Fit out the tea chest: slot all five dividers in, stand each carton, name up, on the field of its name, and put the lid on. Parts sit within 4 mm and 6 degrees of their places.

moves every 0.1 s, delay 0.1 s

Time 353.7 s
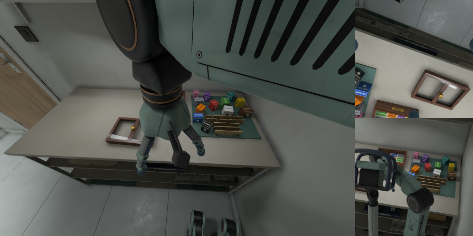C548 R493570285500600501402500521142t500418647i571541647m429541647e558511226 E512548

hold
R500498500
R500493500e500494499
R500488500e499487498
R500483500e498481498
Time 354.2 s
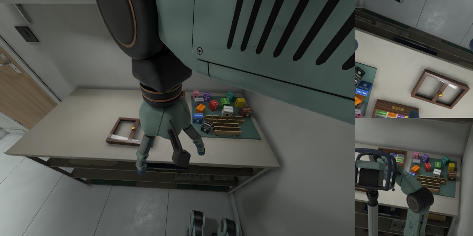C548 R493569286500600501402500521142t500418647i571541647m429541647e557511226 E512548

R500478500e498480498
R500474500e498480499
R500476500e498481499
R500480501e499481499
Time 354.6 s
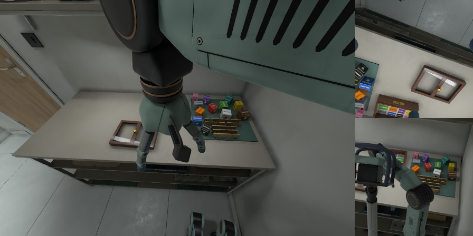C548 R494567286500600501402500521142t500418647i571541647m429541647e557512226 E512547

R500481501e499481499
R500480500e499480499
R500479500e500479499
R500479500e500478499
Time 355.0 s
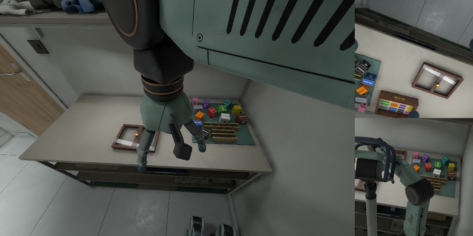C548 R494567287500600501402500522142t500418647i571541647m429541647e557511226 E512547

R500479501e500478499
R500480501501500500500e499478499
R499480500e499478499
R499480499e499477499
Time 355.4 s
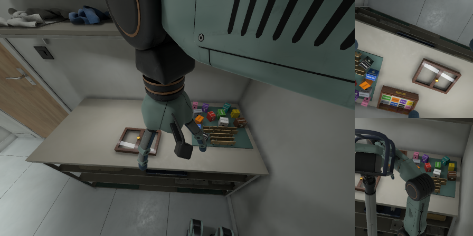C548 R494567288500600502402500522142t500418647i571541647m429541647e557512226 E512547

R500502500
hold
hold
hold
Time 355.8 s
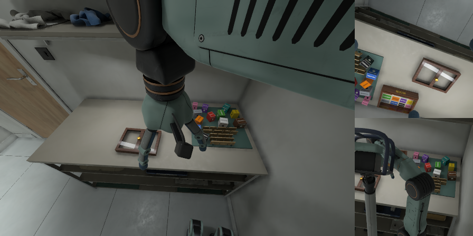C548 R494567288500600502402499522142t500418647i571541647m429541647e557511226 E512547

hold
R513503501500501500500t500503500i497498500m503498500
R528508503500503500500t500512500i490494500m510494500
R540511505500504500500i490494500m510494500
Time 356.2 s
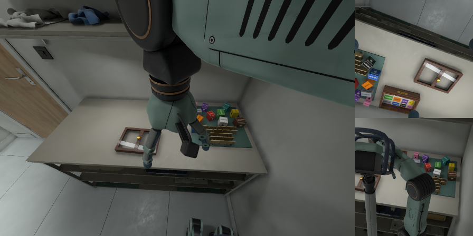C548 R500569289500600502403499523139t500422647i567539647m433539647e559511223 E512548

R547513507500504500500t500510500i491495500m509495500
R552514508500505500500t500507499i491495499m509495499
R555516507500505499500t500506500i491495500m509495500
R556516508500505499500t500505500i490495500m510495500
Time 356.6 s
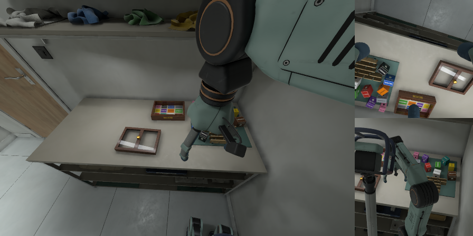C548 R519574292499600501404499529115t500433647i556532647m444532647e562511216 E512548

R556516508500505499500t500506500i491495500m509495500
R555516508500505499500t500507500i496498500m504498500
R556516509500505499500t500508500i496498500m504498500
R556516509500505499500t500500501i499499500m501499500
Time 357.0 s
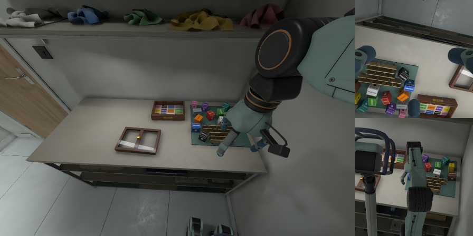C548 R544581295499600501407499536097t500441647i548528647m452528647e557511209 E512548

R556516509501505499500t500505500i486492499m514492499
R557517508501505499500t500502500i499499500m501499500
R557517508500505499500t500505499
R556516509500505498500
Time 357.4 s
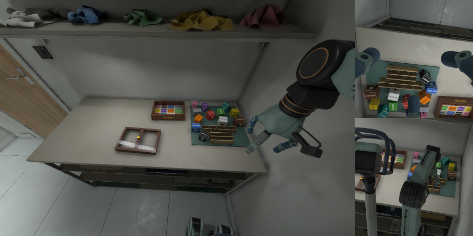C548 R569589298498600501410498543084t500445647i541524647m459524647e550510213 E512548

R558517510500505498500
R557516509500505499500
R556516509500505499500
R557517509500505499500
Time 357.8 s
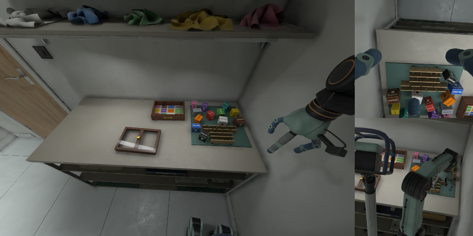C548 R597597302499600501414499551089t500447646i545526647m455526647e554511230 E512548

R557517509500505499500
R557517509500505498500
R558517509500505498500
R556516509500505499500
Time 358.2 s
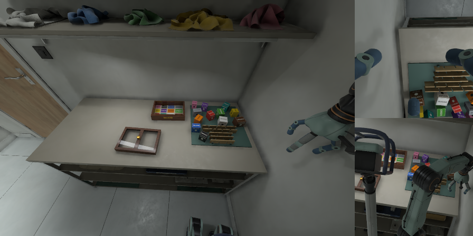C548 R618603305499600500418499557088t500449647i546526647m454526647e563514241 E512548

R567518511501503499500
R510503501500499502500t500492499i494497500m506497500 B500500500
R511503501500500501500t500493499 B500500500
R508502500t500491499i495497500m505497500
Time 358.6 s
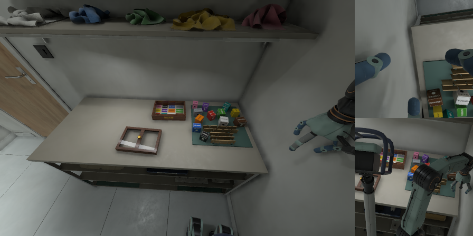C548 R623605306510600500426507567076t500459647i542524647m458524647e564515242 E512548

Rt500490499
Rt500490499
Rt500490499
R507500499
R506500499t500489498
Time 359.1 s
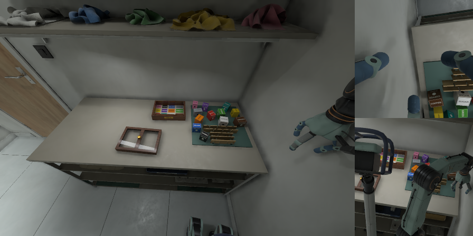C548 R623605306509600499425507566075t500456647i540523647m460523647e566515243 E512548

R506500499
R505500500t500490498
R505500500
R505499499
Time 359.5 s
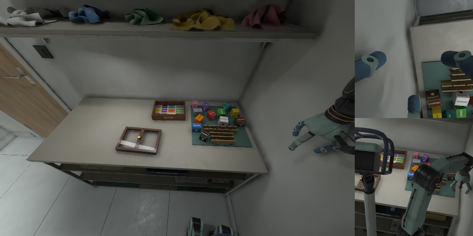C548 R622605307507600500424506565078t500452646i540523647m460523647e565515243 E512548

R504499499
R504500500t500493500
R503500500t500494500
hold
Rt500497500 B501503501
Rt500499500 B502507502
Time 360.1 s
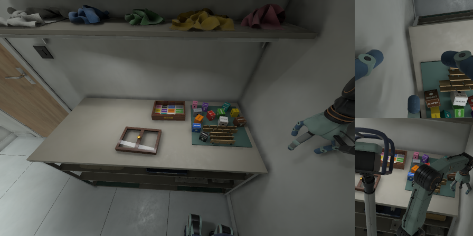C548 R621605307507600500424505565080t500449646i540523647m460523647e565515243 E512548

B502511504
Rt500503500 B503515505
Rt500505500 B504518506
B505522507
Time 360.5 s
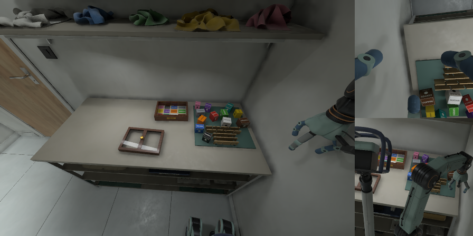C548 R622605307505600500423504564079t500450646i540523647m460523647e565515243 E512548

Rt500504501 B506525508
B506528508
Rt500501500 B506531509
B507533510
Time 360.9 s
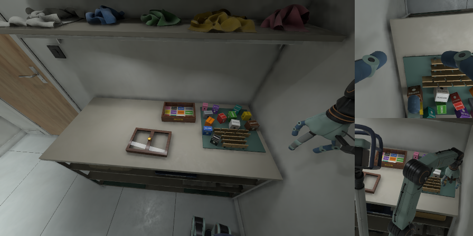C548 R622605307505600500423504564077t500454647i540523647m460523647e567515243 E512548

B508535511
B508536512
B508536512
B508538512
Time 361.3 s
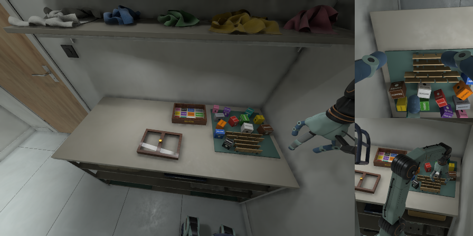C548 R622605307505600500423504564077t500454646i540523647m460523647e565515243 E512548

B508539511
B508538511
B508537511
B508535511
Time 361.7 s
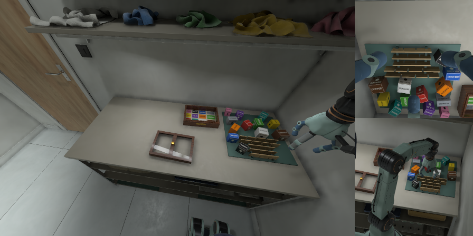C548 R622605307505600500423504564077t500454646i540523647m460523647e565515243 E512548

B507533511
B507531510
B507530509
B506527508
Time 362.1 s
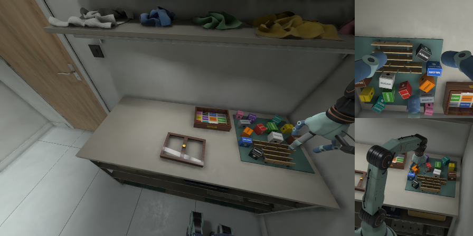C548 R622605307505600500423504564077t500454646i540523647m460523647e567515243 E512548

B505524508
B504521507
B504517505
B503513504
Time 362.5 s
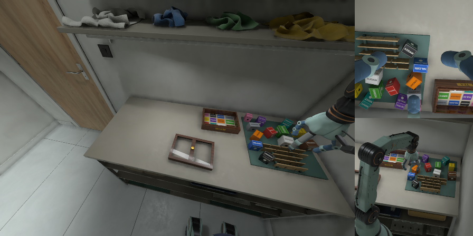C548 R622605307505600500423504564077t500454646i540523647m460523647e565515243 E512548

B502509503
B501506502
hold
hold
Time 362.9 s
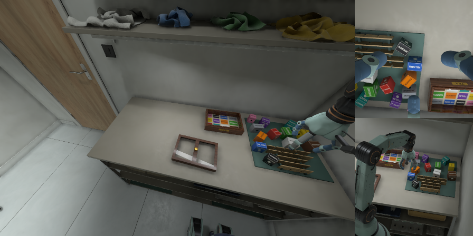C548 R622605307505600500423504564077t500454646i540523647m460523647e566515243 E512548

hold
E496501
E477504
E447508
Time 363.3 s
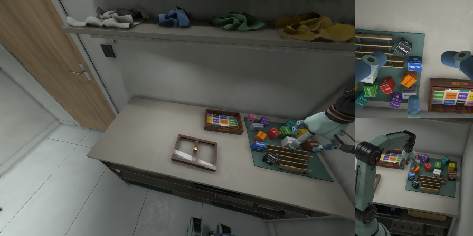C549 R620605310505600500421504562077t500454646i540523647m460523647e565515245 E510548

E414513
E387517
E375520
E380519
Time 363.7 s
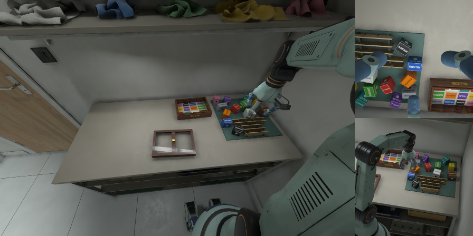C552 R582604348505600502405504530077t500454646i540523647m460523647e554514268 E490551

E401516
E435510
hold
hold
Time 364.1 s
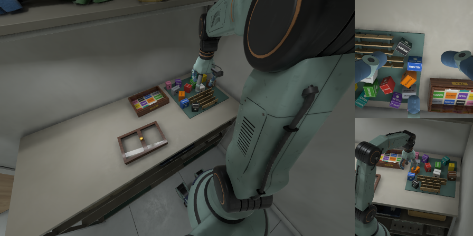C556 R526602372504600504401504488077t500454646i540523647m460523647e533513287 E466555

hold
hold
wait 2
R488507503500505500500t500502500i498499500m502499500
R475514506500510501500t500512500i490494500m510494500
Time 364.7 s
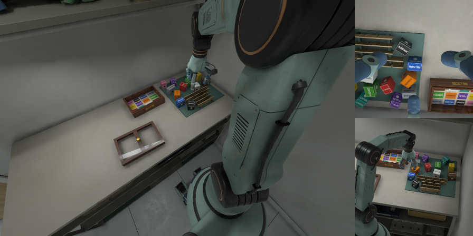C556 R523603373504600504401504488077t500454646i540523647m460523647e532513289 E465555

R466520509500513501500i490494500m510494500
R460523510500515501500t500512500i489494500m511494500
R456525511500517501500t500504499i495497498m506497498
R453526512500519502500t500514496i482489493m518489493
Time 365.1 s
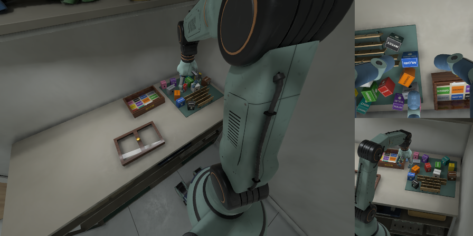C556 R510611376503600503400503506055t500465647i531518647m469518647e528516295 E465555

R451527512500519502500t500505499i494496498m506496498
R452528512500519502500t500514495i482490493m517490493
R452528512500519502500t500500501i500500502m500500502
R451528512500519502500t500495503i507504504m493504504
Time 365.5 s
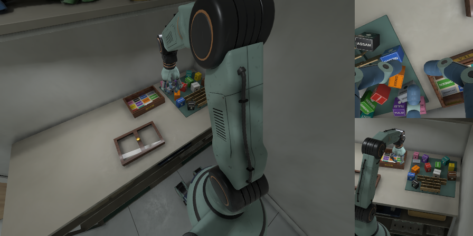C556 R488623381502600502406501534030t500475644i519511643m481511643e519524307 E465555

R452527513500519501500t500491504
R451528513500519501500
R452528512500519502500t500498500
R456527511500518502500i501501500m499501500
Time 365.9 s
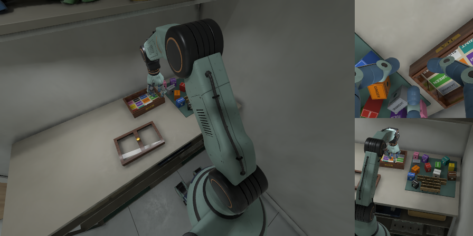C556 R464637387501600501422500563043t500470647i525514647m475514647e504541319 E465555

R463529510500517502500
R471530508500514501500
R483528505501508501500
R493524502501503501500
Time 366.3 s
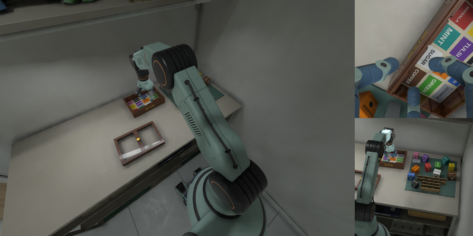C556 R450648391500600500438500578044t500470646i526515647m474515647e496553324 E465555

R498513501
R500504501
hold
hold
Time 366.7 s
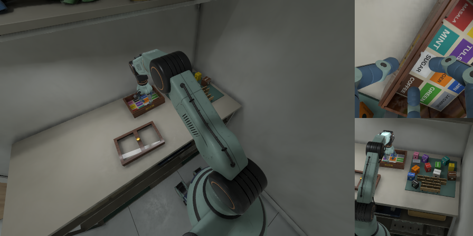C556 R448654391499600501440499580044t500470646i526515647m474515647e495557326 E465555

R499507500
R498515499
R499519499
R499519500500501500500
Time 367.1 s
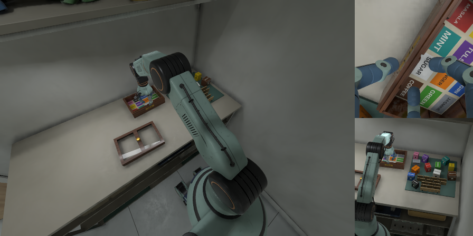C556 R447658391499600501440499580044t500470646i526515647m474515647e494558326 E465555

R500517500
R500514500
R500508500
hold
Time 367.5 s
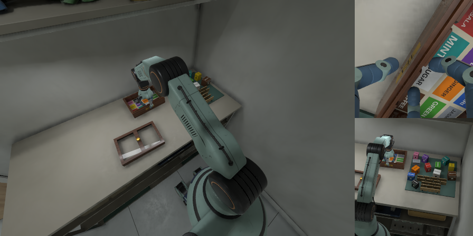C556 R447665391499600500440499580044t500470646i526515647m474515647e493562328 E465555

hold
Rt500505500i495497500m505497500
hold
hold
Rt500504500i495497500m505497500
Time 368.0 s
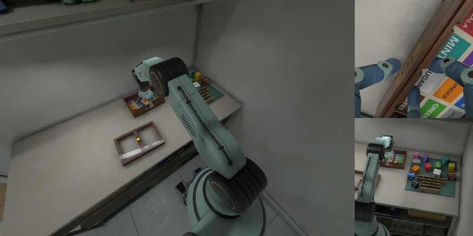C556 R447666391499600501440499580037t500473646i523513647m477513647e493562328 E465555

Rt500504500i495497500m505497500
Rt500504500i495497500m505497500
Rt500504500i495497500m505497500
Rt500504500i495497500m505497500
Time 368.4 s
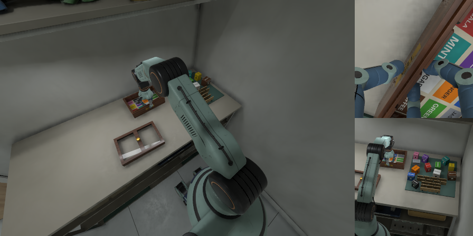C556 R447666391499600501440499580025t500478646i517510647m483510647e493562328 E465555

Rt500504500i495497499m501499499
Rt500505500i499500499m500500499
Rt500502499i496497498m505497498
Rt500508496i489492494m513492494
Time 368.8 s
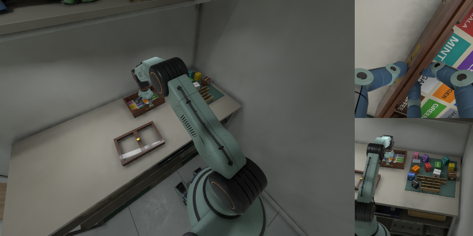C556 R447666391499600501440499580020t500482647i514510647m485510647e493562328 E465555

Rt500513493i481487489m520487489
Rt500515492i482487488m518487488
R501500499t500517492i487488491m512488492
R504499494t500517491i490488492m509488492
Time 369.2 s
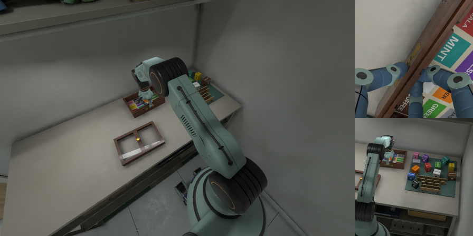C556 R447666391499600501440499580008t500483646i506507644m494507644e493562328 E465555

R508499490i491487492
R510500486i491485492m509485492
R511499485
R510499485
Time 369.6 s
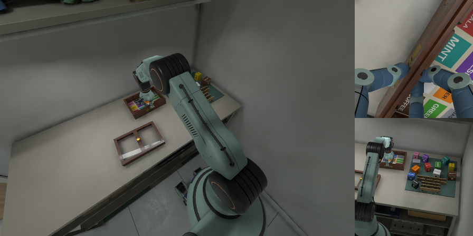C556 R450666387499600501440498580009t500484646i506508644m494508644e494559326 E465555

R509500487t500516491i492484491m508484492
R506500491
hold
Ri493484492m507484492
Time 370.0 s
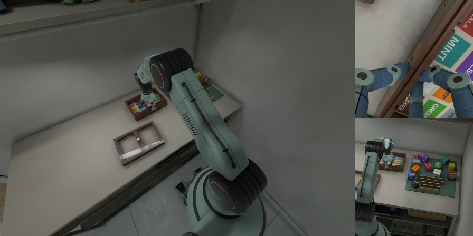C556 R452666384499600501440499580008t500483646i506508644m494507644e495554324 E465555

hold
Rt500513494i493492495m507492495
Rt500505498i498496498m502496498
Rt500499500i501501500m499501500
Rt500497500i503502500m497502500
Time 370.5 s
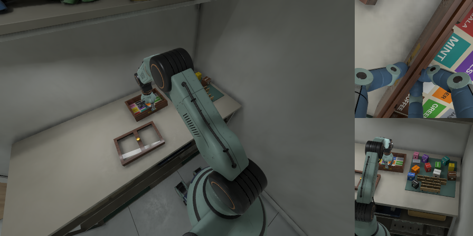C556 R453666383499600501440499580009t500482646i506508644m494507644e495554324 E465555

Rt500496500i505502500m495502500
Rt500493500i512504501m488504501
Ri512503502m488504502
Rt500498500m491503502
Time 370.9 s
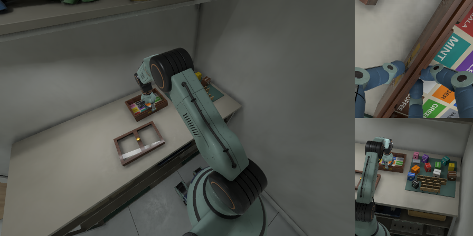C556 R453666383499600501440499580019t500478646i511510645m489510644e495554324 E465555

Rt500501500m495501501
R500499500m498500501
hold
R500498500
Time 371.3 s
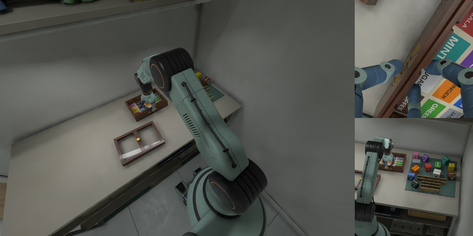C556 R453666383499600501440499580032t500476646i520512646m480512646e495554324 E465555

R500497500
R500493500
R500488500
R500485500
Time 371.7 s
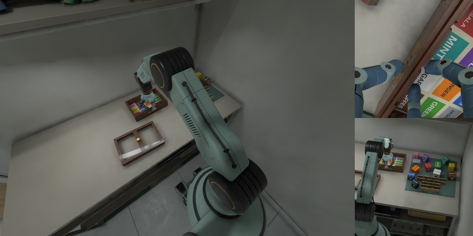C556 R453663383499600501440499580032t500476646i520512646m479512647e496552323 E465555

R500484500
R500483500
R500484500
R500491500
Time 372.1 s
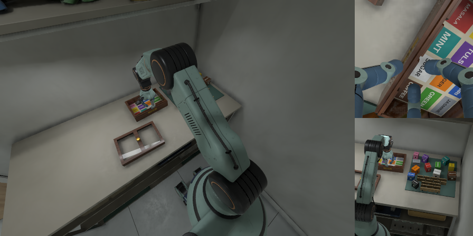C556 R453657383499600501440499580032t500476646i520512646m479512647e497549322 E465555

hold
hold
R500500500
R502498501t500504500i497498500m504497500
R508492504
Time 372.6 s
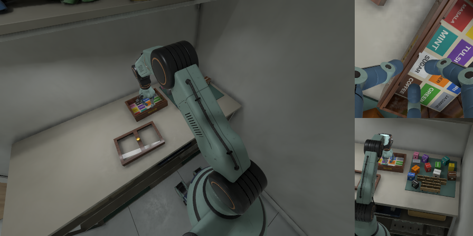C556 R453655383499600501440499580032t500476646i520512646m479512647e498548322 E465555

R518486509t500504500i497498500m504497500
R531489516t500504500i496498500m504498500
R542496522t500502499i498499499m503498498
R549499526500501500500t500507497i491495496m509495495
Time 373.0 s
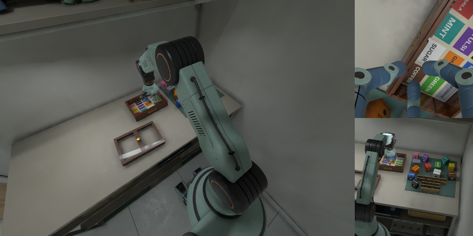C556 R463650389499600501440499580022t500481646i517510646m484509647e504545324 E465555

R552500527t500502499i497498499m504498498
R553500528t500507498i491494496m509495496
R553500528500501499500t500510496i487492493m513492493
R553500528t500496502i504502502m495503503
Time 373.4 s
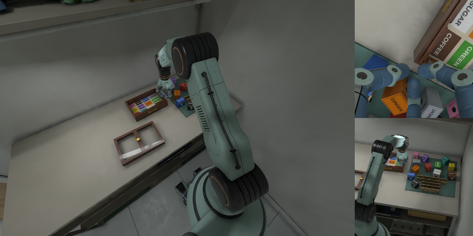C556 R483650399499600500441499581011t500485645i511507644m490506644e512545328 E465555

R553500528t500494503i507504504
R553501528
R551501527500501500500
R545503524
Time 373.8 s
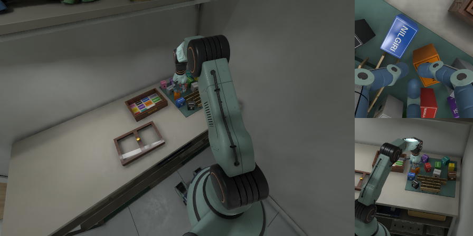C556 R509650413499600500442500581017t500483646i514508646m486508646e525551336 E465555

R538505520
R526511514
R516515508
R507511504
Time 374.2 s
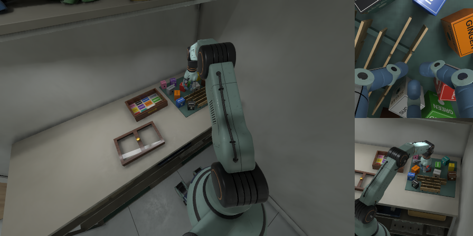C556 R524654421499600500442500582018t500483646i514508646m485509646e531558341 E465555

hold
hold
hold
hold
R500508500
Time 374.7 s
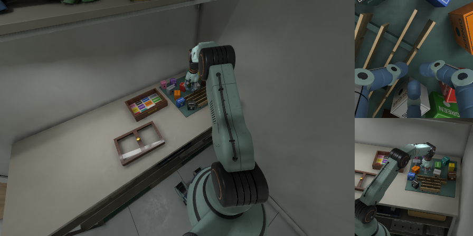C556 R525656421499600500442500582018t500483646i514508646m485509646e531558341 E465555

R500516499500501500500
R500520499
R499519499
R500517499
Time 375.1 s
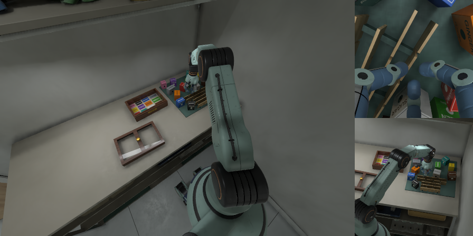C556 R525661421499600500443500582018t500483646i514508646m485509646e531561342 E465555

R500513500
R500507500
hold
hold
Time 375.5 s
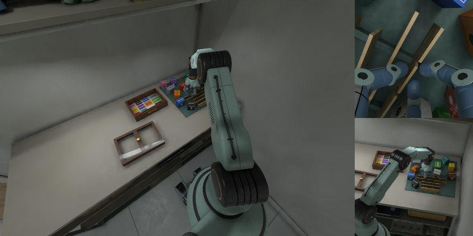C556 R525667421499600500443500582018t500483646i514508646m485509646e531563344 E465555

R500500500
Rt500505500i497498500m504498500
hold
Ri496498500m504497500
Rt500505500i496498500m504497500
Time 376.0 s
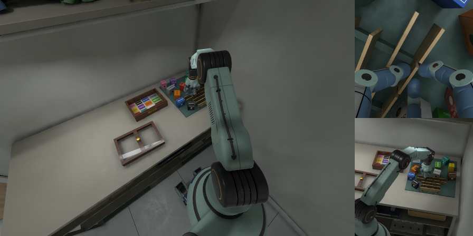C556 R525667421499600500443500582011t500487647i512506646m488507647e531563344 E465555

Rt500505500i496498500m504497500
Rt500499500i496498500m505497500
Rt500499499i496497500m500500499
Ri495497500m499500499
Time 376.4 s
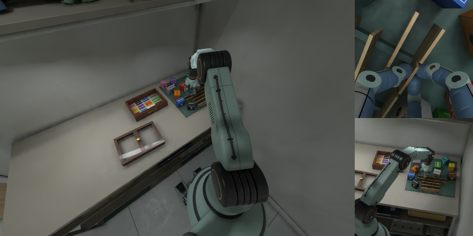C556 R525667421499600500443500582006t500487647i508505647m492505647e531563344 E465555

Ri495497499
Rt500504498i496497497m505496498
Rt500510496i492494493m512493494
Rt500514493i487491490m518490490
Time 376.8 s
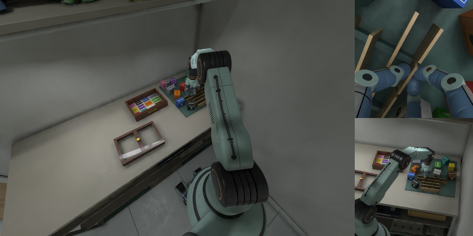C556 R525667421499600500443500582004t500487646i505504646m492505646e531563344 E465555

R500498500i487491490m516491490
R499485500i486491490
R498470499
R490460496500500499500
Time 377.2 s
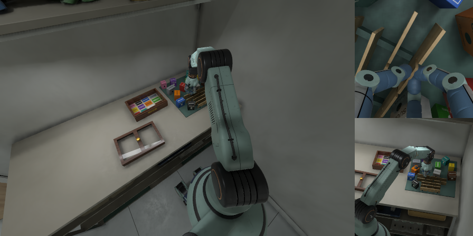C556 R525660421499600500443499582000t500489646i505504646m494504645e531560342 E465555

R480457493
R464466487500499499500
R452480482500499498500
R445491481
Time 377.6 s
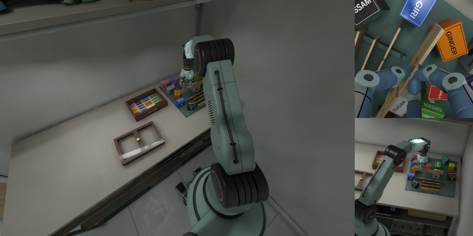C556 R513646416501600501442500582000t500489646i505504646m494504645e526552337 E465555

R443497480500500499500
R443500480500500499500
R442500479500499498500
R443501480
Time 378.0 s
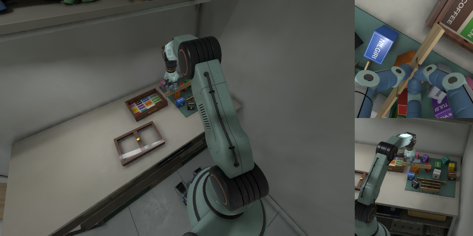C556 R485645406504600501442501581000t500489646i505504646m494504645e511549330 E465555

R444500480500500499500
R442500479500500499500
R443500480500500499500
R444501480500499499500
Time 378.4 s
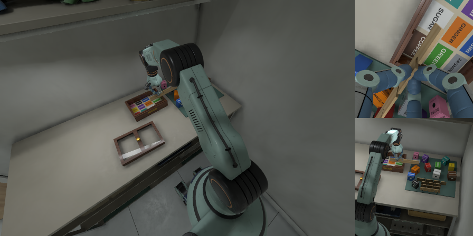C556 R459645397506600501442503581000t500489646i505504646m494504645e499553327 E465555

R445500481500499499500
R450502482
R456504485500500499500
R469510490
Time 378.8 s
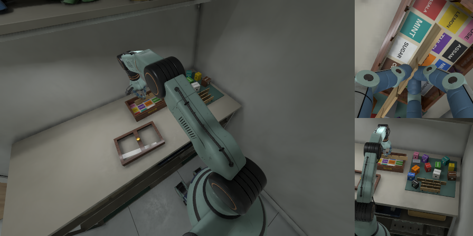C556 R437646390508600501441504581000t500489646i505504646m494504645e487563324 E465555

R480514493
R490510497
R497503499
hold
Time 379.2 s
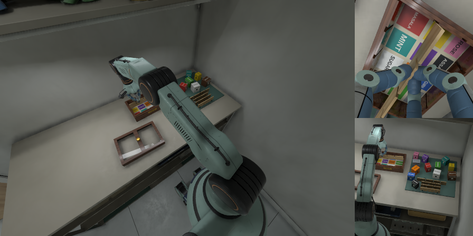C556 R432650388508600501441504581000t500489646i505504646m494504645e484568324 E465555

hold
R500504500502500500500
R500508500503501500500
R500510500
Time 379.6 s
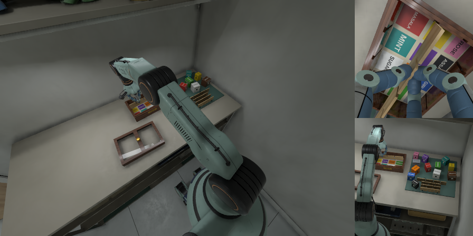C556 R432651388508600503442502581000t500489646i505504646m494504645e484567324 E465555

R500509500
R500507500
hold
R500501500499500501500
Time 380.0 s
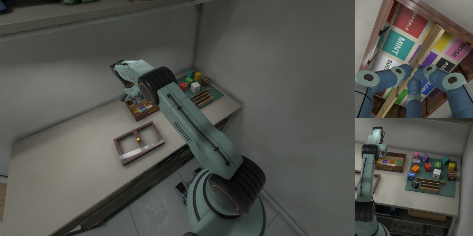C556 R432655388508600504442502582000t500489646i505504646m494504645e484568324 E465555

R500501500499500503500
R501502500498500503500
R501501501498500503500
R500503501
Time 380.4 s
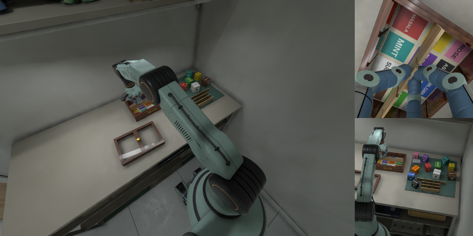C556 R432655388505600502442501581000t500489646i505504646m494504645e484567324 E465555

R500504500
R500508500
R500511500
R500514500
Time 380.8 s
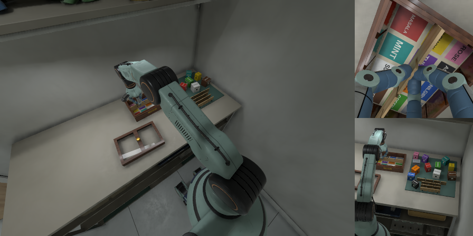C556 R432659388504600501442501581000t500489646i505504646m494504645e485569325 E465555

R500515500
R500514500
R500512500
hold
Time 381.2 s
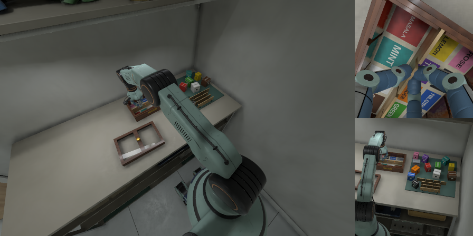C556 R432664388504600501442501581000t500489646i505504646m494504645e484571326 E465555

hold
R500500500
hold
Rt500509495i489493493m511493493
Rt500503499i496498498m504498498
Rt500499500i501501500m499501500
Rt500497500i503502500m497502500
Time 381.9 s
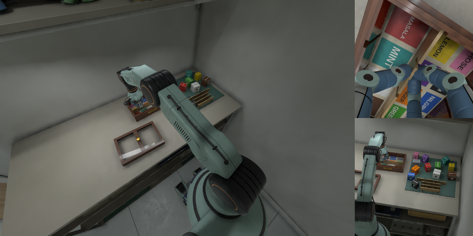C556 R432665388504600501442501581003t500488647i506504646m494505646e484572326 E465555

Rt500495500i504502500m496502500
Rt500494500i507503500m494503500
Rt500496500m494502501
Rt500499500m495502501
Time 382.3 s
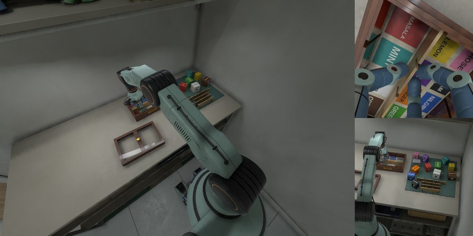C556 R432665388504600501442501581015t500482647i512507646m488507646e484572326 E465555

Rt500501500
Ri502501500
R501497500
R502486500500501500500
R504475501500504500500
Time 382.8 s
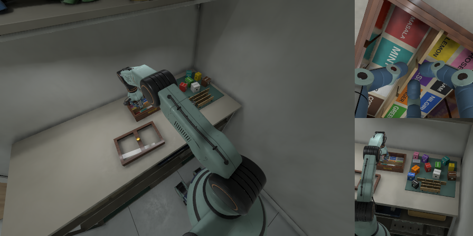C556 R432664388504600501442501582018t500483647i515509646m486508647e484570325 E465555

R511474503500514499500
R518477505500524499500
R524485506500527499500
R527492507500527499500
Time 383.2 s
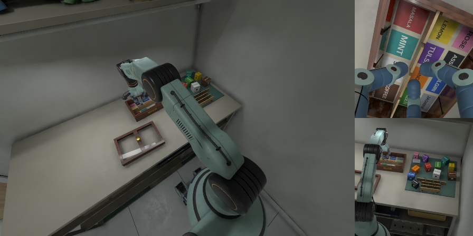C556 R438653389504600500465501594018t500483646i515509646m486508647e489563325 E465555

R529497507500528499500
R529499507500528499500
R531500507500528499500
R530500507500528499500
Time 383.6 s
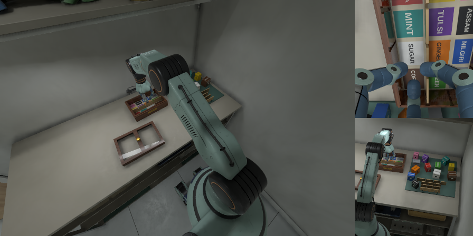C556 R451652392505600498507501600018t500483646i515509646m486508647e495557327 E465555

R529500508500528499500
R530500508500528498500
R531500507500528498500
R530500507500527498500
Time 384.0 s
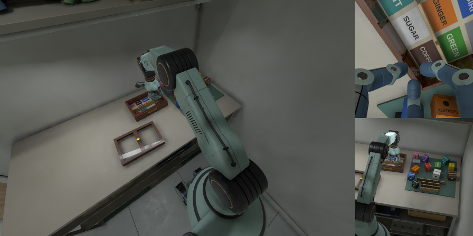C556 R464652396506600496548501588018t500483646i515509646m486508647e502554329 E465555

R529500507500527498500
R529500508501528497500
R529500508501527497500
R530500507501527498500
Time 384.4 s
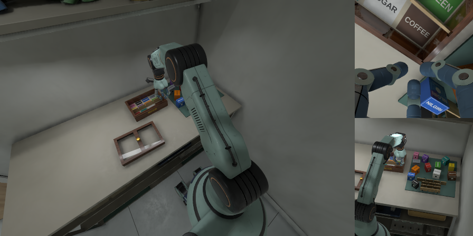C556 R476652398506600494577499564018t500483646i515509646m486508647e506553330 E465555

R530500507501528498500
R529500507500527497500
R529500508500527497500
R530500508501528497500
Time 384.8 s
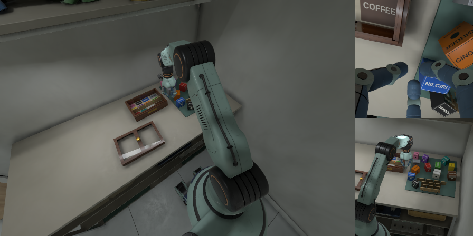C556 R491652402507599492597495522018t500483646i515509646m486508647e514552333 E465555

R530500507501528496500
R530500507501528496500
R529500507501527497500
R530500508501528497500
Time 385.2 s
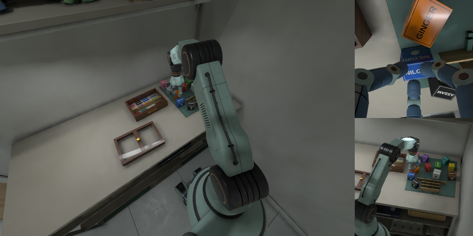C556 R504652405508599490597490479018t500483646i515509646m486508647e519552335 E465555

R530500508501528496500
R530500508501527496500
R529501507501527496500
R528503507501526496500
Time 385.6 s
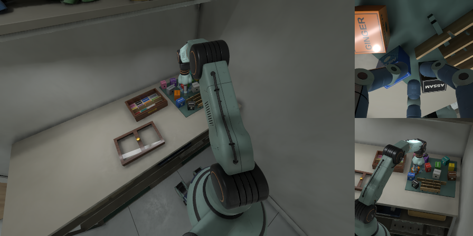C556 R517652409508599489579487441018t500483646i515509646m486508647e525554338 E465555

R526507506501523496500
R519509505501517497500
R510507503500509499500
hold
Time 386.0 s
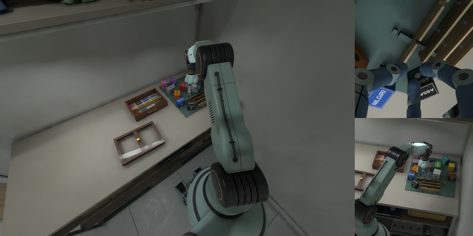C556 R527655411509599487558484420018t500483646i515509646m486508647e529556340 E465555

hold
hold
hold
R500508500
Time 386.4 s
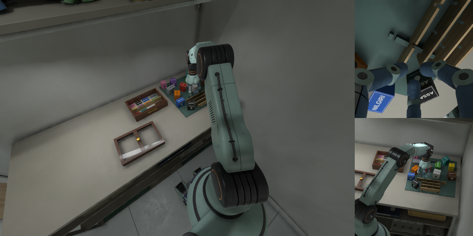C556 R528655411509599487556484419018t500483646i515509646m486508647e529557340 E465555

R500516500
R500520500
R500520500
R500519500501500499500
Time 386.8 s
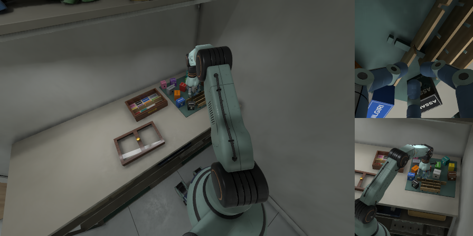C556 R528661411509599486556484419018t500483646i515509646m486508647e529560342 E465555

R500515500
R500508499500500500500
R500502500
hold
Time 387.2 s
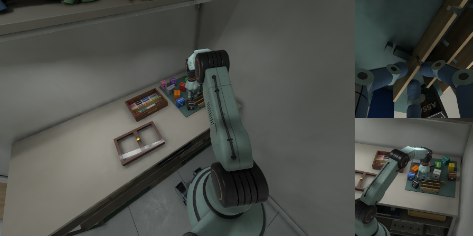C556 R528667411509599487556484419018t500483646i515509646m486508647e529563343 E465555

hold
Rt500505500i497498500m504497500
hold
Rt500505500i497498501m505497500
Rt500505500i496498500m505497500
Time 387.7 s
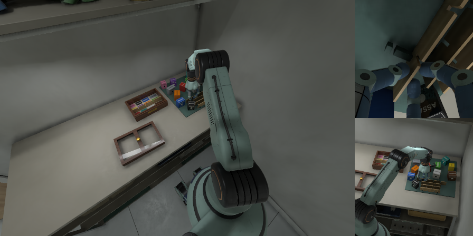C556 R528667411509599487556484419012t500487647i513507646m488506647e529563343 E465555

Rt500501500i496498500m505497500
Ri495497500m505497500
Rt500499499i496497500m506496499
Ri495497500
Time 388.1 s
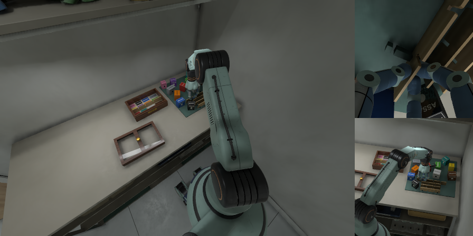C556 R528667411509599487556484419006t500487647i509506647m492505648e529563343 E465555

Rt500502499m503498498
Rt500507498i493496496m508495495
Rt500512495i488493491m514492490
Rt500515492i484491487m518489487
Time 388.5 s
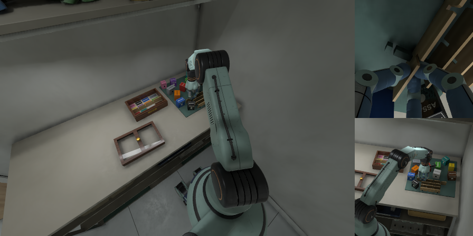C556 R528667411509599487556484419003t500487647i507504648m494504648e529563343 E465555

R500498500t500514493i485491489
R500486500i484491489
R500472500
R498464499500497501500
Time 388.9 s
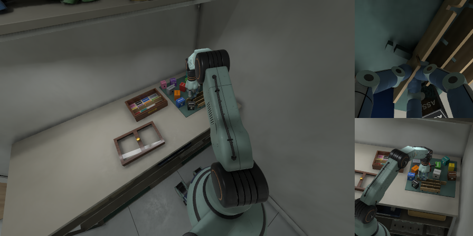C556 R528663411509599487556484419000t500489646i506504646m495504647e529560342 E465555

R494462500500492502500
R490470501499483503500
R485479501499476504500
R481487501500473505500
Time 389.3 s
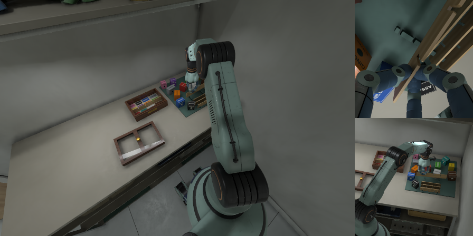C556 R525650411508599488567486427000t500489646i506504646m495504647e529554339 E465555

R478491502500472505500
R477495502500473505500
R476498502500473505500
R476500501500472505500
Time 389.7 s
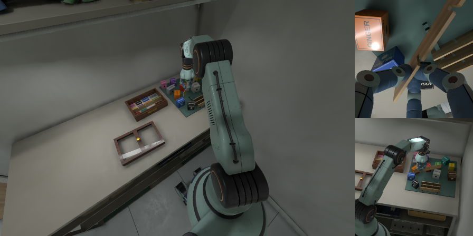C556 R514645412505599491594492466000t500489646i506504646m495503647e524553337 E465555

R476501501501473505500
R475500502501473505500
R476500502501472504500
R476500502502472504500
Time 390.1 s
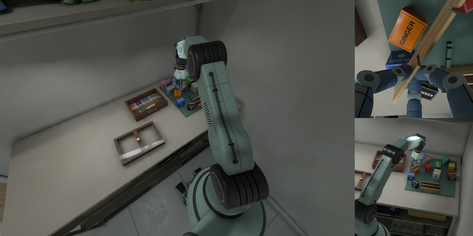C556 R504645413502600493600499508000t500489646i506504646m495503647e520554337 E465555

R476500502502473504500
R476500501502472504500
R476500501502472504500
R476500502502472504500
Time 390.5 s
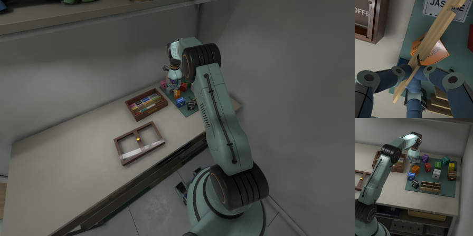C556 R493645413499600496587503549000t500489646i506504646m495503647e516556336 E465555

R476500502502473503500
R476500501503473503500
R475500501503472503500
R476500502503472503500
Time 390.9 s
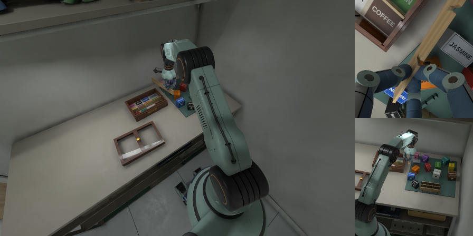C556 R483646414496600498564504577000t500489646i506504646m495503647e513558336 E465555

R477500502503473503500
R476500502503473502500
R476500502504472502500
R475500502504472502500
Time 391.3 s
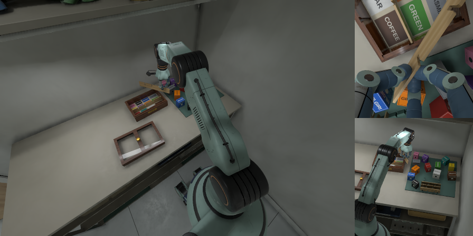C556 R473645415493600500526502596000t500489646i506504646m495503647e509562337 E465555

R476500502504472502500
R476500502504473502500
R476501501505473502500
R476502501505472502500
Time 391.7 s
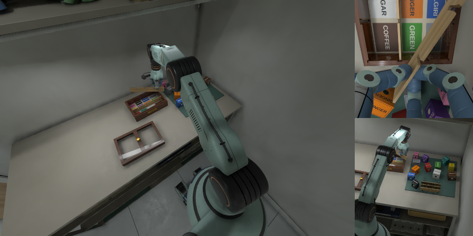C556 R462645416490599502484496599000t500489646i506504646m495503647e504566337 E465555

R478504501504474501500
R482509502504479501500
R487513502503485501500
R493509501502492501500
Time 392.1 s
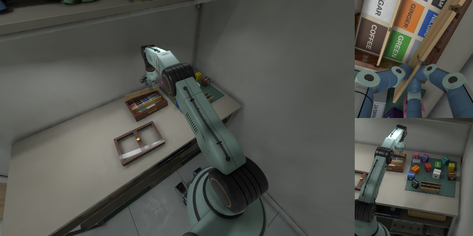C556 R451648417487599505446489583000t500489646i506504646m495503647e500574337 E465555

hold
R500499500500500500500
hold
hold
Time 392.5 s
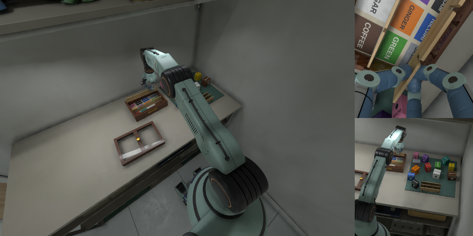C556 R450650417487599505442488581000t500489646i506504646m495503647e499575338 E465555

R500505501498501498500
R500510501497501497500
R500513500
R501510500499500499500
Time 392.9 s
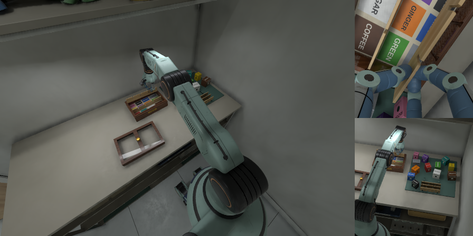C556 R450653417489599503442492581000t500489646i506504646m495503647e498582339 E465555

R501506500500500499500
R501503501
R500501500501500499500
R500501500502500498500
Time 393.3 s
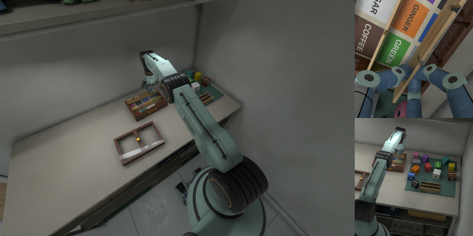C556 R450655417490600503442492581000t500489646i506504646m495503647e498583339 E465555

R500501500502500497500
R500501499502500497500
R499503500
R499504501
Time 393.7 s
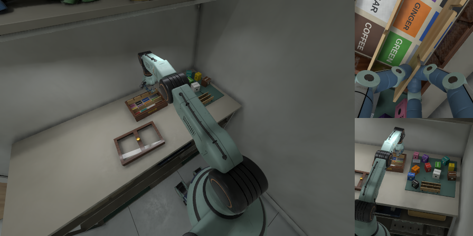C556 R450656417494600506442492581000t500489646i506504646m495503647e497582338 E465555

R500508501
R500512501
R500515501
R501515501
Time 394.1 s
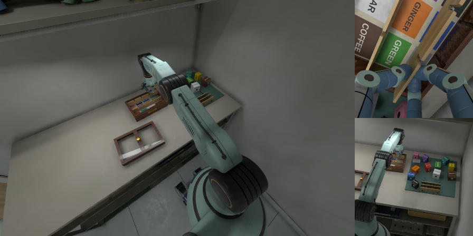C556 R450659417494600506442492581000t500489646i506504646m495503647e496584339 E465555

R501514501
R501512501
R501508501
hold
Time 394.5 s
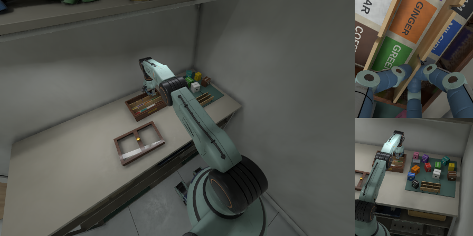C556 R450665417494600506442492581000t500489646i506504646m495503647e496587339 E465555

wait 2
Rt500507497i492495495m509495495
Rt500499500i499500500m501500500
Rt500498500i502501500m498501500
Rt500496500i503502500m496502500
R500501500t500494499i506503499m491504499
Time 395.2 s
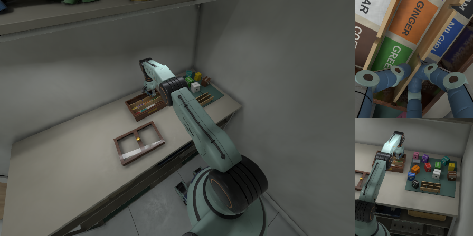C556 R450666417494600506442492581005t500486647i508505647m494505647e496587339 E465555

Rt500493500i506503500
Rt500498500
Rt500501500
Ri501501500
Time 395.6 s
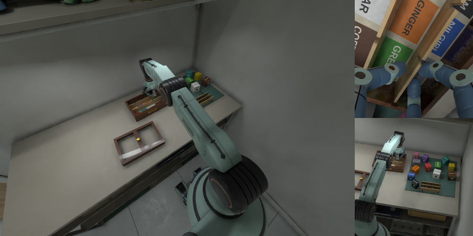C556 R450666417494600506442492581018t500480647i513507646m487508646e496587339 E465555

R500499500
R501492500t500501500
R502480500
R512472500
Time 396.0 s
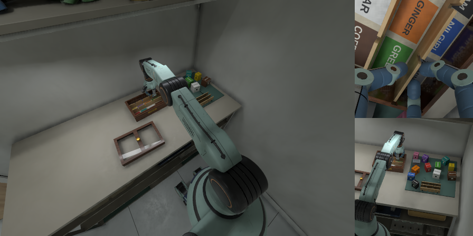C556 R451663417494600506442492581018t500483646i514508646m486508646e497585339 E465555

R526472500499500499500
R540479500
R551490500499501499500
R555497500
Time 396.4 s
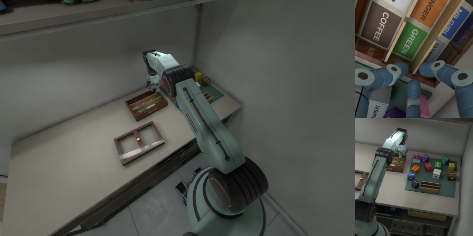C556 R464653417495600505442493581018t500483647i514508646m486508646e505567338 E465555

R556499500499500499500
R557500500498500499500
R556500500
R555500501499500499500
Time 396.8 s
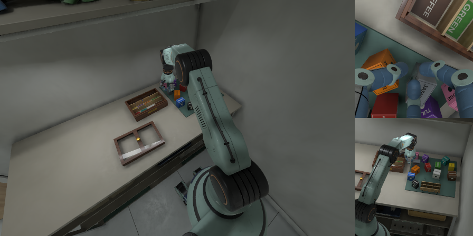C556 R486653417496600504442495581018t500483647i514508646m486508646e514559337 E465555

R555500501499501498500
R554500500
R556500500499500499500
R556500500499500499500
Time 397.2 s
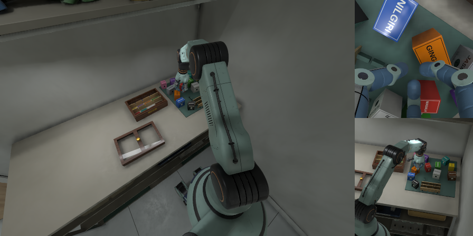C556 R510653417497600502443497582018t500483647i514508646m486508646e525554337 E465555

R555500501499500498500
R549500501499500498500
R544502500
R536504500499500499500
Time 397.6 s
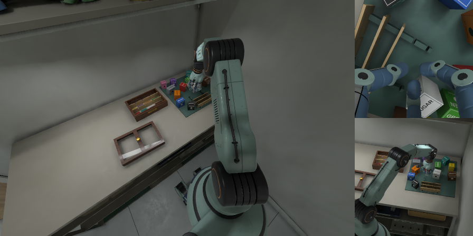C556 R534653417499600501443499582018t500483647i514508646m486508646e535552338 E465555

R526508501
R515508501
R506503500
hold
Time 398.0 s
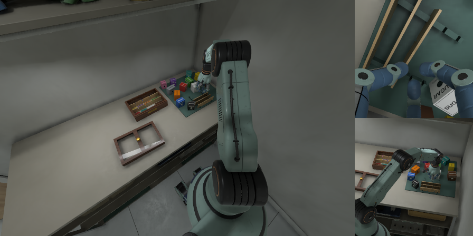C556 R547656417500600500443500582018t500483647i514508646m486508646e541554340 E465555

hold
hold
R500508500
R500516500
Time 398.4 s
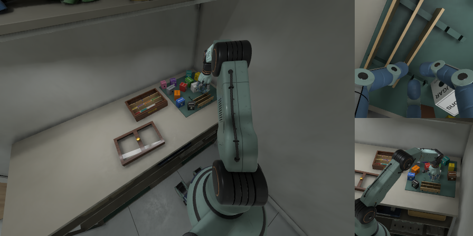C556 R547656418500600500443500582018t500483647i514508646m486508646e541554340 E465555

R500520500
R500519500
R500516500
R500513500
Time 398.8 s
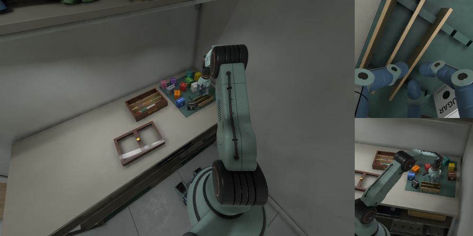C556 R547665417500600500443500582018t500483647i514508646m486508646e541559342 E465555

R500507500
hold
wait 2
Rt500505500i496498500m504498500
hold
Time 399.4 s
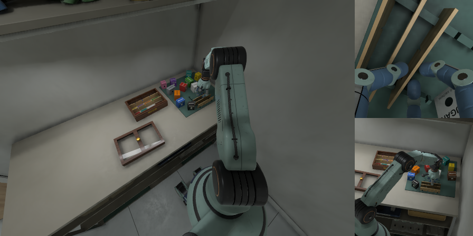C556 R547667417500600500443500582018t500483647i514508646m486508646e541559343 E465555

Rt500505500i496498500m504498500
Rt500505500i496498500m504497500
Rt500505500i496497500m504497500
Rt500500499i496497500m502499500
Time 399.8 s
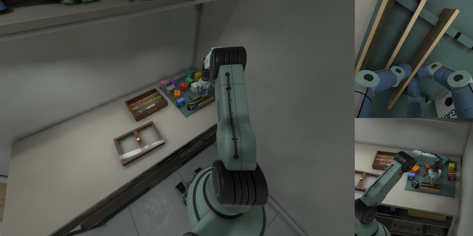C556 R547667417500600500443500582008t500489647i510507647m490506647e541559343 E465555

Rt500499499i495497499m499500499
Ri495496499m499500499
Rt500506498i496497497m505496497
Rt500512496i491494494m511493495
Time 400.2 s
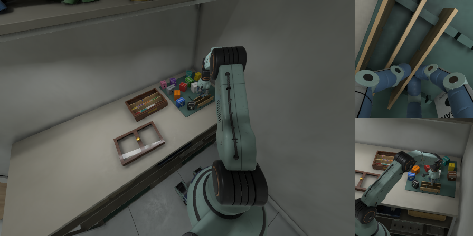C556 R547667417500600500443500582006t500487647i507505647m490506646e541559343 E465555

Rt500516493i487491490m517490491
Rt500515492i486490489
R500492501
R499478501m514491490
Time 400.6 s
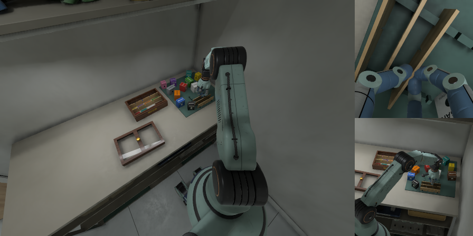C556 R547667417500600500443500582001t500490647i506505646m494505646e541559343 E465555

R494464500500496500500
R485456498500490499500
R471460497500482499500
R455472495499476499500
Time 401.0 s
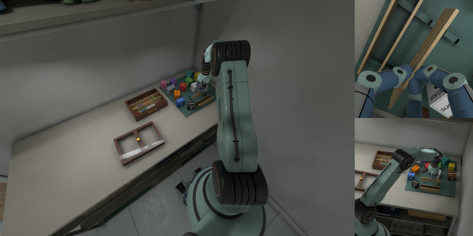C556 R544653417500600500437500578000t500490647i506505646m494505645e539552339 E465555

R445486494499474499500
R440494494499473499500
R439499494498473499500
R440501494498473499500
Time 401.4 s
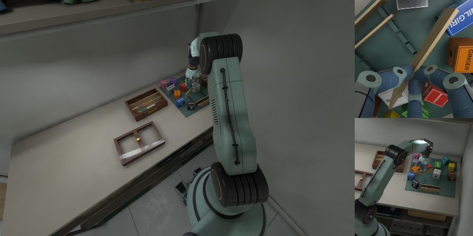C556 R521645415502600500412502548000t500490647i506505646m495505645e528548335 E465555

R441500494499473500500
R439500494499473500500
R439501493498473499500
R441500494498473500500
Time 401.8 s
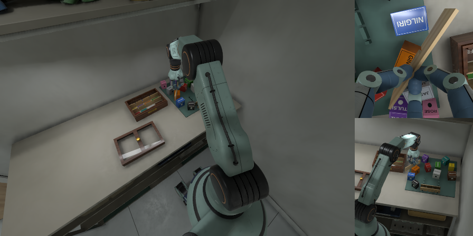C556 R494645412504600499400505508000t500490647i506505646m495505645e516553335 E465555

R441500495498473500500
R441500494498474500500
R443502494498475500500
R450503495498477500500
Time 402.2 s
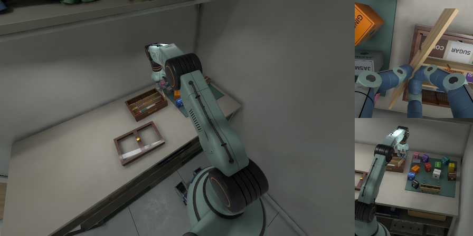C556 R465645409507600498407505463000t500490647i506505646m495505645e499568335 E465555

R462507497499482500500
R474512498499489501500
R485511499499494501500
R494506500
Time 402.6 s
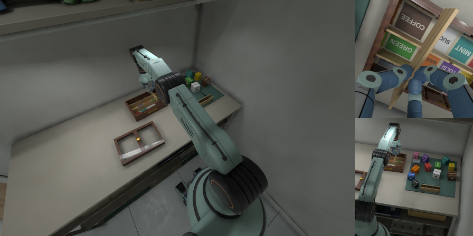C556 R451648407508600497418505443000t500490647i506505646m495505645e493583336 E465555

hold
R500500500
hold
hold
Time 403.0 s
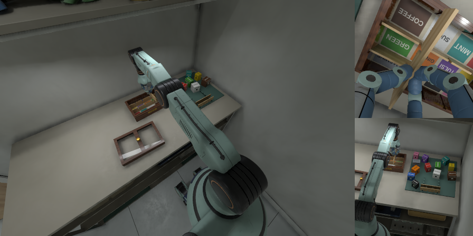C556 R449649407507600497419504441000t500490647i506505646m495505645e492587336 E465555

R496501497507500491500
R493501495512499484500
R493500495509499489500
R498502498503500496500
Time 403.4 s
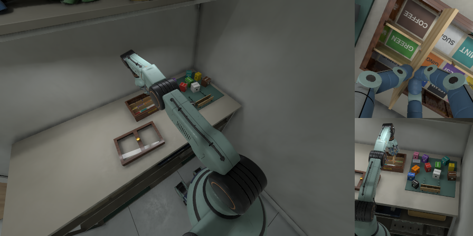C556 R447650406522597508422522442000t500490647i506505646m495505645e487584332 E465555

R501504501
R501509501
R500510500
R500509500
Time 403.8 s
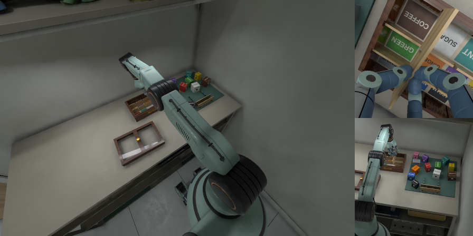C556 R447652406522597508422523442000t500490647i506505646m495505645e486586332 E465555

R500506501
R499503501501500500500
R499502500502500501500
R500502499503500502500
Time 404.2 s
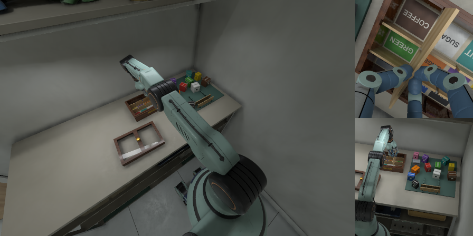C556 R447655406522597510422523443000t500490647i506505646m495505645e486584332 E465555

R501502499503500503500
R502502499503500503500
R503503500
R503504501
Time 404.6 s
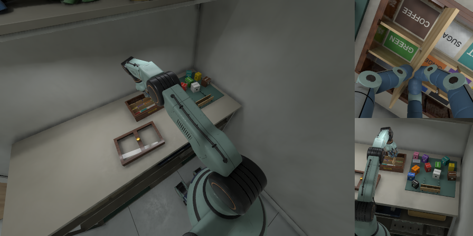C556 R447656406519597514421523443000t500490647i506505646m495505645e487576330 E465555

R503507503
R503510503
R502511502
R501511501501500500500
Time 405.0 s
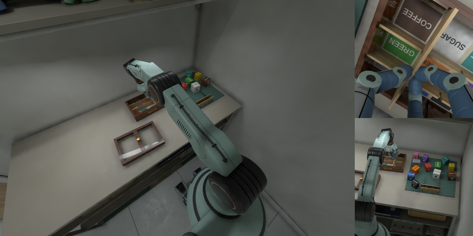C556 R449659407518597513421523443001t500490647i506505646m495505645e488577331 E465555

R501509501
R501506501
hold
hold
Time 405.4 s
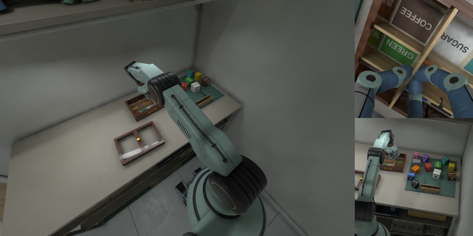C556 R449662407518597514421523444001t500490647i506505646m495506645e488577331 E465555

hold
R501501501t500507497i493495496m507495496
Rt500499500i499500500m501500500
Rt500498500i502501500m498501500
Rt500496500i504502500m496502500
Rt500494500i506503500m494502500
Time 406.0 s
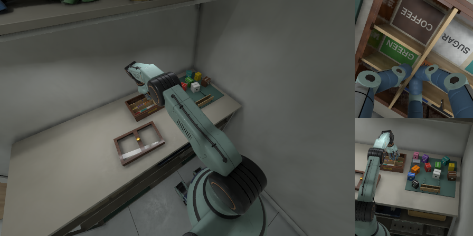C556 R449662407518597514421523444005t500488647i507507646m493507646e488577331 E465555

Ri507502500m493502500
Rm494501501
Rt500499499
hold
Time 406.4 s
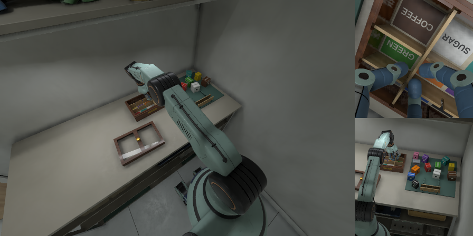C556 R449662407518597514421523444017t500483647i514509646m487509646e488577331 E465555

hold
R502492500500501500500
R506480500500503501500
R518476500500508502500
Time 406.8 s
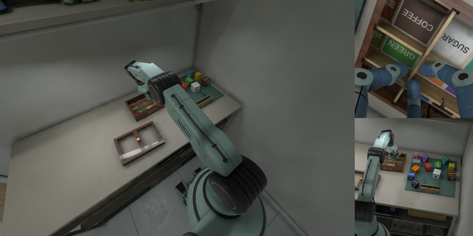C556 R450660407518597514420523445018t500483646i515509646m486509647e488576331 E465555

R536481499501516504500
R551488499502522505500
R557495499501524505500
R560499499501525506500
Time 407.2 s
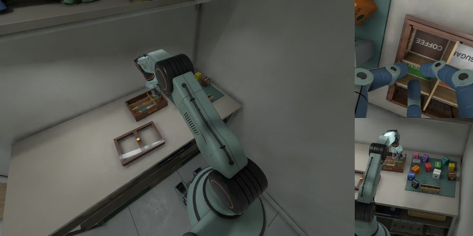C556 R466653407515598512407518467018t500483646i515509646m486509647e497561330 E465555

R561500499501525505500
R559499499500525504500
R559500499500525505500
R560500499500525505500
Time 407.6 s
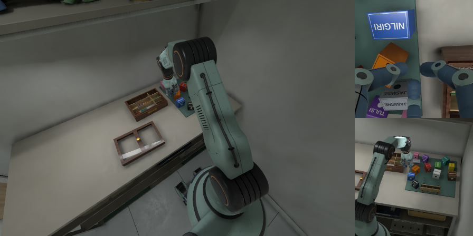C556 R496653406510599508401509510018t500483646i515509646m486509647e514547330 E465555

R560499499500525504500
R560500499499525504500
R560500499499526504500
R560500500499526503500
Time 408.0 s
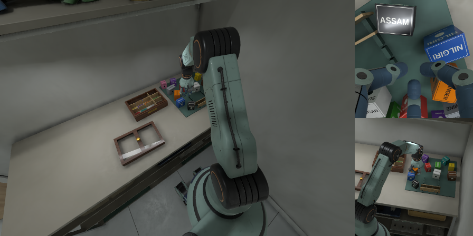C556 R523653406505600504412502547018t500483646i515509646m486509647e528542330 E465555

R559500500499525503500
R554501499498523503500
R548501499498520502500
R538504500499516501500
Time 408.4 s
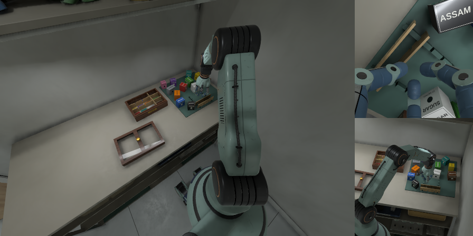C556 R547653405501600501433500575018t500483646i515509646m486509647e540543332 E465555

R529509500499512501500
R518509500499507500500
R507504500500503500500
hold
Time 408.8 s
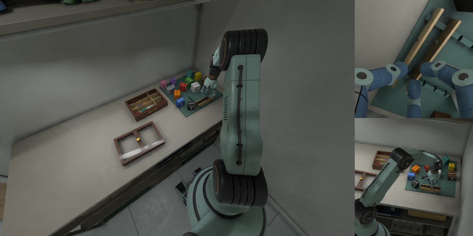C556 R555656405500600500443500582018t500483646i515509646m486509647e544545333 E465555

hold
hold
R500508500
R500516500
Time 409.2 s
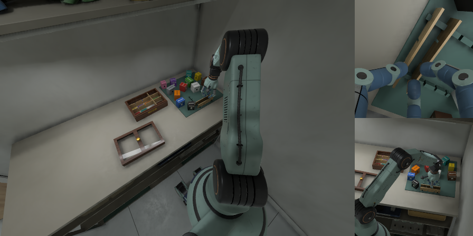C556 R555657405500600500443500582018t500483646i515509646m486509647e544545334 E465555

R500520501
R500519501
R500517500
R500513500
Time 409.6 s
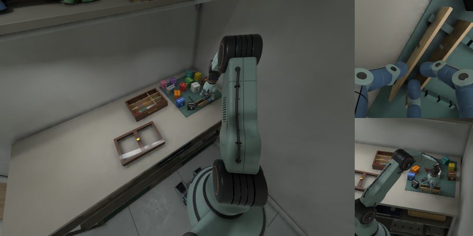C556 R555665405500600500443500582018t500483646i515509646m486509647e544549337 E465555

R500508500
hold
hold
hold
Rt500504500i497497500m504497500
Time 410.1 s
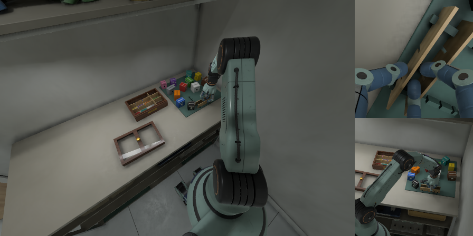C556 R555667405500600500443500582018t500483646i515509646m486509647e545551338 E465555

hold
Ri496498500m504497500
Rt500504500i496498500m505497500
Rt500504500i496498500m505498500
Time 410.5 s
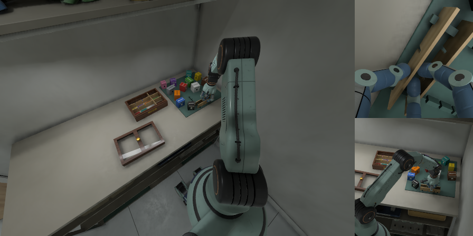C556 R555667405500600500443500582009t500487646i511507646m490506647e545551338 E465555

Rt500504500i496498500m505497500
Rt500499500i496497500m500500499
Ri496497500
Ri495497500
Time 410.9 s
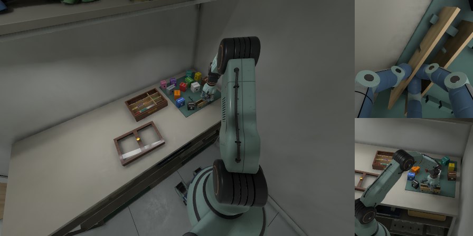C556 R555667405500600500443500582005t500487647i508505647m492505647e545550338 E465555

Rt500505498i496497497m506496498
Rt500510496i491494493m512493494
Rt500515493i486491489m518490490
R500492500i485491489m517490489
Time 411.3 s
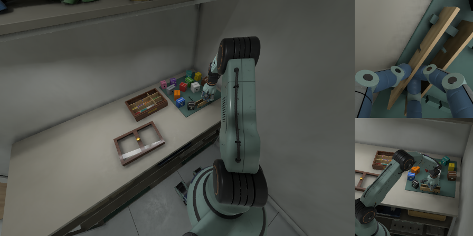C556 R555667405500600500443500582002t500488646i506504646m494504646e545551338 E465555

R500479500
R495466499500497500500
R488458498500493500500
R475461497499488499500
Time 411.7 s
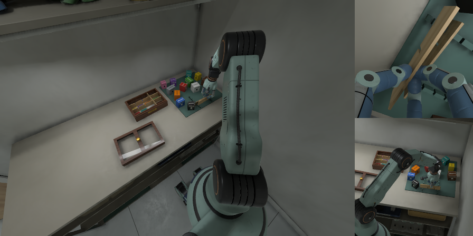C556 R554656405500600500440500580000t500489646i506504646m495504646e544546334 E465555

R459471495499483499500
R449482494499481499500
R444492493499481499500
R442499493499480500500
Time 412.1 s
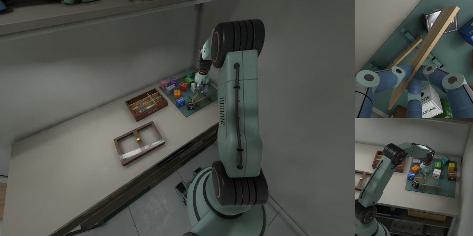C556 R535645403502600500422502563000t500489646i506504646m495504646e536538328 E465555

R443501493499480500500
R443500493499481500500
R442500493499480499500
R442500494499480499500
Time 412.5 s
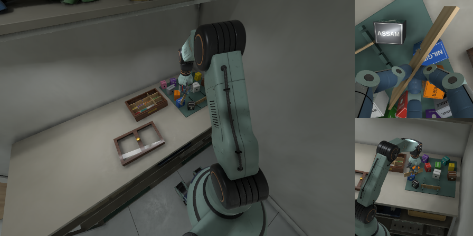C556 R506645399504600499405504532000t500489646i506504646m495504646e521539326 E465555

R443500493499481500500
R443500493499481500500
R443500493499480500500
R442501494499480500500
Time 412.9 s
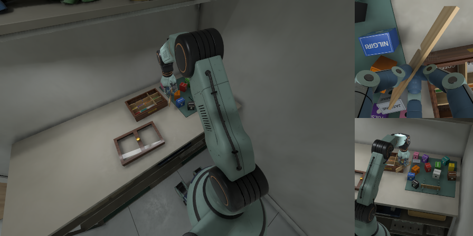C556 R484645397505600499400505507000t500489646i506504646m495504646e513543325 E465555

R442500494498480500500
R443500493498481500500
R443500493499481501500
R441500493499480501500
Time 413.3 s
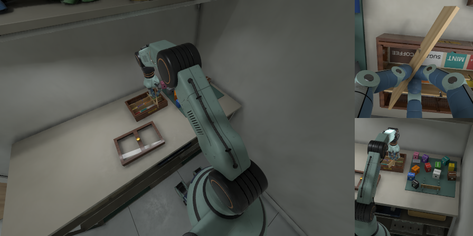C556 R458645394507600498403506477000t500489646i506504646m495504646e500551326 E465555

R443500494498481500500
R448502495498482500500
R452504496499484500500
R463507497500488500500
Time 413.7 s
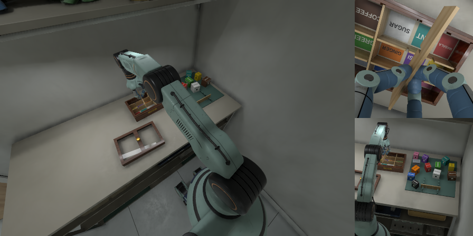C556 R434645391508600497414505450000t500489646i506504646m495504646e487568327 E465555

R477510498500492501500
R488510498500496501500e490556503
Re494541502
R500502500500500500500
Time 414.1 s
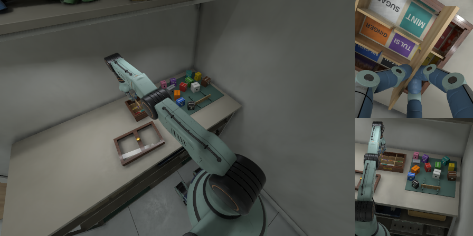C556 R425649389508600498419505441000t500489646i506504646m495504646e479593327 E465555

hold
hold
R501501502497501505500e507469505
R503501503493502510500
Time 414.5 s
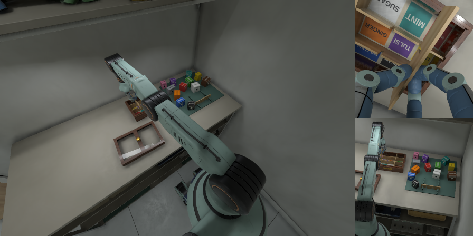C556 R425649389507600497419504441000t500489646i506504646m495504646e479596327 E465555

R505499503492502511500
R503500504493502511500
R501501503495502508500
R501502501
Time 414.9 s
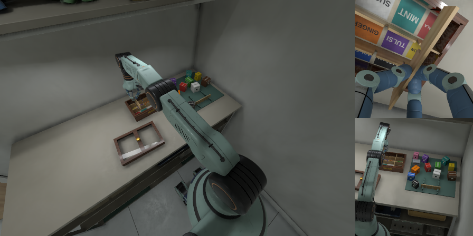C556 R426649391491599487418485444000t500489646i506504646m495504646e485584330 E465555

R500505500
R500508500
R500511500
R500511501
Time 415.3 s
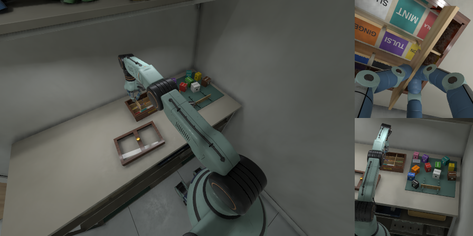C556 R426653391490598486418483445000t500489646i506504646m495504646e486584331 E465555

R500508501
R499503501
R499501500502500501500
R500502499503500502500
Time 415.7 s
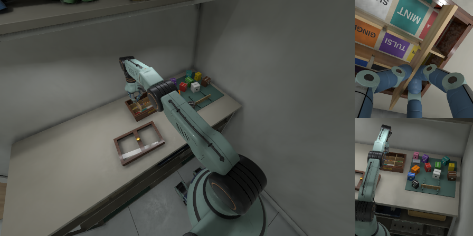C556 R426655391490598486418483445000t500489646i506504646m495504646e486586332 E465555

R501502499504500503500
R501503499504500502500
R500502499
R499504498501500501500
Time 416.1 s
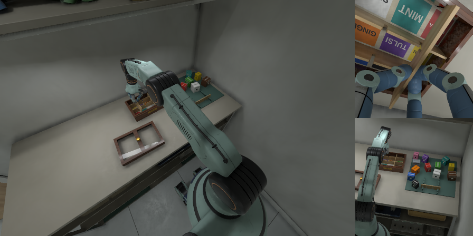C556 R426656391486599491419484444000t500489646i506504646m495504646e487575330 E465555

R498507498
R498509498
R498511499
R499511499
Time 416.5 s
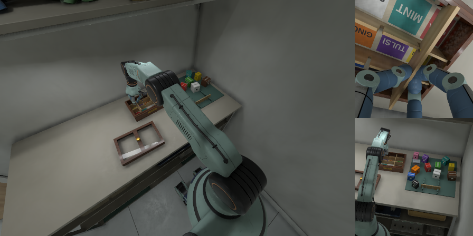C556 R425659390485599492419483444000t500489646i506504646m495504646e487575329 E465555

R500509500
R500507500
R500504500
R500502500
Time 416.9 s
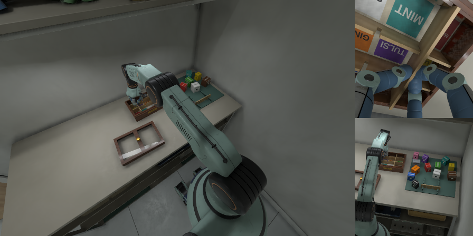C556 R425662390486599492419483444000t500489646i506504646m495504646e486576330 E465555

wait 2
Rt500508496i490494493m510493493
Rt500502499i498498499m502498499
Rt500498500i501501500m499501500
R500501500t500496500i503501500m497501500
Rt500494500i507504500m493504500
Rt500493500m492503500
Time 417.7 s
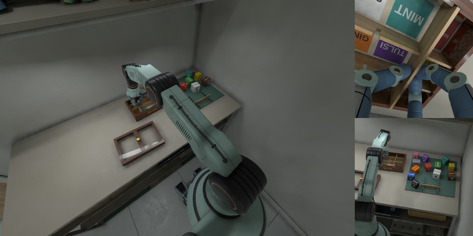C556 R425663390486599492419483444008t500485646i509506647m492507646e486577330 E465555

Rt500497500i506503500m493502500
Ri503501500
Rt500502500
R500499500
R501495501
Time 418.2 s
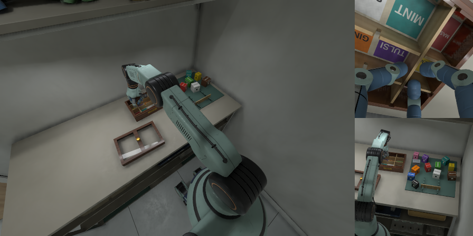C556 R425662390486599492419483444018t500483646i514509647m486509646e486576330 E465555

R504484501499502499500
R511477502499505499500
R527479504499510498500
R542485506499516497500
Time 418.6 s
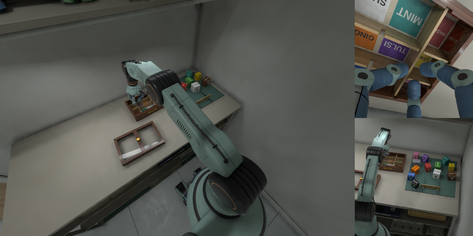C556 R429655391486599492416484448018t500483646i514509647m485509646e490569329 E465555

R551492508499519497500
R554497508498519497500
R556499509498520496500
R555500509499520496500
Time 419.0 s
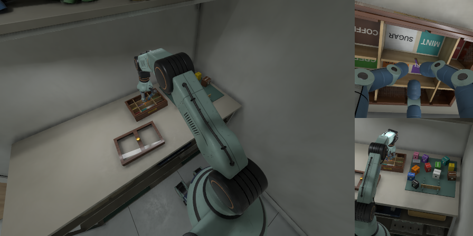C556 R448652394488599493405486471018t500483646i514509647m485509646e498558329 E465555

R556500508499521496500
R556500508499520496500
R556500509499520497500
R555500509499520497500
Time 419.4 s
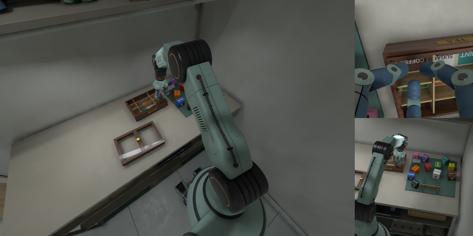C556 R476652398491599495401491506018t500483646i514509647m485509646e512548330 E465555

R555500509500520496500
R555500509500520496500
R555500508500520497500
R555500509500520497500
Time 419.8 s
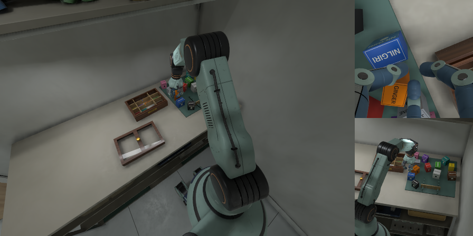C556 R501652402494600497407495536018t500483646i514509647m485509646e523545331 E465555

R555500509500520497500
R555500508500520497500
R553500508500520498500
R551501508501519498500
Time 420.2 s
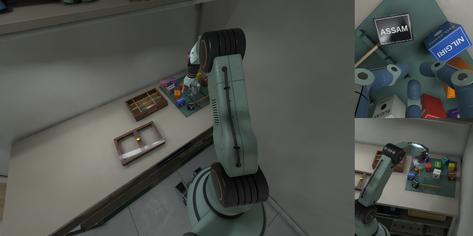C556 R523652405496600498420498560018t500483646i514509647m485509646e530544332 E465555

R546502507501516497500
R538504506500514498500
R527508505500510499500
R518510503501506499500
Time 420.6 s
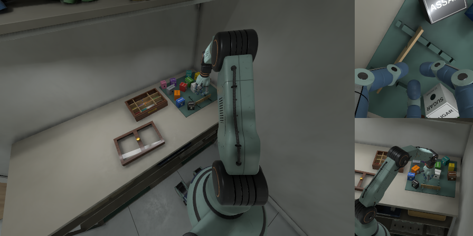C556 R543653408499600500438499579018t500483646i515509647m485509646e539546334 E465555

R508506502501503499500
R501502500
hold
hold
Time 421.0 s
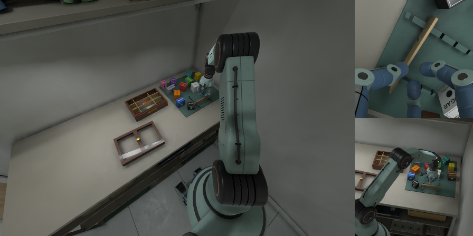C556 R548656409499600500443499582018t500483646i515509647m485509646e541547335 E465555

hold
R500507500
R500515500
R500519500
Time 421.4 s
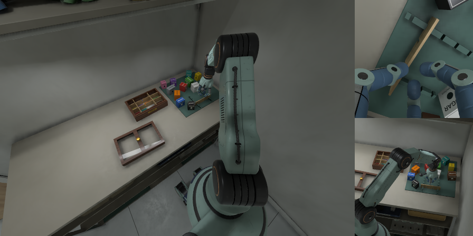C556 R548659409500600500443499582018t500483646i514509647m485509646e541549336 E465555

R500519501
R500517500
R500513500
R500507500
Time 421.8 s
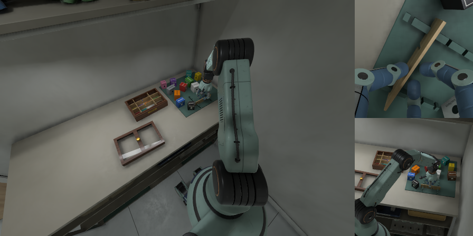C556 R548666409500600500443499582018t500483646i514509647m485509646e541552338 E465555

R500503500
hold
hold
Rt500504500i496497500m504498500
hold
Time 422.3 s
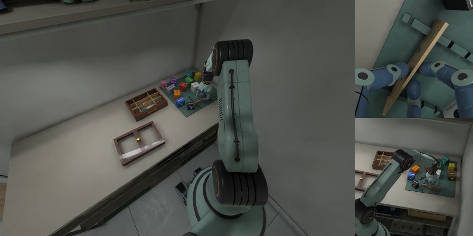C556 R548667409499600500443499582018t500483646i514509647m485509646e541553339 E465555

Rt500504500i496497500m504498500
Rt500504500i495497500m504498500
Rt500504500i495497500m504498500
Rt500499500i495497500m504497500
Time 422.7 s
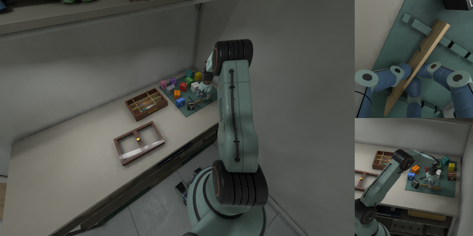C556 R548667409500600500443499582009t500488646i511506647m489507646e541553339 E465555

Ri494496499m500499500
Rt500504498i495496497m503497498
Rt500511496i490494493m509494494
Rt500516493i486491489m515491490
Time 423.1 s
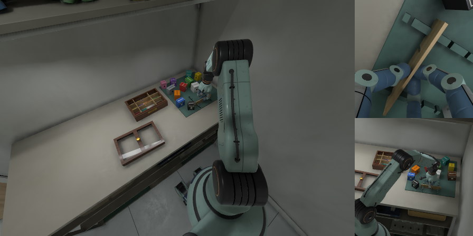C556 R548667409500600500443499582004t500487647i506504647m492505646e541553339 E465555

R500497500m515491490
R500486500i487490490m515491490
R499473500
R497462500499501500500
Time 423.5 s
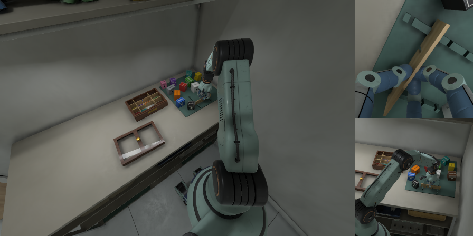C556 R548665409500600501443499582001t500489647i505504646m493504646e541551338 E465555

R492458499499503500500
R475465497499510500500
R457477496499518499500
R448490496499522499500
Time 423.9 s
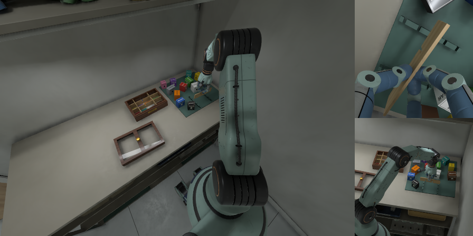C556 R540647408500600500453500588001t500489647i505504646m493504645e536543332 E465555

R446497495499522500500
R444499495498522500500
R444500495498523500500
R444501495499523499500
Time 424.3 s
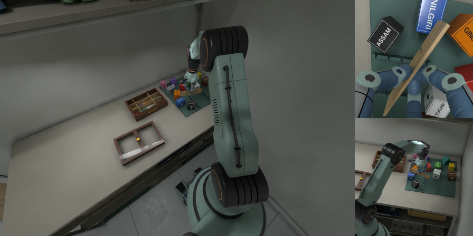C556 R519645407500600498480502598001t500489647i505504646m493504645e528543331 E465555

R446500495499522499500
R444500495499522500500
R444500495499522500500t500514493i488490491
R444501495499523499500
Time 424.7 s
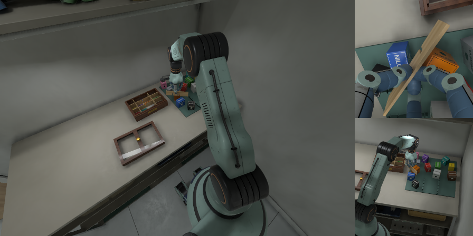C556 R494645404501600496515503599001t500489647i505504646m493504645e517547330 E465555

R444500495499523499500
R444500495499522499500
R444500495499522499500
R446500495499522499500t500513493i486490490
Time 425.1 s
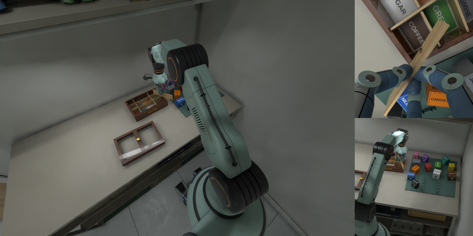C556 R466645402501600494551504586000t500490647i505504646m494504645e502558331 E465555

R447501495499521499500
R453502496500519499500
R459503497500516499500
R471507498499512500500
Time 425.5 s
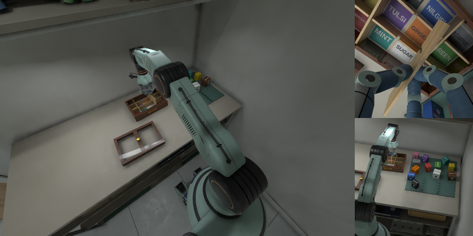C556 R446646400501600493573504569000t500490647i505504646m493504645e493570332 E465555

R482512499500508500500
R492508500
hold
hold
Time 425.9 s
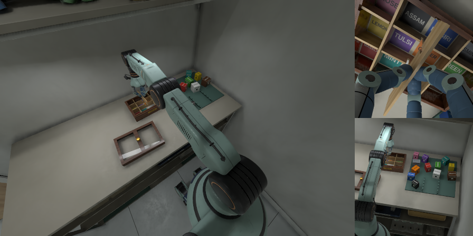C556 R437649399501600493581503559000t500490647i505504646m493504645e488584333 E465555

hold
R504501503494501509500
R507501505489501516500
R507500504492501512500
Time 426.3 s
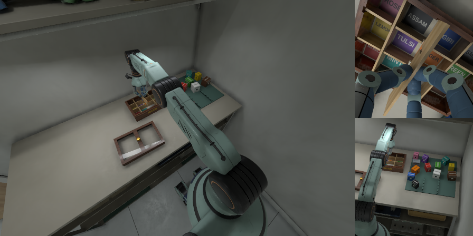C556 R438649399493599487581513558000t500490647i505504646m493504645e490584334 E465555

R503502501
R499505500
R499509500
R500510501
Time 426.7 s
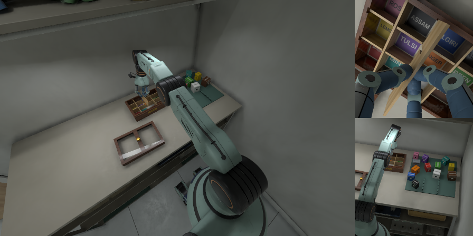C556 R439652400486597483580522557000t500490647i505504646m493504645e494584337 E465555

R501510500
R500507500
R499502501
R499502501502500501500
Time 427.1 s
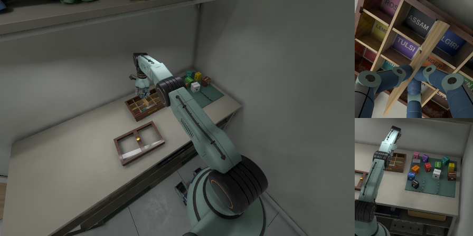C556 R439655400486597483580522557000t500490647i505504646m493504645e494585337 E465555

R500502500503500502500
R501502499504500503500
R501503499503500503500
R500503498502500502500
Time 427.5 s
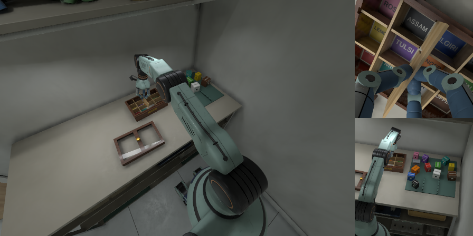C556 R439656400482598487579522558000t500490647i505504646m494504645e495576335 E465555

R498504497
R496506497
R496510498
R497511499
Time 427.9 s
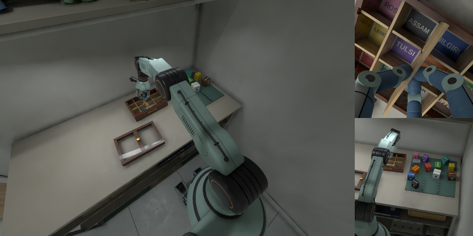C556 R438658399482598488578522558001t500489647i504505646m494505646e494575335 E465555

R498510500
R499508500
R499506500
hold
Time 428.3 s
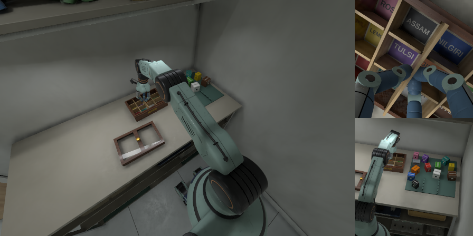C556 R438661399482598488578522558001t500489647i504505646m494505646e494577335 E465555

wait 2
Rt500512494i488491491m512492492
R499502500t500506496i496495495m505496496
Rt500498499i505501500m497501500
Rt500496500i508503501m494503501
Rt500496500
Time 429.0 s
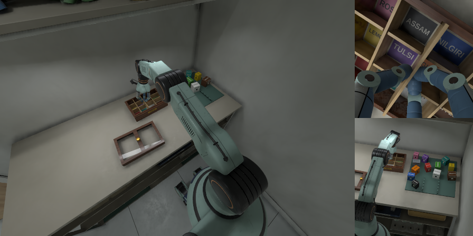C556 R438662399482598488578522558003t500488646i506505645m493505645e494577335 E465555

Rt500497500i506502501m495502501
R500500500t500499500i503501500
Ri501500500
hold
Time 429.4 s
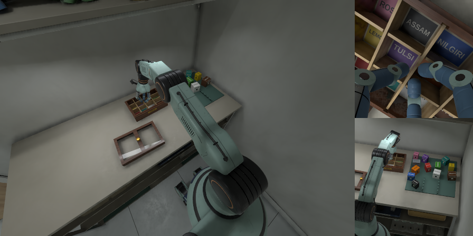C556 R438662399481597488578522558015t500484646i513508647m487508646e494577335 E465555

R500499500
R500495500
R500489500
R500485500
R500484500
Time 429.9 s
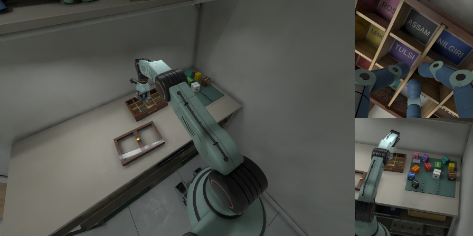C556 R438659399481597488578522558015t500485647i513508647m487508646e494575335 E465555

R500487500
R500494500
hold
hold
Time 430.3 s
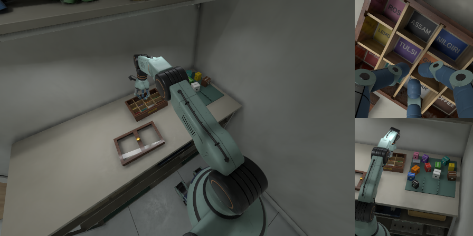C556 R438654399481598488578522558015t500485647i513508647m487508646e494574334 E465555

hold
R504492506503495500500t500494500i506503500m495503500
R508486514507488500500t500482500i516509500m484509500
R511489521511482500500t500474500i523513500m478513500
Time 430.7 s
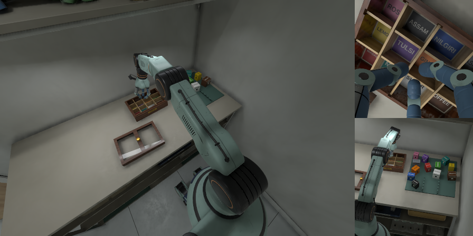C556 R439652401482598490575520563020t500482647i515509646m485509646e495573334 E465555

R513496525513478500500
R515498527514476499500t500489500
R515499527514475498500
R515500527514475497500
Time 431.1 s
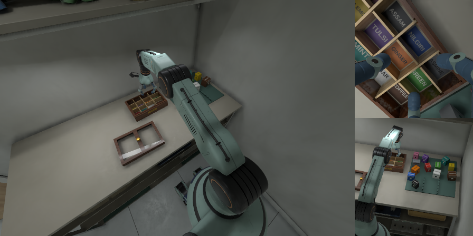C556 R446650414484599505545502589067t500458647i536521647m465521646e498572336 E465555

R514501527514476496500m499500500
R514501527514476495500
R515500527514476494500
R515500527514477493500
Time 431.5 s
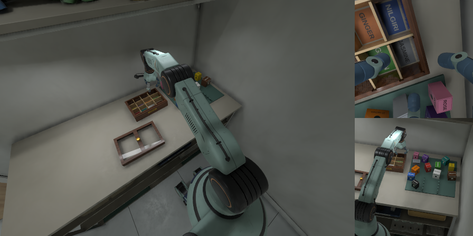C556 R451650424487597518513483598068t500458647i536521647m464521646e500573337 E465555

R514502527513477492500
R512504524511480492500
R511505520509484494500
R506503511506491496500
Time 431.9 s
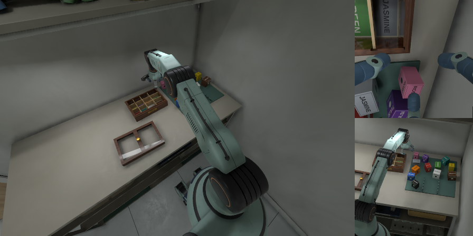C556 R458651437490594533477466591068t500458647i536521647m464521646e502576339 E465555

R502501503
hold
R500500500
hold
B500497500
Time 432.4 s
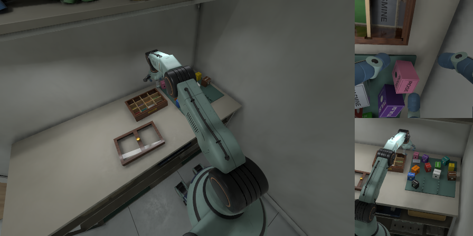C556 R458652438490593535474464590068t500458647i536521647m464521646e502576339 E465555

B500491500
B500484500
B500478500
B499474499
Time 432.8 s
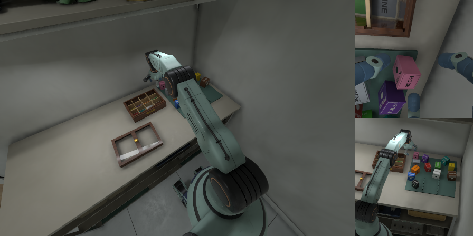C556 R459651438490593535474464590068t500458647i536521647m464521646e501576339 E465555

B499470499
B500467500
B500466500
B500467499
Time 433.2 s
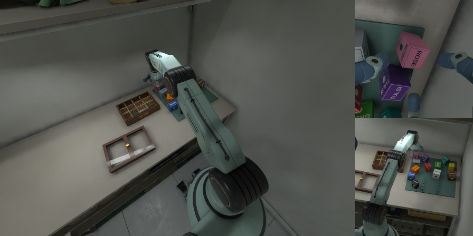C556 R458652438490593534474464590068t500458647i536521647m464521646e502576339 E465555

B499468499
B499471500
B500475500
B500480500
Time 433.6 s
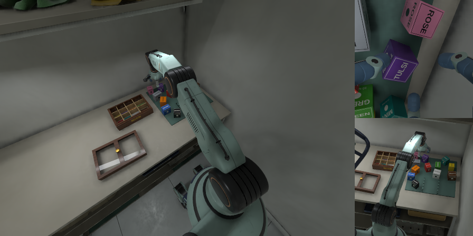C556 R458652438490593534474464590068t500458647i536521647m464521646e500576338 E465555

B500485500
B500492500
hold
hold
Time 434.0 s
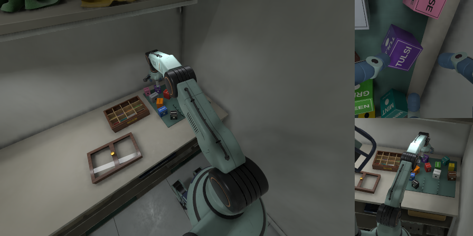C556 R458652438490593534474464590068t500458647i536521647m464521646e501576339 E465555

hold
hold
hold
hold
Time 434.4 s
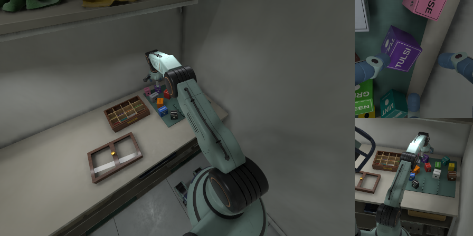C556 R458652438490593534474464590068t500458647i536521647m464521646e502576339 E465555

hold
R500508500
R501516500
R501519500
R500519500
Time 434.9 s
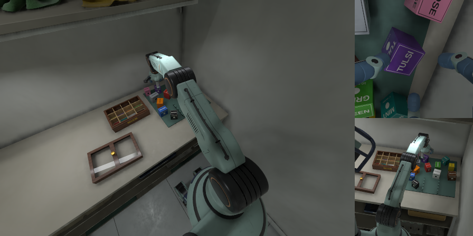C556 R459656438490593534474464590068t500458647i536521647m464521646e502578340 E465555

R500517499
R500514499
R501507500
hold
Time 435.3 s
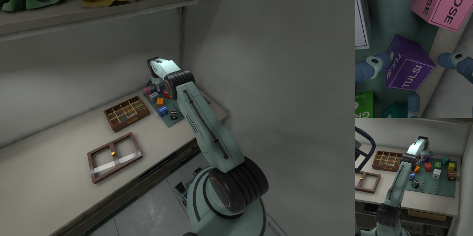C556 R459663437490593534474464590068t500458647i536521647m464521646e502581340 E465555

R500500500
hold
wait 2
Rt500505500i496497500m504498500
hold
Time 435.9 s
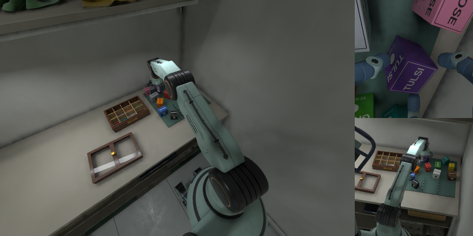C556 R459663437490593534474464590067t500459647i536521647m464521646e502581340 E465555

Rt500505500i496498500m504498500
Rt500506500i495498500m504497500
Rt500506500i495498500m504497500
Rt500506500m504497500
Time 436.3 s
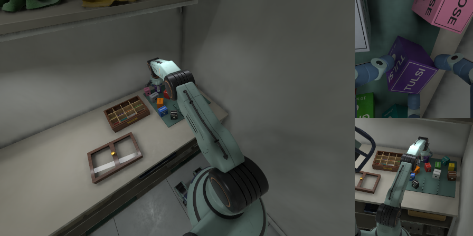C556 R459663437490593534474464590055t500466647i531518647m469518647e502581340 E465555

Rt500502499i497498499m503499499
Rt500505498i493495498m508497498
R500492500i492495498
R500479499i492496498
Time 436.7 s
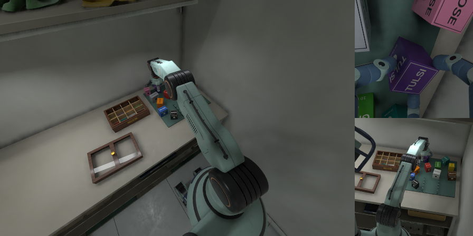C556 R459663437490593534474464590053t500468646i531517647m470517646e502581340 E465555

R499467494499504500500i492498498
R496461486497510501500
R493463474496517501500
R491472461495523501500t500503499
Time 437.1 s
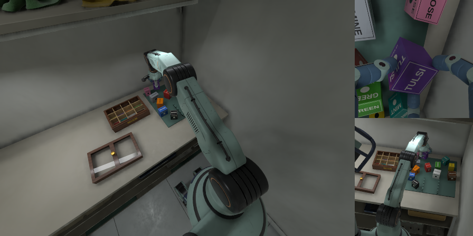C556 R457647431494594533488467594052t500468646i530517647m470517646e501568336 E465555

R488483451494525501500
R487493447495526500500
R487499446496526499500
R486500445496527499500m508498498
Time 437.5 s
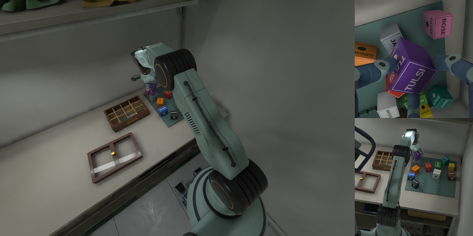C556 R452642408504596527525473593052t500468646i530517647m470517646e496553324 E465555

R487500446497527499500i492498498
R487500445497527499500
R487500445498527498500
R486500446499527498500
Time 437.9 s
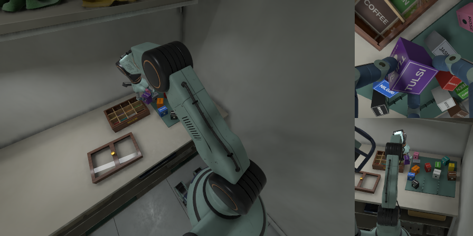C556 R447642387514597520556475579052t500468646i530517647m470517646e493547317 E465555

R486502447500526498500
R487505447500526497500
R488513451501526496500
R489525456502526496500
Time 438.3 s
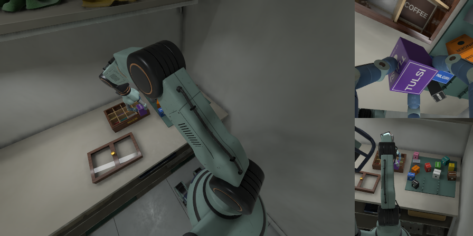C556 R441644364524596514582472551052t500468646i530517647m470517646e488543308 E465555

R491533468502521497500t500502500
R495537481501513498500
R498536490500507499500
R499530496t500502499
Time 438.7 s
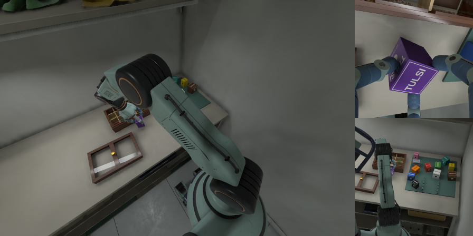C556 R439660351531595509591467526052t500468646i530517647m470517646e479551306 E465555

R500520499
R500507500
R500501500
Ri492498498m508499498
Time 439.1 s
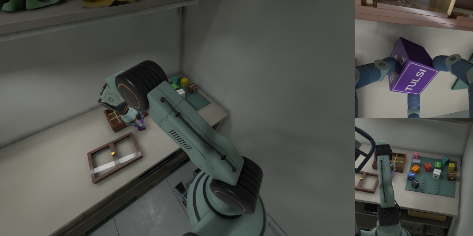C556 R438665351531595509591468526052t500468646i530518647m470517646e478554307 E465555

hold
Rt500501500i496499499m504499499
Rt500499500i500499500m500499500
R500499500t500498500i502501500m498501500
R500498500t500495500i504502500m497502500
R500493500t500495500m497503500
R500483500500499500500i503502500m497502500
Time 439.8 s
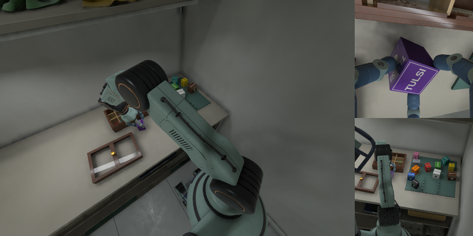C556 R438665351531595508591468526056t500466646i532518647m468518647e478553307 E465555

R500480500498492502500t500497500i501501500m499501500
R501487500494483504500
R501493501493477505500t500498500
R501495500493475505500
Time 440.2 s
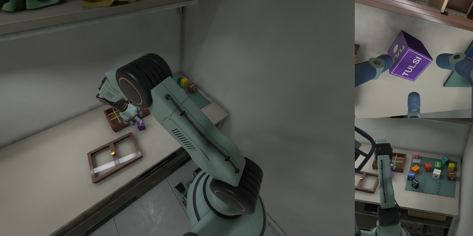C556 R438658351527596508588472539063t500462646i535520647m466520647e481548306 E465555

R501494500493474506500
R501495500494474506500
R501495501495474506500
R501495500496473507500
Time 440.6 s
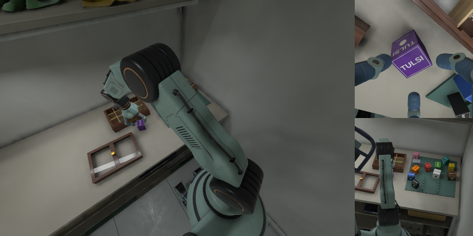C556 R438656351516598507567484572064t500460646i534520647m466520647e486543305 E465555

R501495500496473507500
R501495501497473506500
R501495501498474506500
R501495500499474507500
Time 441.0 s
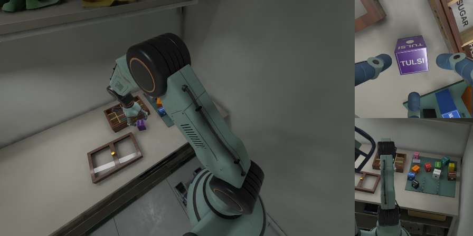C556 R438653351502600506529494596064t500460646i534520647m466520647e492537304 E465555

R501497500500474507500
R501500501501473507500
R501504502501475506500
R501508501501480505500
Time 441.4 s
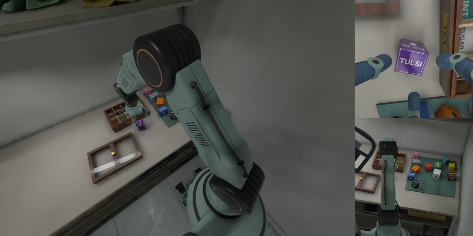C556 R438653351491599505494495600064t500460646i534520647m466520647e495534304 E465555

R501508500501486504500
hold
hold
hold
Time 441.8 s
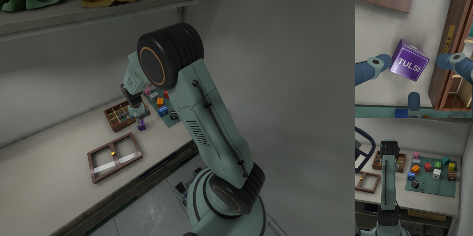C556 R439655351485599504474492596064t500460646i534520647m466520647e496534305 E465555

R500510501
R500520501
R501523501500499500500
R501519501
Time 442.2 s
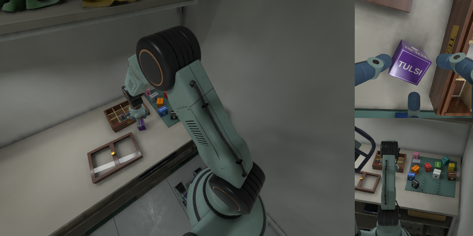C556 R439661351485599504474492596064t500460646i534520647m466520647e494538308 E465555

R501511500
R500503500
hold
hold
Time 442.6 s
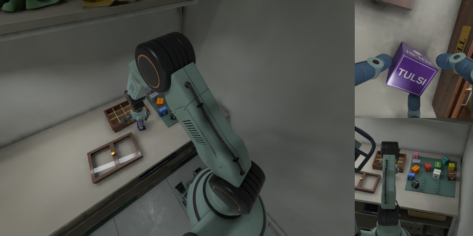C556 R439665352485599504473492596064t500460646i534520647m466520647e493539309 E465555

Rt500504501i496497500m504497500
hold
Rt500504500i496497500m504497500
Rt500505500i495498500m504498500
Rt500506500i495498500m504498500
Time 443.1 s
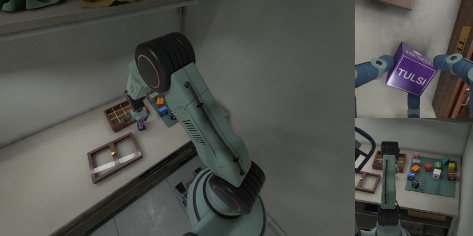C556 R439665352485599504473492596056t500464647i531518647m469518647e493539309 E465555

Ri495498500m504498500
Rt500502499i496498499m504498499
Rt500504498i492495497m508496497
R500493500
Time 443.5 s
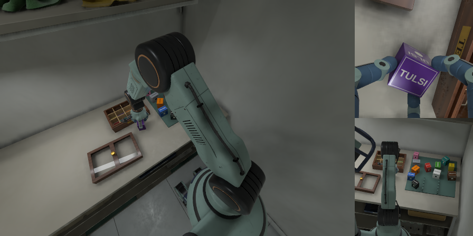C556 R439665352485599504473492596051t500468647i529517647m470517647e493539309 E465555

R499481500i493496498
R497471501500503500500i493497498m507497498
R493466503500509499500
R487466507499516498500i493498498
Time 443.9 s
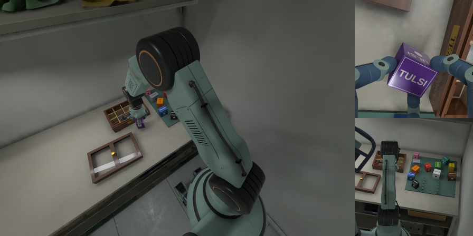C556 R438655352485599504476492597049t500467646i528516647m471516646e496534305 E465555

R482471510499522498500
R477478512499525499500
R473485513499526499500
R470491515500526499500
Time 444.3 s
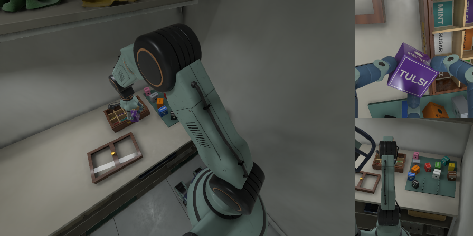C556 R429644357489599507510494599050t500468646i528516647m471516646e492537305 E465555

R468496516501526499500
R468499516501526499500
R468500516501526500500
R467500516501526501500
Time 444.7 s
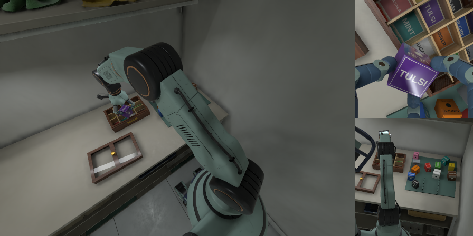C556 R416642364494599511548493587050t500468646i528516647m471516646e482549308 E465555

R468500516501525501500
R470502515502523500500
R476504512502518500500
R484504508502512501500
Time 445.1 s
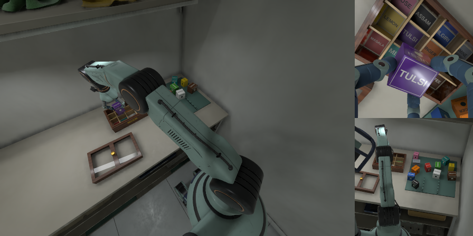C556 R403643370499599514576492564049t500468646i528516647m471516646e472569312 E465555

hold
hold
hold
hold
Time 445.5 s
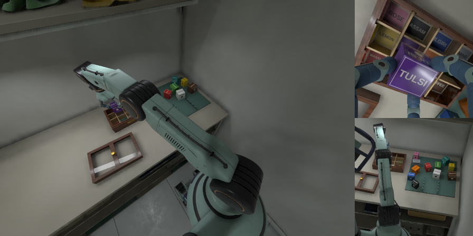C556 R400643372499599515581492558049t500468646i528516647m471516646e471572312 E465555

R499504502
R499507503500499500500
R499510502
R500510501
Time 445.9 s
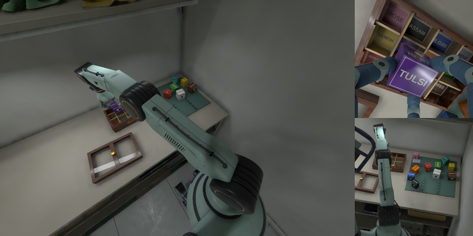C556 R400645372499599515580492559049t500468646i528516647m471516646e471574312 E465555

R500511500
R500512500
R500514500
R500516500
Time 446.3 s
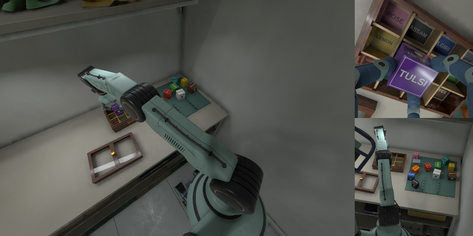C556 R400651372499599515580492559049t500468646i528516647m471516646e470576313 E465555

R500516500
R500515500
R500515500
R500514500
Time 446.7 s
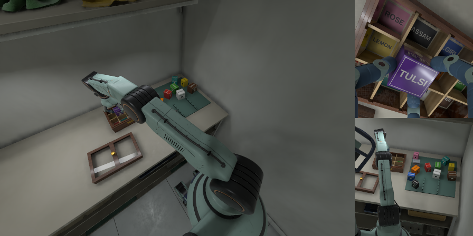C556 R400657372499599515580492559049t500468646i528516647m471516646e470578313 E465555

R500509500
hold
hold
R500500501t500502499i496499499m504499499
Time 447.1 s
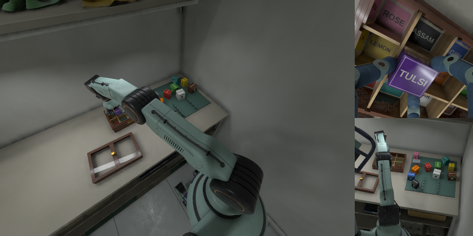C556 R400661372499599515580492559049t500468646i528516647m471516646e469580313 E465555

R500499501t500501500i499500500m500500501
R500498500t500498500i502501500m498501500
R500496500t500496500i504502500m497502500
R502486502t500496500m497502499
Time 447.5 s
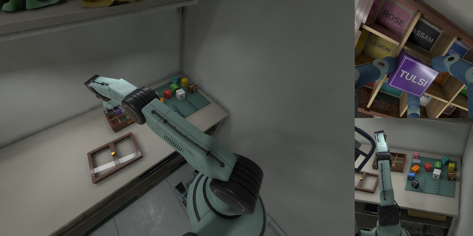C556 R400660372499599515580492559053t500466646i530517647m469517647e469579313 E465555

R507476505500499501500t500497500
R521475514500498502500t500498500i502501500m499501500
R534480524500498503500i501501500
R542489531500498503500
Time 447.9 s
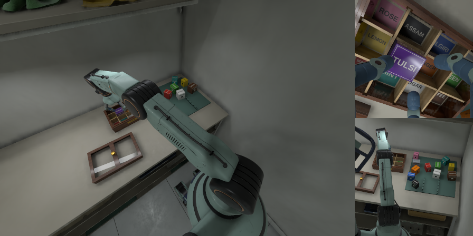C556 R406651377496599515579493561059t500463646i533518647m467519646e476567316 E465555

R547497535501497503500
R549500536501497503500
R548500535500497503500
R548500535500497503500
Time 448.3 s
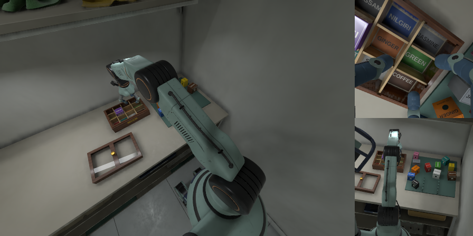C556 R426649392491598516577497564060t500462646i533519647m467519646e489558322 E465555

R547500535501498503500
R542501531501498502500
R536502527501498502500
R527506520501498502500
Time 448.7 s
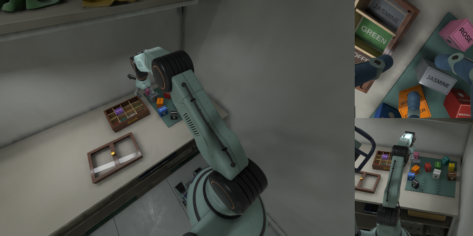C556 R446650407486598516574499567060t500462646i533519647m467519646e499557329 E465555

R519509514
R510507508
hold
hold
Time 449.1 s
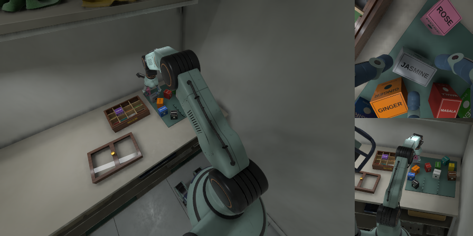C556 R453652412485597516573500568060t500462646i533519647m467519646e501558331 E465555

hold
hold
R501507499i499500500
R502514498t500503500i495497499m505498500
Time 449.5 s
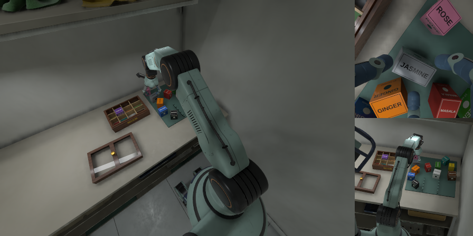C556 R453653412485597517573500568060t500462646i533519647m467519646e501558331 E465555

R501517498t500502500i498499500m502499500
R501518499t500503499i496497499m504498499
R501517499t500501500i501500500m499500500
R500513500
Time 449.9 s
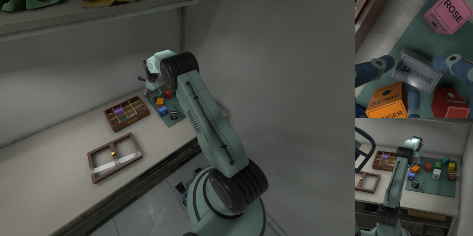C556 R454660411485598516573500568053t500465646i530517646m470517646e501561332 E465555

R500506500t500499501
hold
hold
R500500500
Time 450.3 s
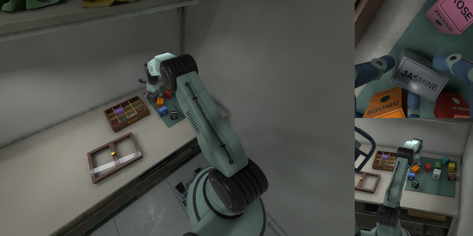C556 R454663411485597517573500568056t500464647i531517646m469518646e500562333 E465555

Rt500505500i496498501m504498501
hold
Rt500505500i496498500m504498500
Rt500505500i495497500m505497500
Rt500505500i495497500m505497500
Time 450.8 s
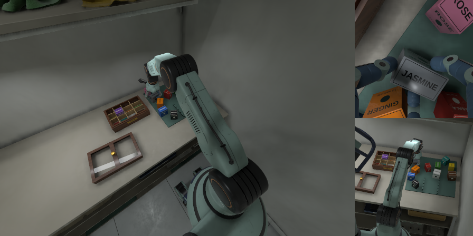C556 R454663411485597517573500568047t500469647i527516647m473516647e500562333 E465555

Rt500505500m505497500
Rt500502499i497498499m503498499
Rt500506498i492496497m507496497
R500499500i492496496m508496496
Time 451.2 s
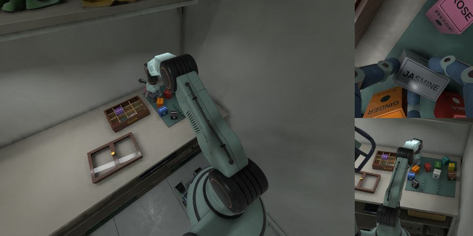C556 R454663411485597517573500568042t500472647i525514647m475514647e500562333 E465555

R499487500i493497497
R498474499t500504498
R492464497500501500500
R484461495500502500500m507498498
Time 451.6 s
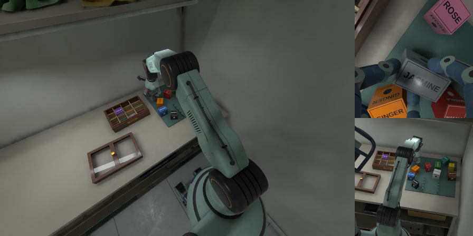C556 R452653411485597517574500567040t500473646i525514646m475513646e501557330 E465555

R470466491499503500500
R459474487499504499500
R453487484500504499500
R452496484500504500500
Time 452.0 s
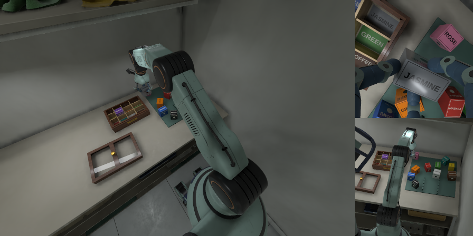C556 R435641405487598517577500563040t500473646i525514646m475514646e493559326 E465555

R457500486499503500500
R462502488499503500500
R471505491500502500500
R479507493500501500500
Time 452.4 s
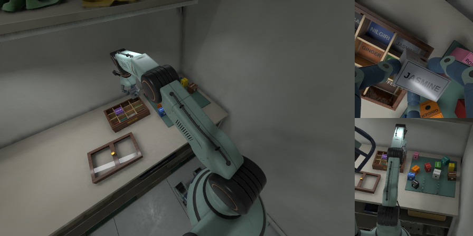C556 R420642400488598517580500560040t500473646i525514646m475514646e486567325 E465555

R489505497
hold
hold
R501500500
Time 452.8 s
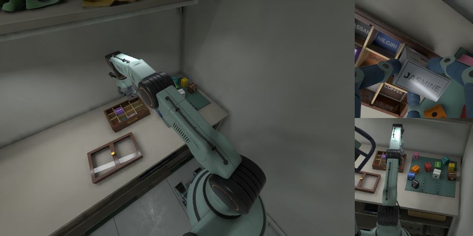C556 R416644399488598517580500559040t500473646i525514646m475514646e482573325 E465555

hold
hold
R500503500500501498500
R500507500499501497500
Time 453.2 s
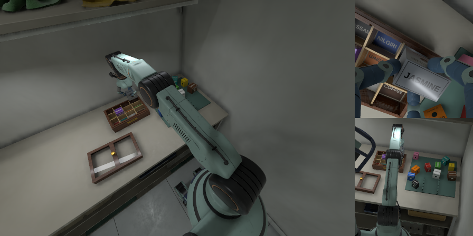C556 R416644399489598517581499559040t500473646i525514646m475514646e482574325 E465555

R499510500t500503499i492498497m507498498
R500511500500500499500
R500511500
R500511500
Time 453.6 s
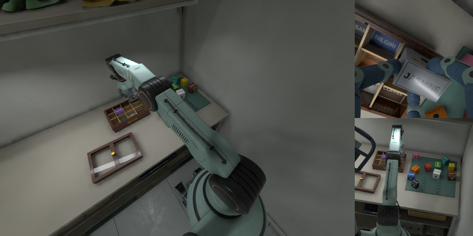C556 R416649399491598516581498559040t500473646i524514646m475514646e481578326 E465555

R500513500
R500515500
R500516500
R500515500
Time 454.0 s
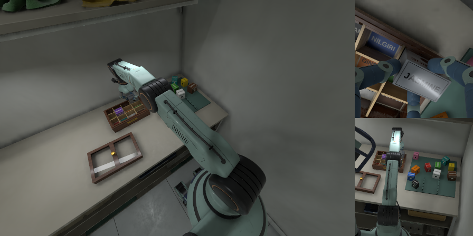C556 R416654399491598516581498559040t500473646i524514646m475514646e481580326 E465555

R500514500
R500513500
R500509500i493497498m508499498
hold
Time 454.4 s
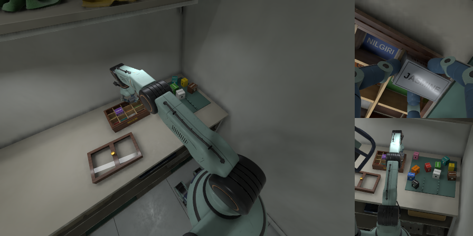C556 R416660399491598516581498559040t500473646i524514646m475514646e480582326 E465555

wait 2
R500500501t500501500i496498499m504499499
Rt500499500i499500500m500499500
R500499501t500498500i502501500m498501500
R500497501t500496500i503502500m496503500
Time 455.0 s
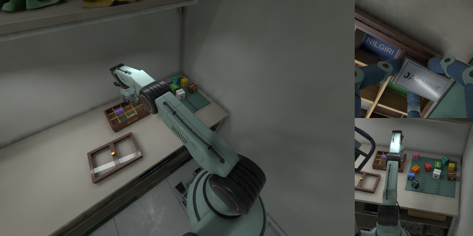C556 R416660399491598516581498559041t500472646i525514646m475514646e480583326 E465555

R501487501500499500500t500492500i507504500m494505500
R502478503501496500500i506504500m494504500
R506477507504487499500i504503500
R510481512506479497500t500498500m498501500
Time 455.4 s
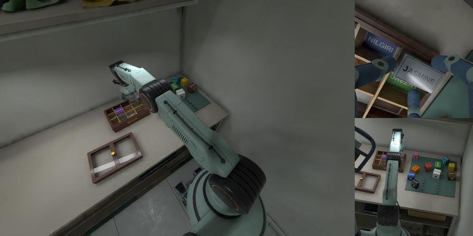C556 R417655400491598516579497561054t500465646i531517646m470518646e481580326 E465555

R513487516507475497500
R515492519507474497500
R516496521507474496500
R515499521508475495500
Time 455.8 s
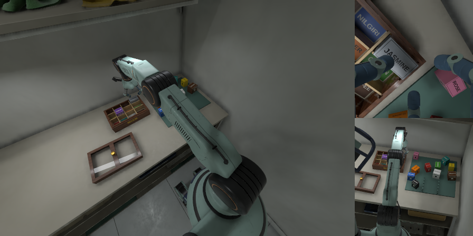C556 R422649407488597522553487584058t500464646i532519646m468519646e485573327 E465555

R516500521508475495500
R516500520508475495500
R516500520509475495500
R515500521509475494500
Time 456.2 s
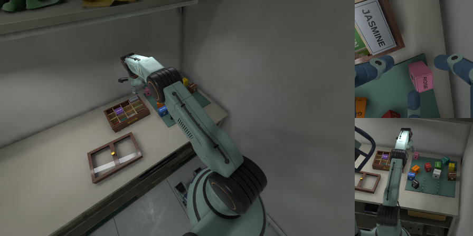C556 R430648417485594530511472595058t500464646i532519646m468519646e490570330 E465555

R515501520508476493500
R516503520509476493500
R514505518508479494500
R512506516507483495500
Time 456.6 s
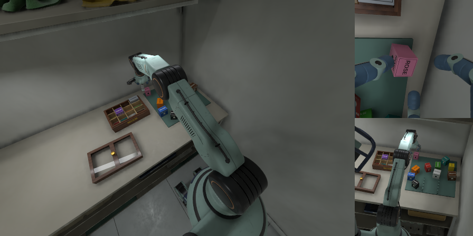C556 R437649426483592536473460588058t500464646i532519646m468519646e494571333 E465555

R507505509504490497500
hold
hold
hold
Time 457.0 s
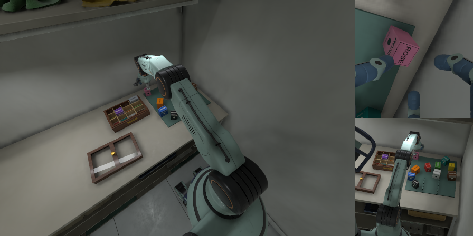C556 R439651430481591538461457582058t500464646i532519646m468519646e495572334 E465555

hold
R499508500
R498517500
R498521501500499500500
R498521501
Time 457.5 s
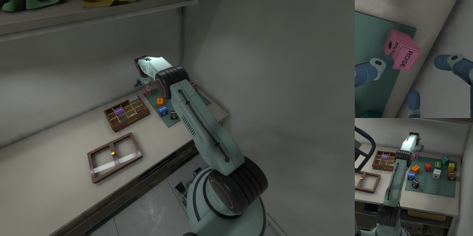C556 R439654430481591538461458582058t500464646i532519646m468519646e495574335 E465555

R499519500
R500515500
R500507500
R500503500
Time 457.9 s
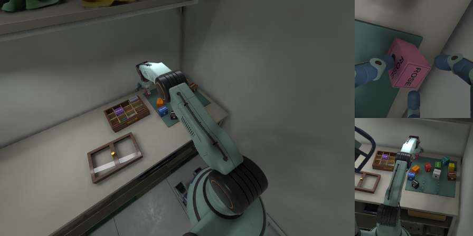C556 R438662430481591538460458581058t500464646i532519646m468519646e494578336 E465555

hold
hold
Rt500504500i496498500m504498500
hold
Ri496498500m504498500
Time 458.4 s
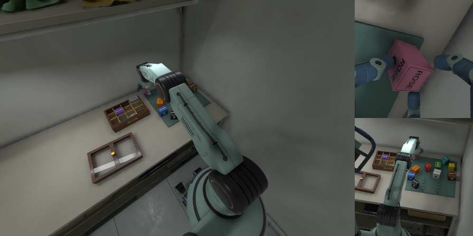C556 R438663430481591538460457581055t500465646i531518646m469518646e494579336 E465555

Rt500504500i496498500m504498500
Rt500504500i496498500m504498500
Ri496498500m504498500
Rt500501500i498498499m502499499
Rt500503499i494496498m506496498
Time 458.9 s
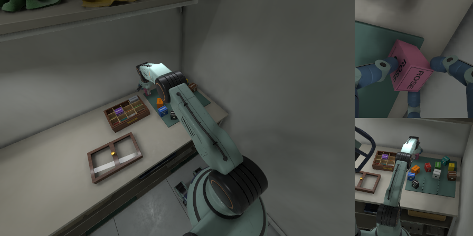C556 R438663430481591538460458581047t500469646i527516647m473516647e494579336 E465555

R500498500t500504498i493496497m507496497
R500486500t500505499i492496498m508496498
R499473498t500505499
R494462493500499499500i493497498
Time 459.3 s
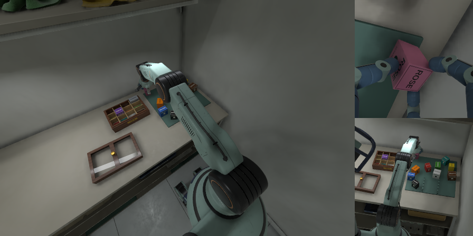C556 R438659430481591538460458581044t500470646i526514646m474515646e494575335 E465555

R487459487499498499500
R476464477499497499500
R467474467499497500500i492498498
R463487462499497500500
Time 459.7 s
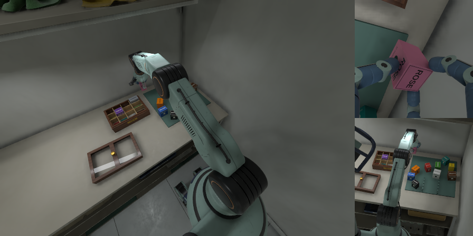C556 R430643422481591537457459580044t500471646i526514646m474515646e491565328 E465555

R461495461499496499500
R459499460499496499500
R459500460499497500500
R460500461499497500500
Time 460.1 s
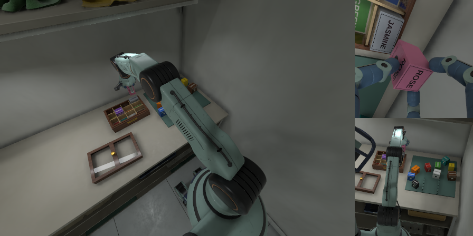C556 R412641404479592535453460578044t500471646i526515646m473515646e483563320 E465555

R461500461499496499500
R460500460499496500500
R461501462500497500500
R466502466500497500500m508498498
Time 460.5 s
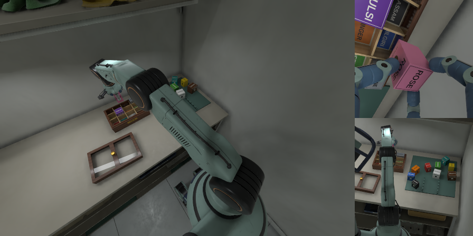C556 R395640387478592533448461576044t500471646i526515646m473515646e475565313 E465555

R471504471499497500500
R479508479499498500500
R486511486
R492508493500499500500
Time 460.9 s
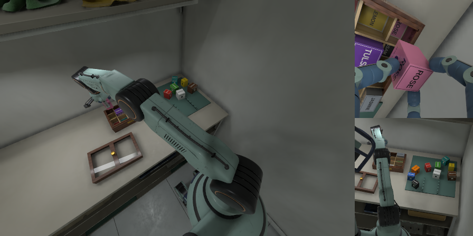C556 R384643375478592531446461575044t500471646i526515646m474515647e469571309 E465555

hold
hold
hold
R499500500499501499500
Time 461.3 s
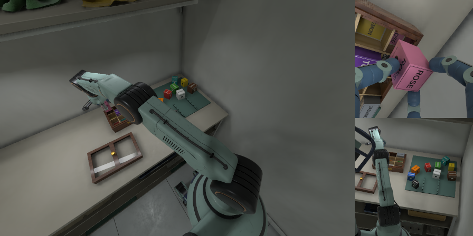C556 R382645374477592531445461574044t500471646i526515646m474515647e469571308 E465555

R498502500498501498500
R499507500
R500509501
R500511500
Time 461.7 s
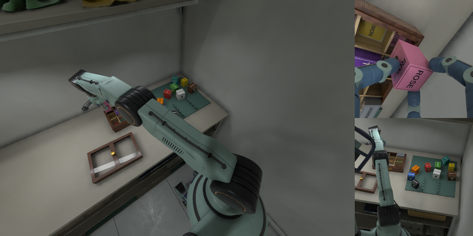C556 R382646374479593530445464575044t500471646i526515646m474515647e468575309 E465555

R500513500
R500512500
R500513500
R500513500t500503499m509497497
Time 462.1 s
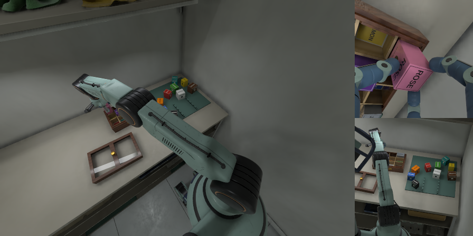C556 R382652374479593530445464575044t500471646i526515646m474515647e467578309 E465555

R500512500
R500512500
R500511501
R500507501i492498498m508498498
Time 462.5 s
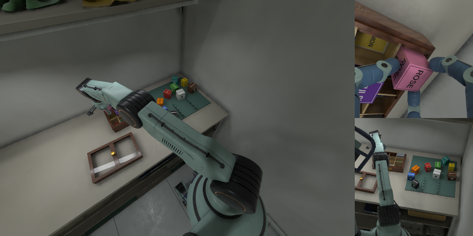C556 R382657374479593530445464575044t500471646i526515646m474515646e466581310 E465555

hold
hold
Rt500502499i494498498m506498498
R500499500t500501500i498499500m502499500
Rt500499500i501500500m499500500
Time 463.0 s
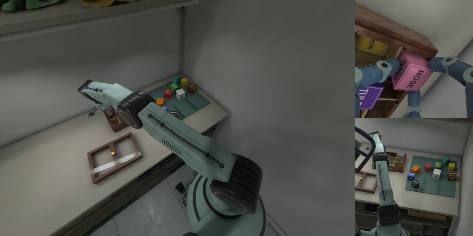C556 R382659374479593530445464575044t500471646i526515647m474515646e466581310 E465555

R500496500t500497500i503502500m497502500
R502486501500499499500t500495500i504503500m496503500
R505476504501496498500t500489500i510506499m490506499
R515475512504487495500i508505500m492504500
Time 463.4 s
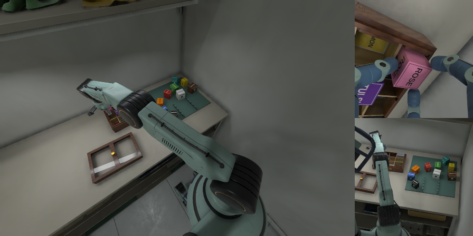C556 R382654375480593530444464574052t500467646i530517647m470517647e467578310 E465555

R525479521506479491500t500493500i505503500m495503500
R532487527507475489500
R533496528507475488500
R534499529507474488500
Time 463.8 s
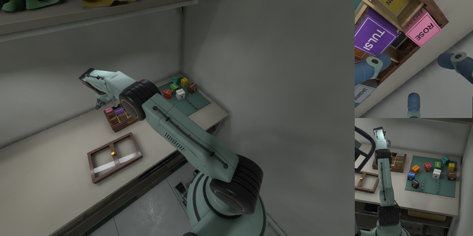C556 R394647384483593532419468549067t500459646i536521647m464521647e474569314 E465555

R534500528507475488500
R535500529507475488500
R535500529506475487500
R534500529505475487500
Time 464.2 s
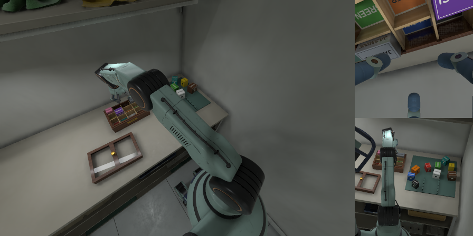C556 R409647397486592536402481511067t500459646i536521647m464521647e481565319 E465555

R533501528505476487500
R533500528505476487500
R534500528505475487500
R535500529505475486500
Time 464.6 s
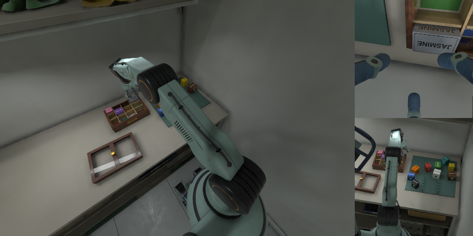C556 R422647408490592538403499478067t500459646i536521647m464521647e485564323 E465555

R535500529505475486500
R534500529504475486500
R534500529504475485500
R533500529504476485500
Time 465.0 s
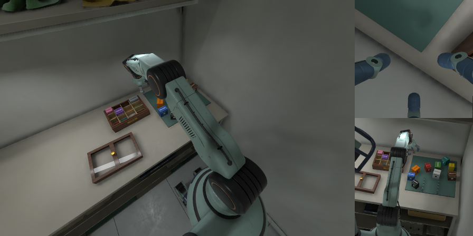C556 R438647422494591542420521443067t500459646i536521647m464521647e491565328 E465555

R535500529503475485500
R535500529503475485500
R533500528503476485500
R532502528503477485500
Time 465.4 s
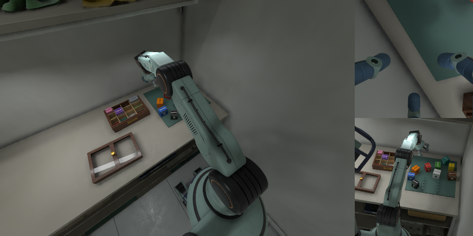C556 R454647434499589545453539421067t500459646i536521647m464521647e497568334 E465555

R530503526502479487500
R524506521502484489500
R517509515502489492500
R508507507501494496500
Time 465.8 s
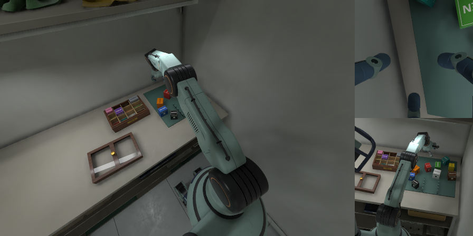C556 R467649446503588548491548413067t500459646i536521647m464521647e503576340 E465555

R502502502
hold
hold
R500500500 B500498500
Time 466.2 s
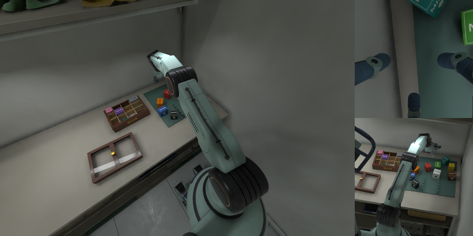C556 R469650447503587548495549413067t500459646i536521647m464521647e503576340 E465555

B500493500
B500486500
B500479500
B500474499
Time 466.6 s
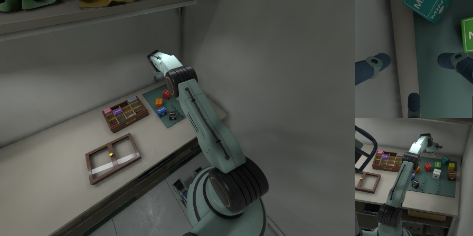C556 R469650448503587549495549413067t500459646i536521647m464521647e503576340 E465555

B499470499
B499468499
B500468500
B500470500
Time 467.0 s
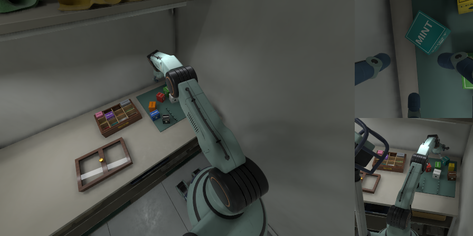C556 R469650447503587549495549413067t500459646i536521647m464521647e503576340 E465555

B500473499
B500478499
B500485500
B499491500
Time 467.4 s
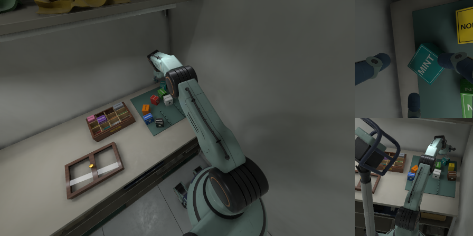C556 R469650447503587548495548413067t500459646i536521647m464521647e503576340 E465555

hold
hold
hold
hold
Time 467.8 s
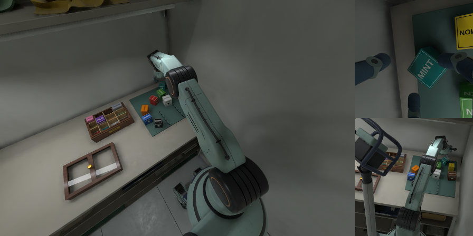C556 R469650447503587549495549413067t500459646i536521647m464521647e503576340 E465555

hold
hold
hold
R500511500
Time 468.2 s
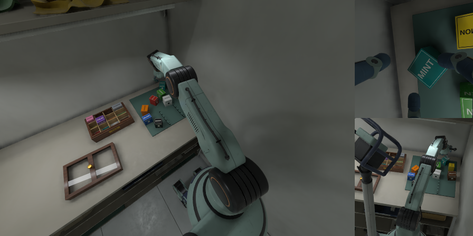C556 R469650447503587549495549413067t500459646i536521647m464521647e503576340 E465555

R499522499
R499527499
R499525500
R499523500
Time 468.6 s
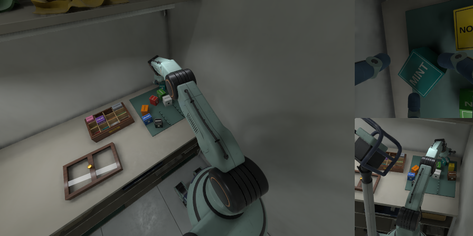C556 R469660447503587548495548413067t500459646i536521647m464521647e502581341 E465555

R499519500
R500512499
hold
R500500500
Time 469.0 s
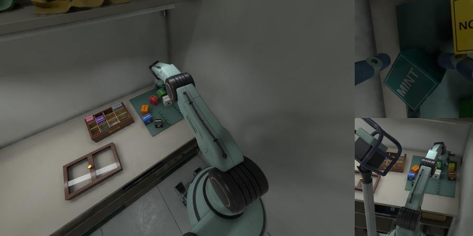C556 R468666447503587548495549413067t500459646i536521647m464521647e502584342 E465555

hold
Rt500504500i496497500m504497500
hold
Rt500504500i496497500m504497500
Rt500504500i495498500m504497500
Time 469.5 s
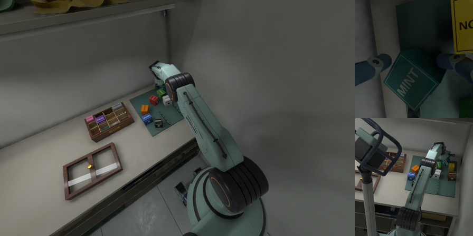C556 R468666447503587549495549413062t500461646i534519647m466519647e502584342 E465555

Rt500504500i495498500m505498500
Rt500504500i495498500m505498500
Rt500501500i497498499m503499499
Rt500504499i493496498m507496498
R500498500t500505498i492496497m508496497
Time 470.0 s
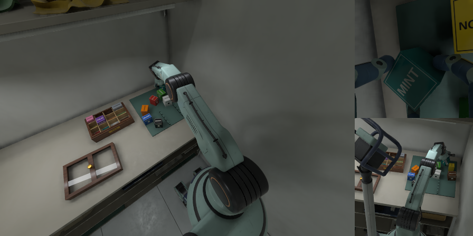C556 R468666447503587548495549413055t500464647i531518647m469518647e502584342 E465555

R499486499
R498471498500499500500t500503499
R494460492499497500500
R488456485499495499500
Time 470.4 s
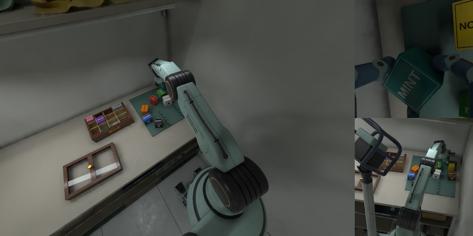C556 R468659447503587549495549413052t500467645i530516646m470516646e502580341 E465555

R479463474499494499500
R470473463498493499500i492498498
R465485458497492499500m508498498
R464495456497492500500
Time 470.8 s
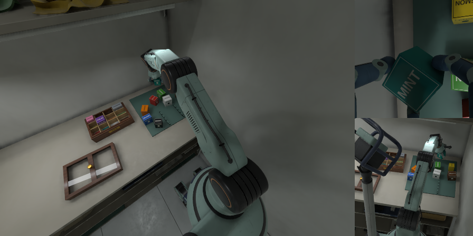C556 R457643433499588547505547412052t500467646i530516646m470516646e499560331 E465555

R463499455498491500500
R462499454498491499500
R464500455498492499500
R463500455498492500500
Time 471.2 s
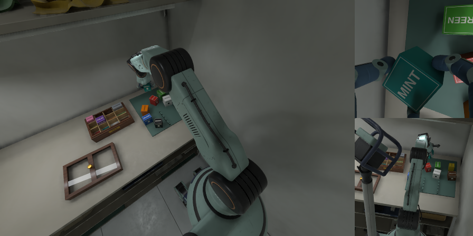C556 R440642413494590544517544412052t500467646i530517646m470516646e493552321 E465555

R462500454498491500500
R463500454499491500500
R464500455499492500500t500502500
R463499455499492500500
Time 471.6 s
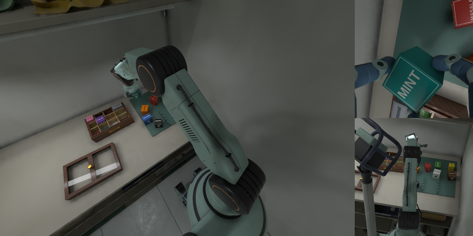C556 R424642393488590541529543414052t500467646i530517646m470516646e487547312 E465555

R462500455499491500500
R463501456499491500500i492499498
R463500455499492500500
R463500455499492501500m508499498
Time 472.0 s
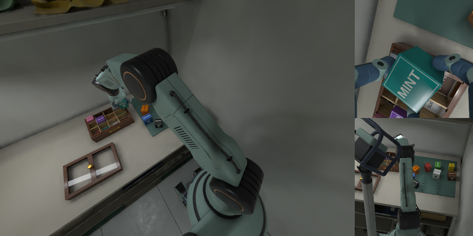C556 R409642375484591539538542418052t500466646i530517646m470516646e483546306 E465555

R464500456499491501500
R465500457499491500500
R468501462499493500500
R472504467500494501500
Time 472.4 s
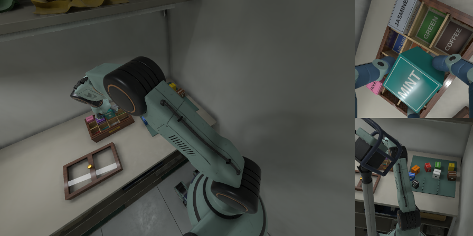C556 R392642355479591536549542423053t500467646i530517646m470517646e476548298 E465555

R480509476500495501500
R487512484500497501500
R494509493
R498504498
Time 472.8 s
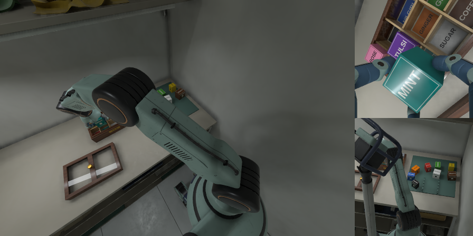C556 R383646344476591534554542427053t500467646i530517646m470517646e471551294 E465555

R500500500t500501500
hold
hold
R500503501498500500500
R500506501496500499500
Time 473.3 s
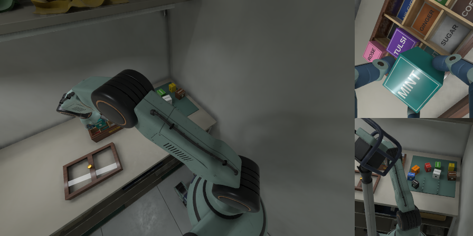C556 R382647343475591534554542427053t500467646i530517646m470517646e471552294 E465555

R500509501i491499498
R501511501
R501512500
R500512500i492498498
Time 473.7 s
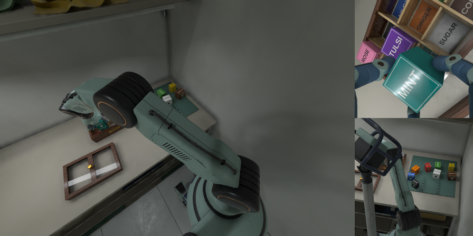C556 R382651344476592531554539426053t500467646i530518646m470517646e470555295 E465555

R500512500m509499498
R500512500
R500512500
R500511500
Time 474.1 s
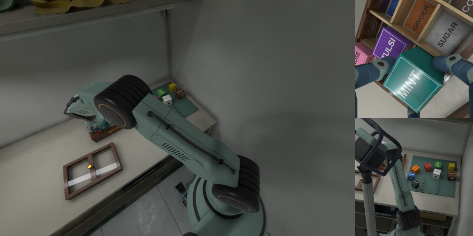C556 R382657344476592531554539425053t500467646i530517646m470517646e468557296 E465555

R500507500i492499498
hold
hold
hold
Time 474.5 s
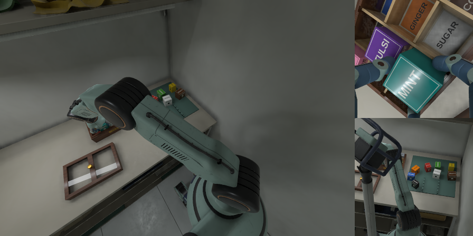C556 R382659344476592531554539426053t500467646i530518646m470518646e468558296 E465555

R500499500i496499499m504499499
Rt500499500i499500500m500499500
R500498500t500498500i502501500m498501500
R500496500t500495500i504502500m497502500
R501487501499501501500m497503500
R504478504498504502500m498502500
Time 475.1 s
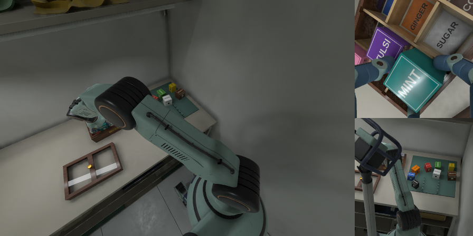C556 R382658344476592531554539426057t500465646i532519646m468518646e468558296 E465555

R512477510496513504500t500498500
R520482515493522506500
R524489520491525507500
R525495522491526507500t500499500
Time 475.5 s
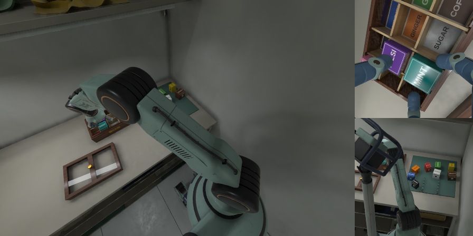C556 R389648349476593529532536412063t500461646i534520646m466520646e475550298 E465555

R526499522491526507500
R526500522491526506500
R526500522492526506500
R526500521492525506500
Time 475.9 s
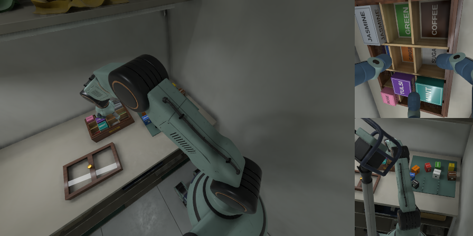C556 R399648357477594526496526403063t500461646i534520646m466520646e479547302 E465555

R526499521492526506500
R525500522492526505500
R525500522492525505500
R526500522492526506500
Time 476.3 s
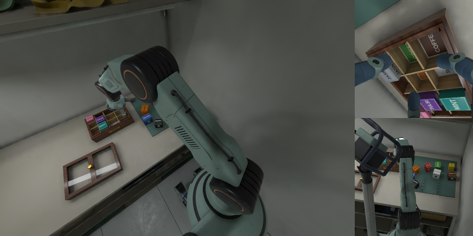C556 R412648368478595523452510413063t500460646i534520646m466520646e486545308 E465555

R527500522492526505500
R526500521492525504500
R526500522492526505500
R525500521492526505500
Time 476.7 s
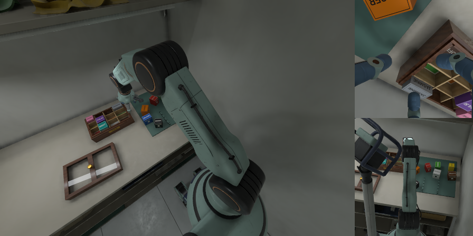C556 R424648378478596520421495439063t500460646i534520646m466520646e492544313 E465555

R525500521492526504500
R525500522492526504500
R526500522492526504500
R526500522492526503500
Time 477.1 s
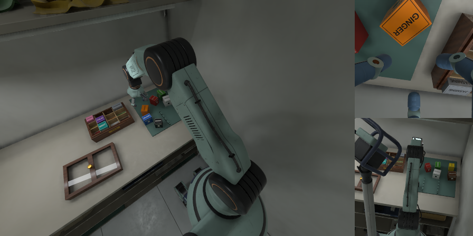C556 R435648387479596516404483476063t500460646i534520646m466520646e497545318 E465555

R525500522493526503500
R526500522493527503500
R526501521492527503500
R525503521492526503500
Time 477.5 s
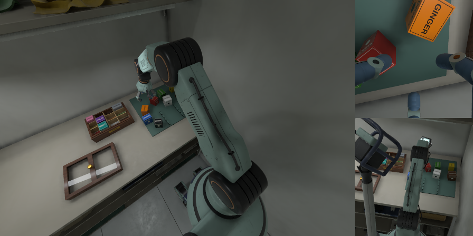C556 R445648396480597514403478513063t500460646i534520646m466520646e500547322 E465555

R521507518494521502500
R516509514496515501500
R508507507498508501500
hold
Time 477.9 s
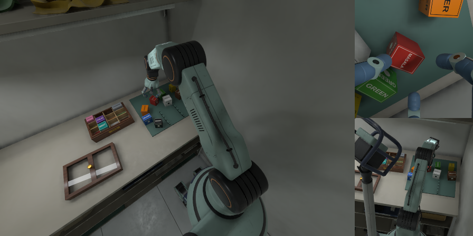C556 R455651404480597511414478547063t500460646i534520646m466520646e504551328 E465555

hold
hold
R500500500
R500501500
R501507500t500503500i495497499m504497499
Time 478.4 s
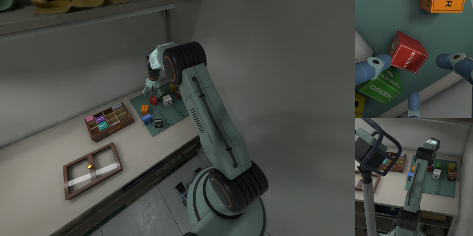C556 R455651404480597511415477547063t500460646i534520646m466520646e504551328 E465555

R501514500i498499500m502499500
R501518501i496498500m504498500
R501519501500499499500t500499501i500500501m499500501
R500517501t500500501m500500501
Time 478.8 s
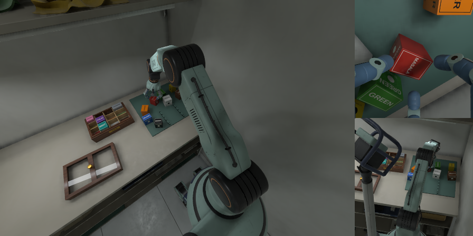C556 R456657404480597511415477547057t500463646i531518646m469518646e503555330 E465555

R500514500500500500500m499500500
R500507500t500501500
hold
hold
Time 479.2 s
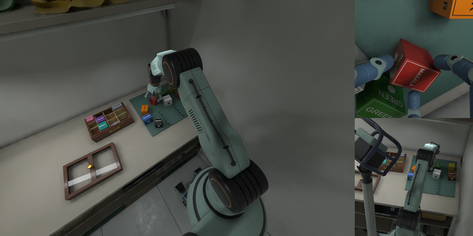C556 R456662404480597511414478546058t500463647i532518647m468518646e503557331 E465555

Rt500506500i495497500m504498500
hold
Rt500506500i495497500m504498500
Rt500506500i495497500m504498500
Rt500506500i495497500m504498501
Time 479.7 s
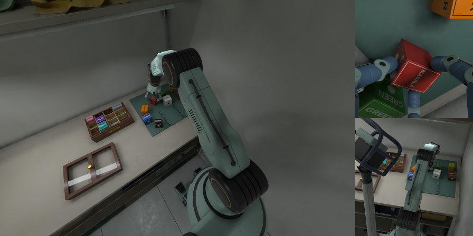C556 R456662404480597511414478546048t500469647i528516647m471516646e503557331 E465555

Rt500501499i499499499m501500500
Rt500503498i494497497m505497498
Rt500505498i492496497m508496497
R500498500
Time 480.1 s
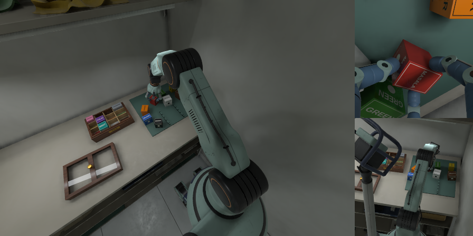C556 R456662404480597511414478546045t500471647i527515647m472516647e503557331 E465555

R500485500
R498471498
R493460493500502500500
R485457487500503500500
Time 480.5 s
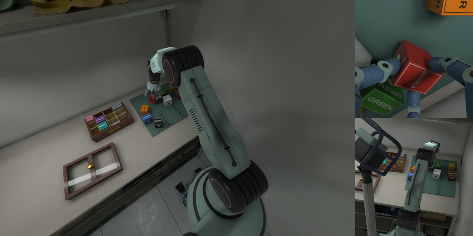C556 R455654404480597511415478547043t500472646i526514646m473515646e504551327 E465555

R474463478499505499500
R464475469499506499500
R457486464500506499500
R456495463500506500500
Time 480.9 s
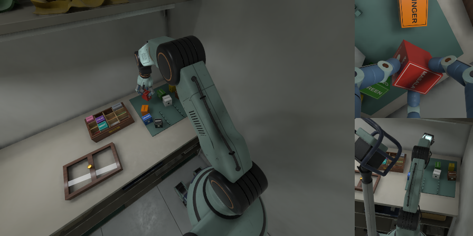C556 R442639393482598512418478554043t500472646i526514646m473515646e499544318 E465555

R455499462499507500500
R455500462499507500500
R455500463500506500500
R455500462500506500500
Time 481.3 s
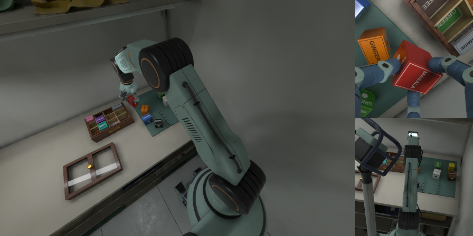C556 R422639376484598513424479562043t500472646i526514646m473515646e489544311 E465555

R455501461499506500500i492498498m508498498
R455500462499507500500
R454500462500507500500
R455500462500506500500
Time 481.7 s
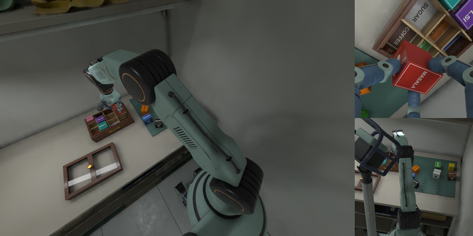C556 R405639361485598514430480568043t500472646i526515647m473516646e481548306 E465555

R455500462500506500500
R456500463500506500500
R460502467500506500500
R466504472500505500500
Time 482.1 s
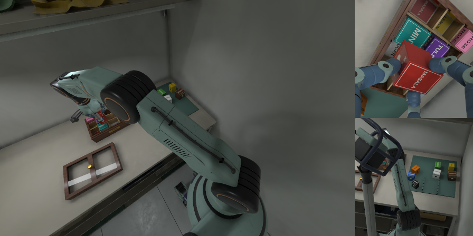C556 R383639343488598516438480575043t500473646i526515647m473516646e467561296 E465555

R476508479500503501500
R484512487500502501500
R492508494
hold
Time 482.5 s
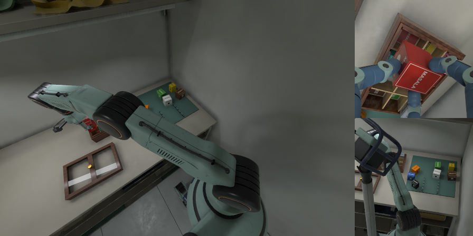C556 R373643334488598516441480578043t500473646i526515647m473516646e461570293 E465555

R500500500
R500500500
hold
R500504499502499500500
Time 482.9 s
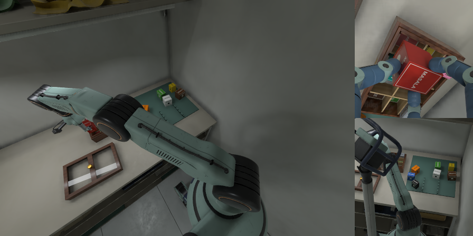C556 R373643334488598516441480578043t500473646i526515647m473516646e461570293 E465555

R501508499503498501500
R501510499
R501511500
R500512500
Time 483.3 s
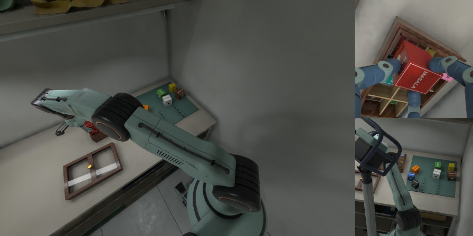C556 R373646334487597519440477577043t500473646i526515647m473516646e461568293 E465555

R500512500
R500513500
R500515500
R500516500
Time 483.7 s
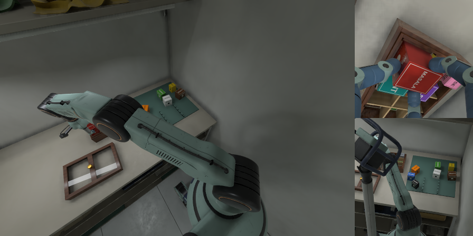C556 R373652334487597519440477577043t500473646i526515647m473516646e461570293 E465555

R500515500
R500509500
hold
hold
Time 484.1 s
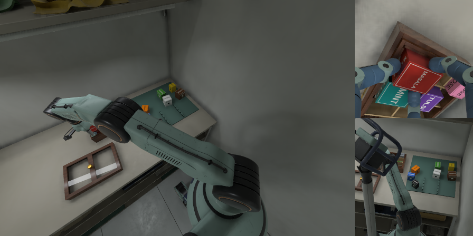C556 R373657334487597519440477577043t500473646i526515647m473516646e460572293 E465555

Rt500502499i493498498m506498498
R500499500t500501500i498499500m502499500
R500498500t500499500i501501500m499501500
R501496501t500497500i503502500m497502500
R504487503500502500500t500495500i504503500m496503500
R509479506499505500500t500485500i513507500m487507500
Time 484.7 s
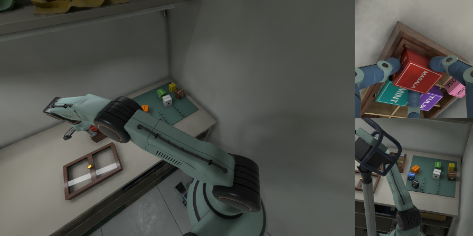C556 R373656334487597519440477577048t500471647i528516647m471517647e461570293 E465555

R523480515497511500500i510506500m491505500
R536488524496517500500
R544494529496521501500
R548498531496522501500i501500500
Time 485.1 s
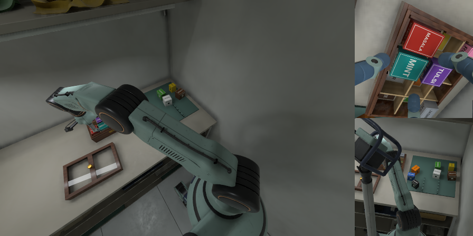C556 R383649341489598517453480586071t500457647i538522647m462522647e466562297 E465555

R549499532496523501500
R547500531496523500500
R547500531496522500500
R548500532497522500500
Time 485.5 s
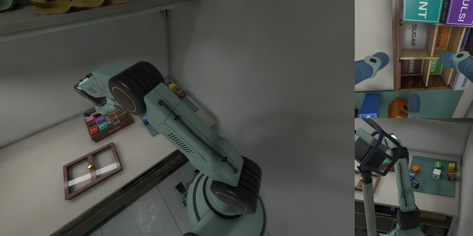C556 R404648354493599514486485598072t500456647i538522647m462522647e477551304 E465555

R548500532497523499500
R548500532497523499500
R548499532498523499500
R548500531498522499500
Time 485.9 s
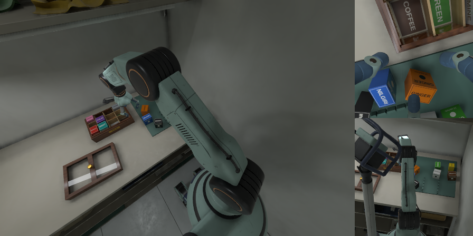C556 R428648370497599511525490596072t500456647i538522647m462522647e489546312 E465555

R548500532498523499500
R548500532498523499500
R548500533499523499500
R548500532499523498500
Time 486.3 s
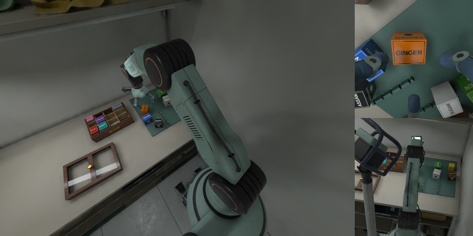C556 R450648384501600508557493582072t500456647i538522647m462522647e498545319 E465555

R548500531499522498500
R545500530499521498500
R540502527500520498500
R534505524500517498500
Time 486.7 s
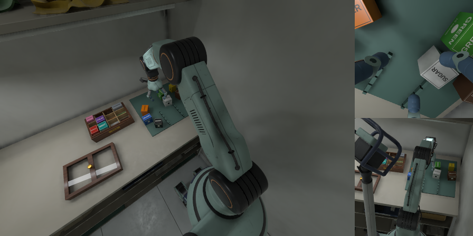C556 R469648396505600505578493562072t500456647i538522647m462522647e504547325 E465555

R526510518500512499500
R516514511500507499500
R507509505
R502503501501501500500
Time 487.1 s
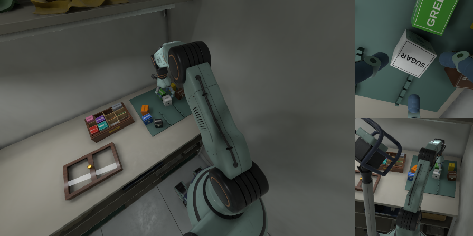C556 R481653405508600503589492545072t500456647i538522647m462522647e508553331 E465555

hold
hold
R499510500
R499519500
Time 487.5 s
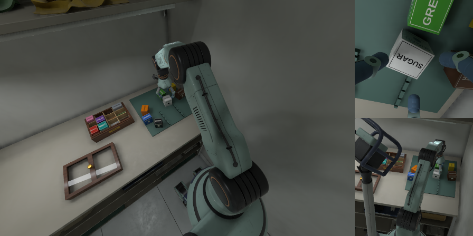C556 R481653405508600504589491544072t500456647i538522647m462522647e508552331 E465555

R500520500
R500517500
R500510500
hold
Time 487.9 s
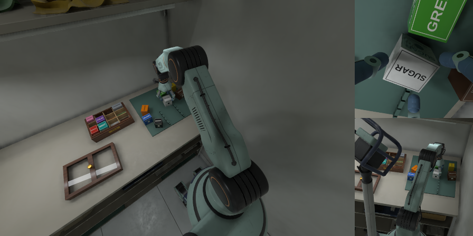C556 R481662405508600504589491545072t500456647i538522647m462522647e507556333 E465555

R500500500
hold
Rt500505500i495497500m504497500
hold
Rt500505500m504497500
Rt500505500i495497500m505498500
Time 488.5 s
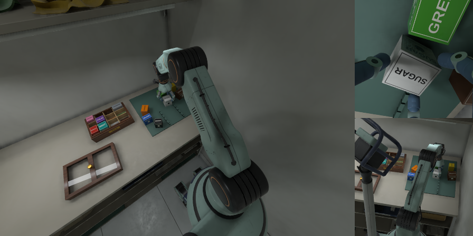C556 R481662405508600504589491545065t500460647i535520647m464520647e507556333 E465555

Rt500505500i495497500m505498500
Rt500505500i495497500m505498500
Rt500503499i495498498m504497499
Rt500505498i492496497m508495497
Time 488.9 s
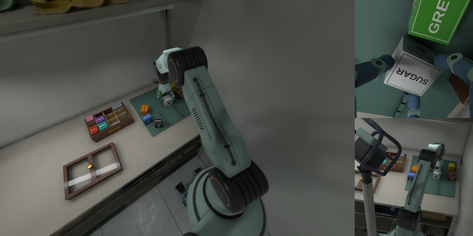C556 R481662405508600504589491545059t500464647i532518647m467519647e507556333 E465555

R500498500
R500486500m508496498
R498472499500499500500
R495466497499492500500
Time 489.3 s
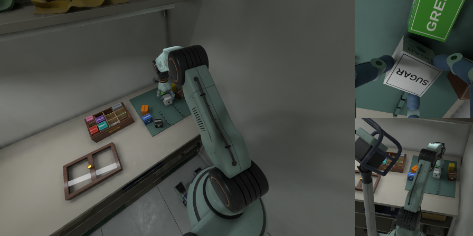C556 R480655405508600504589491545058t500464646i532518646m467518646e507553331 E465555

R491467494498484500500
R487472492497478500500
R483477490497474500500
R479483487498472500500
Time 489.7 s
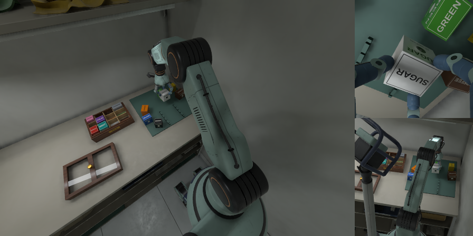C556 R475643401507600503570493571058t500464646i532518646m467518646e507548327 E465555

R476487485498472501500
R475493484497472501500
R474496485497472501500
R473498485498472501500
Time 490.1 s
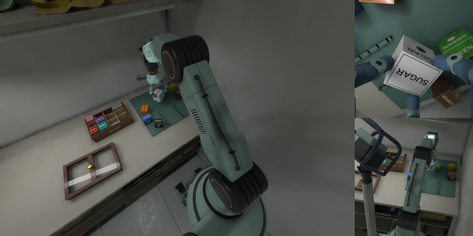C556 R464639394505600502534497594058t500464646i532518646m467518646e503546323 E465555

R473500484498472501500
R474500483498471501500
R473500483498471501500
R474500484498472501500
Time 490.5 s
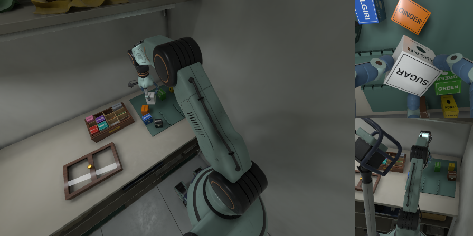C556 R452639387503600501490499599058t500464646i532518646m467518646e498546320 E465555

R474500485499473502500
R473500484499472502500
R474500484499472502500
R474500484499472502500
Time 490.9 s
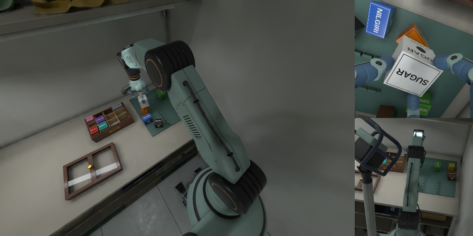C556 R441639381501600500455500589058t500464646i532518646m467518646e494547318 E465555

R473500484499471501500
R474500484499472501500
R474500484499472502500
R474500484499472502500
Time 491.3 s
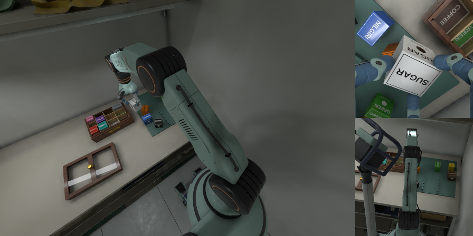C556 R428639373499600499418500557058t500464646i532518646m467518646e488550315 E465555

R474500484500472502500
R473500484500472503500
R473500484500472503500i493498498m508498498
R473500483500471502500
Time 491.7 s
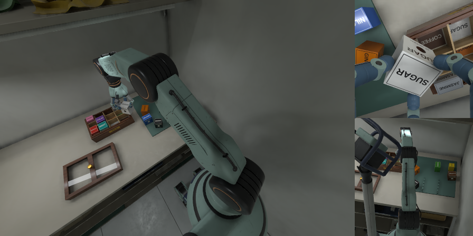C556 R418639367497600498402497522058t500464646i532518646m467518646e484552313 E465555

R474500484500472502500
R474500484500472502500
R474500484501472503500
R473502484501472503500
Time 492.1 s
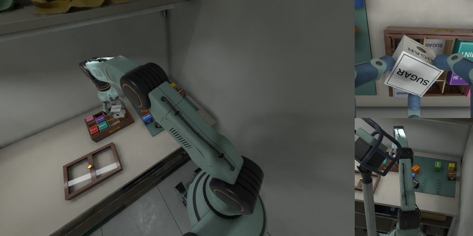C556 R405639358495600497404494474058t500464646i532518646m468519646e477558310 E465555

R473503484501472503500
R478508487501477502500
R484511491500484502500
R492508495500491501500
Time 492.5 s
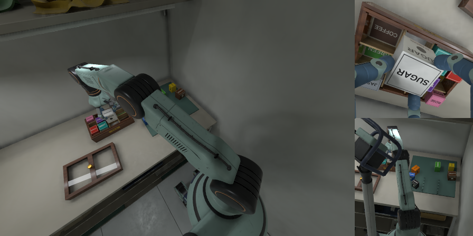C556 R395642353493600496419492443058t500464646i532518646m468519646e471566308 E465555

hold
R500499500
hold
R500501500
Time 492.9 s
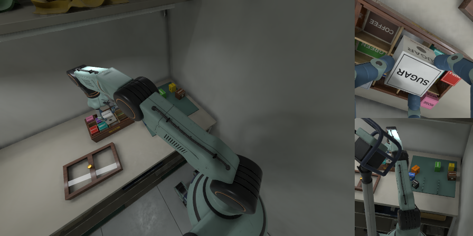C556 R394642352493600496420492440058t500464646i532518646m468519646e471566308 E465555

R501503500500500501500
R502505500501500502500
R502508500
R500510500i491498499m507496499
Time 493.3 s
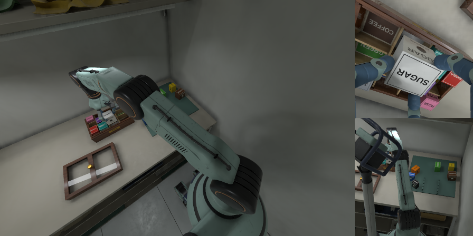C556 R395644352492600497420491440058t500464646i532518646m468519646e471565308 E465555

R499512500
R500513500
R501514500
R500515500
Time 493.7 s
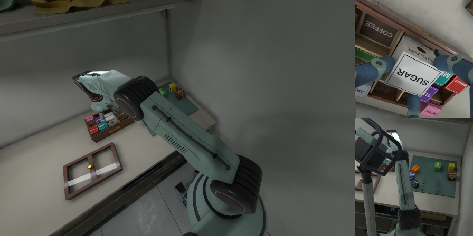C556 R395651352492600497420491440058t500464646i531519647m467519647e471567308 E465555

R499515500
R500515500i493497498m509497498
R500515501
R500515500
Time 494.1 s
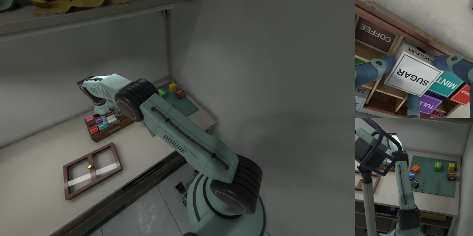C556 R395657352492600497420491440058t500464646i531519647m467519647e470570309 E465555

R500509500
hold
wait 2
R500499500t500502500i496498499m504499499
R500498500t500501500i499500500m501500500
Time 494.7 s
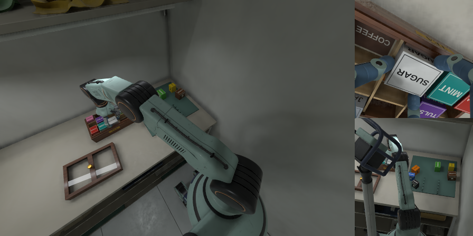C556 R395660352492600497420491440058t500465646i531519647m467519647e470571309 E465555

Rt500498500i502501500m498501500
R500497500t500496500i504502500m496502500
R502487502500502500500t500496500i503502500
R507478506499505500500t500497500
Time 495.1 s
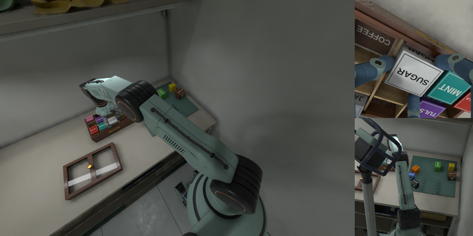C556 R395658352492600497420491441064t500462646i534520647m464520647e470569309 E465555

R519478516499511500500t500498500i502501500m500501500
R530483527498518501500t500498500
R537491534497522501500i501500500
R541497538497524501500
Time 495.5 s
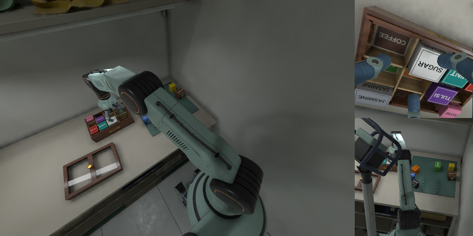C556 R402650359490599497411490455067t500459646i536521647m463521647e476563312 E465555

R542500539497525501500
R542500538497524501500
R542500539497524501500
R541500538497524501500
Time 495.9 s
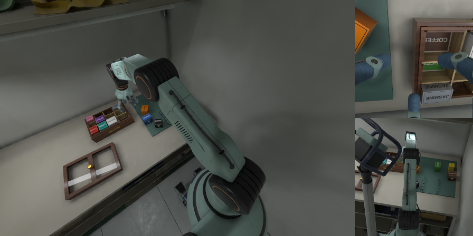C556 R423649378486599496401486495068t500459646i536521647m463522647e488557322 E465555

R542501538497524501500
R542500539496524501500
R541500538496524501500
R542500539496525501500
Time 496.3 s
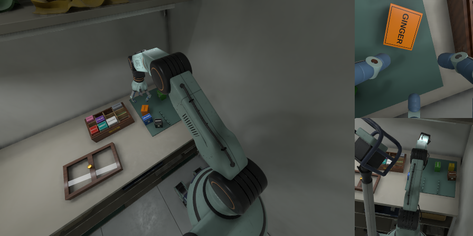C556 R441650395483598496407485533068t500459646i536521647m463522647e498559330 E465555

R542500539496524501500
R539500536496522501500
R535501533496520501500
R531503528496518501500
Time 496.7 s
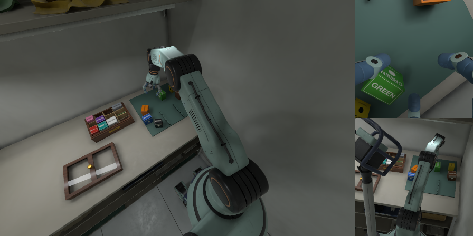C556 R457649410480598496422486561068t500459646i536521647m463522647e505564336 E465555

R523507521497513500500
R516510515499509500500
R507507507
R502502502500501500500
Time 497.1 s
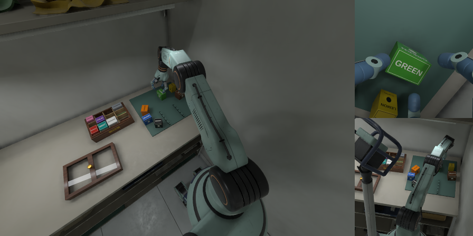C556 R468652420478598496437489577068t500459646i536521647m463522647e511572342 E465555

hold
hold
R500508500i499499500m501499500
R500515500t500504500i494497499m505496499
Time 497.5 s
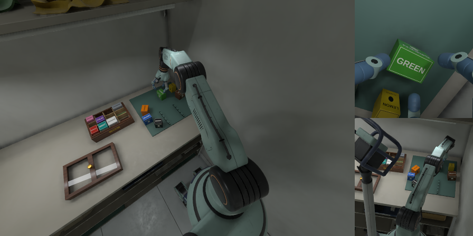C556 R469653420478598497438489577068t500459646i536521647m463522647e511574342 E465555

R500519500t500500501i499499500m500499500
R500518500t500504500i495497499m504497499
R501516499t500499500i502501500m499501500
R501513499
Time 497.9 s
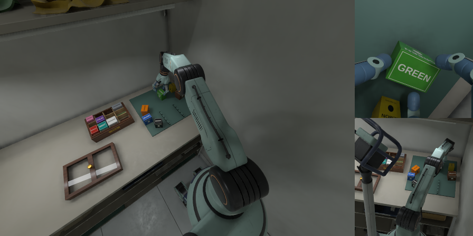C556 R469661420478598496438489577061t500461647i533519646m466519646e511577343 E465555

R500507500
hold
hold
hold
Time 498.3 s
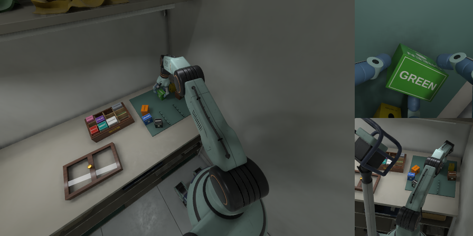C556 R469664420478598496438489577065t500460646i535520646m465520646e511578344 E465555

Rt500505500i496498500m504498500
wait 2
Rt500504500i496498500m504498500
Rt500504500i496498500m503498500
Rt500504500i496498500m503498500
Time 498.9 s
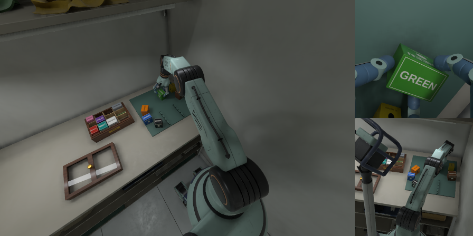C556 R469664420478598496438489577055t500465646i531518646m470518646e511578344 E465555

Rt500501500i499499500m501499500
Rt500503499i495497499m506497499
Rt500504499i493496498m507496498
Rt500506499i492496498m508496498
R500492500
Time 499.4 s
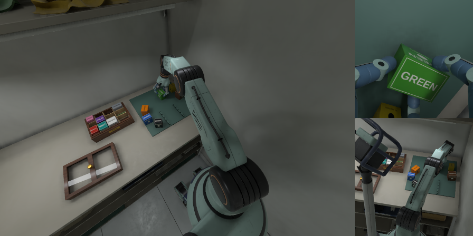C556 R469664420478598496438489577051t500467646i529517646m471517646e511578344 E465555

R499479500
R496467497500503500500
R490460493499510499500
R480460486498518497500
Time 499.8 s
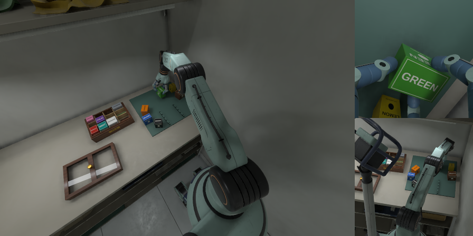C556 R468656420478598497439489578049t500469647i529516646m471516646e511573342 E465555

R470468479498523496500
R463479474499526496500
R459489472499528497500
R458496471500527498500
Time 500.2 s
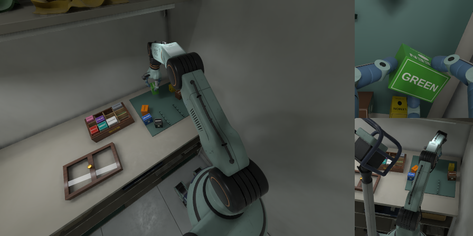C556 R454641410483599503473493596049t500469647i529516646m471516646e502559332 E465555

R457499470500527498500
R457500470500527498500
R457500471500527499500
R457500471501528499500i492498498m508498498
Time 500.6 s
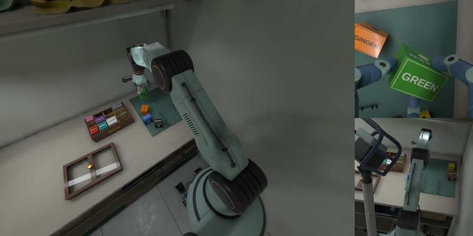C556 R435640397488599509514493599049t500469647i529516646m471516646e492556323 E465555

R458500471501528500500
R457500471502527501500
R457500471502527501500
R460501473502526501500
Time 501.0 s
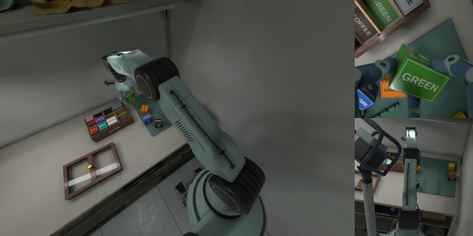C556 R418640385492599514549491587049t500469646i528517646m471517646e484558318 E465555

R462502474502524501500
R469505479502519501500
R478510486502514501500
R488510492501508501500
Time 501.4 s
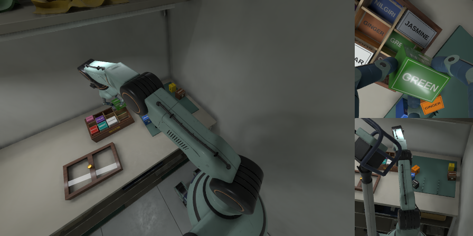C556 R401642374497598520577490563049t500469646i528517646m471517646e472568311 E465555

R495506496
R499501499
hold
hold
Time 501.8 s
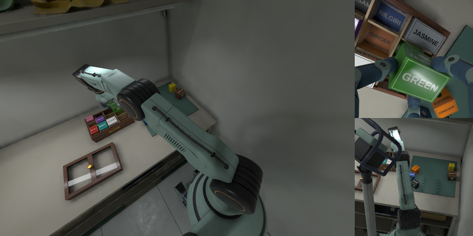C556 R398644372497598521580490559049t500469646i528517646m471517646e471570311 E465555

R500503501499500498500
R499506500499500497500
R498509500499500498500
R500510500
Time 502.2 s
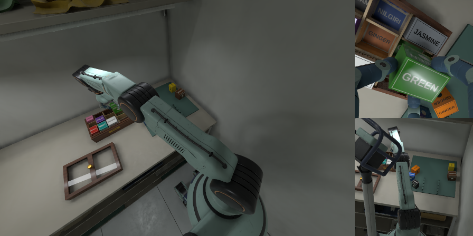C556 R398647372500598519580488559049t500469646i528517646m471517646e469575311 E465555

R501512500
R500512500
R499513500
R500514500
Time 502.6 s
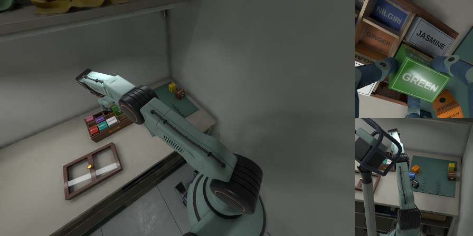C556 R398651372500598519580488559049t500469646i528517646m471517646e469577312 E465555

R501515500
R500514501
R500508500
Rt500502499i492498498m509498498
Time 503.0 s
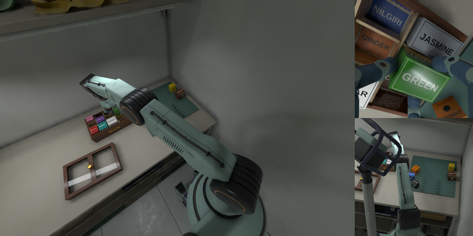C556 R398658372500598519580488559049t500469646i528517646m471517646e469580312 E465555

hold
hold
Ri494498498m506499498
R500499500t500501500i498499500m502499500
R500498500t500499500i501501500m499501500
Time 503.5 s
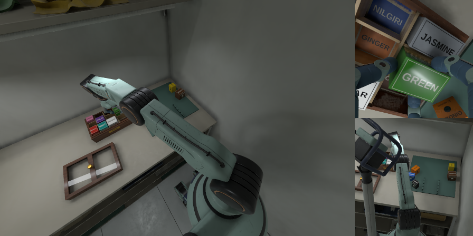C556 R398658372500598519580488559049t500469646i529517646m471517646e469579312 E465555

R500496501t500497500i503502500m497502500
R504488503t500494500i504503500m496503500
R512480505499500500500t500488500i510505500m490506500
R527482512498499499500i507504500m493504500
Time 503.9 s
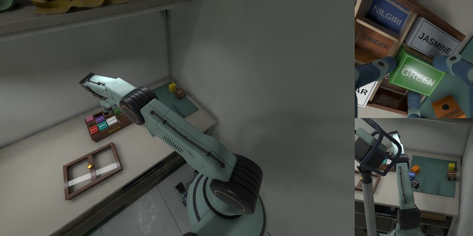C556 R399655373500598519580488559055t500466646i531519647m469519646e469577312 E465555

R541489519498498498500m495502500
R549496523497498499500
R552498525497498499500
R552499525497498498500
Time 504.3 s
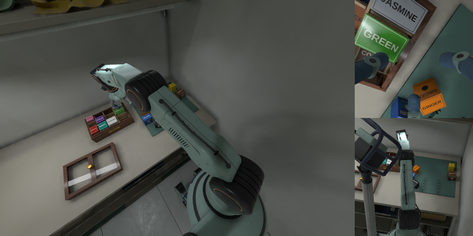C556 R415650380501599516578489561072t500456646i538522647m462522647e478564316 E465555

R553500525497498498500
R553500525496498498500
R553500526497498498500
R552500526497498498500
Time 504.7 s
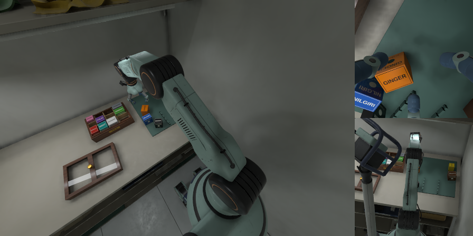C556 R441649393503599510576491565072t500456646i538522647m462522647e492556324 E465555

R553500526497498498500
R552500525497498499500
R552500525497498499500
R552500525497498498500
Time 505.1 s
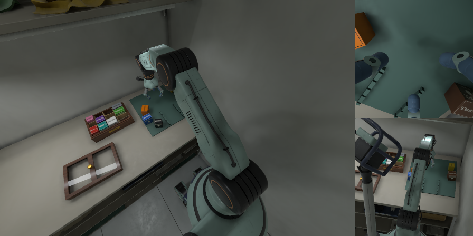C556 R465650404505600506573492567072t500456646i538522647m462522647e503555330 E465555

R553500526497498498500
R552500525497498498500
R550500524497498499500
R545501522497498499500
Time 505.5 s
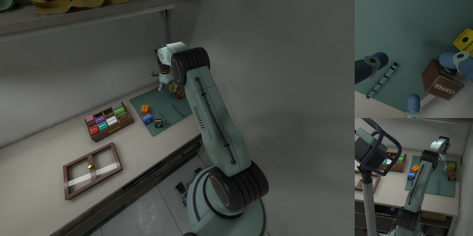C556 R488650415507600501571494570072t500456646i538522647m462522647e513559337 E465555

R539504519
R529509514499499499500
R519512509499499499500
R508508504
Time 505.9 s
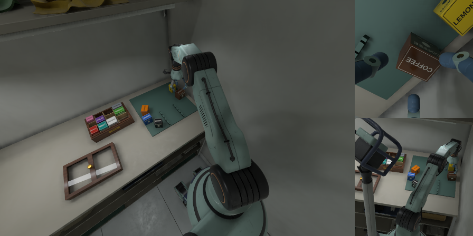C556 R504652422508600498570496572072t500456646i538522647m462522647e519566342 E465555

R502502501
R500500500
hold
R500502500
R500510500
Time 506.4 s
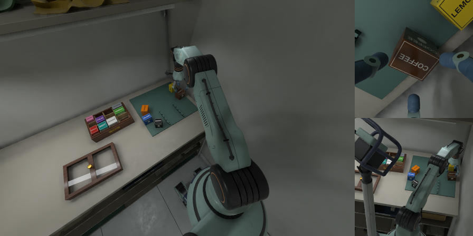C556 R505654423508600498569495572072t500456646i538522647m462522647e519567343 E465555

R500518500
R500519500
R500517500
R500510500
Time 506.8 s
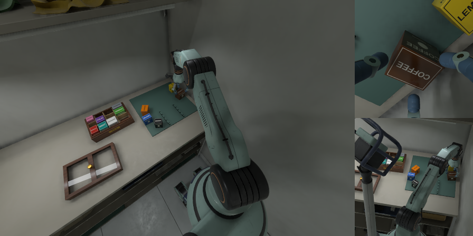C556 R505660423508600498569496572072t500456646i538522647m462522647e519569344 E465555

hold
hold
R500500500
Rt500505500i496497500m504498500
hold
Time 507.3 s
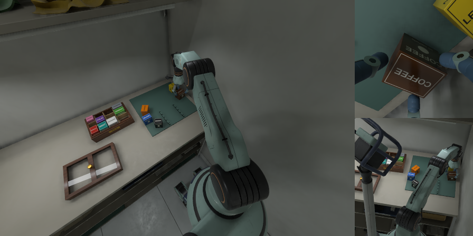C556 R505662423508600498569495572072t500456646i538522647m462522647e519571344 E465555

Ri496497500m504498500
Rt500504500i496497500m504498500
Rt500505500i496498500m504497500
Ri495498500m504497500
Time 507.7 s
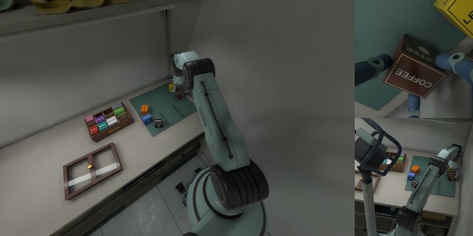C556 R505662423508600498569495572062t500461646i534519647m466520647e519571344 E465555

Rt500501500i497498499m503498499
Rt500504499i492496498m507497498
R500498500m508497498
R499485500
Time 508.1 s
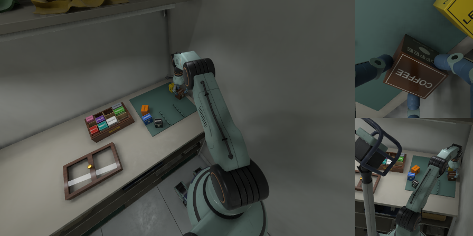C556 R505662423508600498569496572059t500463646i532518647m467518646e519571344 E465555

R498471499500499500500
R494463495499491500500
R488462492499482501500
R480467488499476502500
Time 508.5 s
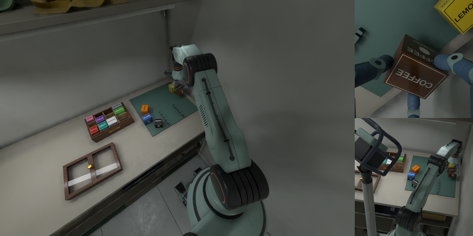C556 R503650422508600498562496578059t500463646i532518647m467518646e519565342 E465555

R474474484498472502500
R471484481498471502500
R468491479498471502500
R466496478499471502500
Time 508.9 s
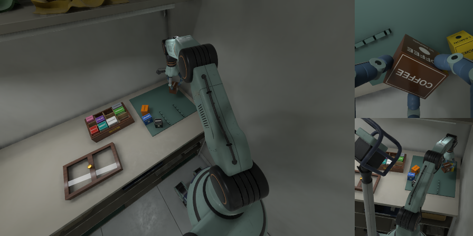C556 R490640413506600499519500598059t500463646i532518647m467518646e514554334 E465555

R466499479499471502500
R466500479499471502500
R466500478499470502500
R466499479499471502500
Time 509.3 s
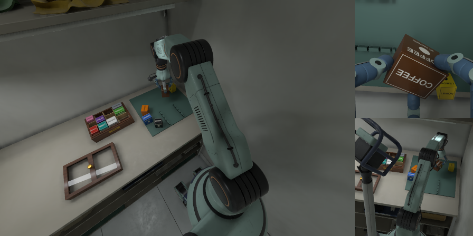C556 R476639405504600500480501598059t500463646i532518647m467518646e509550330 E465555

R467500479500471502500
R467500479500471502500
R467500479500472502500
R467500479500471502500
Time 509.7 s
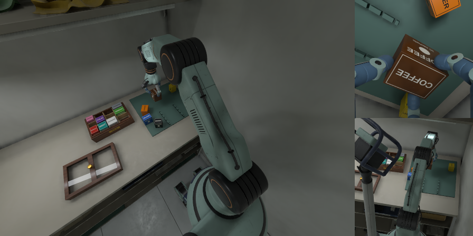C556 R459639394501600501435499576059t500463646i532518647m467518646e502547324 E465555

R466500478500470502500
R466500478500471502500
R466500479501471501500
R466500479501470501500
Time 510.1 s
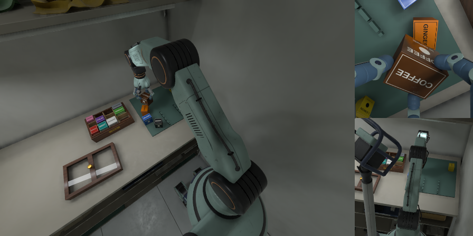C556 R446639386498600501411498545059t500463646i532518647m467518646e498547320 E465555

R466500478501471502500m507499499
R467500479501472502500
R466500479502471501500
R467500479502471501500
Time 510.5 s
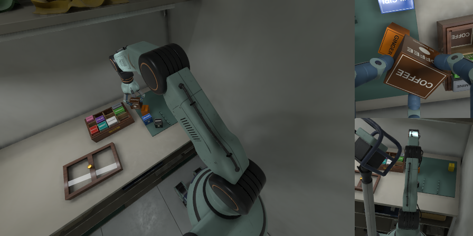C556 R431639376496600502400496501059t500463646i533518647m468519646e491548316 E465555

R467500479502471501500
R466501479502471501500
R468503480502472501500
R474507484502478501500
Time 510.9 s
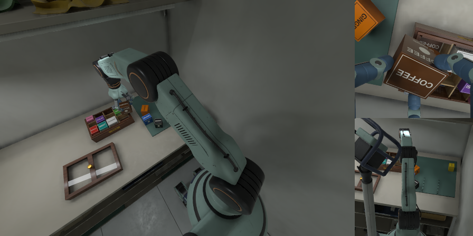C556 R416640367494600503409496458059t500463646i533518647m468519646e484551312 E465555

R481511488501485501500
R490508494500492501500
hold
hold
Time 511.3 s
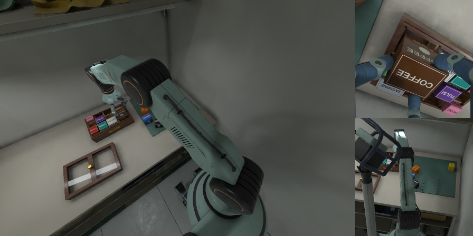C556 R409643363492600503420496440059t500463646i533518647m468519646e480554310 E465555

hold
R501502500501500500500
R501505500
R500508500
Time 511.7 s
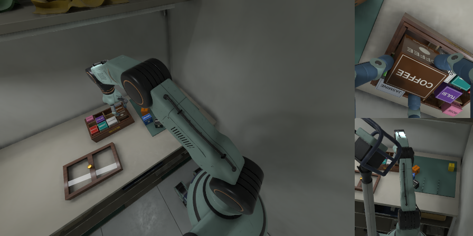C556 R409644363492600504420496440059t500463646i533518647m468519646e480554310 E465555

R500510500
R500511500
R500512500
R500514500
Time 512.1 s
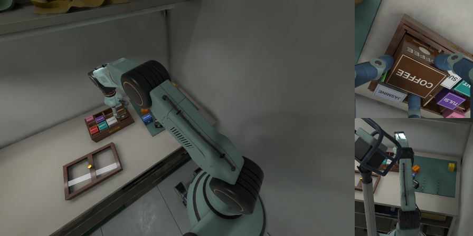C556 R409648363492600504420496440059t500463646i533518647m468519646e479556311 E465555

R500515500
R500516500
R501515500
R501509500i492497498m507497498
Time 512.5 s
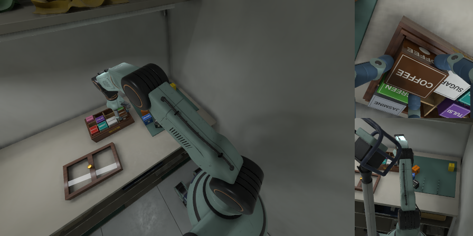C556 R409656363492600504420496440059t500463646i533518647m468519646e478559312 E465555

R500503500
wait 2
R500499500t500502499i496499499m503499499
Rt500501500i500500501m500500501
R500498500t500498500i502501500m498501500
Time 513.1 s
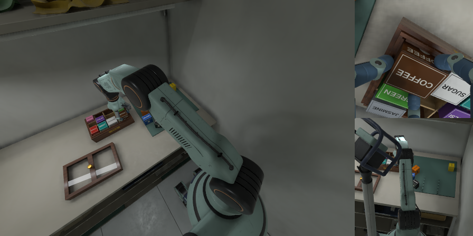C556 R409657363492600504420496440059t500463646i533518647m468519646e478559312 E465555

R500496501t500495500i504502500m497502500
R503488503500502500500
R507480507500505501500
R518479517501511501500m499501500
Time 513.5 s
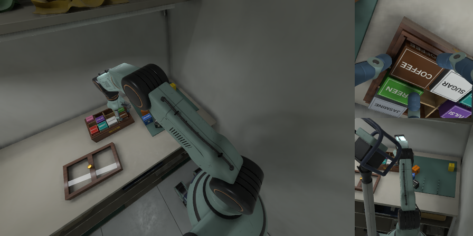C556 R410653364492600504418496442067t500459646i536520647m465521646e480556312 E465555

R529486527501516502500t500499500m499500500
R536493536500520503500m499500500
R539498539500522503500
R540500540501522503500
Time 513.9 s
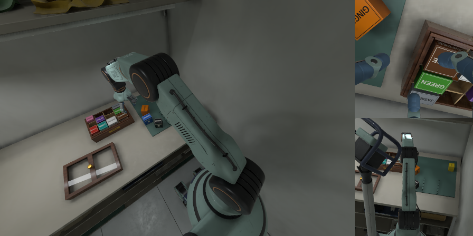C556 R423648377490599507407493465069t500458646i537521647m464521646e488551317 E465555

R541500539501522503500
R541500540501522503500
R539500539500522503500
R539500539500522504500
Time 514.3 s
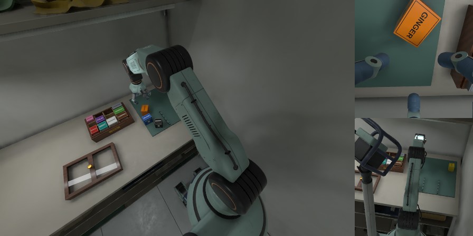C556 R439648392488599511401489494069t500458646i537521647m464521646e495551322 E465555

R539500539500521504500
R540500539500521504500
R539500539500521505500
R539500539500522505500
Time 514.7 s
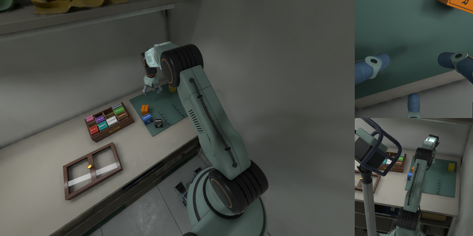C556 R459647412486598515407482531069t500458646i537521647m464521646e506555331 E465555

R539501539500522505500
R540500539500521505500
R539501538500520505500
R534501534500518505500
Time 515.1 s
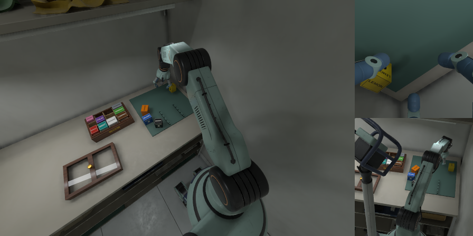C556 R476647429484597520423475559069t500458646i537521647m463521646e514562339 E465555

R529503529500516504500
R521507521500512503500
R514510515500508503500
R507506508
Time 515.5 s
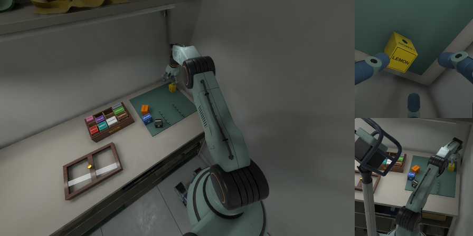C556 R488650441482596522439471574069t500458646i537521647m463521646e519571344 E465555

hold
hold
hold
hold
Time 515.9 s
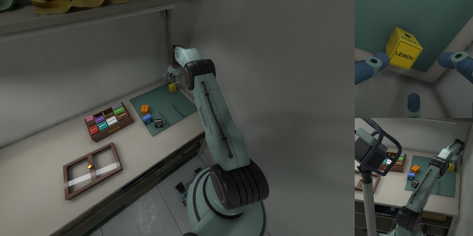C556 R489651442482596523441471575069t500458646i537521647m463521646e520572345 E465555

R500509500i499500500
R500517500t500503500i495497499m505497499
R499521500i497499500m502499500
R499520499t500503500i496498499m504498500
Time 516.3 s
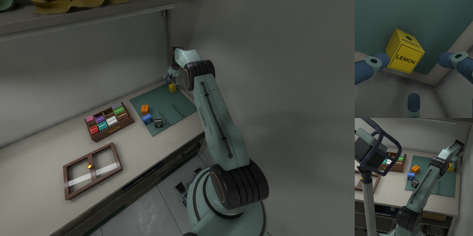C556 R489655442482596523441471575065t500459646i535520646m465520646e520575346 E465555

R500517499t500500501i500501500m500500501
R500514500t500501500
R500508500i501501500
hold
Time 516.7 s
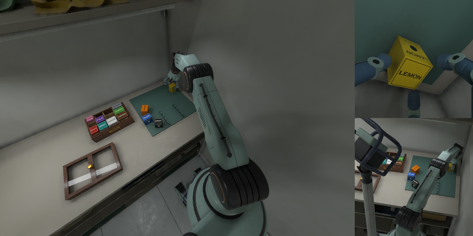C556 R489663442482596523441471575063t500460647i534520646m466520647e519577346 E465555

hold
hold
Rt500504500i496497500m505497499
Rm505497499
Rt500504500m505497500
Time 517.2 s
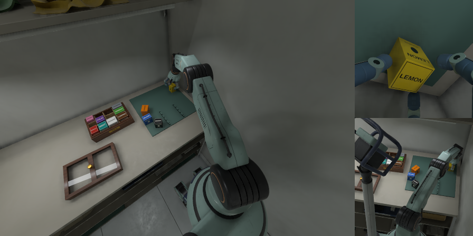C556 R489663442482596523441471575061t500462646i534520646m467519647e519577346 E465555

Rt500504500i496498500m504498500
Rt500504500i496498500m504498500
Rt500501500i499500500m500500501
Rt500502499i497498499m504498499
Rt500505499i493496498m508496498
R500498500
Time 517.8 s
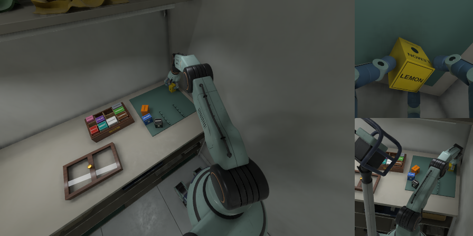C556 R489663442482596523441471575051t500466646i530517646m471517647e519577346 E465555

R500487500t500505499m508496498
R499474499500501500500i493496498
R494464496498506499500m507496498
R489461491497513499500
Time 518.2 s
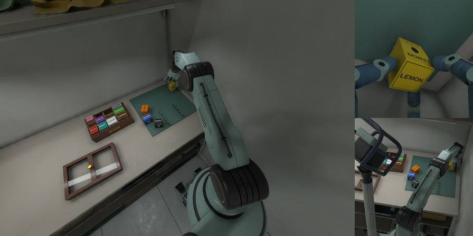C556 R489657442482596523441470575050t500467646i529516646m472516647e519574345 E465555

R482465485496520499500i492497498
R475472479495524499500
R469482475496526499500
R466490473497526499500
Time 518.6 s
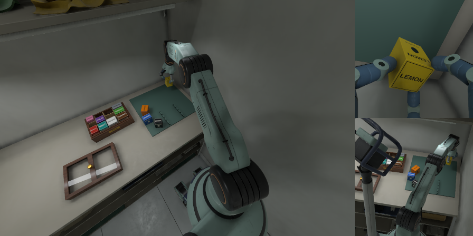C556 R481642435489597522464476590049t500467646i529516646m472516647e514565340 E465555

R465496472497527499500
R466499472497527499500
R465500472498527499500
R465500472499527498500
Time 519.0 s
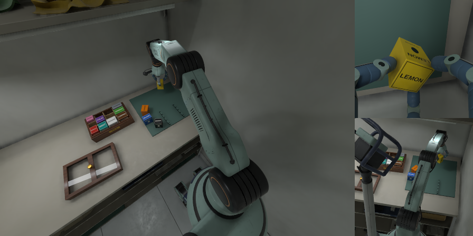C556 R466639423499598520503480598049t500467646i529516646m472516647e504560334 E465555

R465500472500526498500
R465500471500526498500
R466500472501526498500
R465501472502527498500
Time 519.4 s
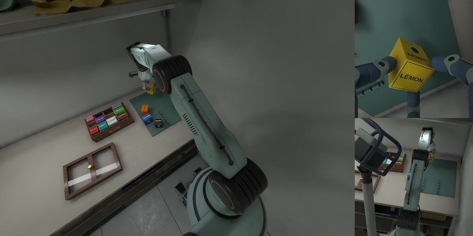C556 R449639409511598518545479587049t500467646i529516646m472516647e491563327 E465555

R466501473502526498500
R469502475503523499500
R475505480503518499500m508498498
R483507486502513499500
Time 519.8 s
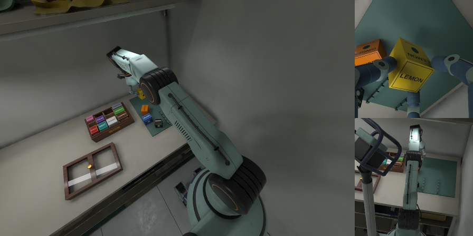C556 R435640398519597517572475564049t500467646i529516646m472516647e482571324 E465555

R491506493
hold
R500500500500500500500
hold
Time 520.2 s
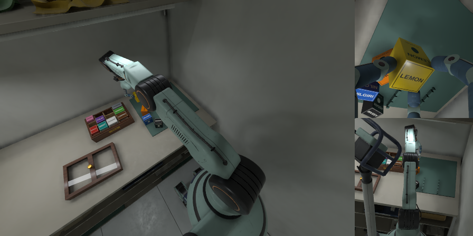C556 R432641395521596516577473558049t500467646i529516646m472516647e480575323 E465555

hold
B500502500
B500506500
R500500500 B500510500
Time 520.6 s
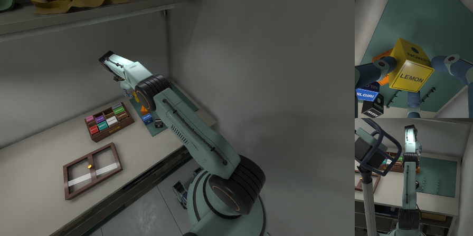C556 R432642395521596516577474558049t500467646i529516646m472516647e479575322 E465555

B500513500
B500516500
B500520500
B500524500
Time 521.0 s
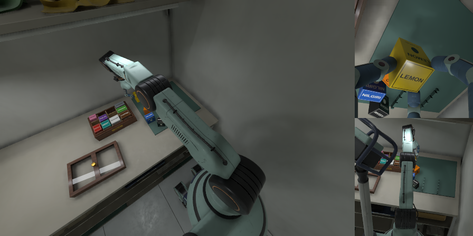C556 R432642395521596516577474558049t500467646i529516646m472516647e478575322 E465555

B500526500
B500529500
B500531501
B500533501
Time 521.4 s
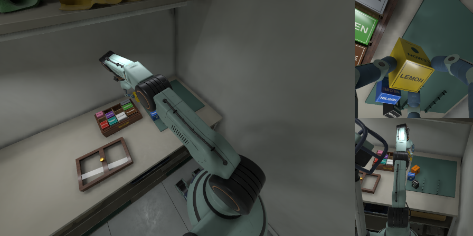C556 R432642395521596516577473558049t500467646i529516646m472516647e480575323 E465555

B500535500
B500537500
B500537500
B500538500
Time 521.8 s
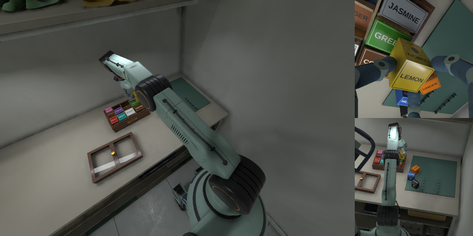C556 R432642395521596516577473558049t500467646i529516646m472516647e480575323 E465555

B500538500
B500537500
B500537500
B500536501
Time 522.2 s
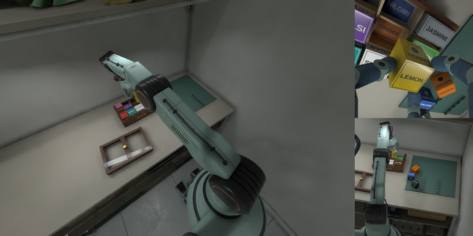C556 R432642395521596516577473558049t500467646i529516646m472516647e478575322 E465555

B500535501
B500533500
Ri492498499 B500531500
B500529500
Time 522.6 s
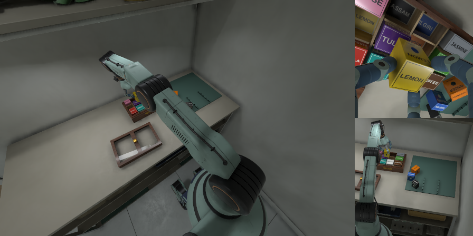C556 R432642395521596516577473558049t500467646i529516646m472516647e478575322 E465555

B500525500
B500522500
B500519500
B500516500
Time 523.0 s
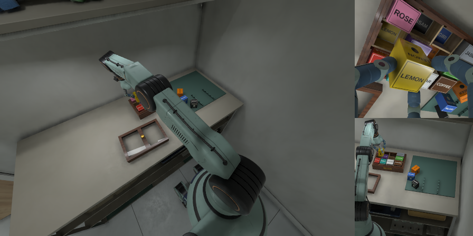C556 R432642395521596516577473558049t500468646i529517647m472516647e480575323 E465555

B500513500
B500509500
B500505500
hold
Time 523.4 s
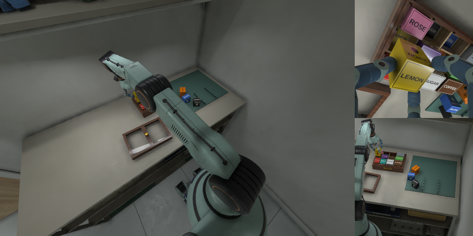C556 R432642395521596516577473558049t500468646i529517647m472516647e480575323 E465555

hold
hold
hold
hold
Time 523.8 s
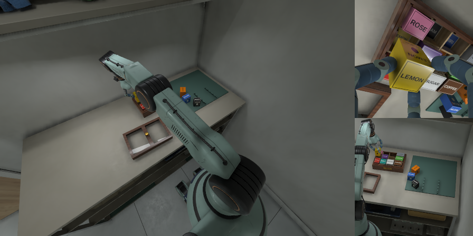C556 R432642395521596516577473558049t500468646i529517647m472516647e480575323 E465555

R501502500502500499500
R502505501503501499500
R501507501502501499500
R500509500
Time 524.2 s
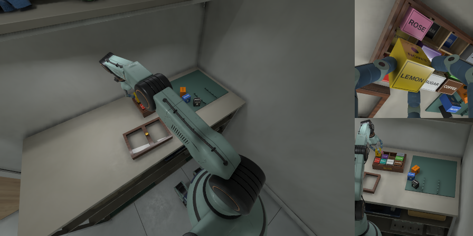C556 R432643395522596519578471556049t500468646i529517647m472516647e480573323 E465555

R500510500
R500510500
R500511500
R500513500i492497497
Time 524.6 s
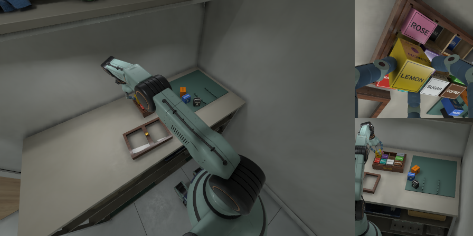C556 R432647395523596519577471556049t500468646i529517647m472516647e479575323 E465555

R500514500
R500515500
R500516500
R500516501
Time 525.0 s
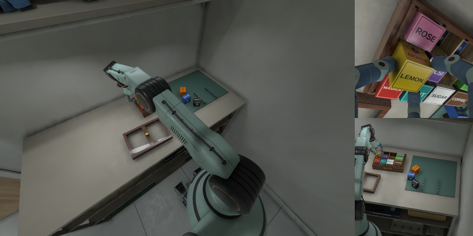C556 R432654395523596519577471556049t500468646i529517646m472516647e479577323 E465555

R500509501
hold
hold
Rt500503499i494498498m506498498
R500499500t500501500i498499500m502499500
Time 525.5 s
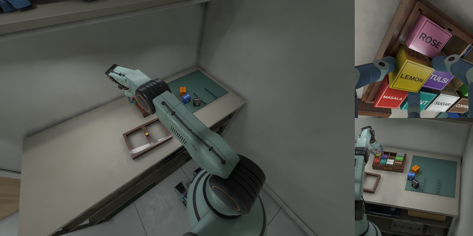C556 R432657395523596519577471556049t500468646i529517646m472516647e478579324 E465555

Rt500499500i501501500m499501500
R501497500t500497500i503502500m497502500
R503488500t500495500i504502500m496502500
R509479501501500501500
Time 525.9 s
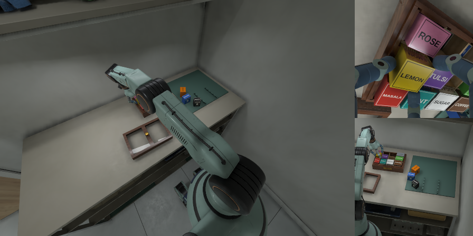C556 R433655395523596519577471556055t500465646i532518646m470518647e479577323 E465555

R524479503501500502500i501501500m497502500
R539485505500500504500
R549492507500499505500t500499500
R553497507500499504500
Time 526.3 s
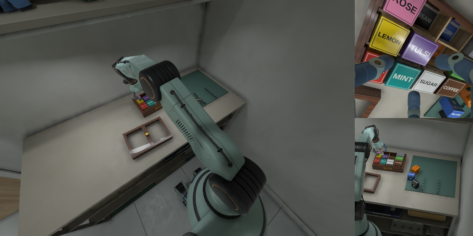C556 R448648398517596520578474556060t500462646i533519646m467519647e490557323 E465555

R554499507500500504500i501500500
R554500507500500505500
R554500508501500505500
R555500508501500504500
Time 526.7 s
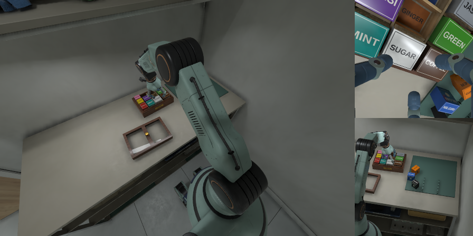C556 R472648401510597521580479557061t500462646i533519646m467520647e504544322 E465555

R555500508500500504500
R555500508500500505500
R554500508500500505500
R552500507501499504500
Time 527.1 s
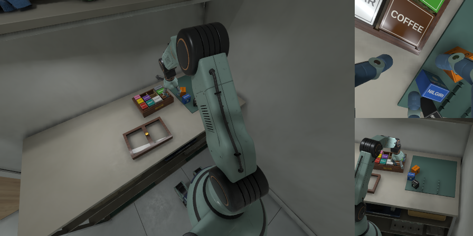C556 R496648405503598522581485557061t500462646i533519646m467520647e517538323 E465555

R545502507501499503500
R538505506500500503500
R527510504500500502500
R517514502500500501500
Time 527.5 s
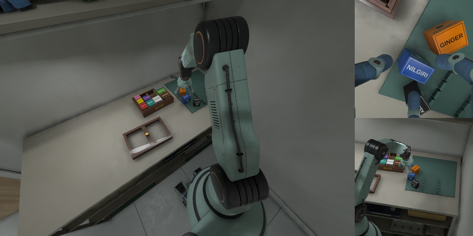C556 R512650407498597522581488557061t500462646i534519646m467520647e524536324 E465555

R507510501
hold
hold
hold
R501507500500501500500t500502500i498499500m503498499
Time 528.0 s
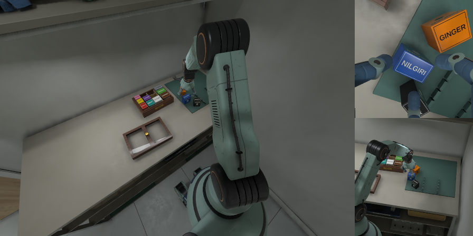C556 R515653407498597522581489557061t500462646i534519646m467520647e526538326 E465555

R502514501t500505499i493496499m507495498
R502517501500502500500t500501500i498499500m502498500
R501517501t500505499i494497499m506496499
R500515500500501500500t500500501i501501501m498501501
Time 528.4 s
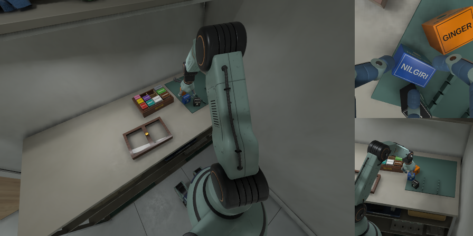C556 R516659408498597522582489556053t500465646i530517646m471517646e526541329 E465555

R500512500
hold
R500501500
hold
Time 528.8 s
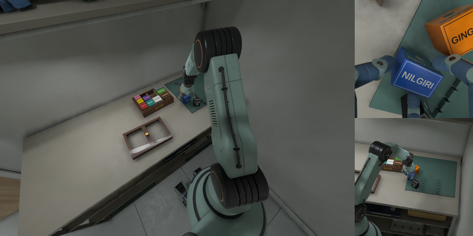C556 R516663408498597522583489555054t500465647i530518647m470517647e525543330 E465555

hold
Rt500506500i495497500m504498500
hold
Rt500506500m504498500
Rt500506500i495497500m504498500
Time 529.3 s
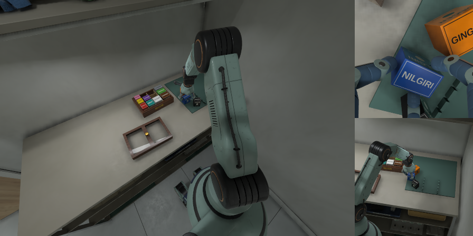C556 R516663408498597522583489555046t500470647i527515647m472516647e525543330 E465555

Rt500506500i495497500m504498500
Rt500501500i499499500m501500500
Rt500503498i495497498m505497498
Rt500505497i492496496m508495497
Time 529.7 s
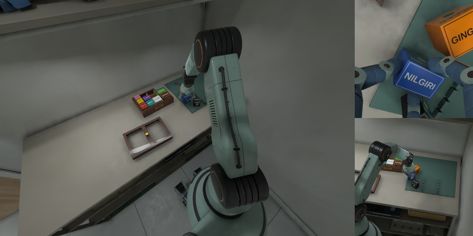C556 R516663408498597522583489555041t500473647i525514648m473515647e525543330 E465555

R500498500m508496497
R500486500t500506498i492496497m509496497
R497472500i493497498
R489460502
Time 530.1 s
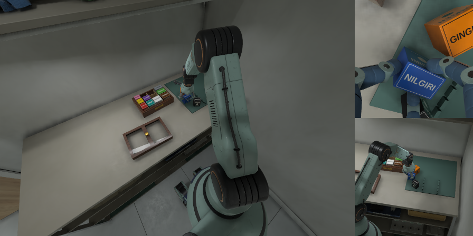C556 R515659408498597522583489555039t500474646i523513646m474514646e526540327 E465555

R479456504t500505499
R465464506
R451476509499499500500
R444489510
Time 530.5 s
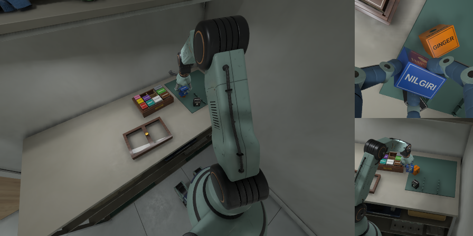C556 R503642410498597522583489555039t500475646i524513646m475514646e520537324 E465555

R442496510500499500500
R441499511i491497497
R441500511500499500500
R441501510
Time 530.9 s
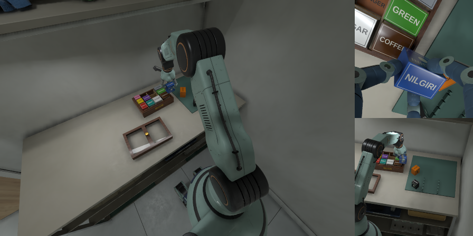C556 R478640414499598521582489556038t500475646i524514646m475514646e509547328 E465555

R444501510500499501500
R449501509500498501500
R456503508
R467507506
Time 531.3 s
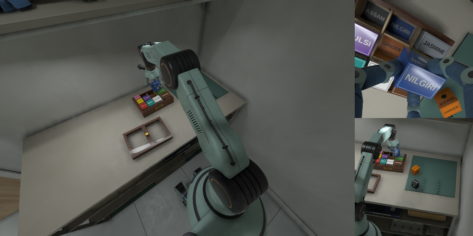C556 R454641418498598521581489558038t500475646i523514646m475514646e498564332 E465555

R478510505
R489507503
Rm509497498
hold
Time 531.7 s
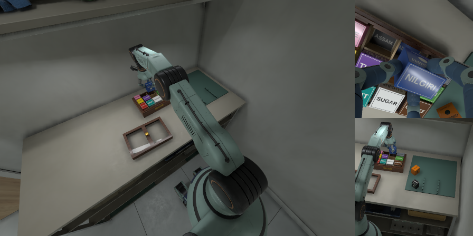C556 R446644420498598521581489558038t500475646i523514646m475514646e494573334 E465555

hold
R499503500499499498500
R499507500498498497500
R499510500498499498500
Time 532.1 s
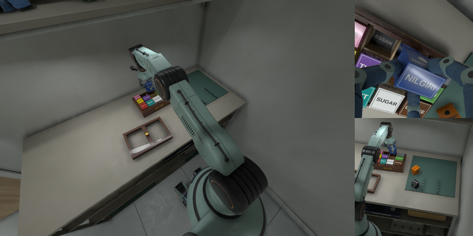C556 R446645420499598520580489559038t500475646i523514646m475514647e493577335 E465555

R500510500
R500511499
R500513499
R499513500
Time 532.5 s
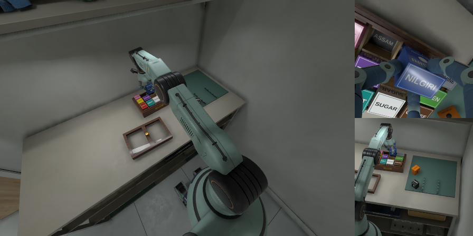C556 R446649420500598519580488559038t500475646i523514646m475514647e493580335 E465555

R500515501t500503499i491497498m510498497
R500514501
R500515500
R500515500
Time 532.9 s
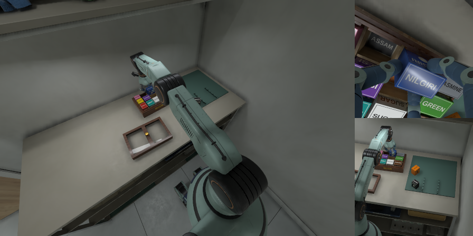C556 R446655420500598519580488560039t500475646i524514647m475515647e492582336 E465555

R500514500i491498497m509497497
R500508500
hold
R500500500
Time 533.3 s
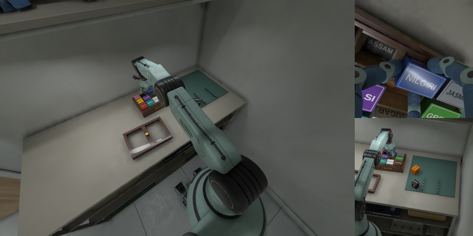C556 R446661420500598519580488560039t500475646i524514647m475515647e492584336 E465555

hold
Rt500502500i493498498m507498498
Rt500501500i498499499m502499499
R500499500t500499500i501501500m499501500
Rt500497500i503502500m497502500
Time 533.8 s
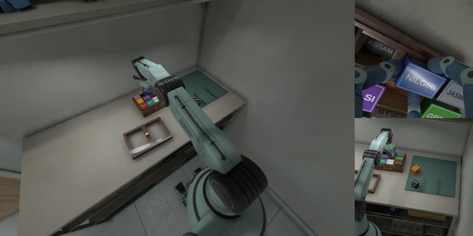C556 R446660420500598519580488560040t500474647i525515647m474515647e492584336 E465555

R500496500t500495500i504503500m496503500
R503486501500498499500t500487500i511506500m489506500
R509477501499496499500i508504500m493504500
R525477503498489498500m496502500
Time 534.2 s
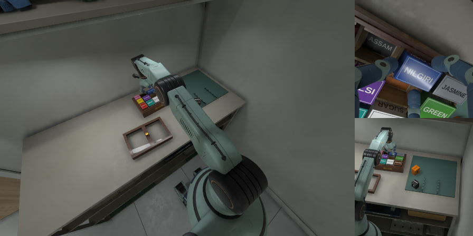C556 R447656420501598519578488561056t500466647i531518647m468519647e493583336 E465555

R542483505496482497500
R552490507495479497500
R557497508495478497500
R558500507495477498500
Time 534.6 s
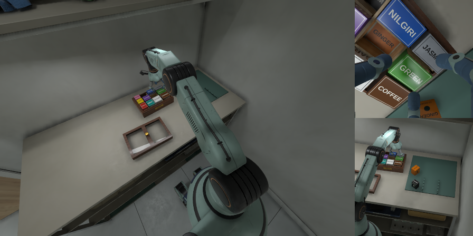C556 R469650423500599512555489583063t500461647i534520647m466520647e504569338 E465555

R558500507495476498500
R557500508495477498500
R555500508495478499500
R550501507495480499500
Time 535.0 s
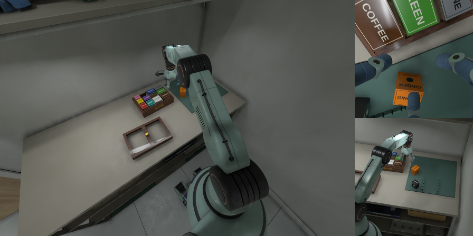C556 R494650426499600505522495597063t500461647i534520647m466520647e517565341 E465555

R543502505496482499500
R533505504497486499500
R523508503498491500500
R512506502499496500500
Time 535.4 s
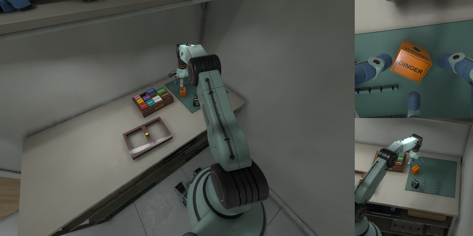C556 R509652428500600500502500600063t500461647i534520647m466520647e523567344 E465555

hold
hold
hold
R500510499
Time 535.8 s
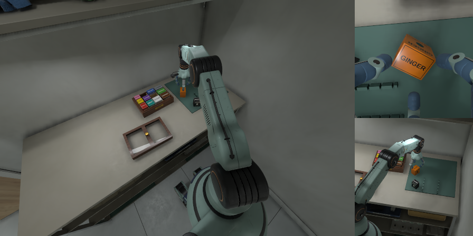C556 R511653428500600500500500600063t500461647i534520647m466520647e525568345 E465555

R500519499
R500520500
R500517500
R500509500
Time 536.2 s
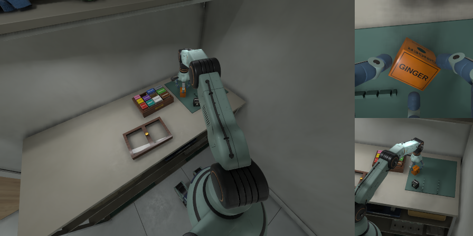C556 R511661427500600500500500600063t500461647i534520647m466520647e525572346 E465555

hold
hold
Rt500505500i495497500m505497500
hold
Rt500505500i495497500
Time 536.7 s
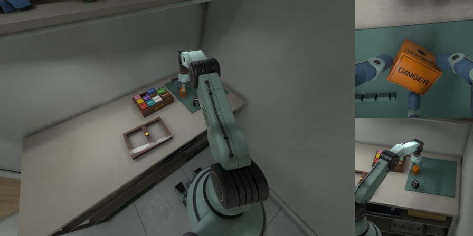C556 R511661428500600500500500600059t500463647i533519647m468519647e524572346 E465555

Rt500505500i495497500m505497500
Rt500505500i495497500m505497500
Rt500501500i497499499m502499499
R500501500t500504498i493496497m506496497
Rt500505498i492495497m508496497
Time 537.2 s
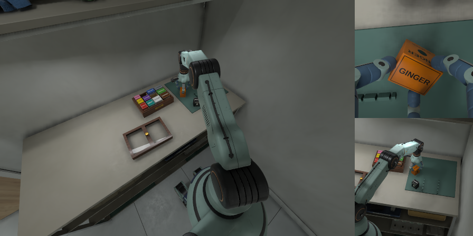C556 R511661428500600500500500600051t500467647i529517648m471517647e524572346 E465555

R500498500i492496497
R500485499
R498471499500501500500
R489460497500508500500i493497498
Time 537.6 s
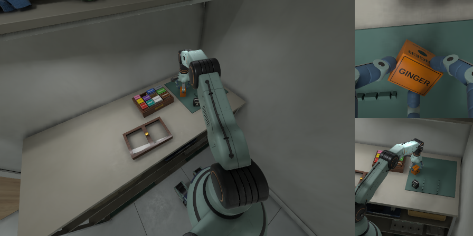C556 R511657427500600500500500600049t500467646i528516646m471516646e525569345 E465555

R478457494500515500500
R464464489500520499500
R452478485500524499500
R444489484500526500500
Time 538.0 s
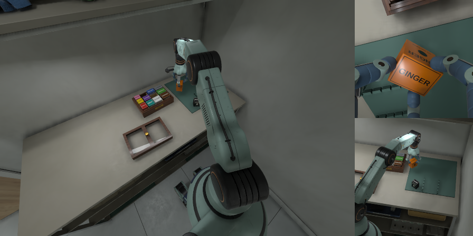C556 R501642425500600500520500598049t500467646i528516646m471516646e520563341 E465555

R444497484500525500500
R444500484500525500500
R443500484500525500500
R450501485500522501500
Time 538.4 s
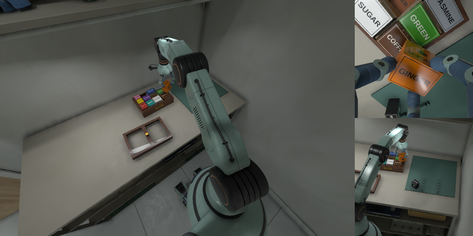C556 R473639417501600501560499580049t500467646i528516646m471516646e506565337 E465555

R457503488500519501500
R467506491500515500500
R477510494500510500500
R489507497500505501500
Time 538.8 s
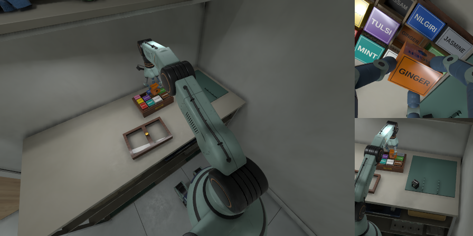C556 R456641412501600501579499562049t500467646i528516646m471516646e498572336 E465555

R497502499
hold
hold
R500502501
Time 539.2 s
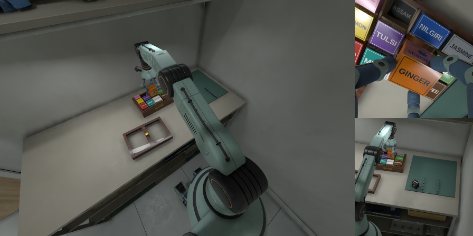C556 R454642411500600501580500559049t500467646i528516646m471516646e498572336 E465555

R500506502499500500500
R500509501
R500511500
R500511500
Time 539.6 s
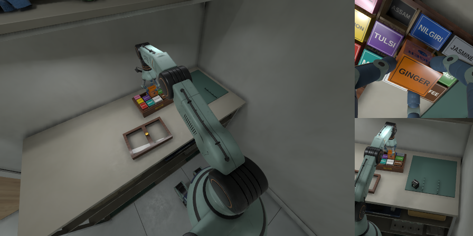C556 R454645411500600500580500559049t500467646i528516646m471516646e497574336 E465555

R500512500
R500514500
R500515500
R500516500
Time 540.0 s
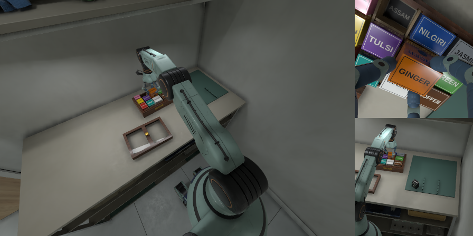C556 R454651411500600500580500559049t500467646i528516646m471516646e497576337 E465555

R500515500
R500509500
hold
R500500500
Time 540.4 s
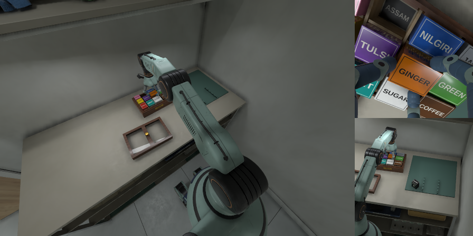C556 R454656412500600500580500559049t500467646i528516646m471516646e497578337 E465555

hold
Rt500504499i495498499m506497499
Rt500501500i498499500m502499500
R500499500t500499500i501501500m499501500
R500498500t500497500i503502500m497502500
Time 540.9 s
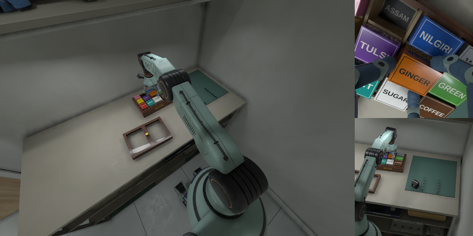C556 R454656412500600500580500559051t500467647i529516647m470517647e497578337 E465555

R501497500t500496500i504502500m496502500
R507489499500502499500
R517482498499504499500i502502500
R533485496498507500500t500499500
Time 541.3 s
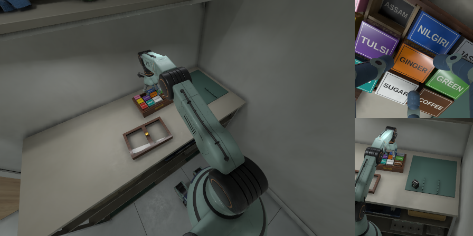C556 R458651411500600499582500557059t500463646i532518647m467518647e499573337 E465555

R547493494497510499500t500499500i501501500
R555497493496512499500
R559499493496513498500
R560500493496513498500
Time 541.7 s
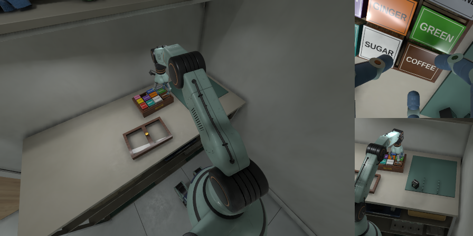C556 R481650408501600494591501542060t500462646i533519647m467519647e510558335 E465555

R560500492496513498500
R559500492496513498500
R559500492495512497500
R558500493496512497500
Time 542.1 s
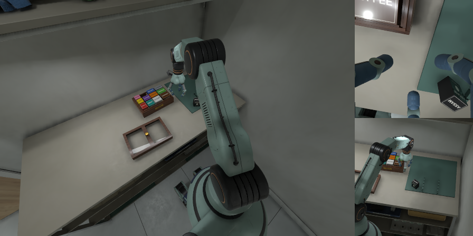C556 R504650405501599489597501526060t500462646i533519647m467519647e519551335 E465555

R556500493496512497500
R551500494497511497500
R544503495497510497500
R533507496498507498500
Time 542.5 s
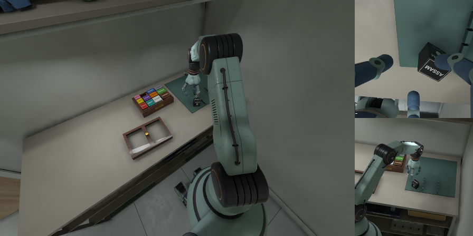C556 R528650402503599484600499508060t500462646i533519647m467519647e530548335 E465555

R523510497498504498500
R512507499
R503502500500501499500
hold
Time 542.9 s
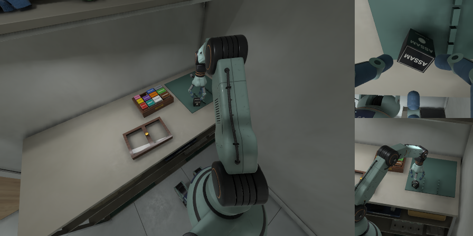C556 R537653401504598481600497502060t500462646i533519647m467519647e535549336 E465555

hold
R500511500500497500500i499500500m501500500
R500521501500496500500t500504500i495497499m506497499
R499524501500496500500t500502500i498499500m503499500
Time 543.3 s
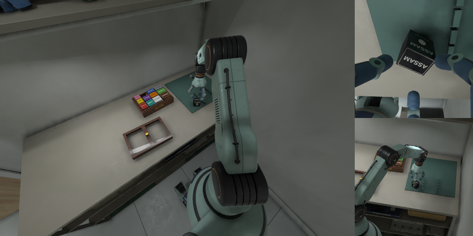C556 R536657401504598481600496505058t500463646i532519647m468518647e534551338 E465555

R499519500t500503500i495497499m505498499
R500511500t500500501i501500500m499501500
Rt500500501i501500500
Rt500499500
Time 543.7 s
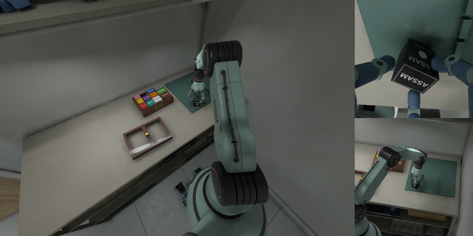C556 R536663401505598481600496507054t500465647i530517646m470517646e534554339 E465555

Rt500500499
R500500500t500507499i496498500m504498500
Rt500505500
Rt500505500
Rt500505500i496498500m504498500
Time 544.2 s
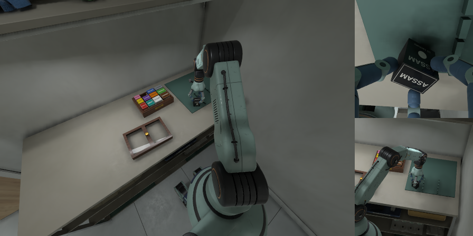C556 R536663401505598481600496507046t500469647i527515646m473516646e534554339 E465555

Rt500505500i496498500m504498500
Rt500501500m504498500
Rt500501499i497499499m502498499
Rt500505498i493496497m506496497
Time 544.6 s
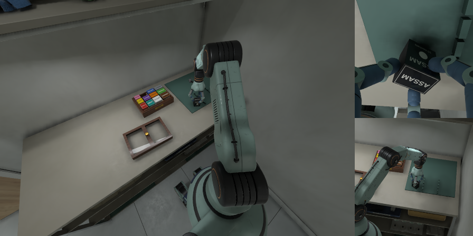C556 R536663401505598481600496507043t500471647i526515647m474515647e534554339 E465555

R500498500
R499486500t500506499m507497498
R498473500500498501500
R495468500500492502500
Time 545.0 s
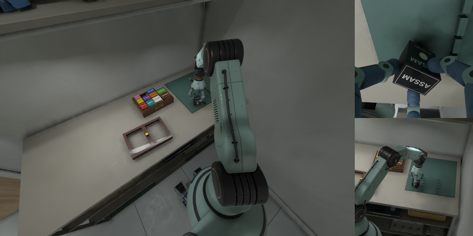C556 R536659401505598482600497508040t500474646i525514646m475514646e534553338 E465555

R491468501501485504500
R487473502501478505500i493497498
R484479502501474505500
R479483502501473506500
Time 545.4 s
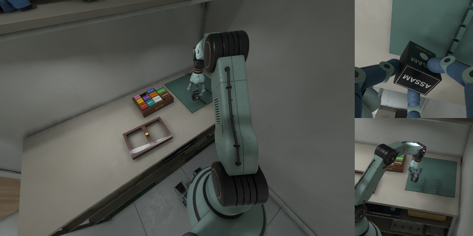C556 R532646402504599484594502533039t500474646i525514646m475514646e533546334 E465555

R476487502501472506500
R475491503502472505500
R475495503502473505500
R473497503502473505500
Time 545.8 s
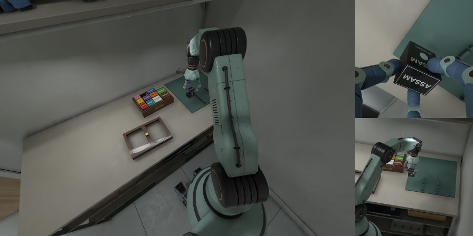C556 R521641403502599488571507570039t500474646i525514646m475514646e529544331 E465555

R473499503502473505500
R473500503502472505500i493498498m507498498
R473500503502472505500
R474500503503473504500
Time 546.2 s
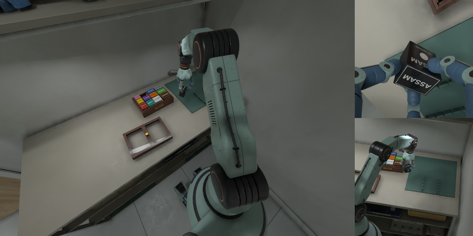C556 R507640404499600491531509595039t500474646i525514646m475514646e523545331 E465555

R473500503503473504500
R474500503503473504500
R474500503503473503500
R473500503504472503500
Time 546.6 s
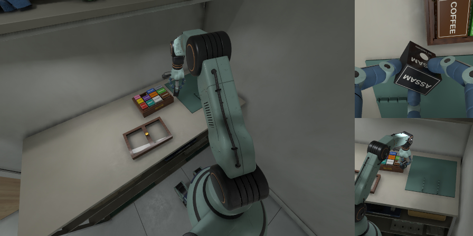C556 R497640406497600494494506600039t500474646i525514646m475514646e520546331 E465555

R473500503504473503500
R474500502503473503500
R474500503503473502500
R473500503504472502500
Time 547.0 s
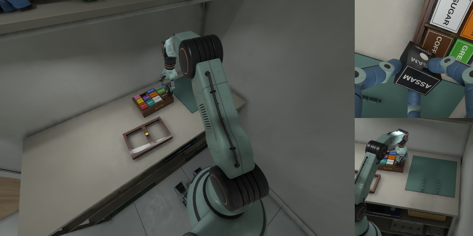C556 R483640407495600498449499586039t500474646i525514646m475514646e514549331 E465555

R473500503505472502500
R474500503504473502500
R473500503504472501500
R473500503505472501500
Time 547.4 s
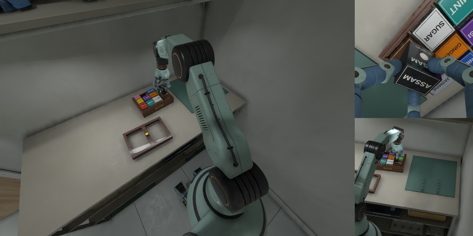C556 R471640409493600502418493556039t500474646i525514646m475514646e509552331 E465555

R473500503505472501500
R473500503505472501500
R473500503505473500500m508498498
R473500503505473500500
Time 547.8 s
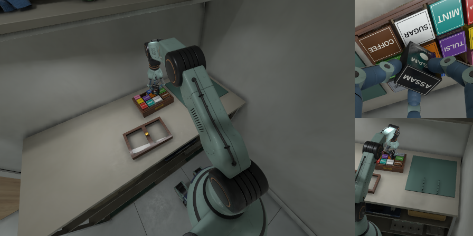C556 R461640410491599505403490521039t500474646i525514646m475514646e505555331 E465555

R473500503505473500500
R473501503505472500500
R473501503506473499500
R473501503506473499500
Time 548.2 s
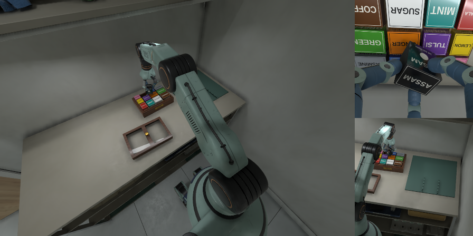C556 R447640411489599509404492474039t500475646i525514646m476515646e498563332 E465555

R474503503505474499500
R477508503505477499500
R483511503504483499500t500502499i492499498
R490507501502491500500
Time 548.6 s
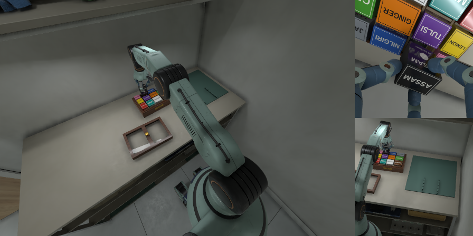C556 R438643413488599512417496445039t500475646i525514646m476515646e494570333 E465555

hold
Ri492498498
R501500500500500500500
R500500501
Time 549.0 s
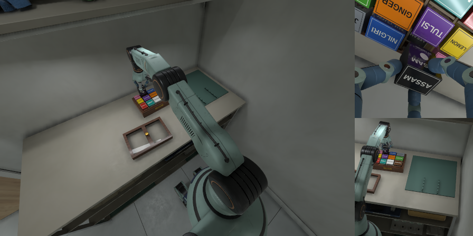C556 R436644413487598512420497441039t500475646i525515646m476515646e493573333 E465555

R501500502498500500500
R502501502496500500500
R501503502
R500506501
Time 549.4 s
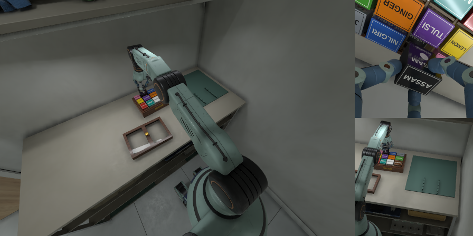C556 R437644413487599509420495441039t500474646i525515646m476515646e493578334 E465555

R500508499
R500510499
R500511500
R500513500
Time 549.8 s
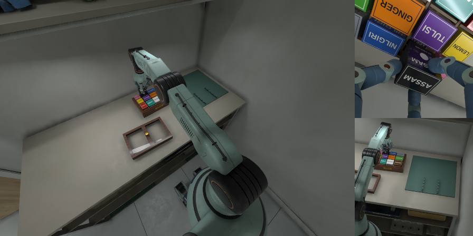C556 R437649413487599509420495441039t500474646i525515646m476515646e492580335 E465555

R500512500
R500511501
R500510500
R500510500
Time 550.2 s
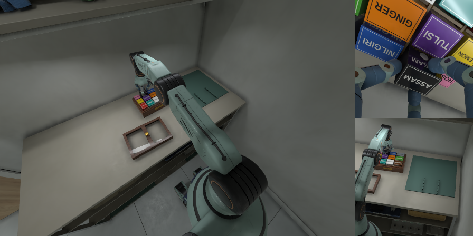C556 R437654413487599509420495441039t500474646i525515646m476515646e492581335 E465555

R499507500
hold
R500500500
hold
Rt500501499i494499498m506498498
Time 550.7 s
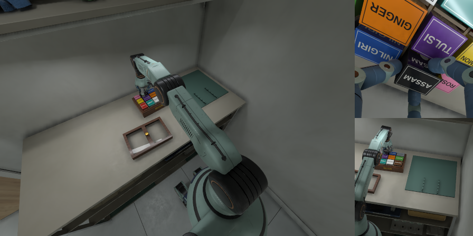C556 R437656413487599509420495441039t500475646i525515646m476515646e492582335 E465555

R500499500t500501500i498500500m502499500
Rt500499500i501501500m499501500
R500498500t500497500i503502500m497502500
R500497499t500495500i504502500m496503500
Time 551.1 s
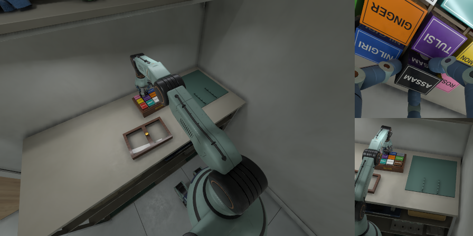C556 R437655413487599509420495441042t500474646i526515647m474515647e492582335 E465555

R502491492m497502500
R504486481499500499500t500496500i501501500m499501500
R507487466499501498500t500497500
R510495453498502498500m500499500
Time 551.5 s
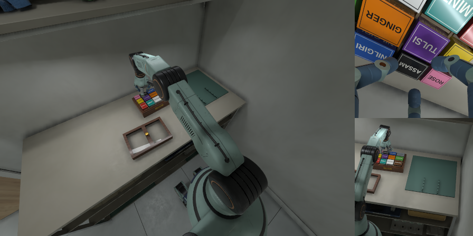C556 R438651405488599508419496441050t500468646i528517647m471517647e493566330 E465555

R512498443498501497500i501500500
R512500441497501497500
R512500441497502497500
R513501440497502496500
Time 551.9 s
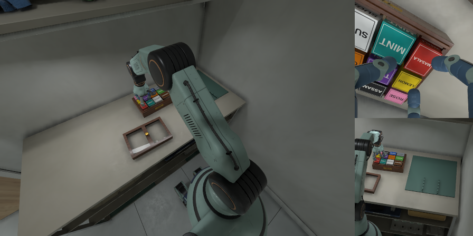C556 R443650383491599506418496443051t500467646i529517647m471517647e496549321 E465555

R513501440497501496500
R512500441497501497500
R512500442497502497500
R512501442497502497500
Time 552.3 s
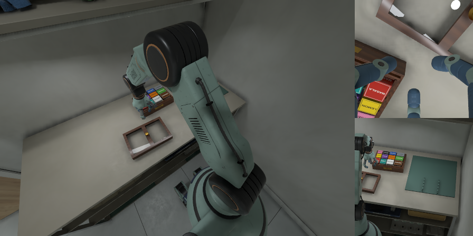C556 R449650354496600503416498445051t500467646i529517647m471517647e499532305 E465555

R510502449497501497500
R509504456498501497500
R507508468498501498500
R504512479
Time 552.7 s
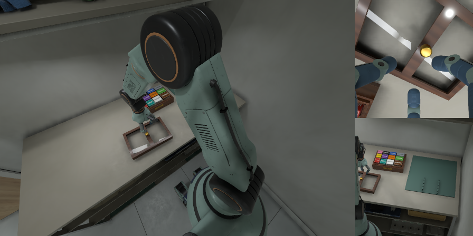C556 R453651336499600501416500447051t500467646i529517647m471517647e501527298 E465555

R502509490499500499500
hold
hold
hold
R498505500t500509500i496497500m504497500
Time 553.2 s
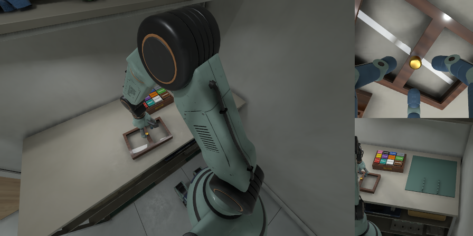C556 R453654332500600500415500447051t500467646i529517647m471517647e500527297 E465555

R496511501
R496513501t500504500i496497500m504498500
R496514501t500503500i495498500m505498500
R497513500i495498500m504498500
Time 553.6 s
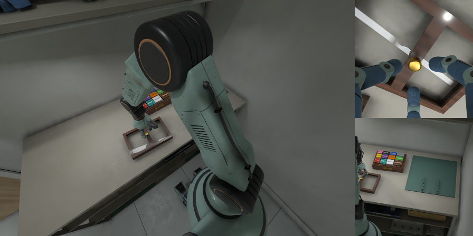C556 R452659332500600500415500447040t500474646i526514647m475514647e497530299 E465555

R499514500t500501500i499500500m501499500
R500514500t500504499i495497498m505497498
R500513500t500499500i500499500m501500500
R500507500t500503499i495497498m505498498
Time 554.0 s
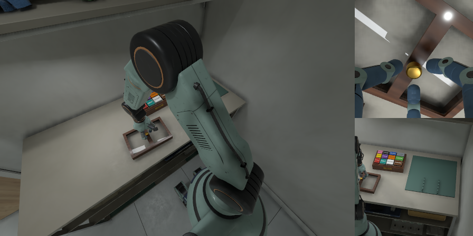C556 R452665332500600500415500447032t500477646i521512646m479512646e494533301 E465555

Rt500504499i494496498m506497498
Ri494497498
Ri496498499m504497499
Rt500502501i500500502m500500502
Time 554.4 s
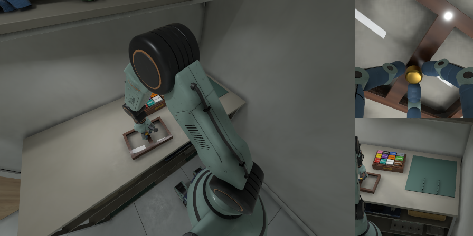C556 R451666332500600500415500447023t500480645i517509644m484510644e494533302 E465555

Rt500501502i503502503m499500503
Rt500502501i504502502m500500502
Rt500504501m503498501
Rt500505500i502501500m504497500
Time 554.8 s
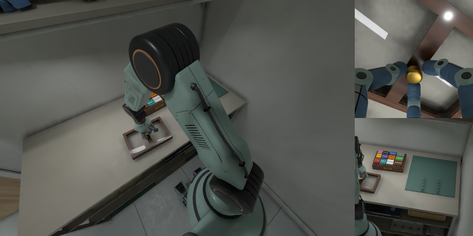C556 R451666332500600500415500447023t500482647i519511647m484509647e494533301 E465555

Rt500499500m504497500
Rt500504498i494497498m506497497
Rt500509495i486492494m512493493
R500498500t500511495i485492493m512493492
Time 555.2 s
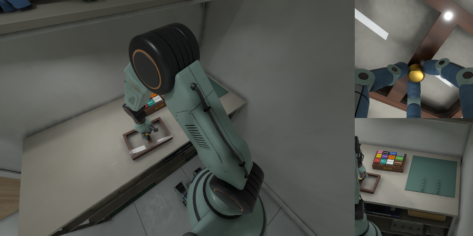C556 R451666332500600500415500447018t500484646i518510646m488507646e494533301 E465555

R500486501t500512494i484491492m514492491
R500472502t500514493i482490490m517491489
R500459506t500516491i480488488m519490487
R500453513t500518490i477486486m521488485
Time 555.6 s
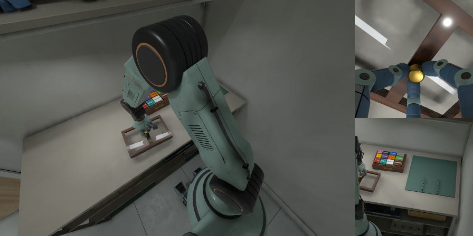C556 R452655333500600500415500447015t500486646i517510646m489506645e499528298 E465555

R500454525500499500500t500520488i475485483m524487482
R500461537t500520488i473484482m525486482
R500472547500499500500
R500483553500498500500
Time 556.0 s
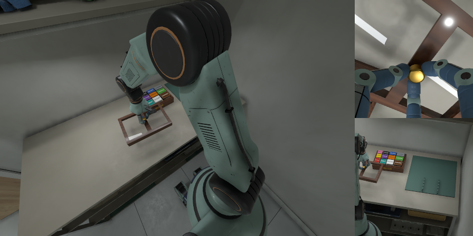C556 R452638349500600500416500446015t500486645i517510646m489506645e504526299 E465555

R500492557500498500500
R500497557500498500500
R501500556
R501500557501499500500
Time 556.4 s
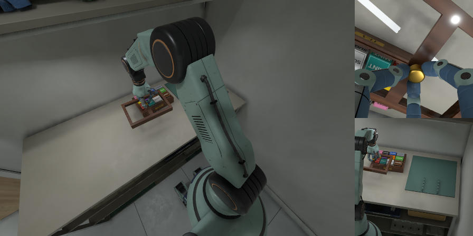C556 R452636374500600499418500443015t500486645i517510646m489506645e501536312 E465555

R500500557501498501500
R500500555501498501500
R500500549
R500502543501499500500
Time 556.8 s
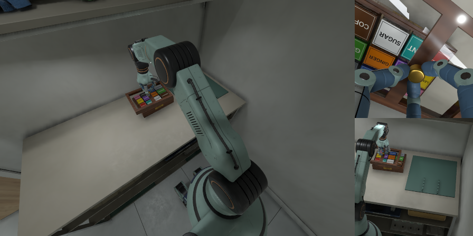C556 R453636397500600499419500442015t500486645i517510646m489506645e498554326 E465555

R500507532
R500510522
R499506511i474483481m524487482
hold
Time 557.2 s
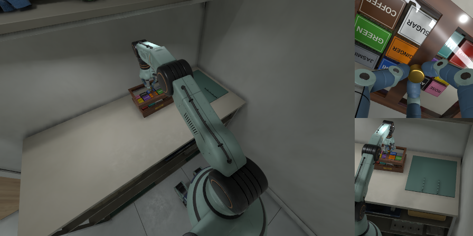C556 R453640407500600499419500441015t500486645i516510646m489506645e497567333 E465555

R500499500
hold
R500500500501499500500
R500506501501498499500
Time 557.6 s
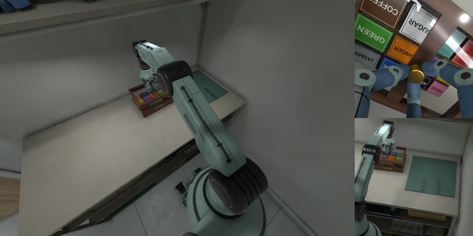C556 R453640408500600500420500440015t500486645i517510646m489506645e497567333 E465555

R500512501500498498500
R500515500
R500514500m524488483
R500512499
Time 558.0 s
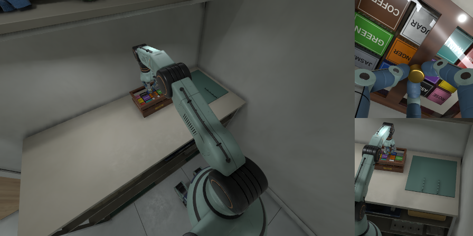C556 R453646408502600500421502439015t500486645i517510646m489506645e496570334 E465555

R500511500
R500509500
R500507500
R500505500
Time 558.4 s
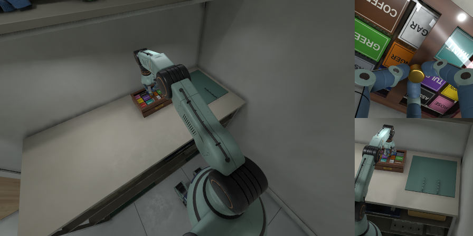C556 R453651408502600500421502439015t500486645i517510646m489506645e496572335 E465555

R500505500
R500505500
R500503500
hold
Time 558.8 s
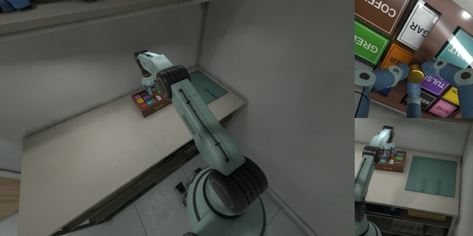C556 R453653408502600501421502439015t500486645i517510645m489506645e496573335 E465555

hold
Rt500511495i485491492m513493493
Rt500501500i499500500m501500500
R500500500t500498500i502501500m498501500
R500498500t500496500i503502500m497502500
R500487500t500488500i509505500m489506500
R501474498t500484500i512507500m484509500
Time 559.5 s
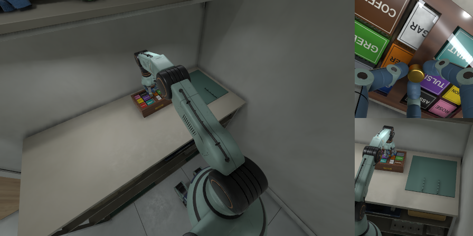C556 R453652408502600500421502439021t500483646i519511646m486508646e496573335 E465555

R505462492t500488501i508504501m488507501
R510459485i502501500
R519462473
R526472463i499499500
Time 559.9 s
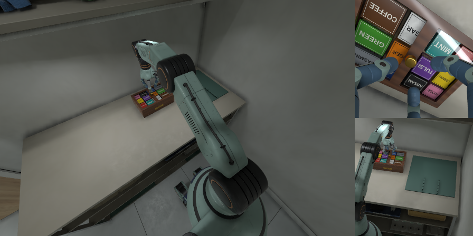C556 R457634401502600501421502439047t500469647i527516646m473515647e500554327 E465555

R527480461
R524485465
R520489473
R515492480
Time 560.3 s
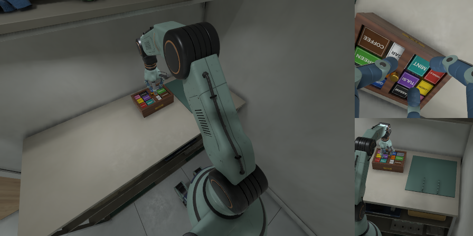C556 R468627387501600501421502439046t500469647i527515646m473515647e508534315 E465555

R508496489
hold
hold
hold
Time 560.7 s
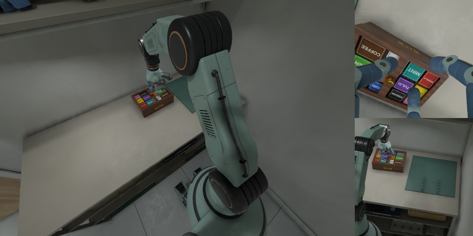C556 R470626384502600501421502439046t500469647i527515646m473515647e510532313 E465555

R500500500
hold
hold
hold
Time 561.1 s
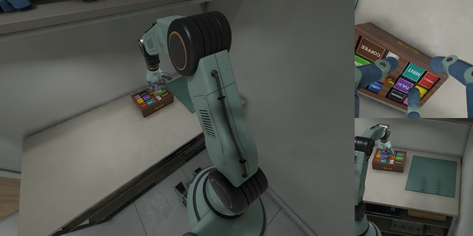C556 R470626384502600500421502439046t500469647i527515646m473515647e510532313 E465555

hold
hold
hold
hold
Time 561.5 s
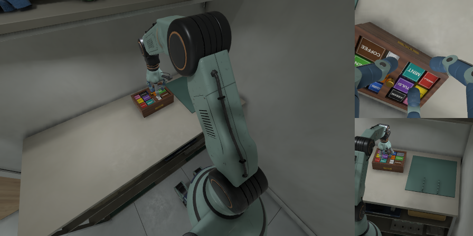C556 R470626384502600500421502439046t500469647i527515646m473515647e510532313 E465555

done
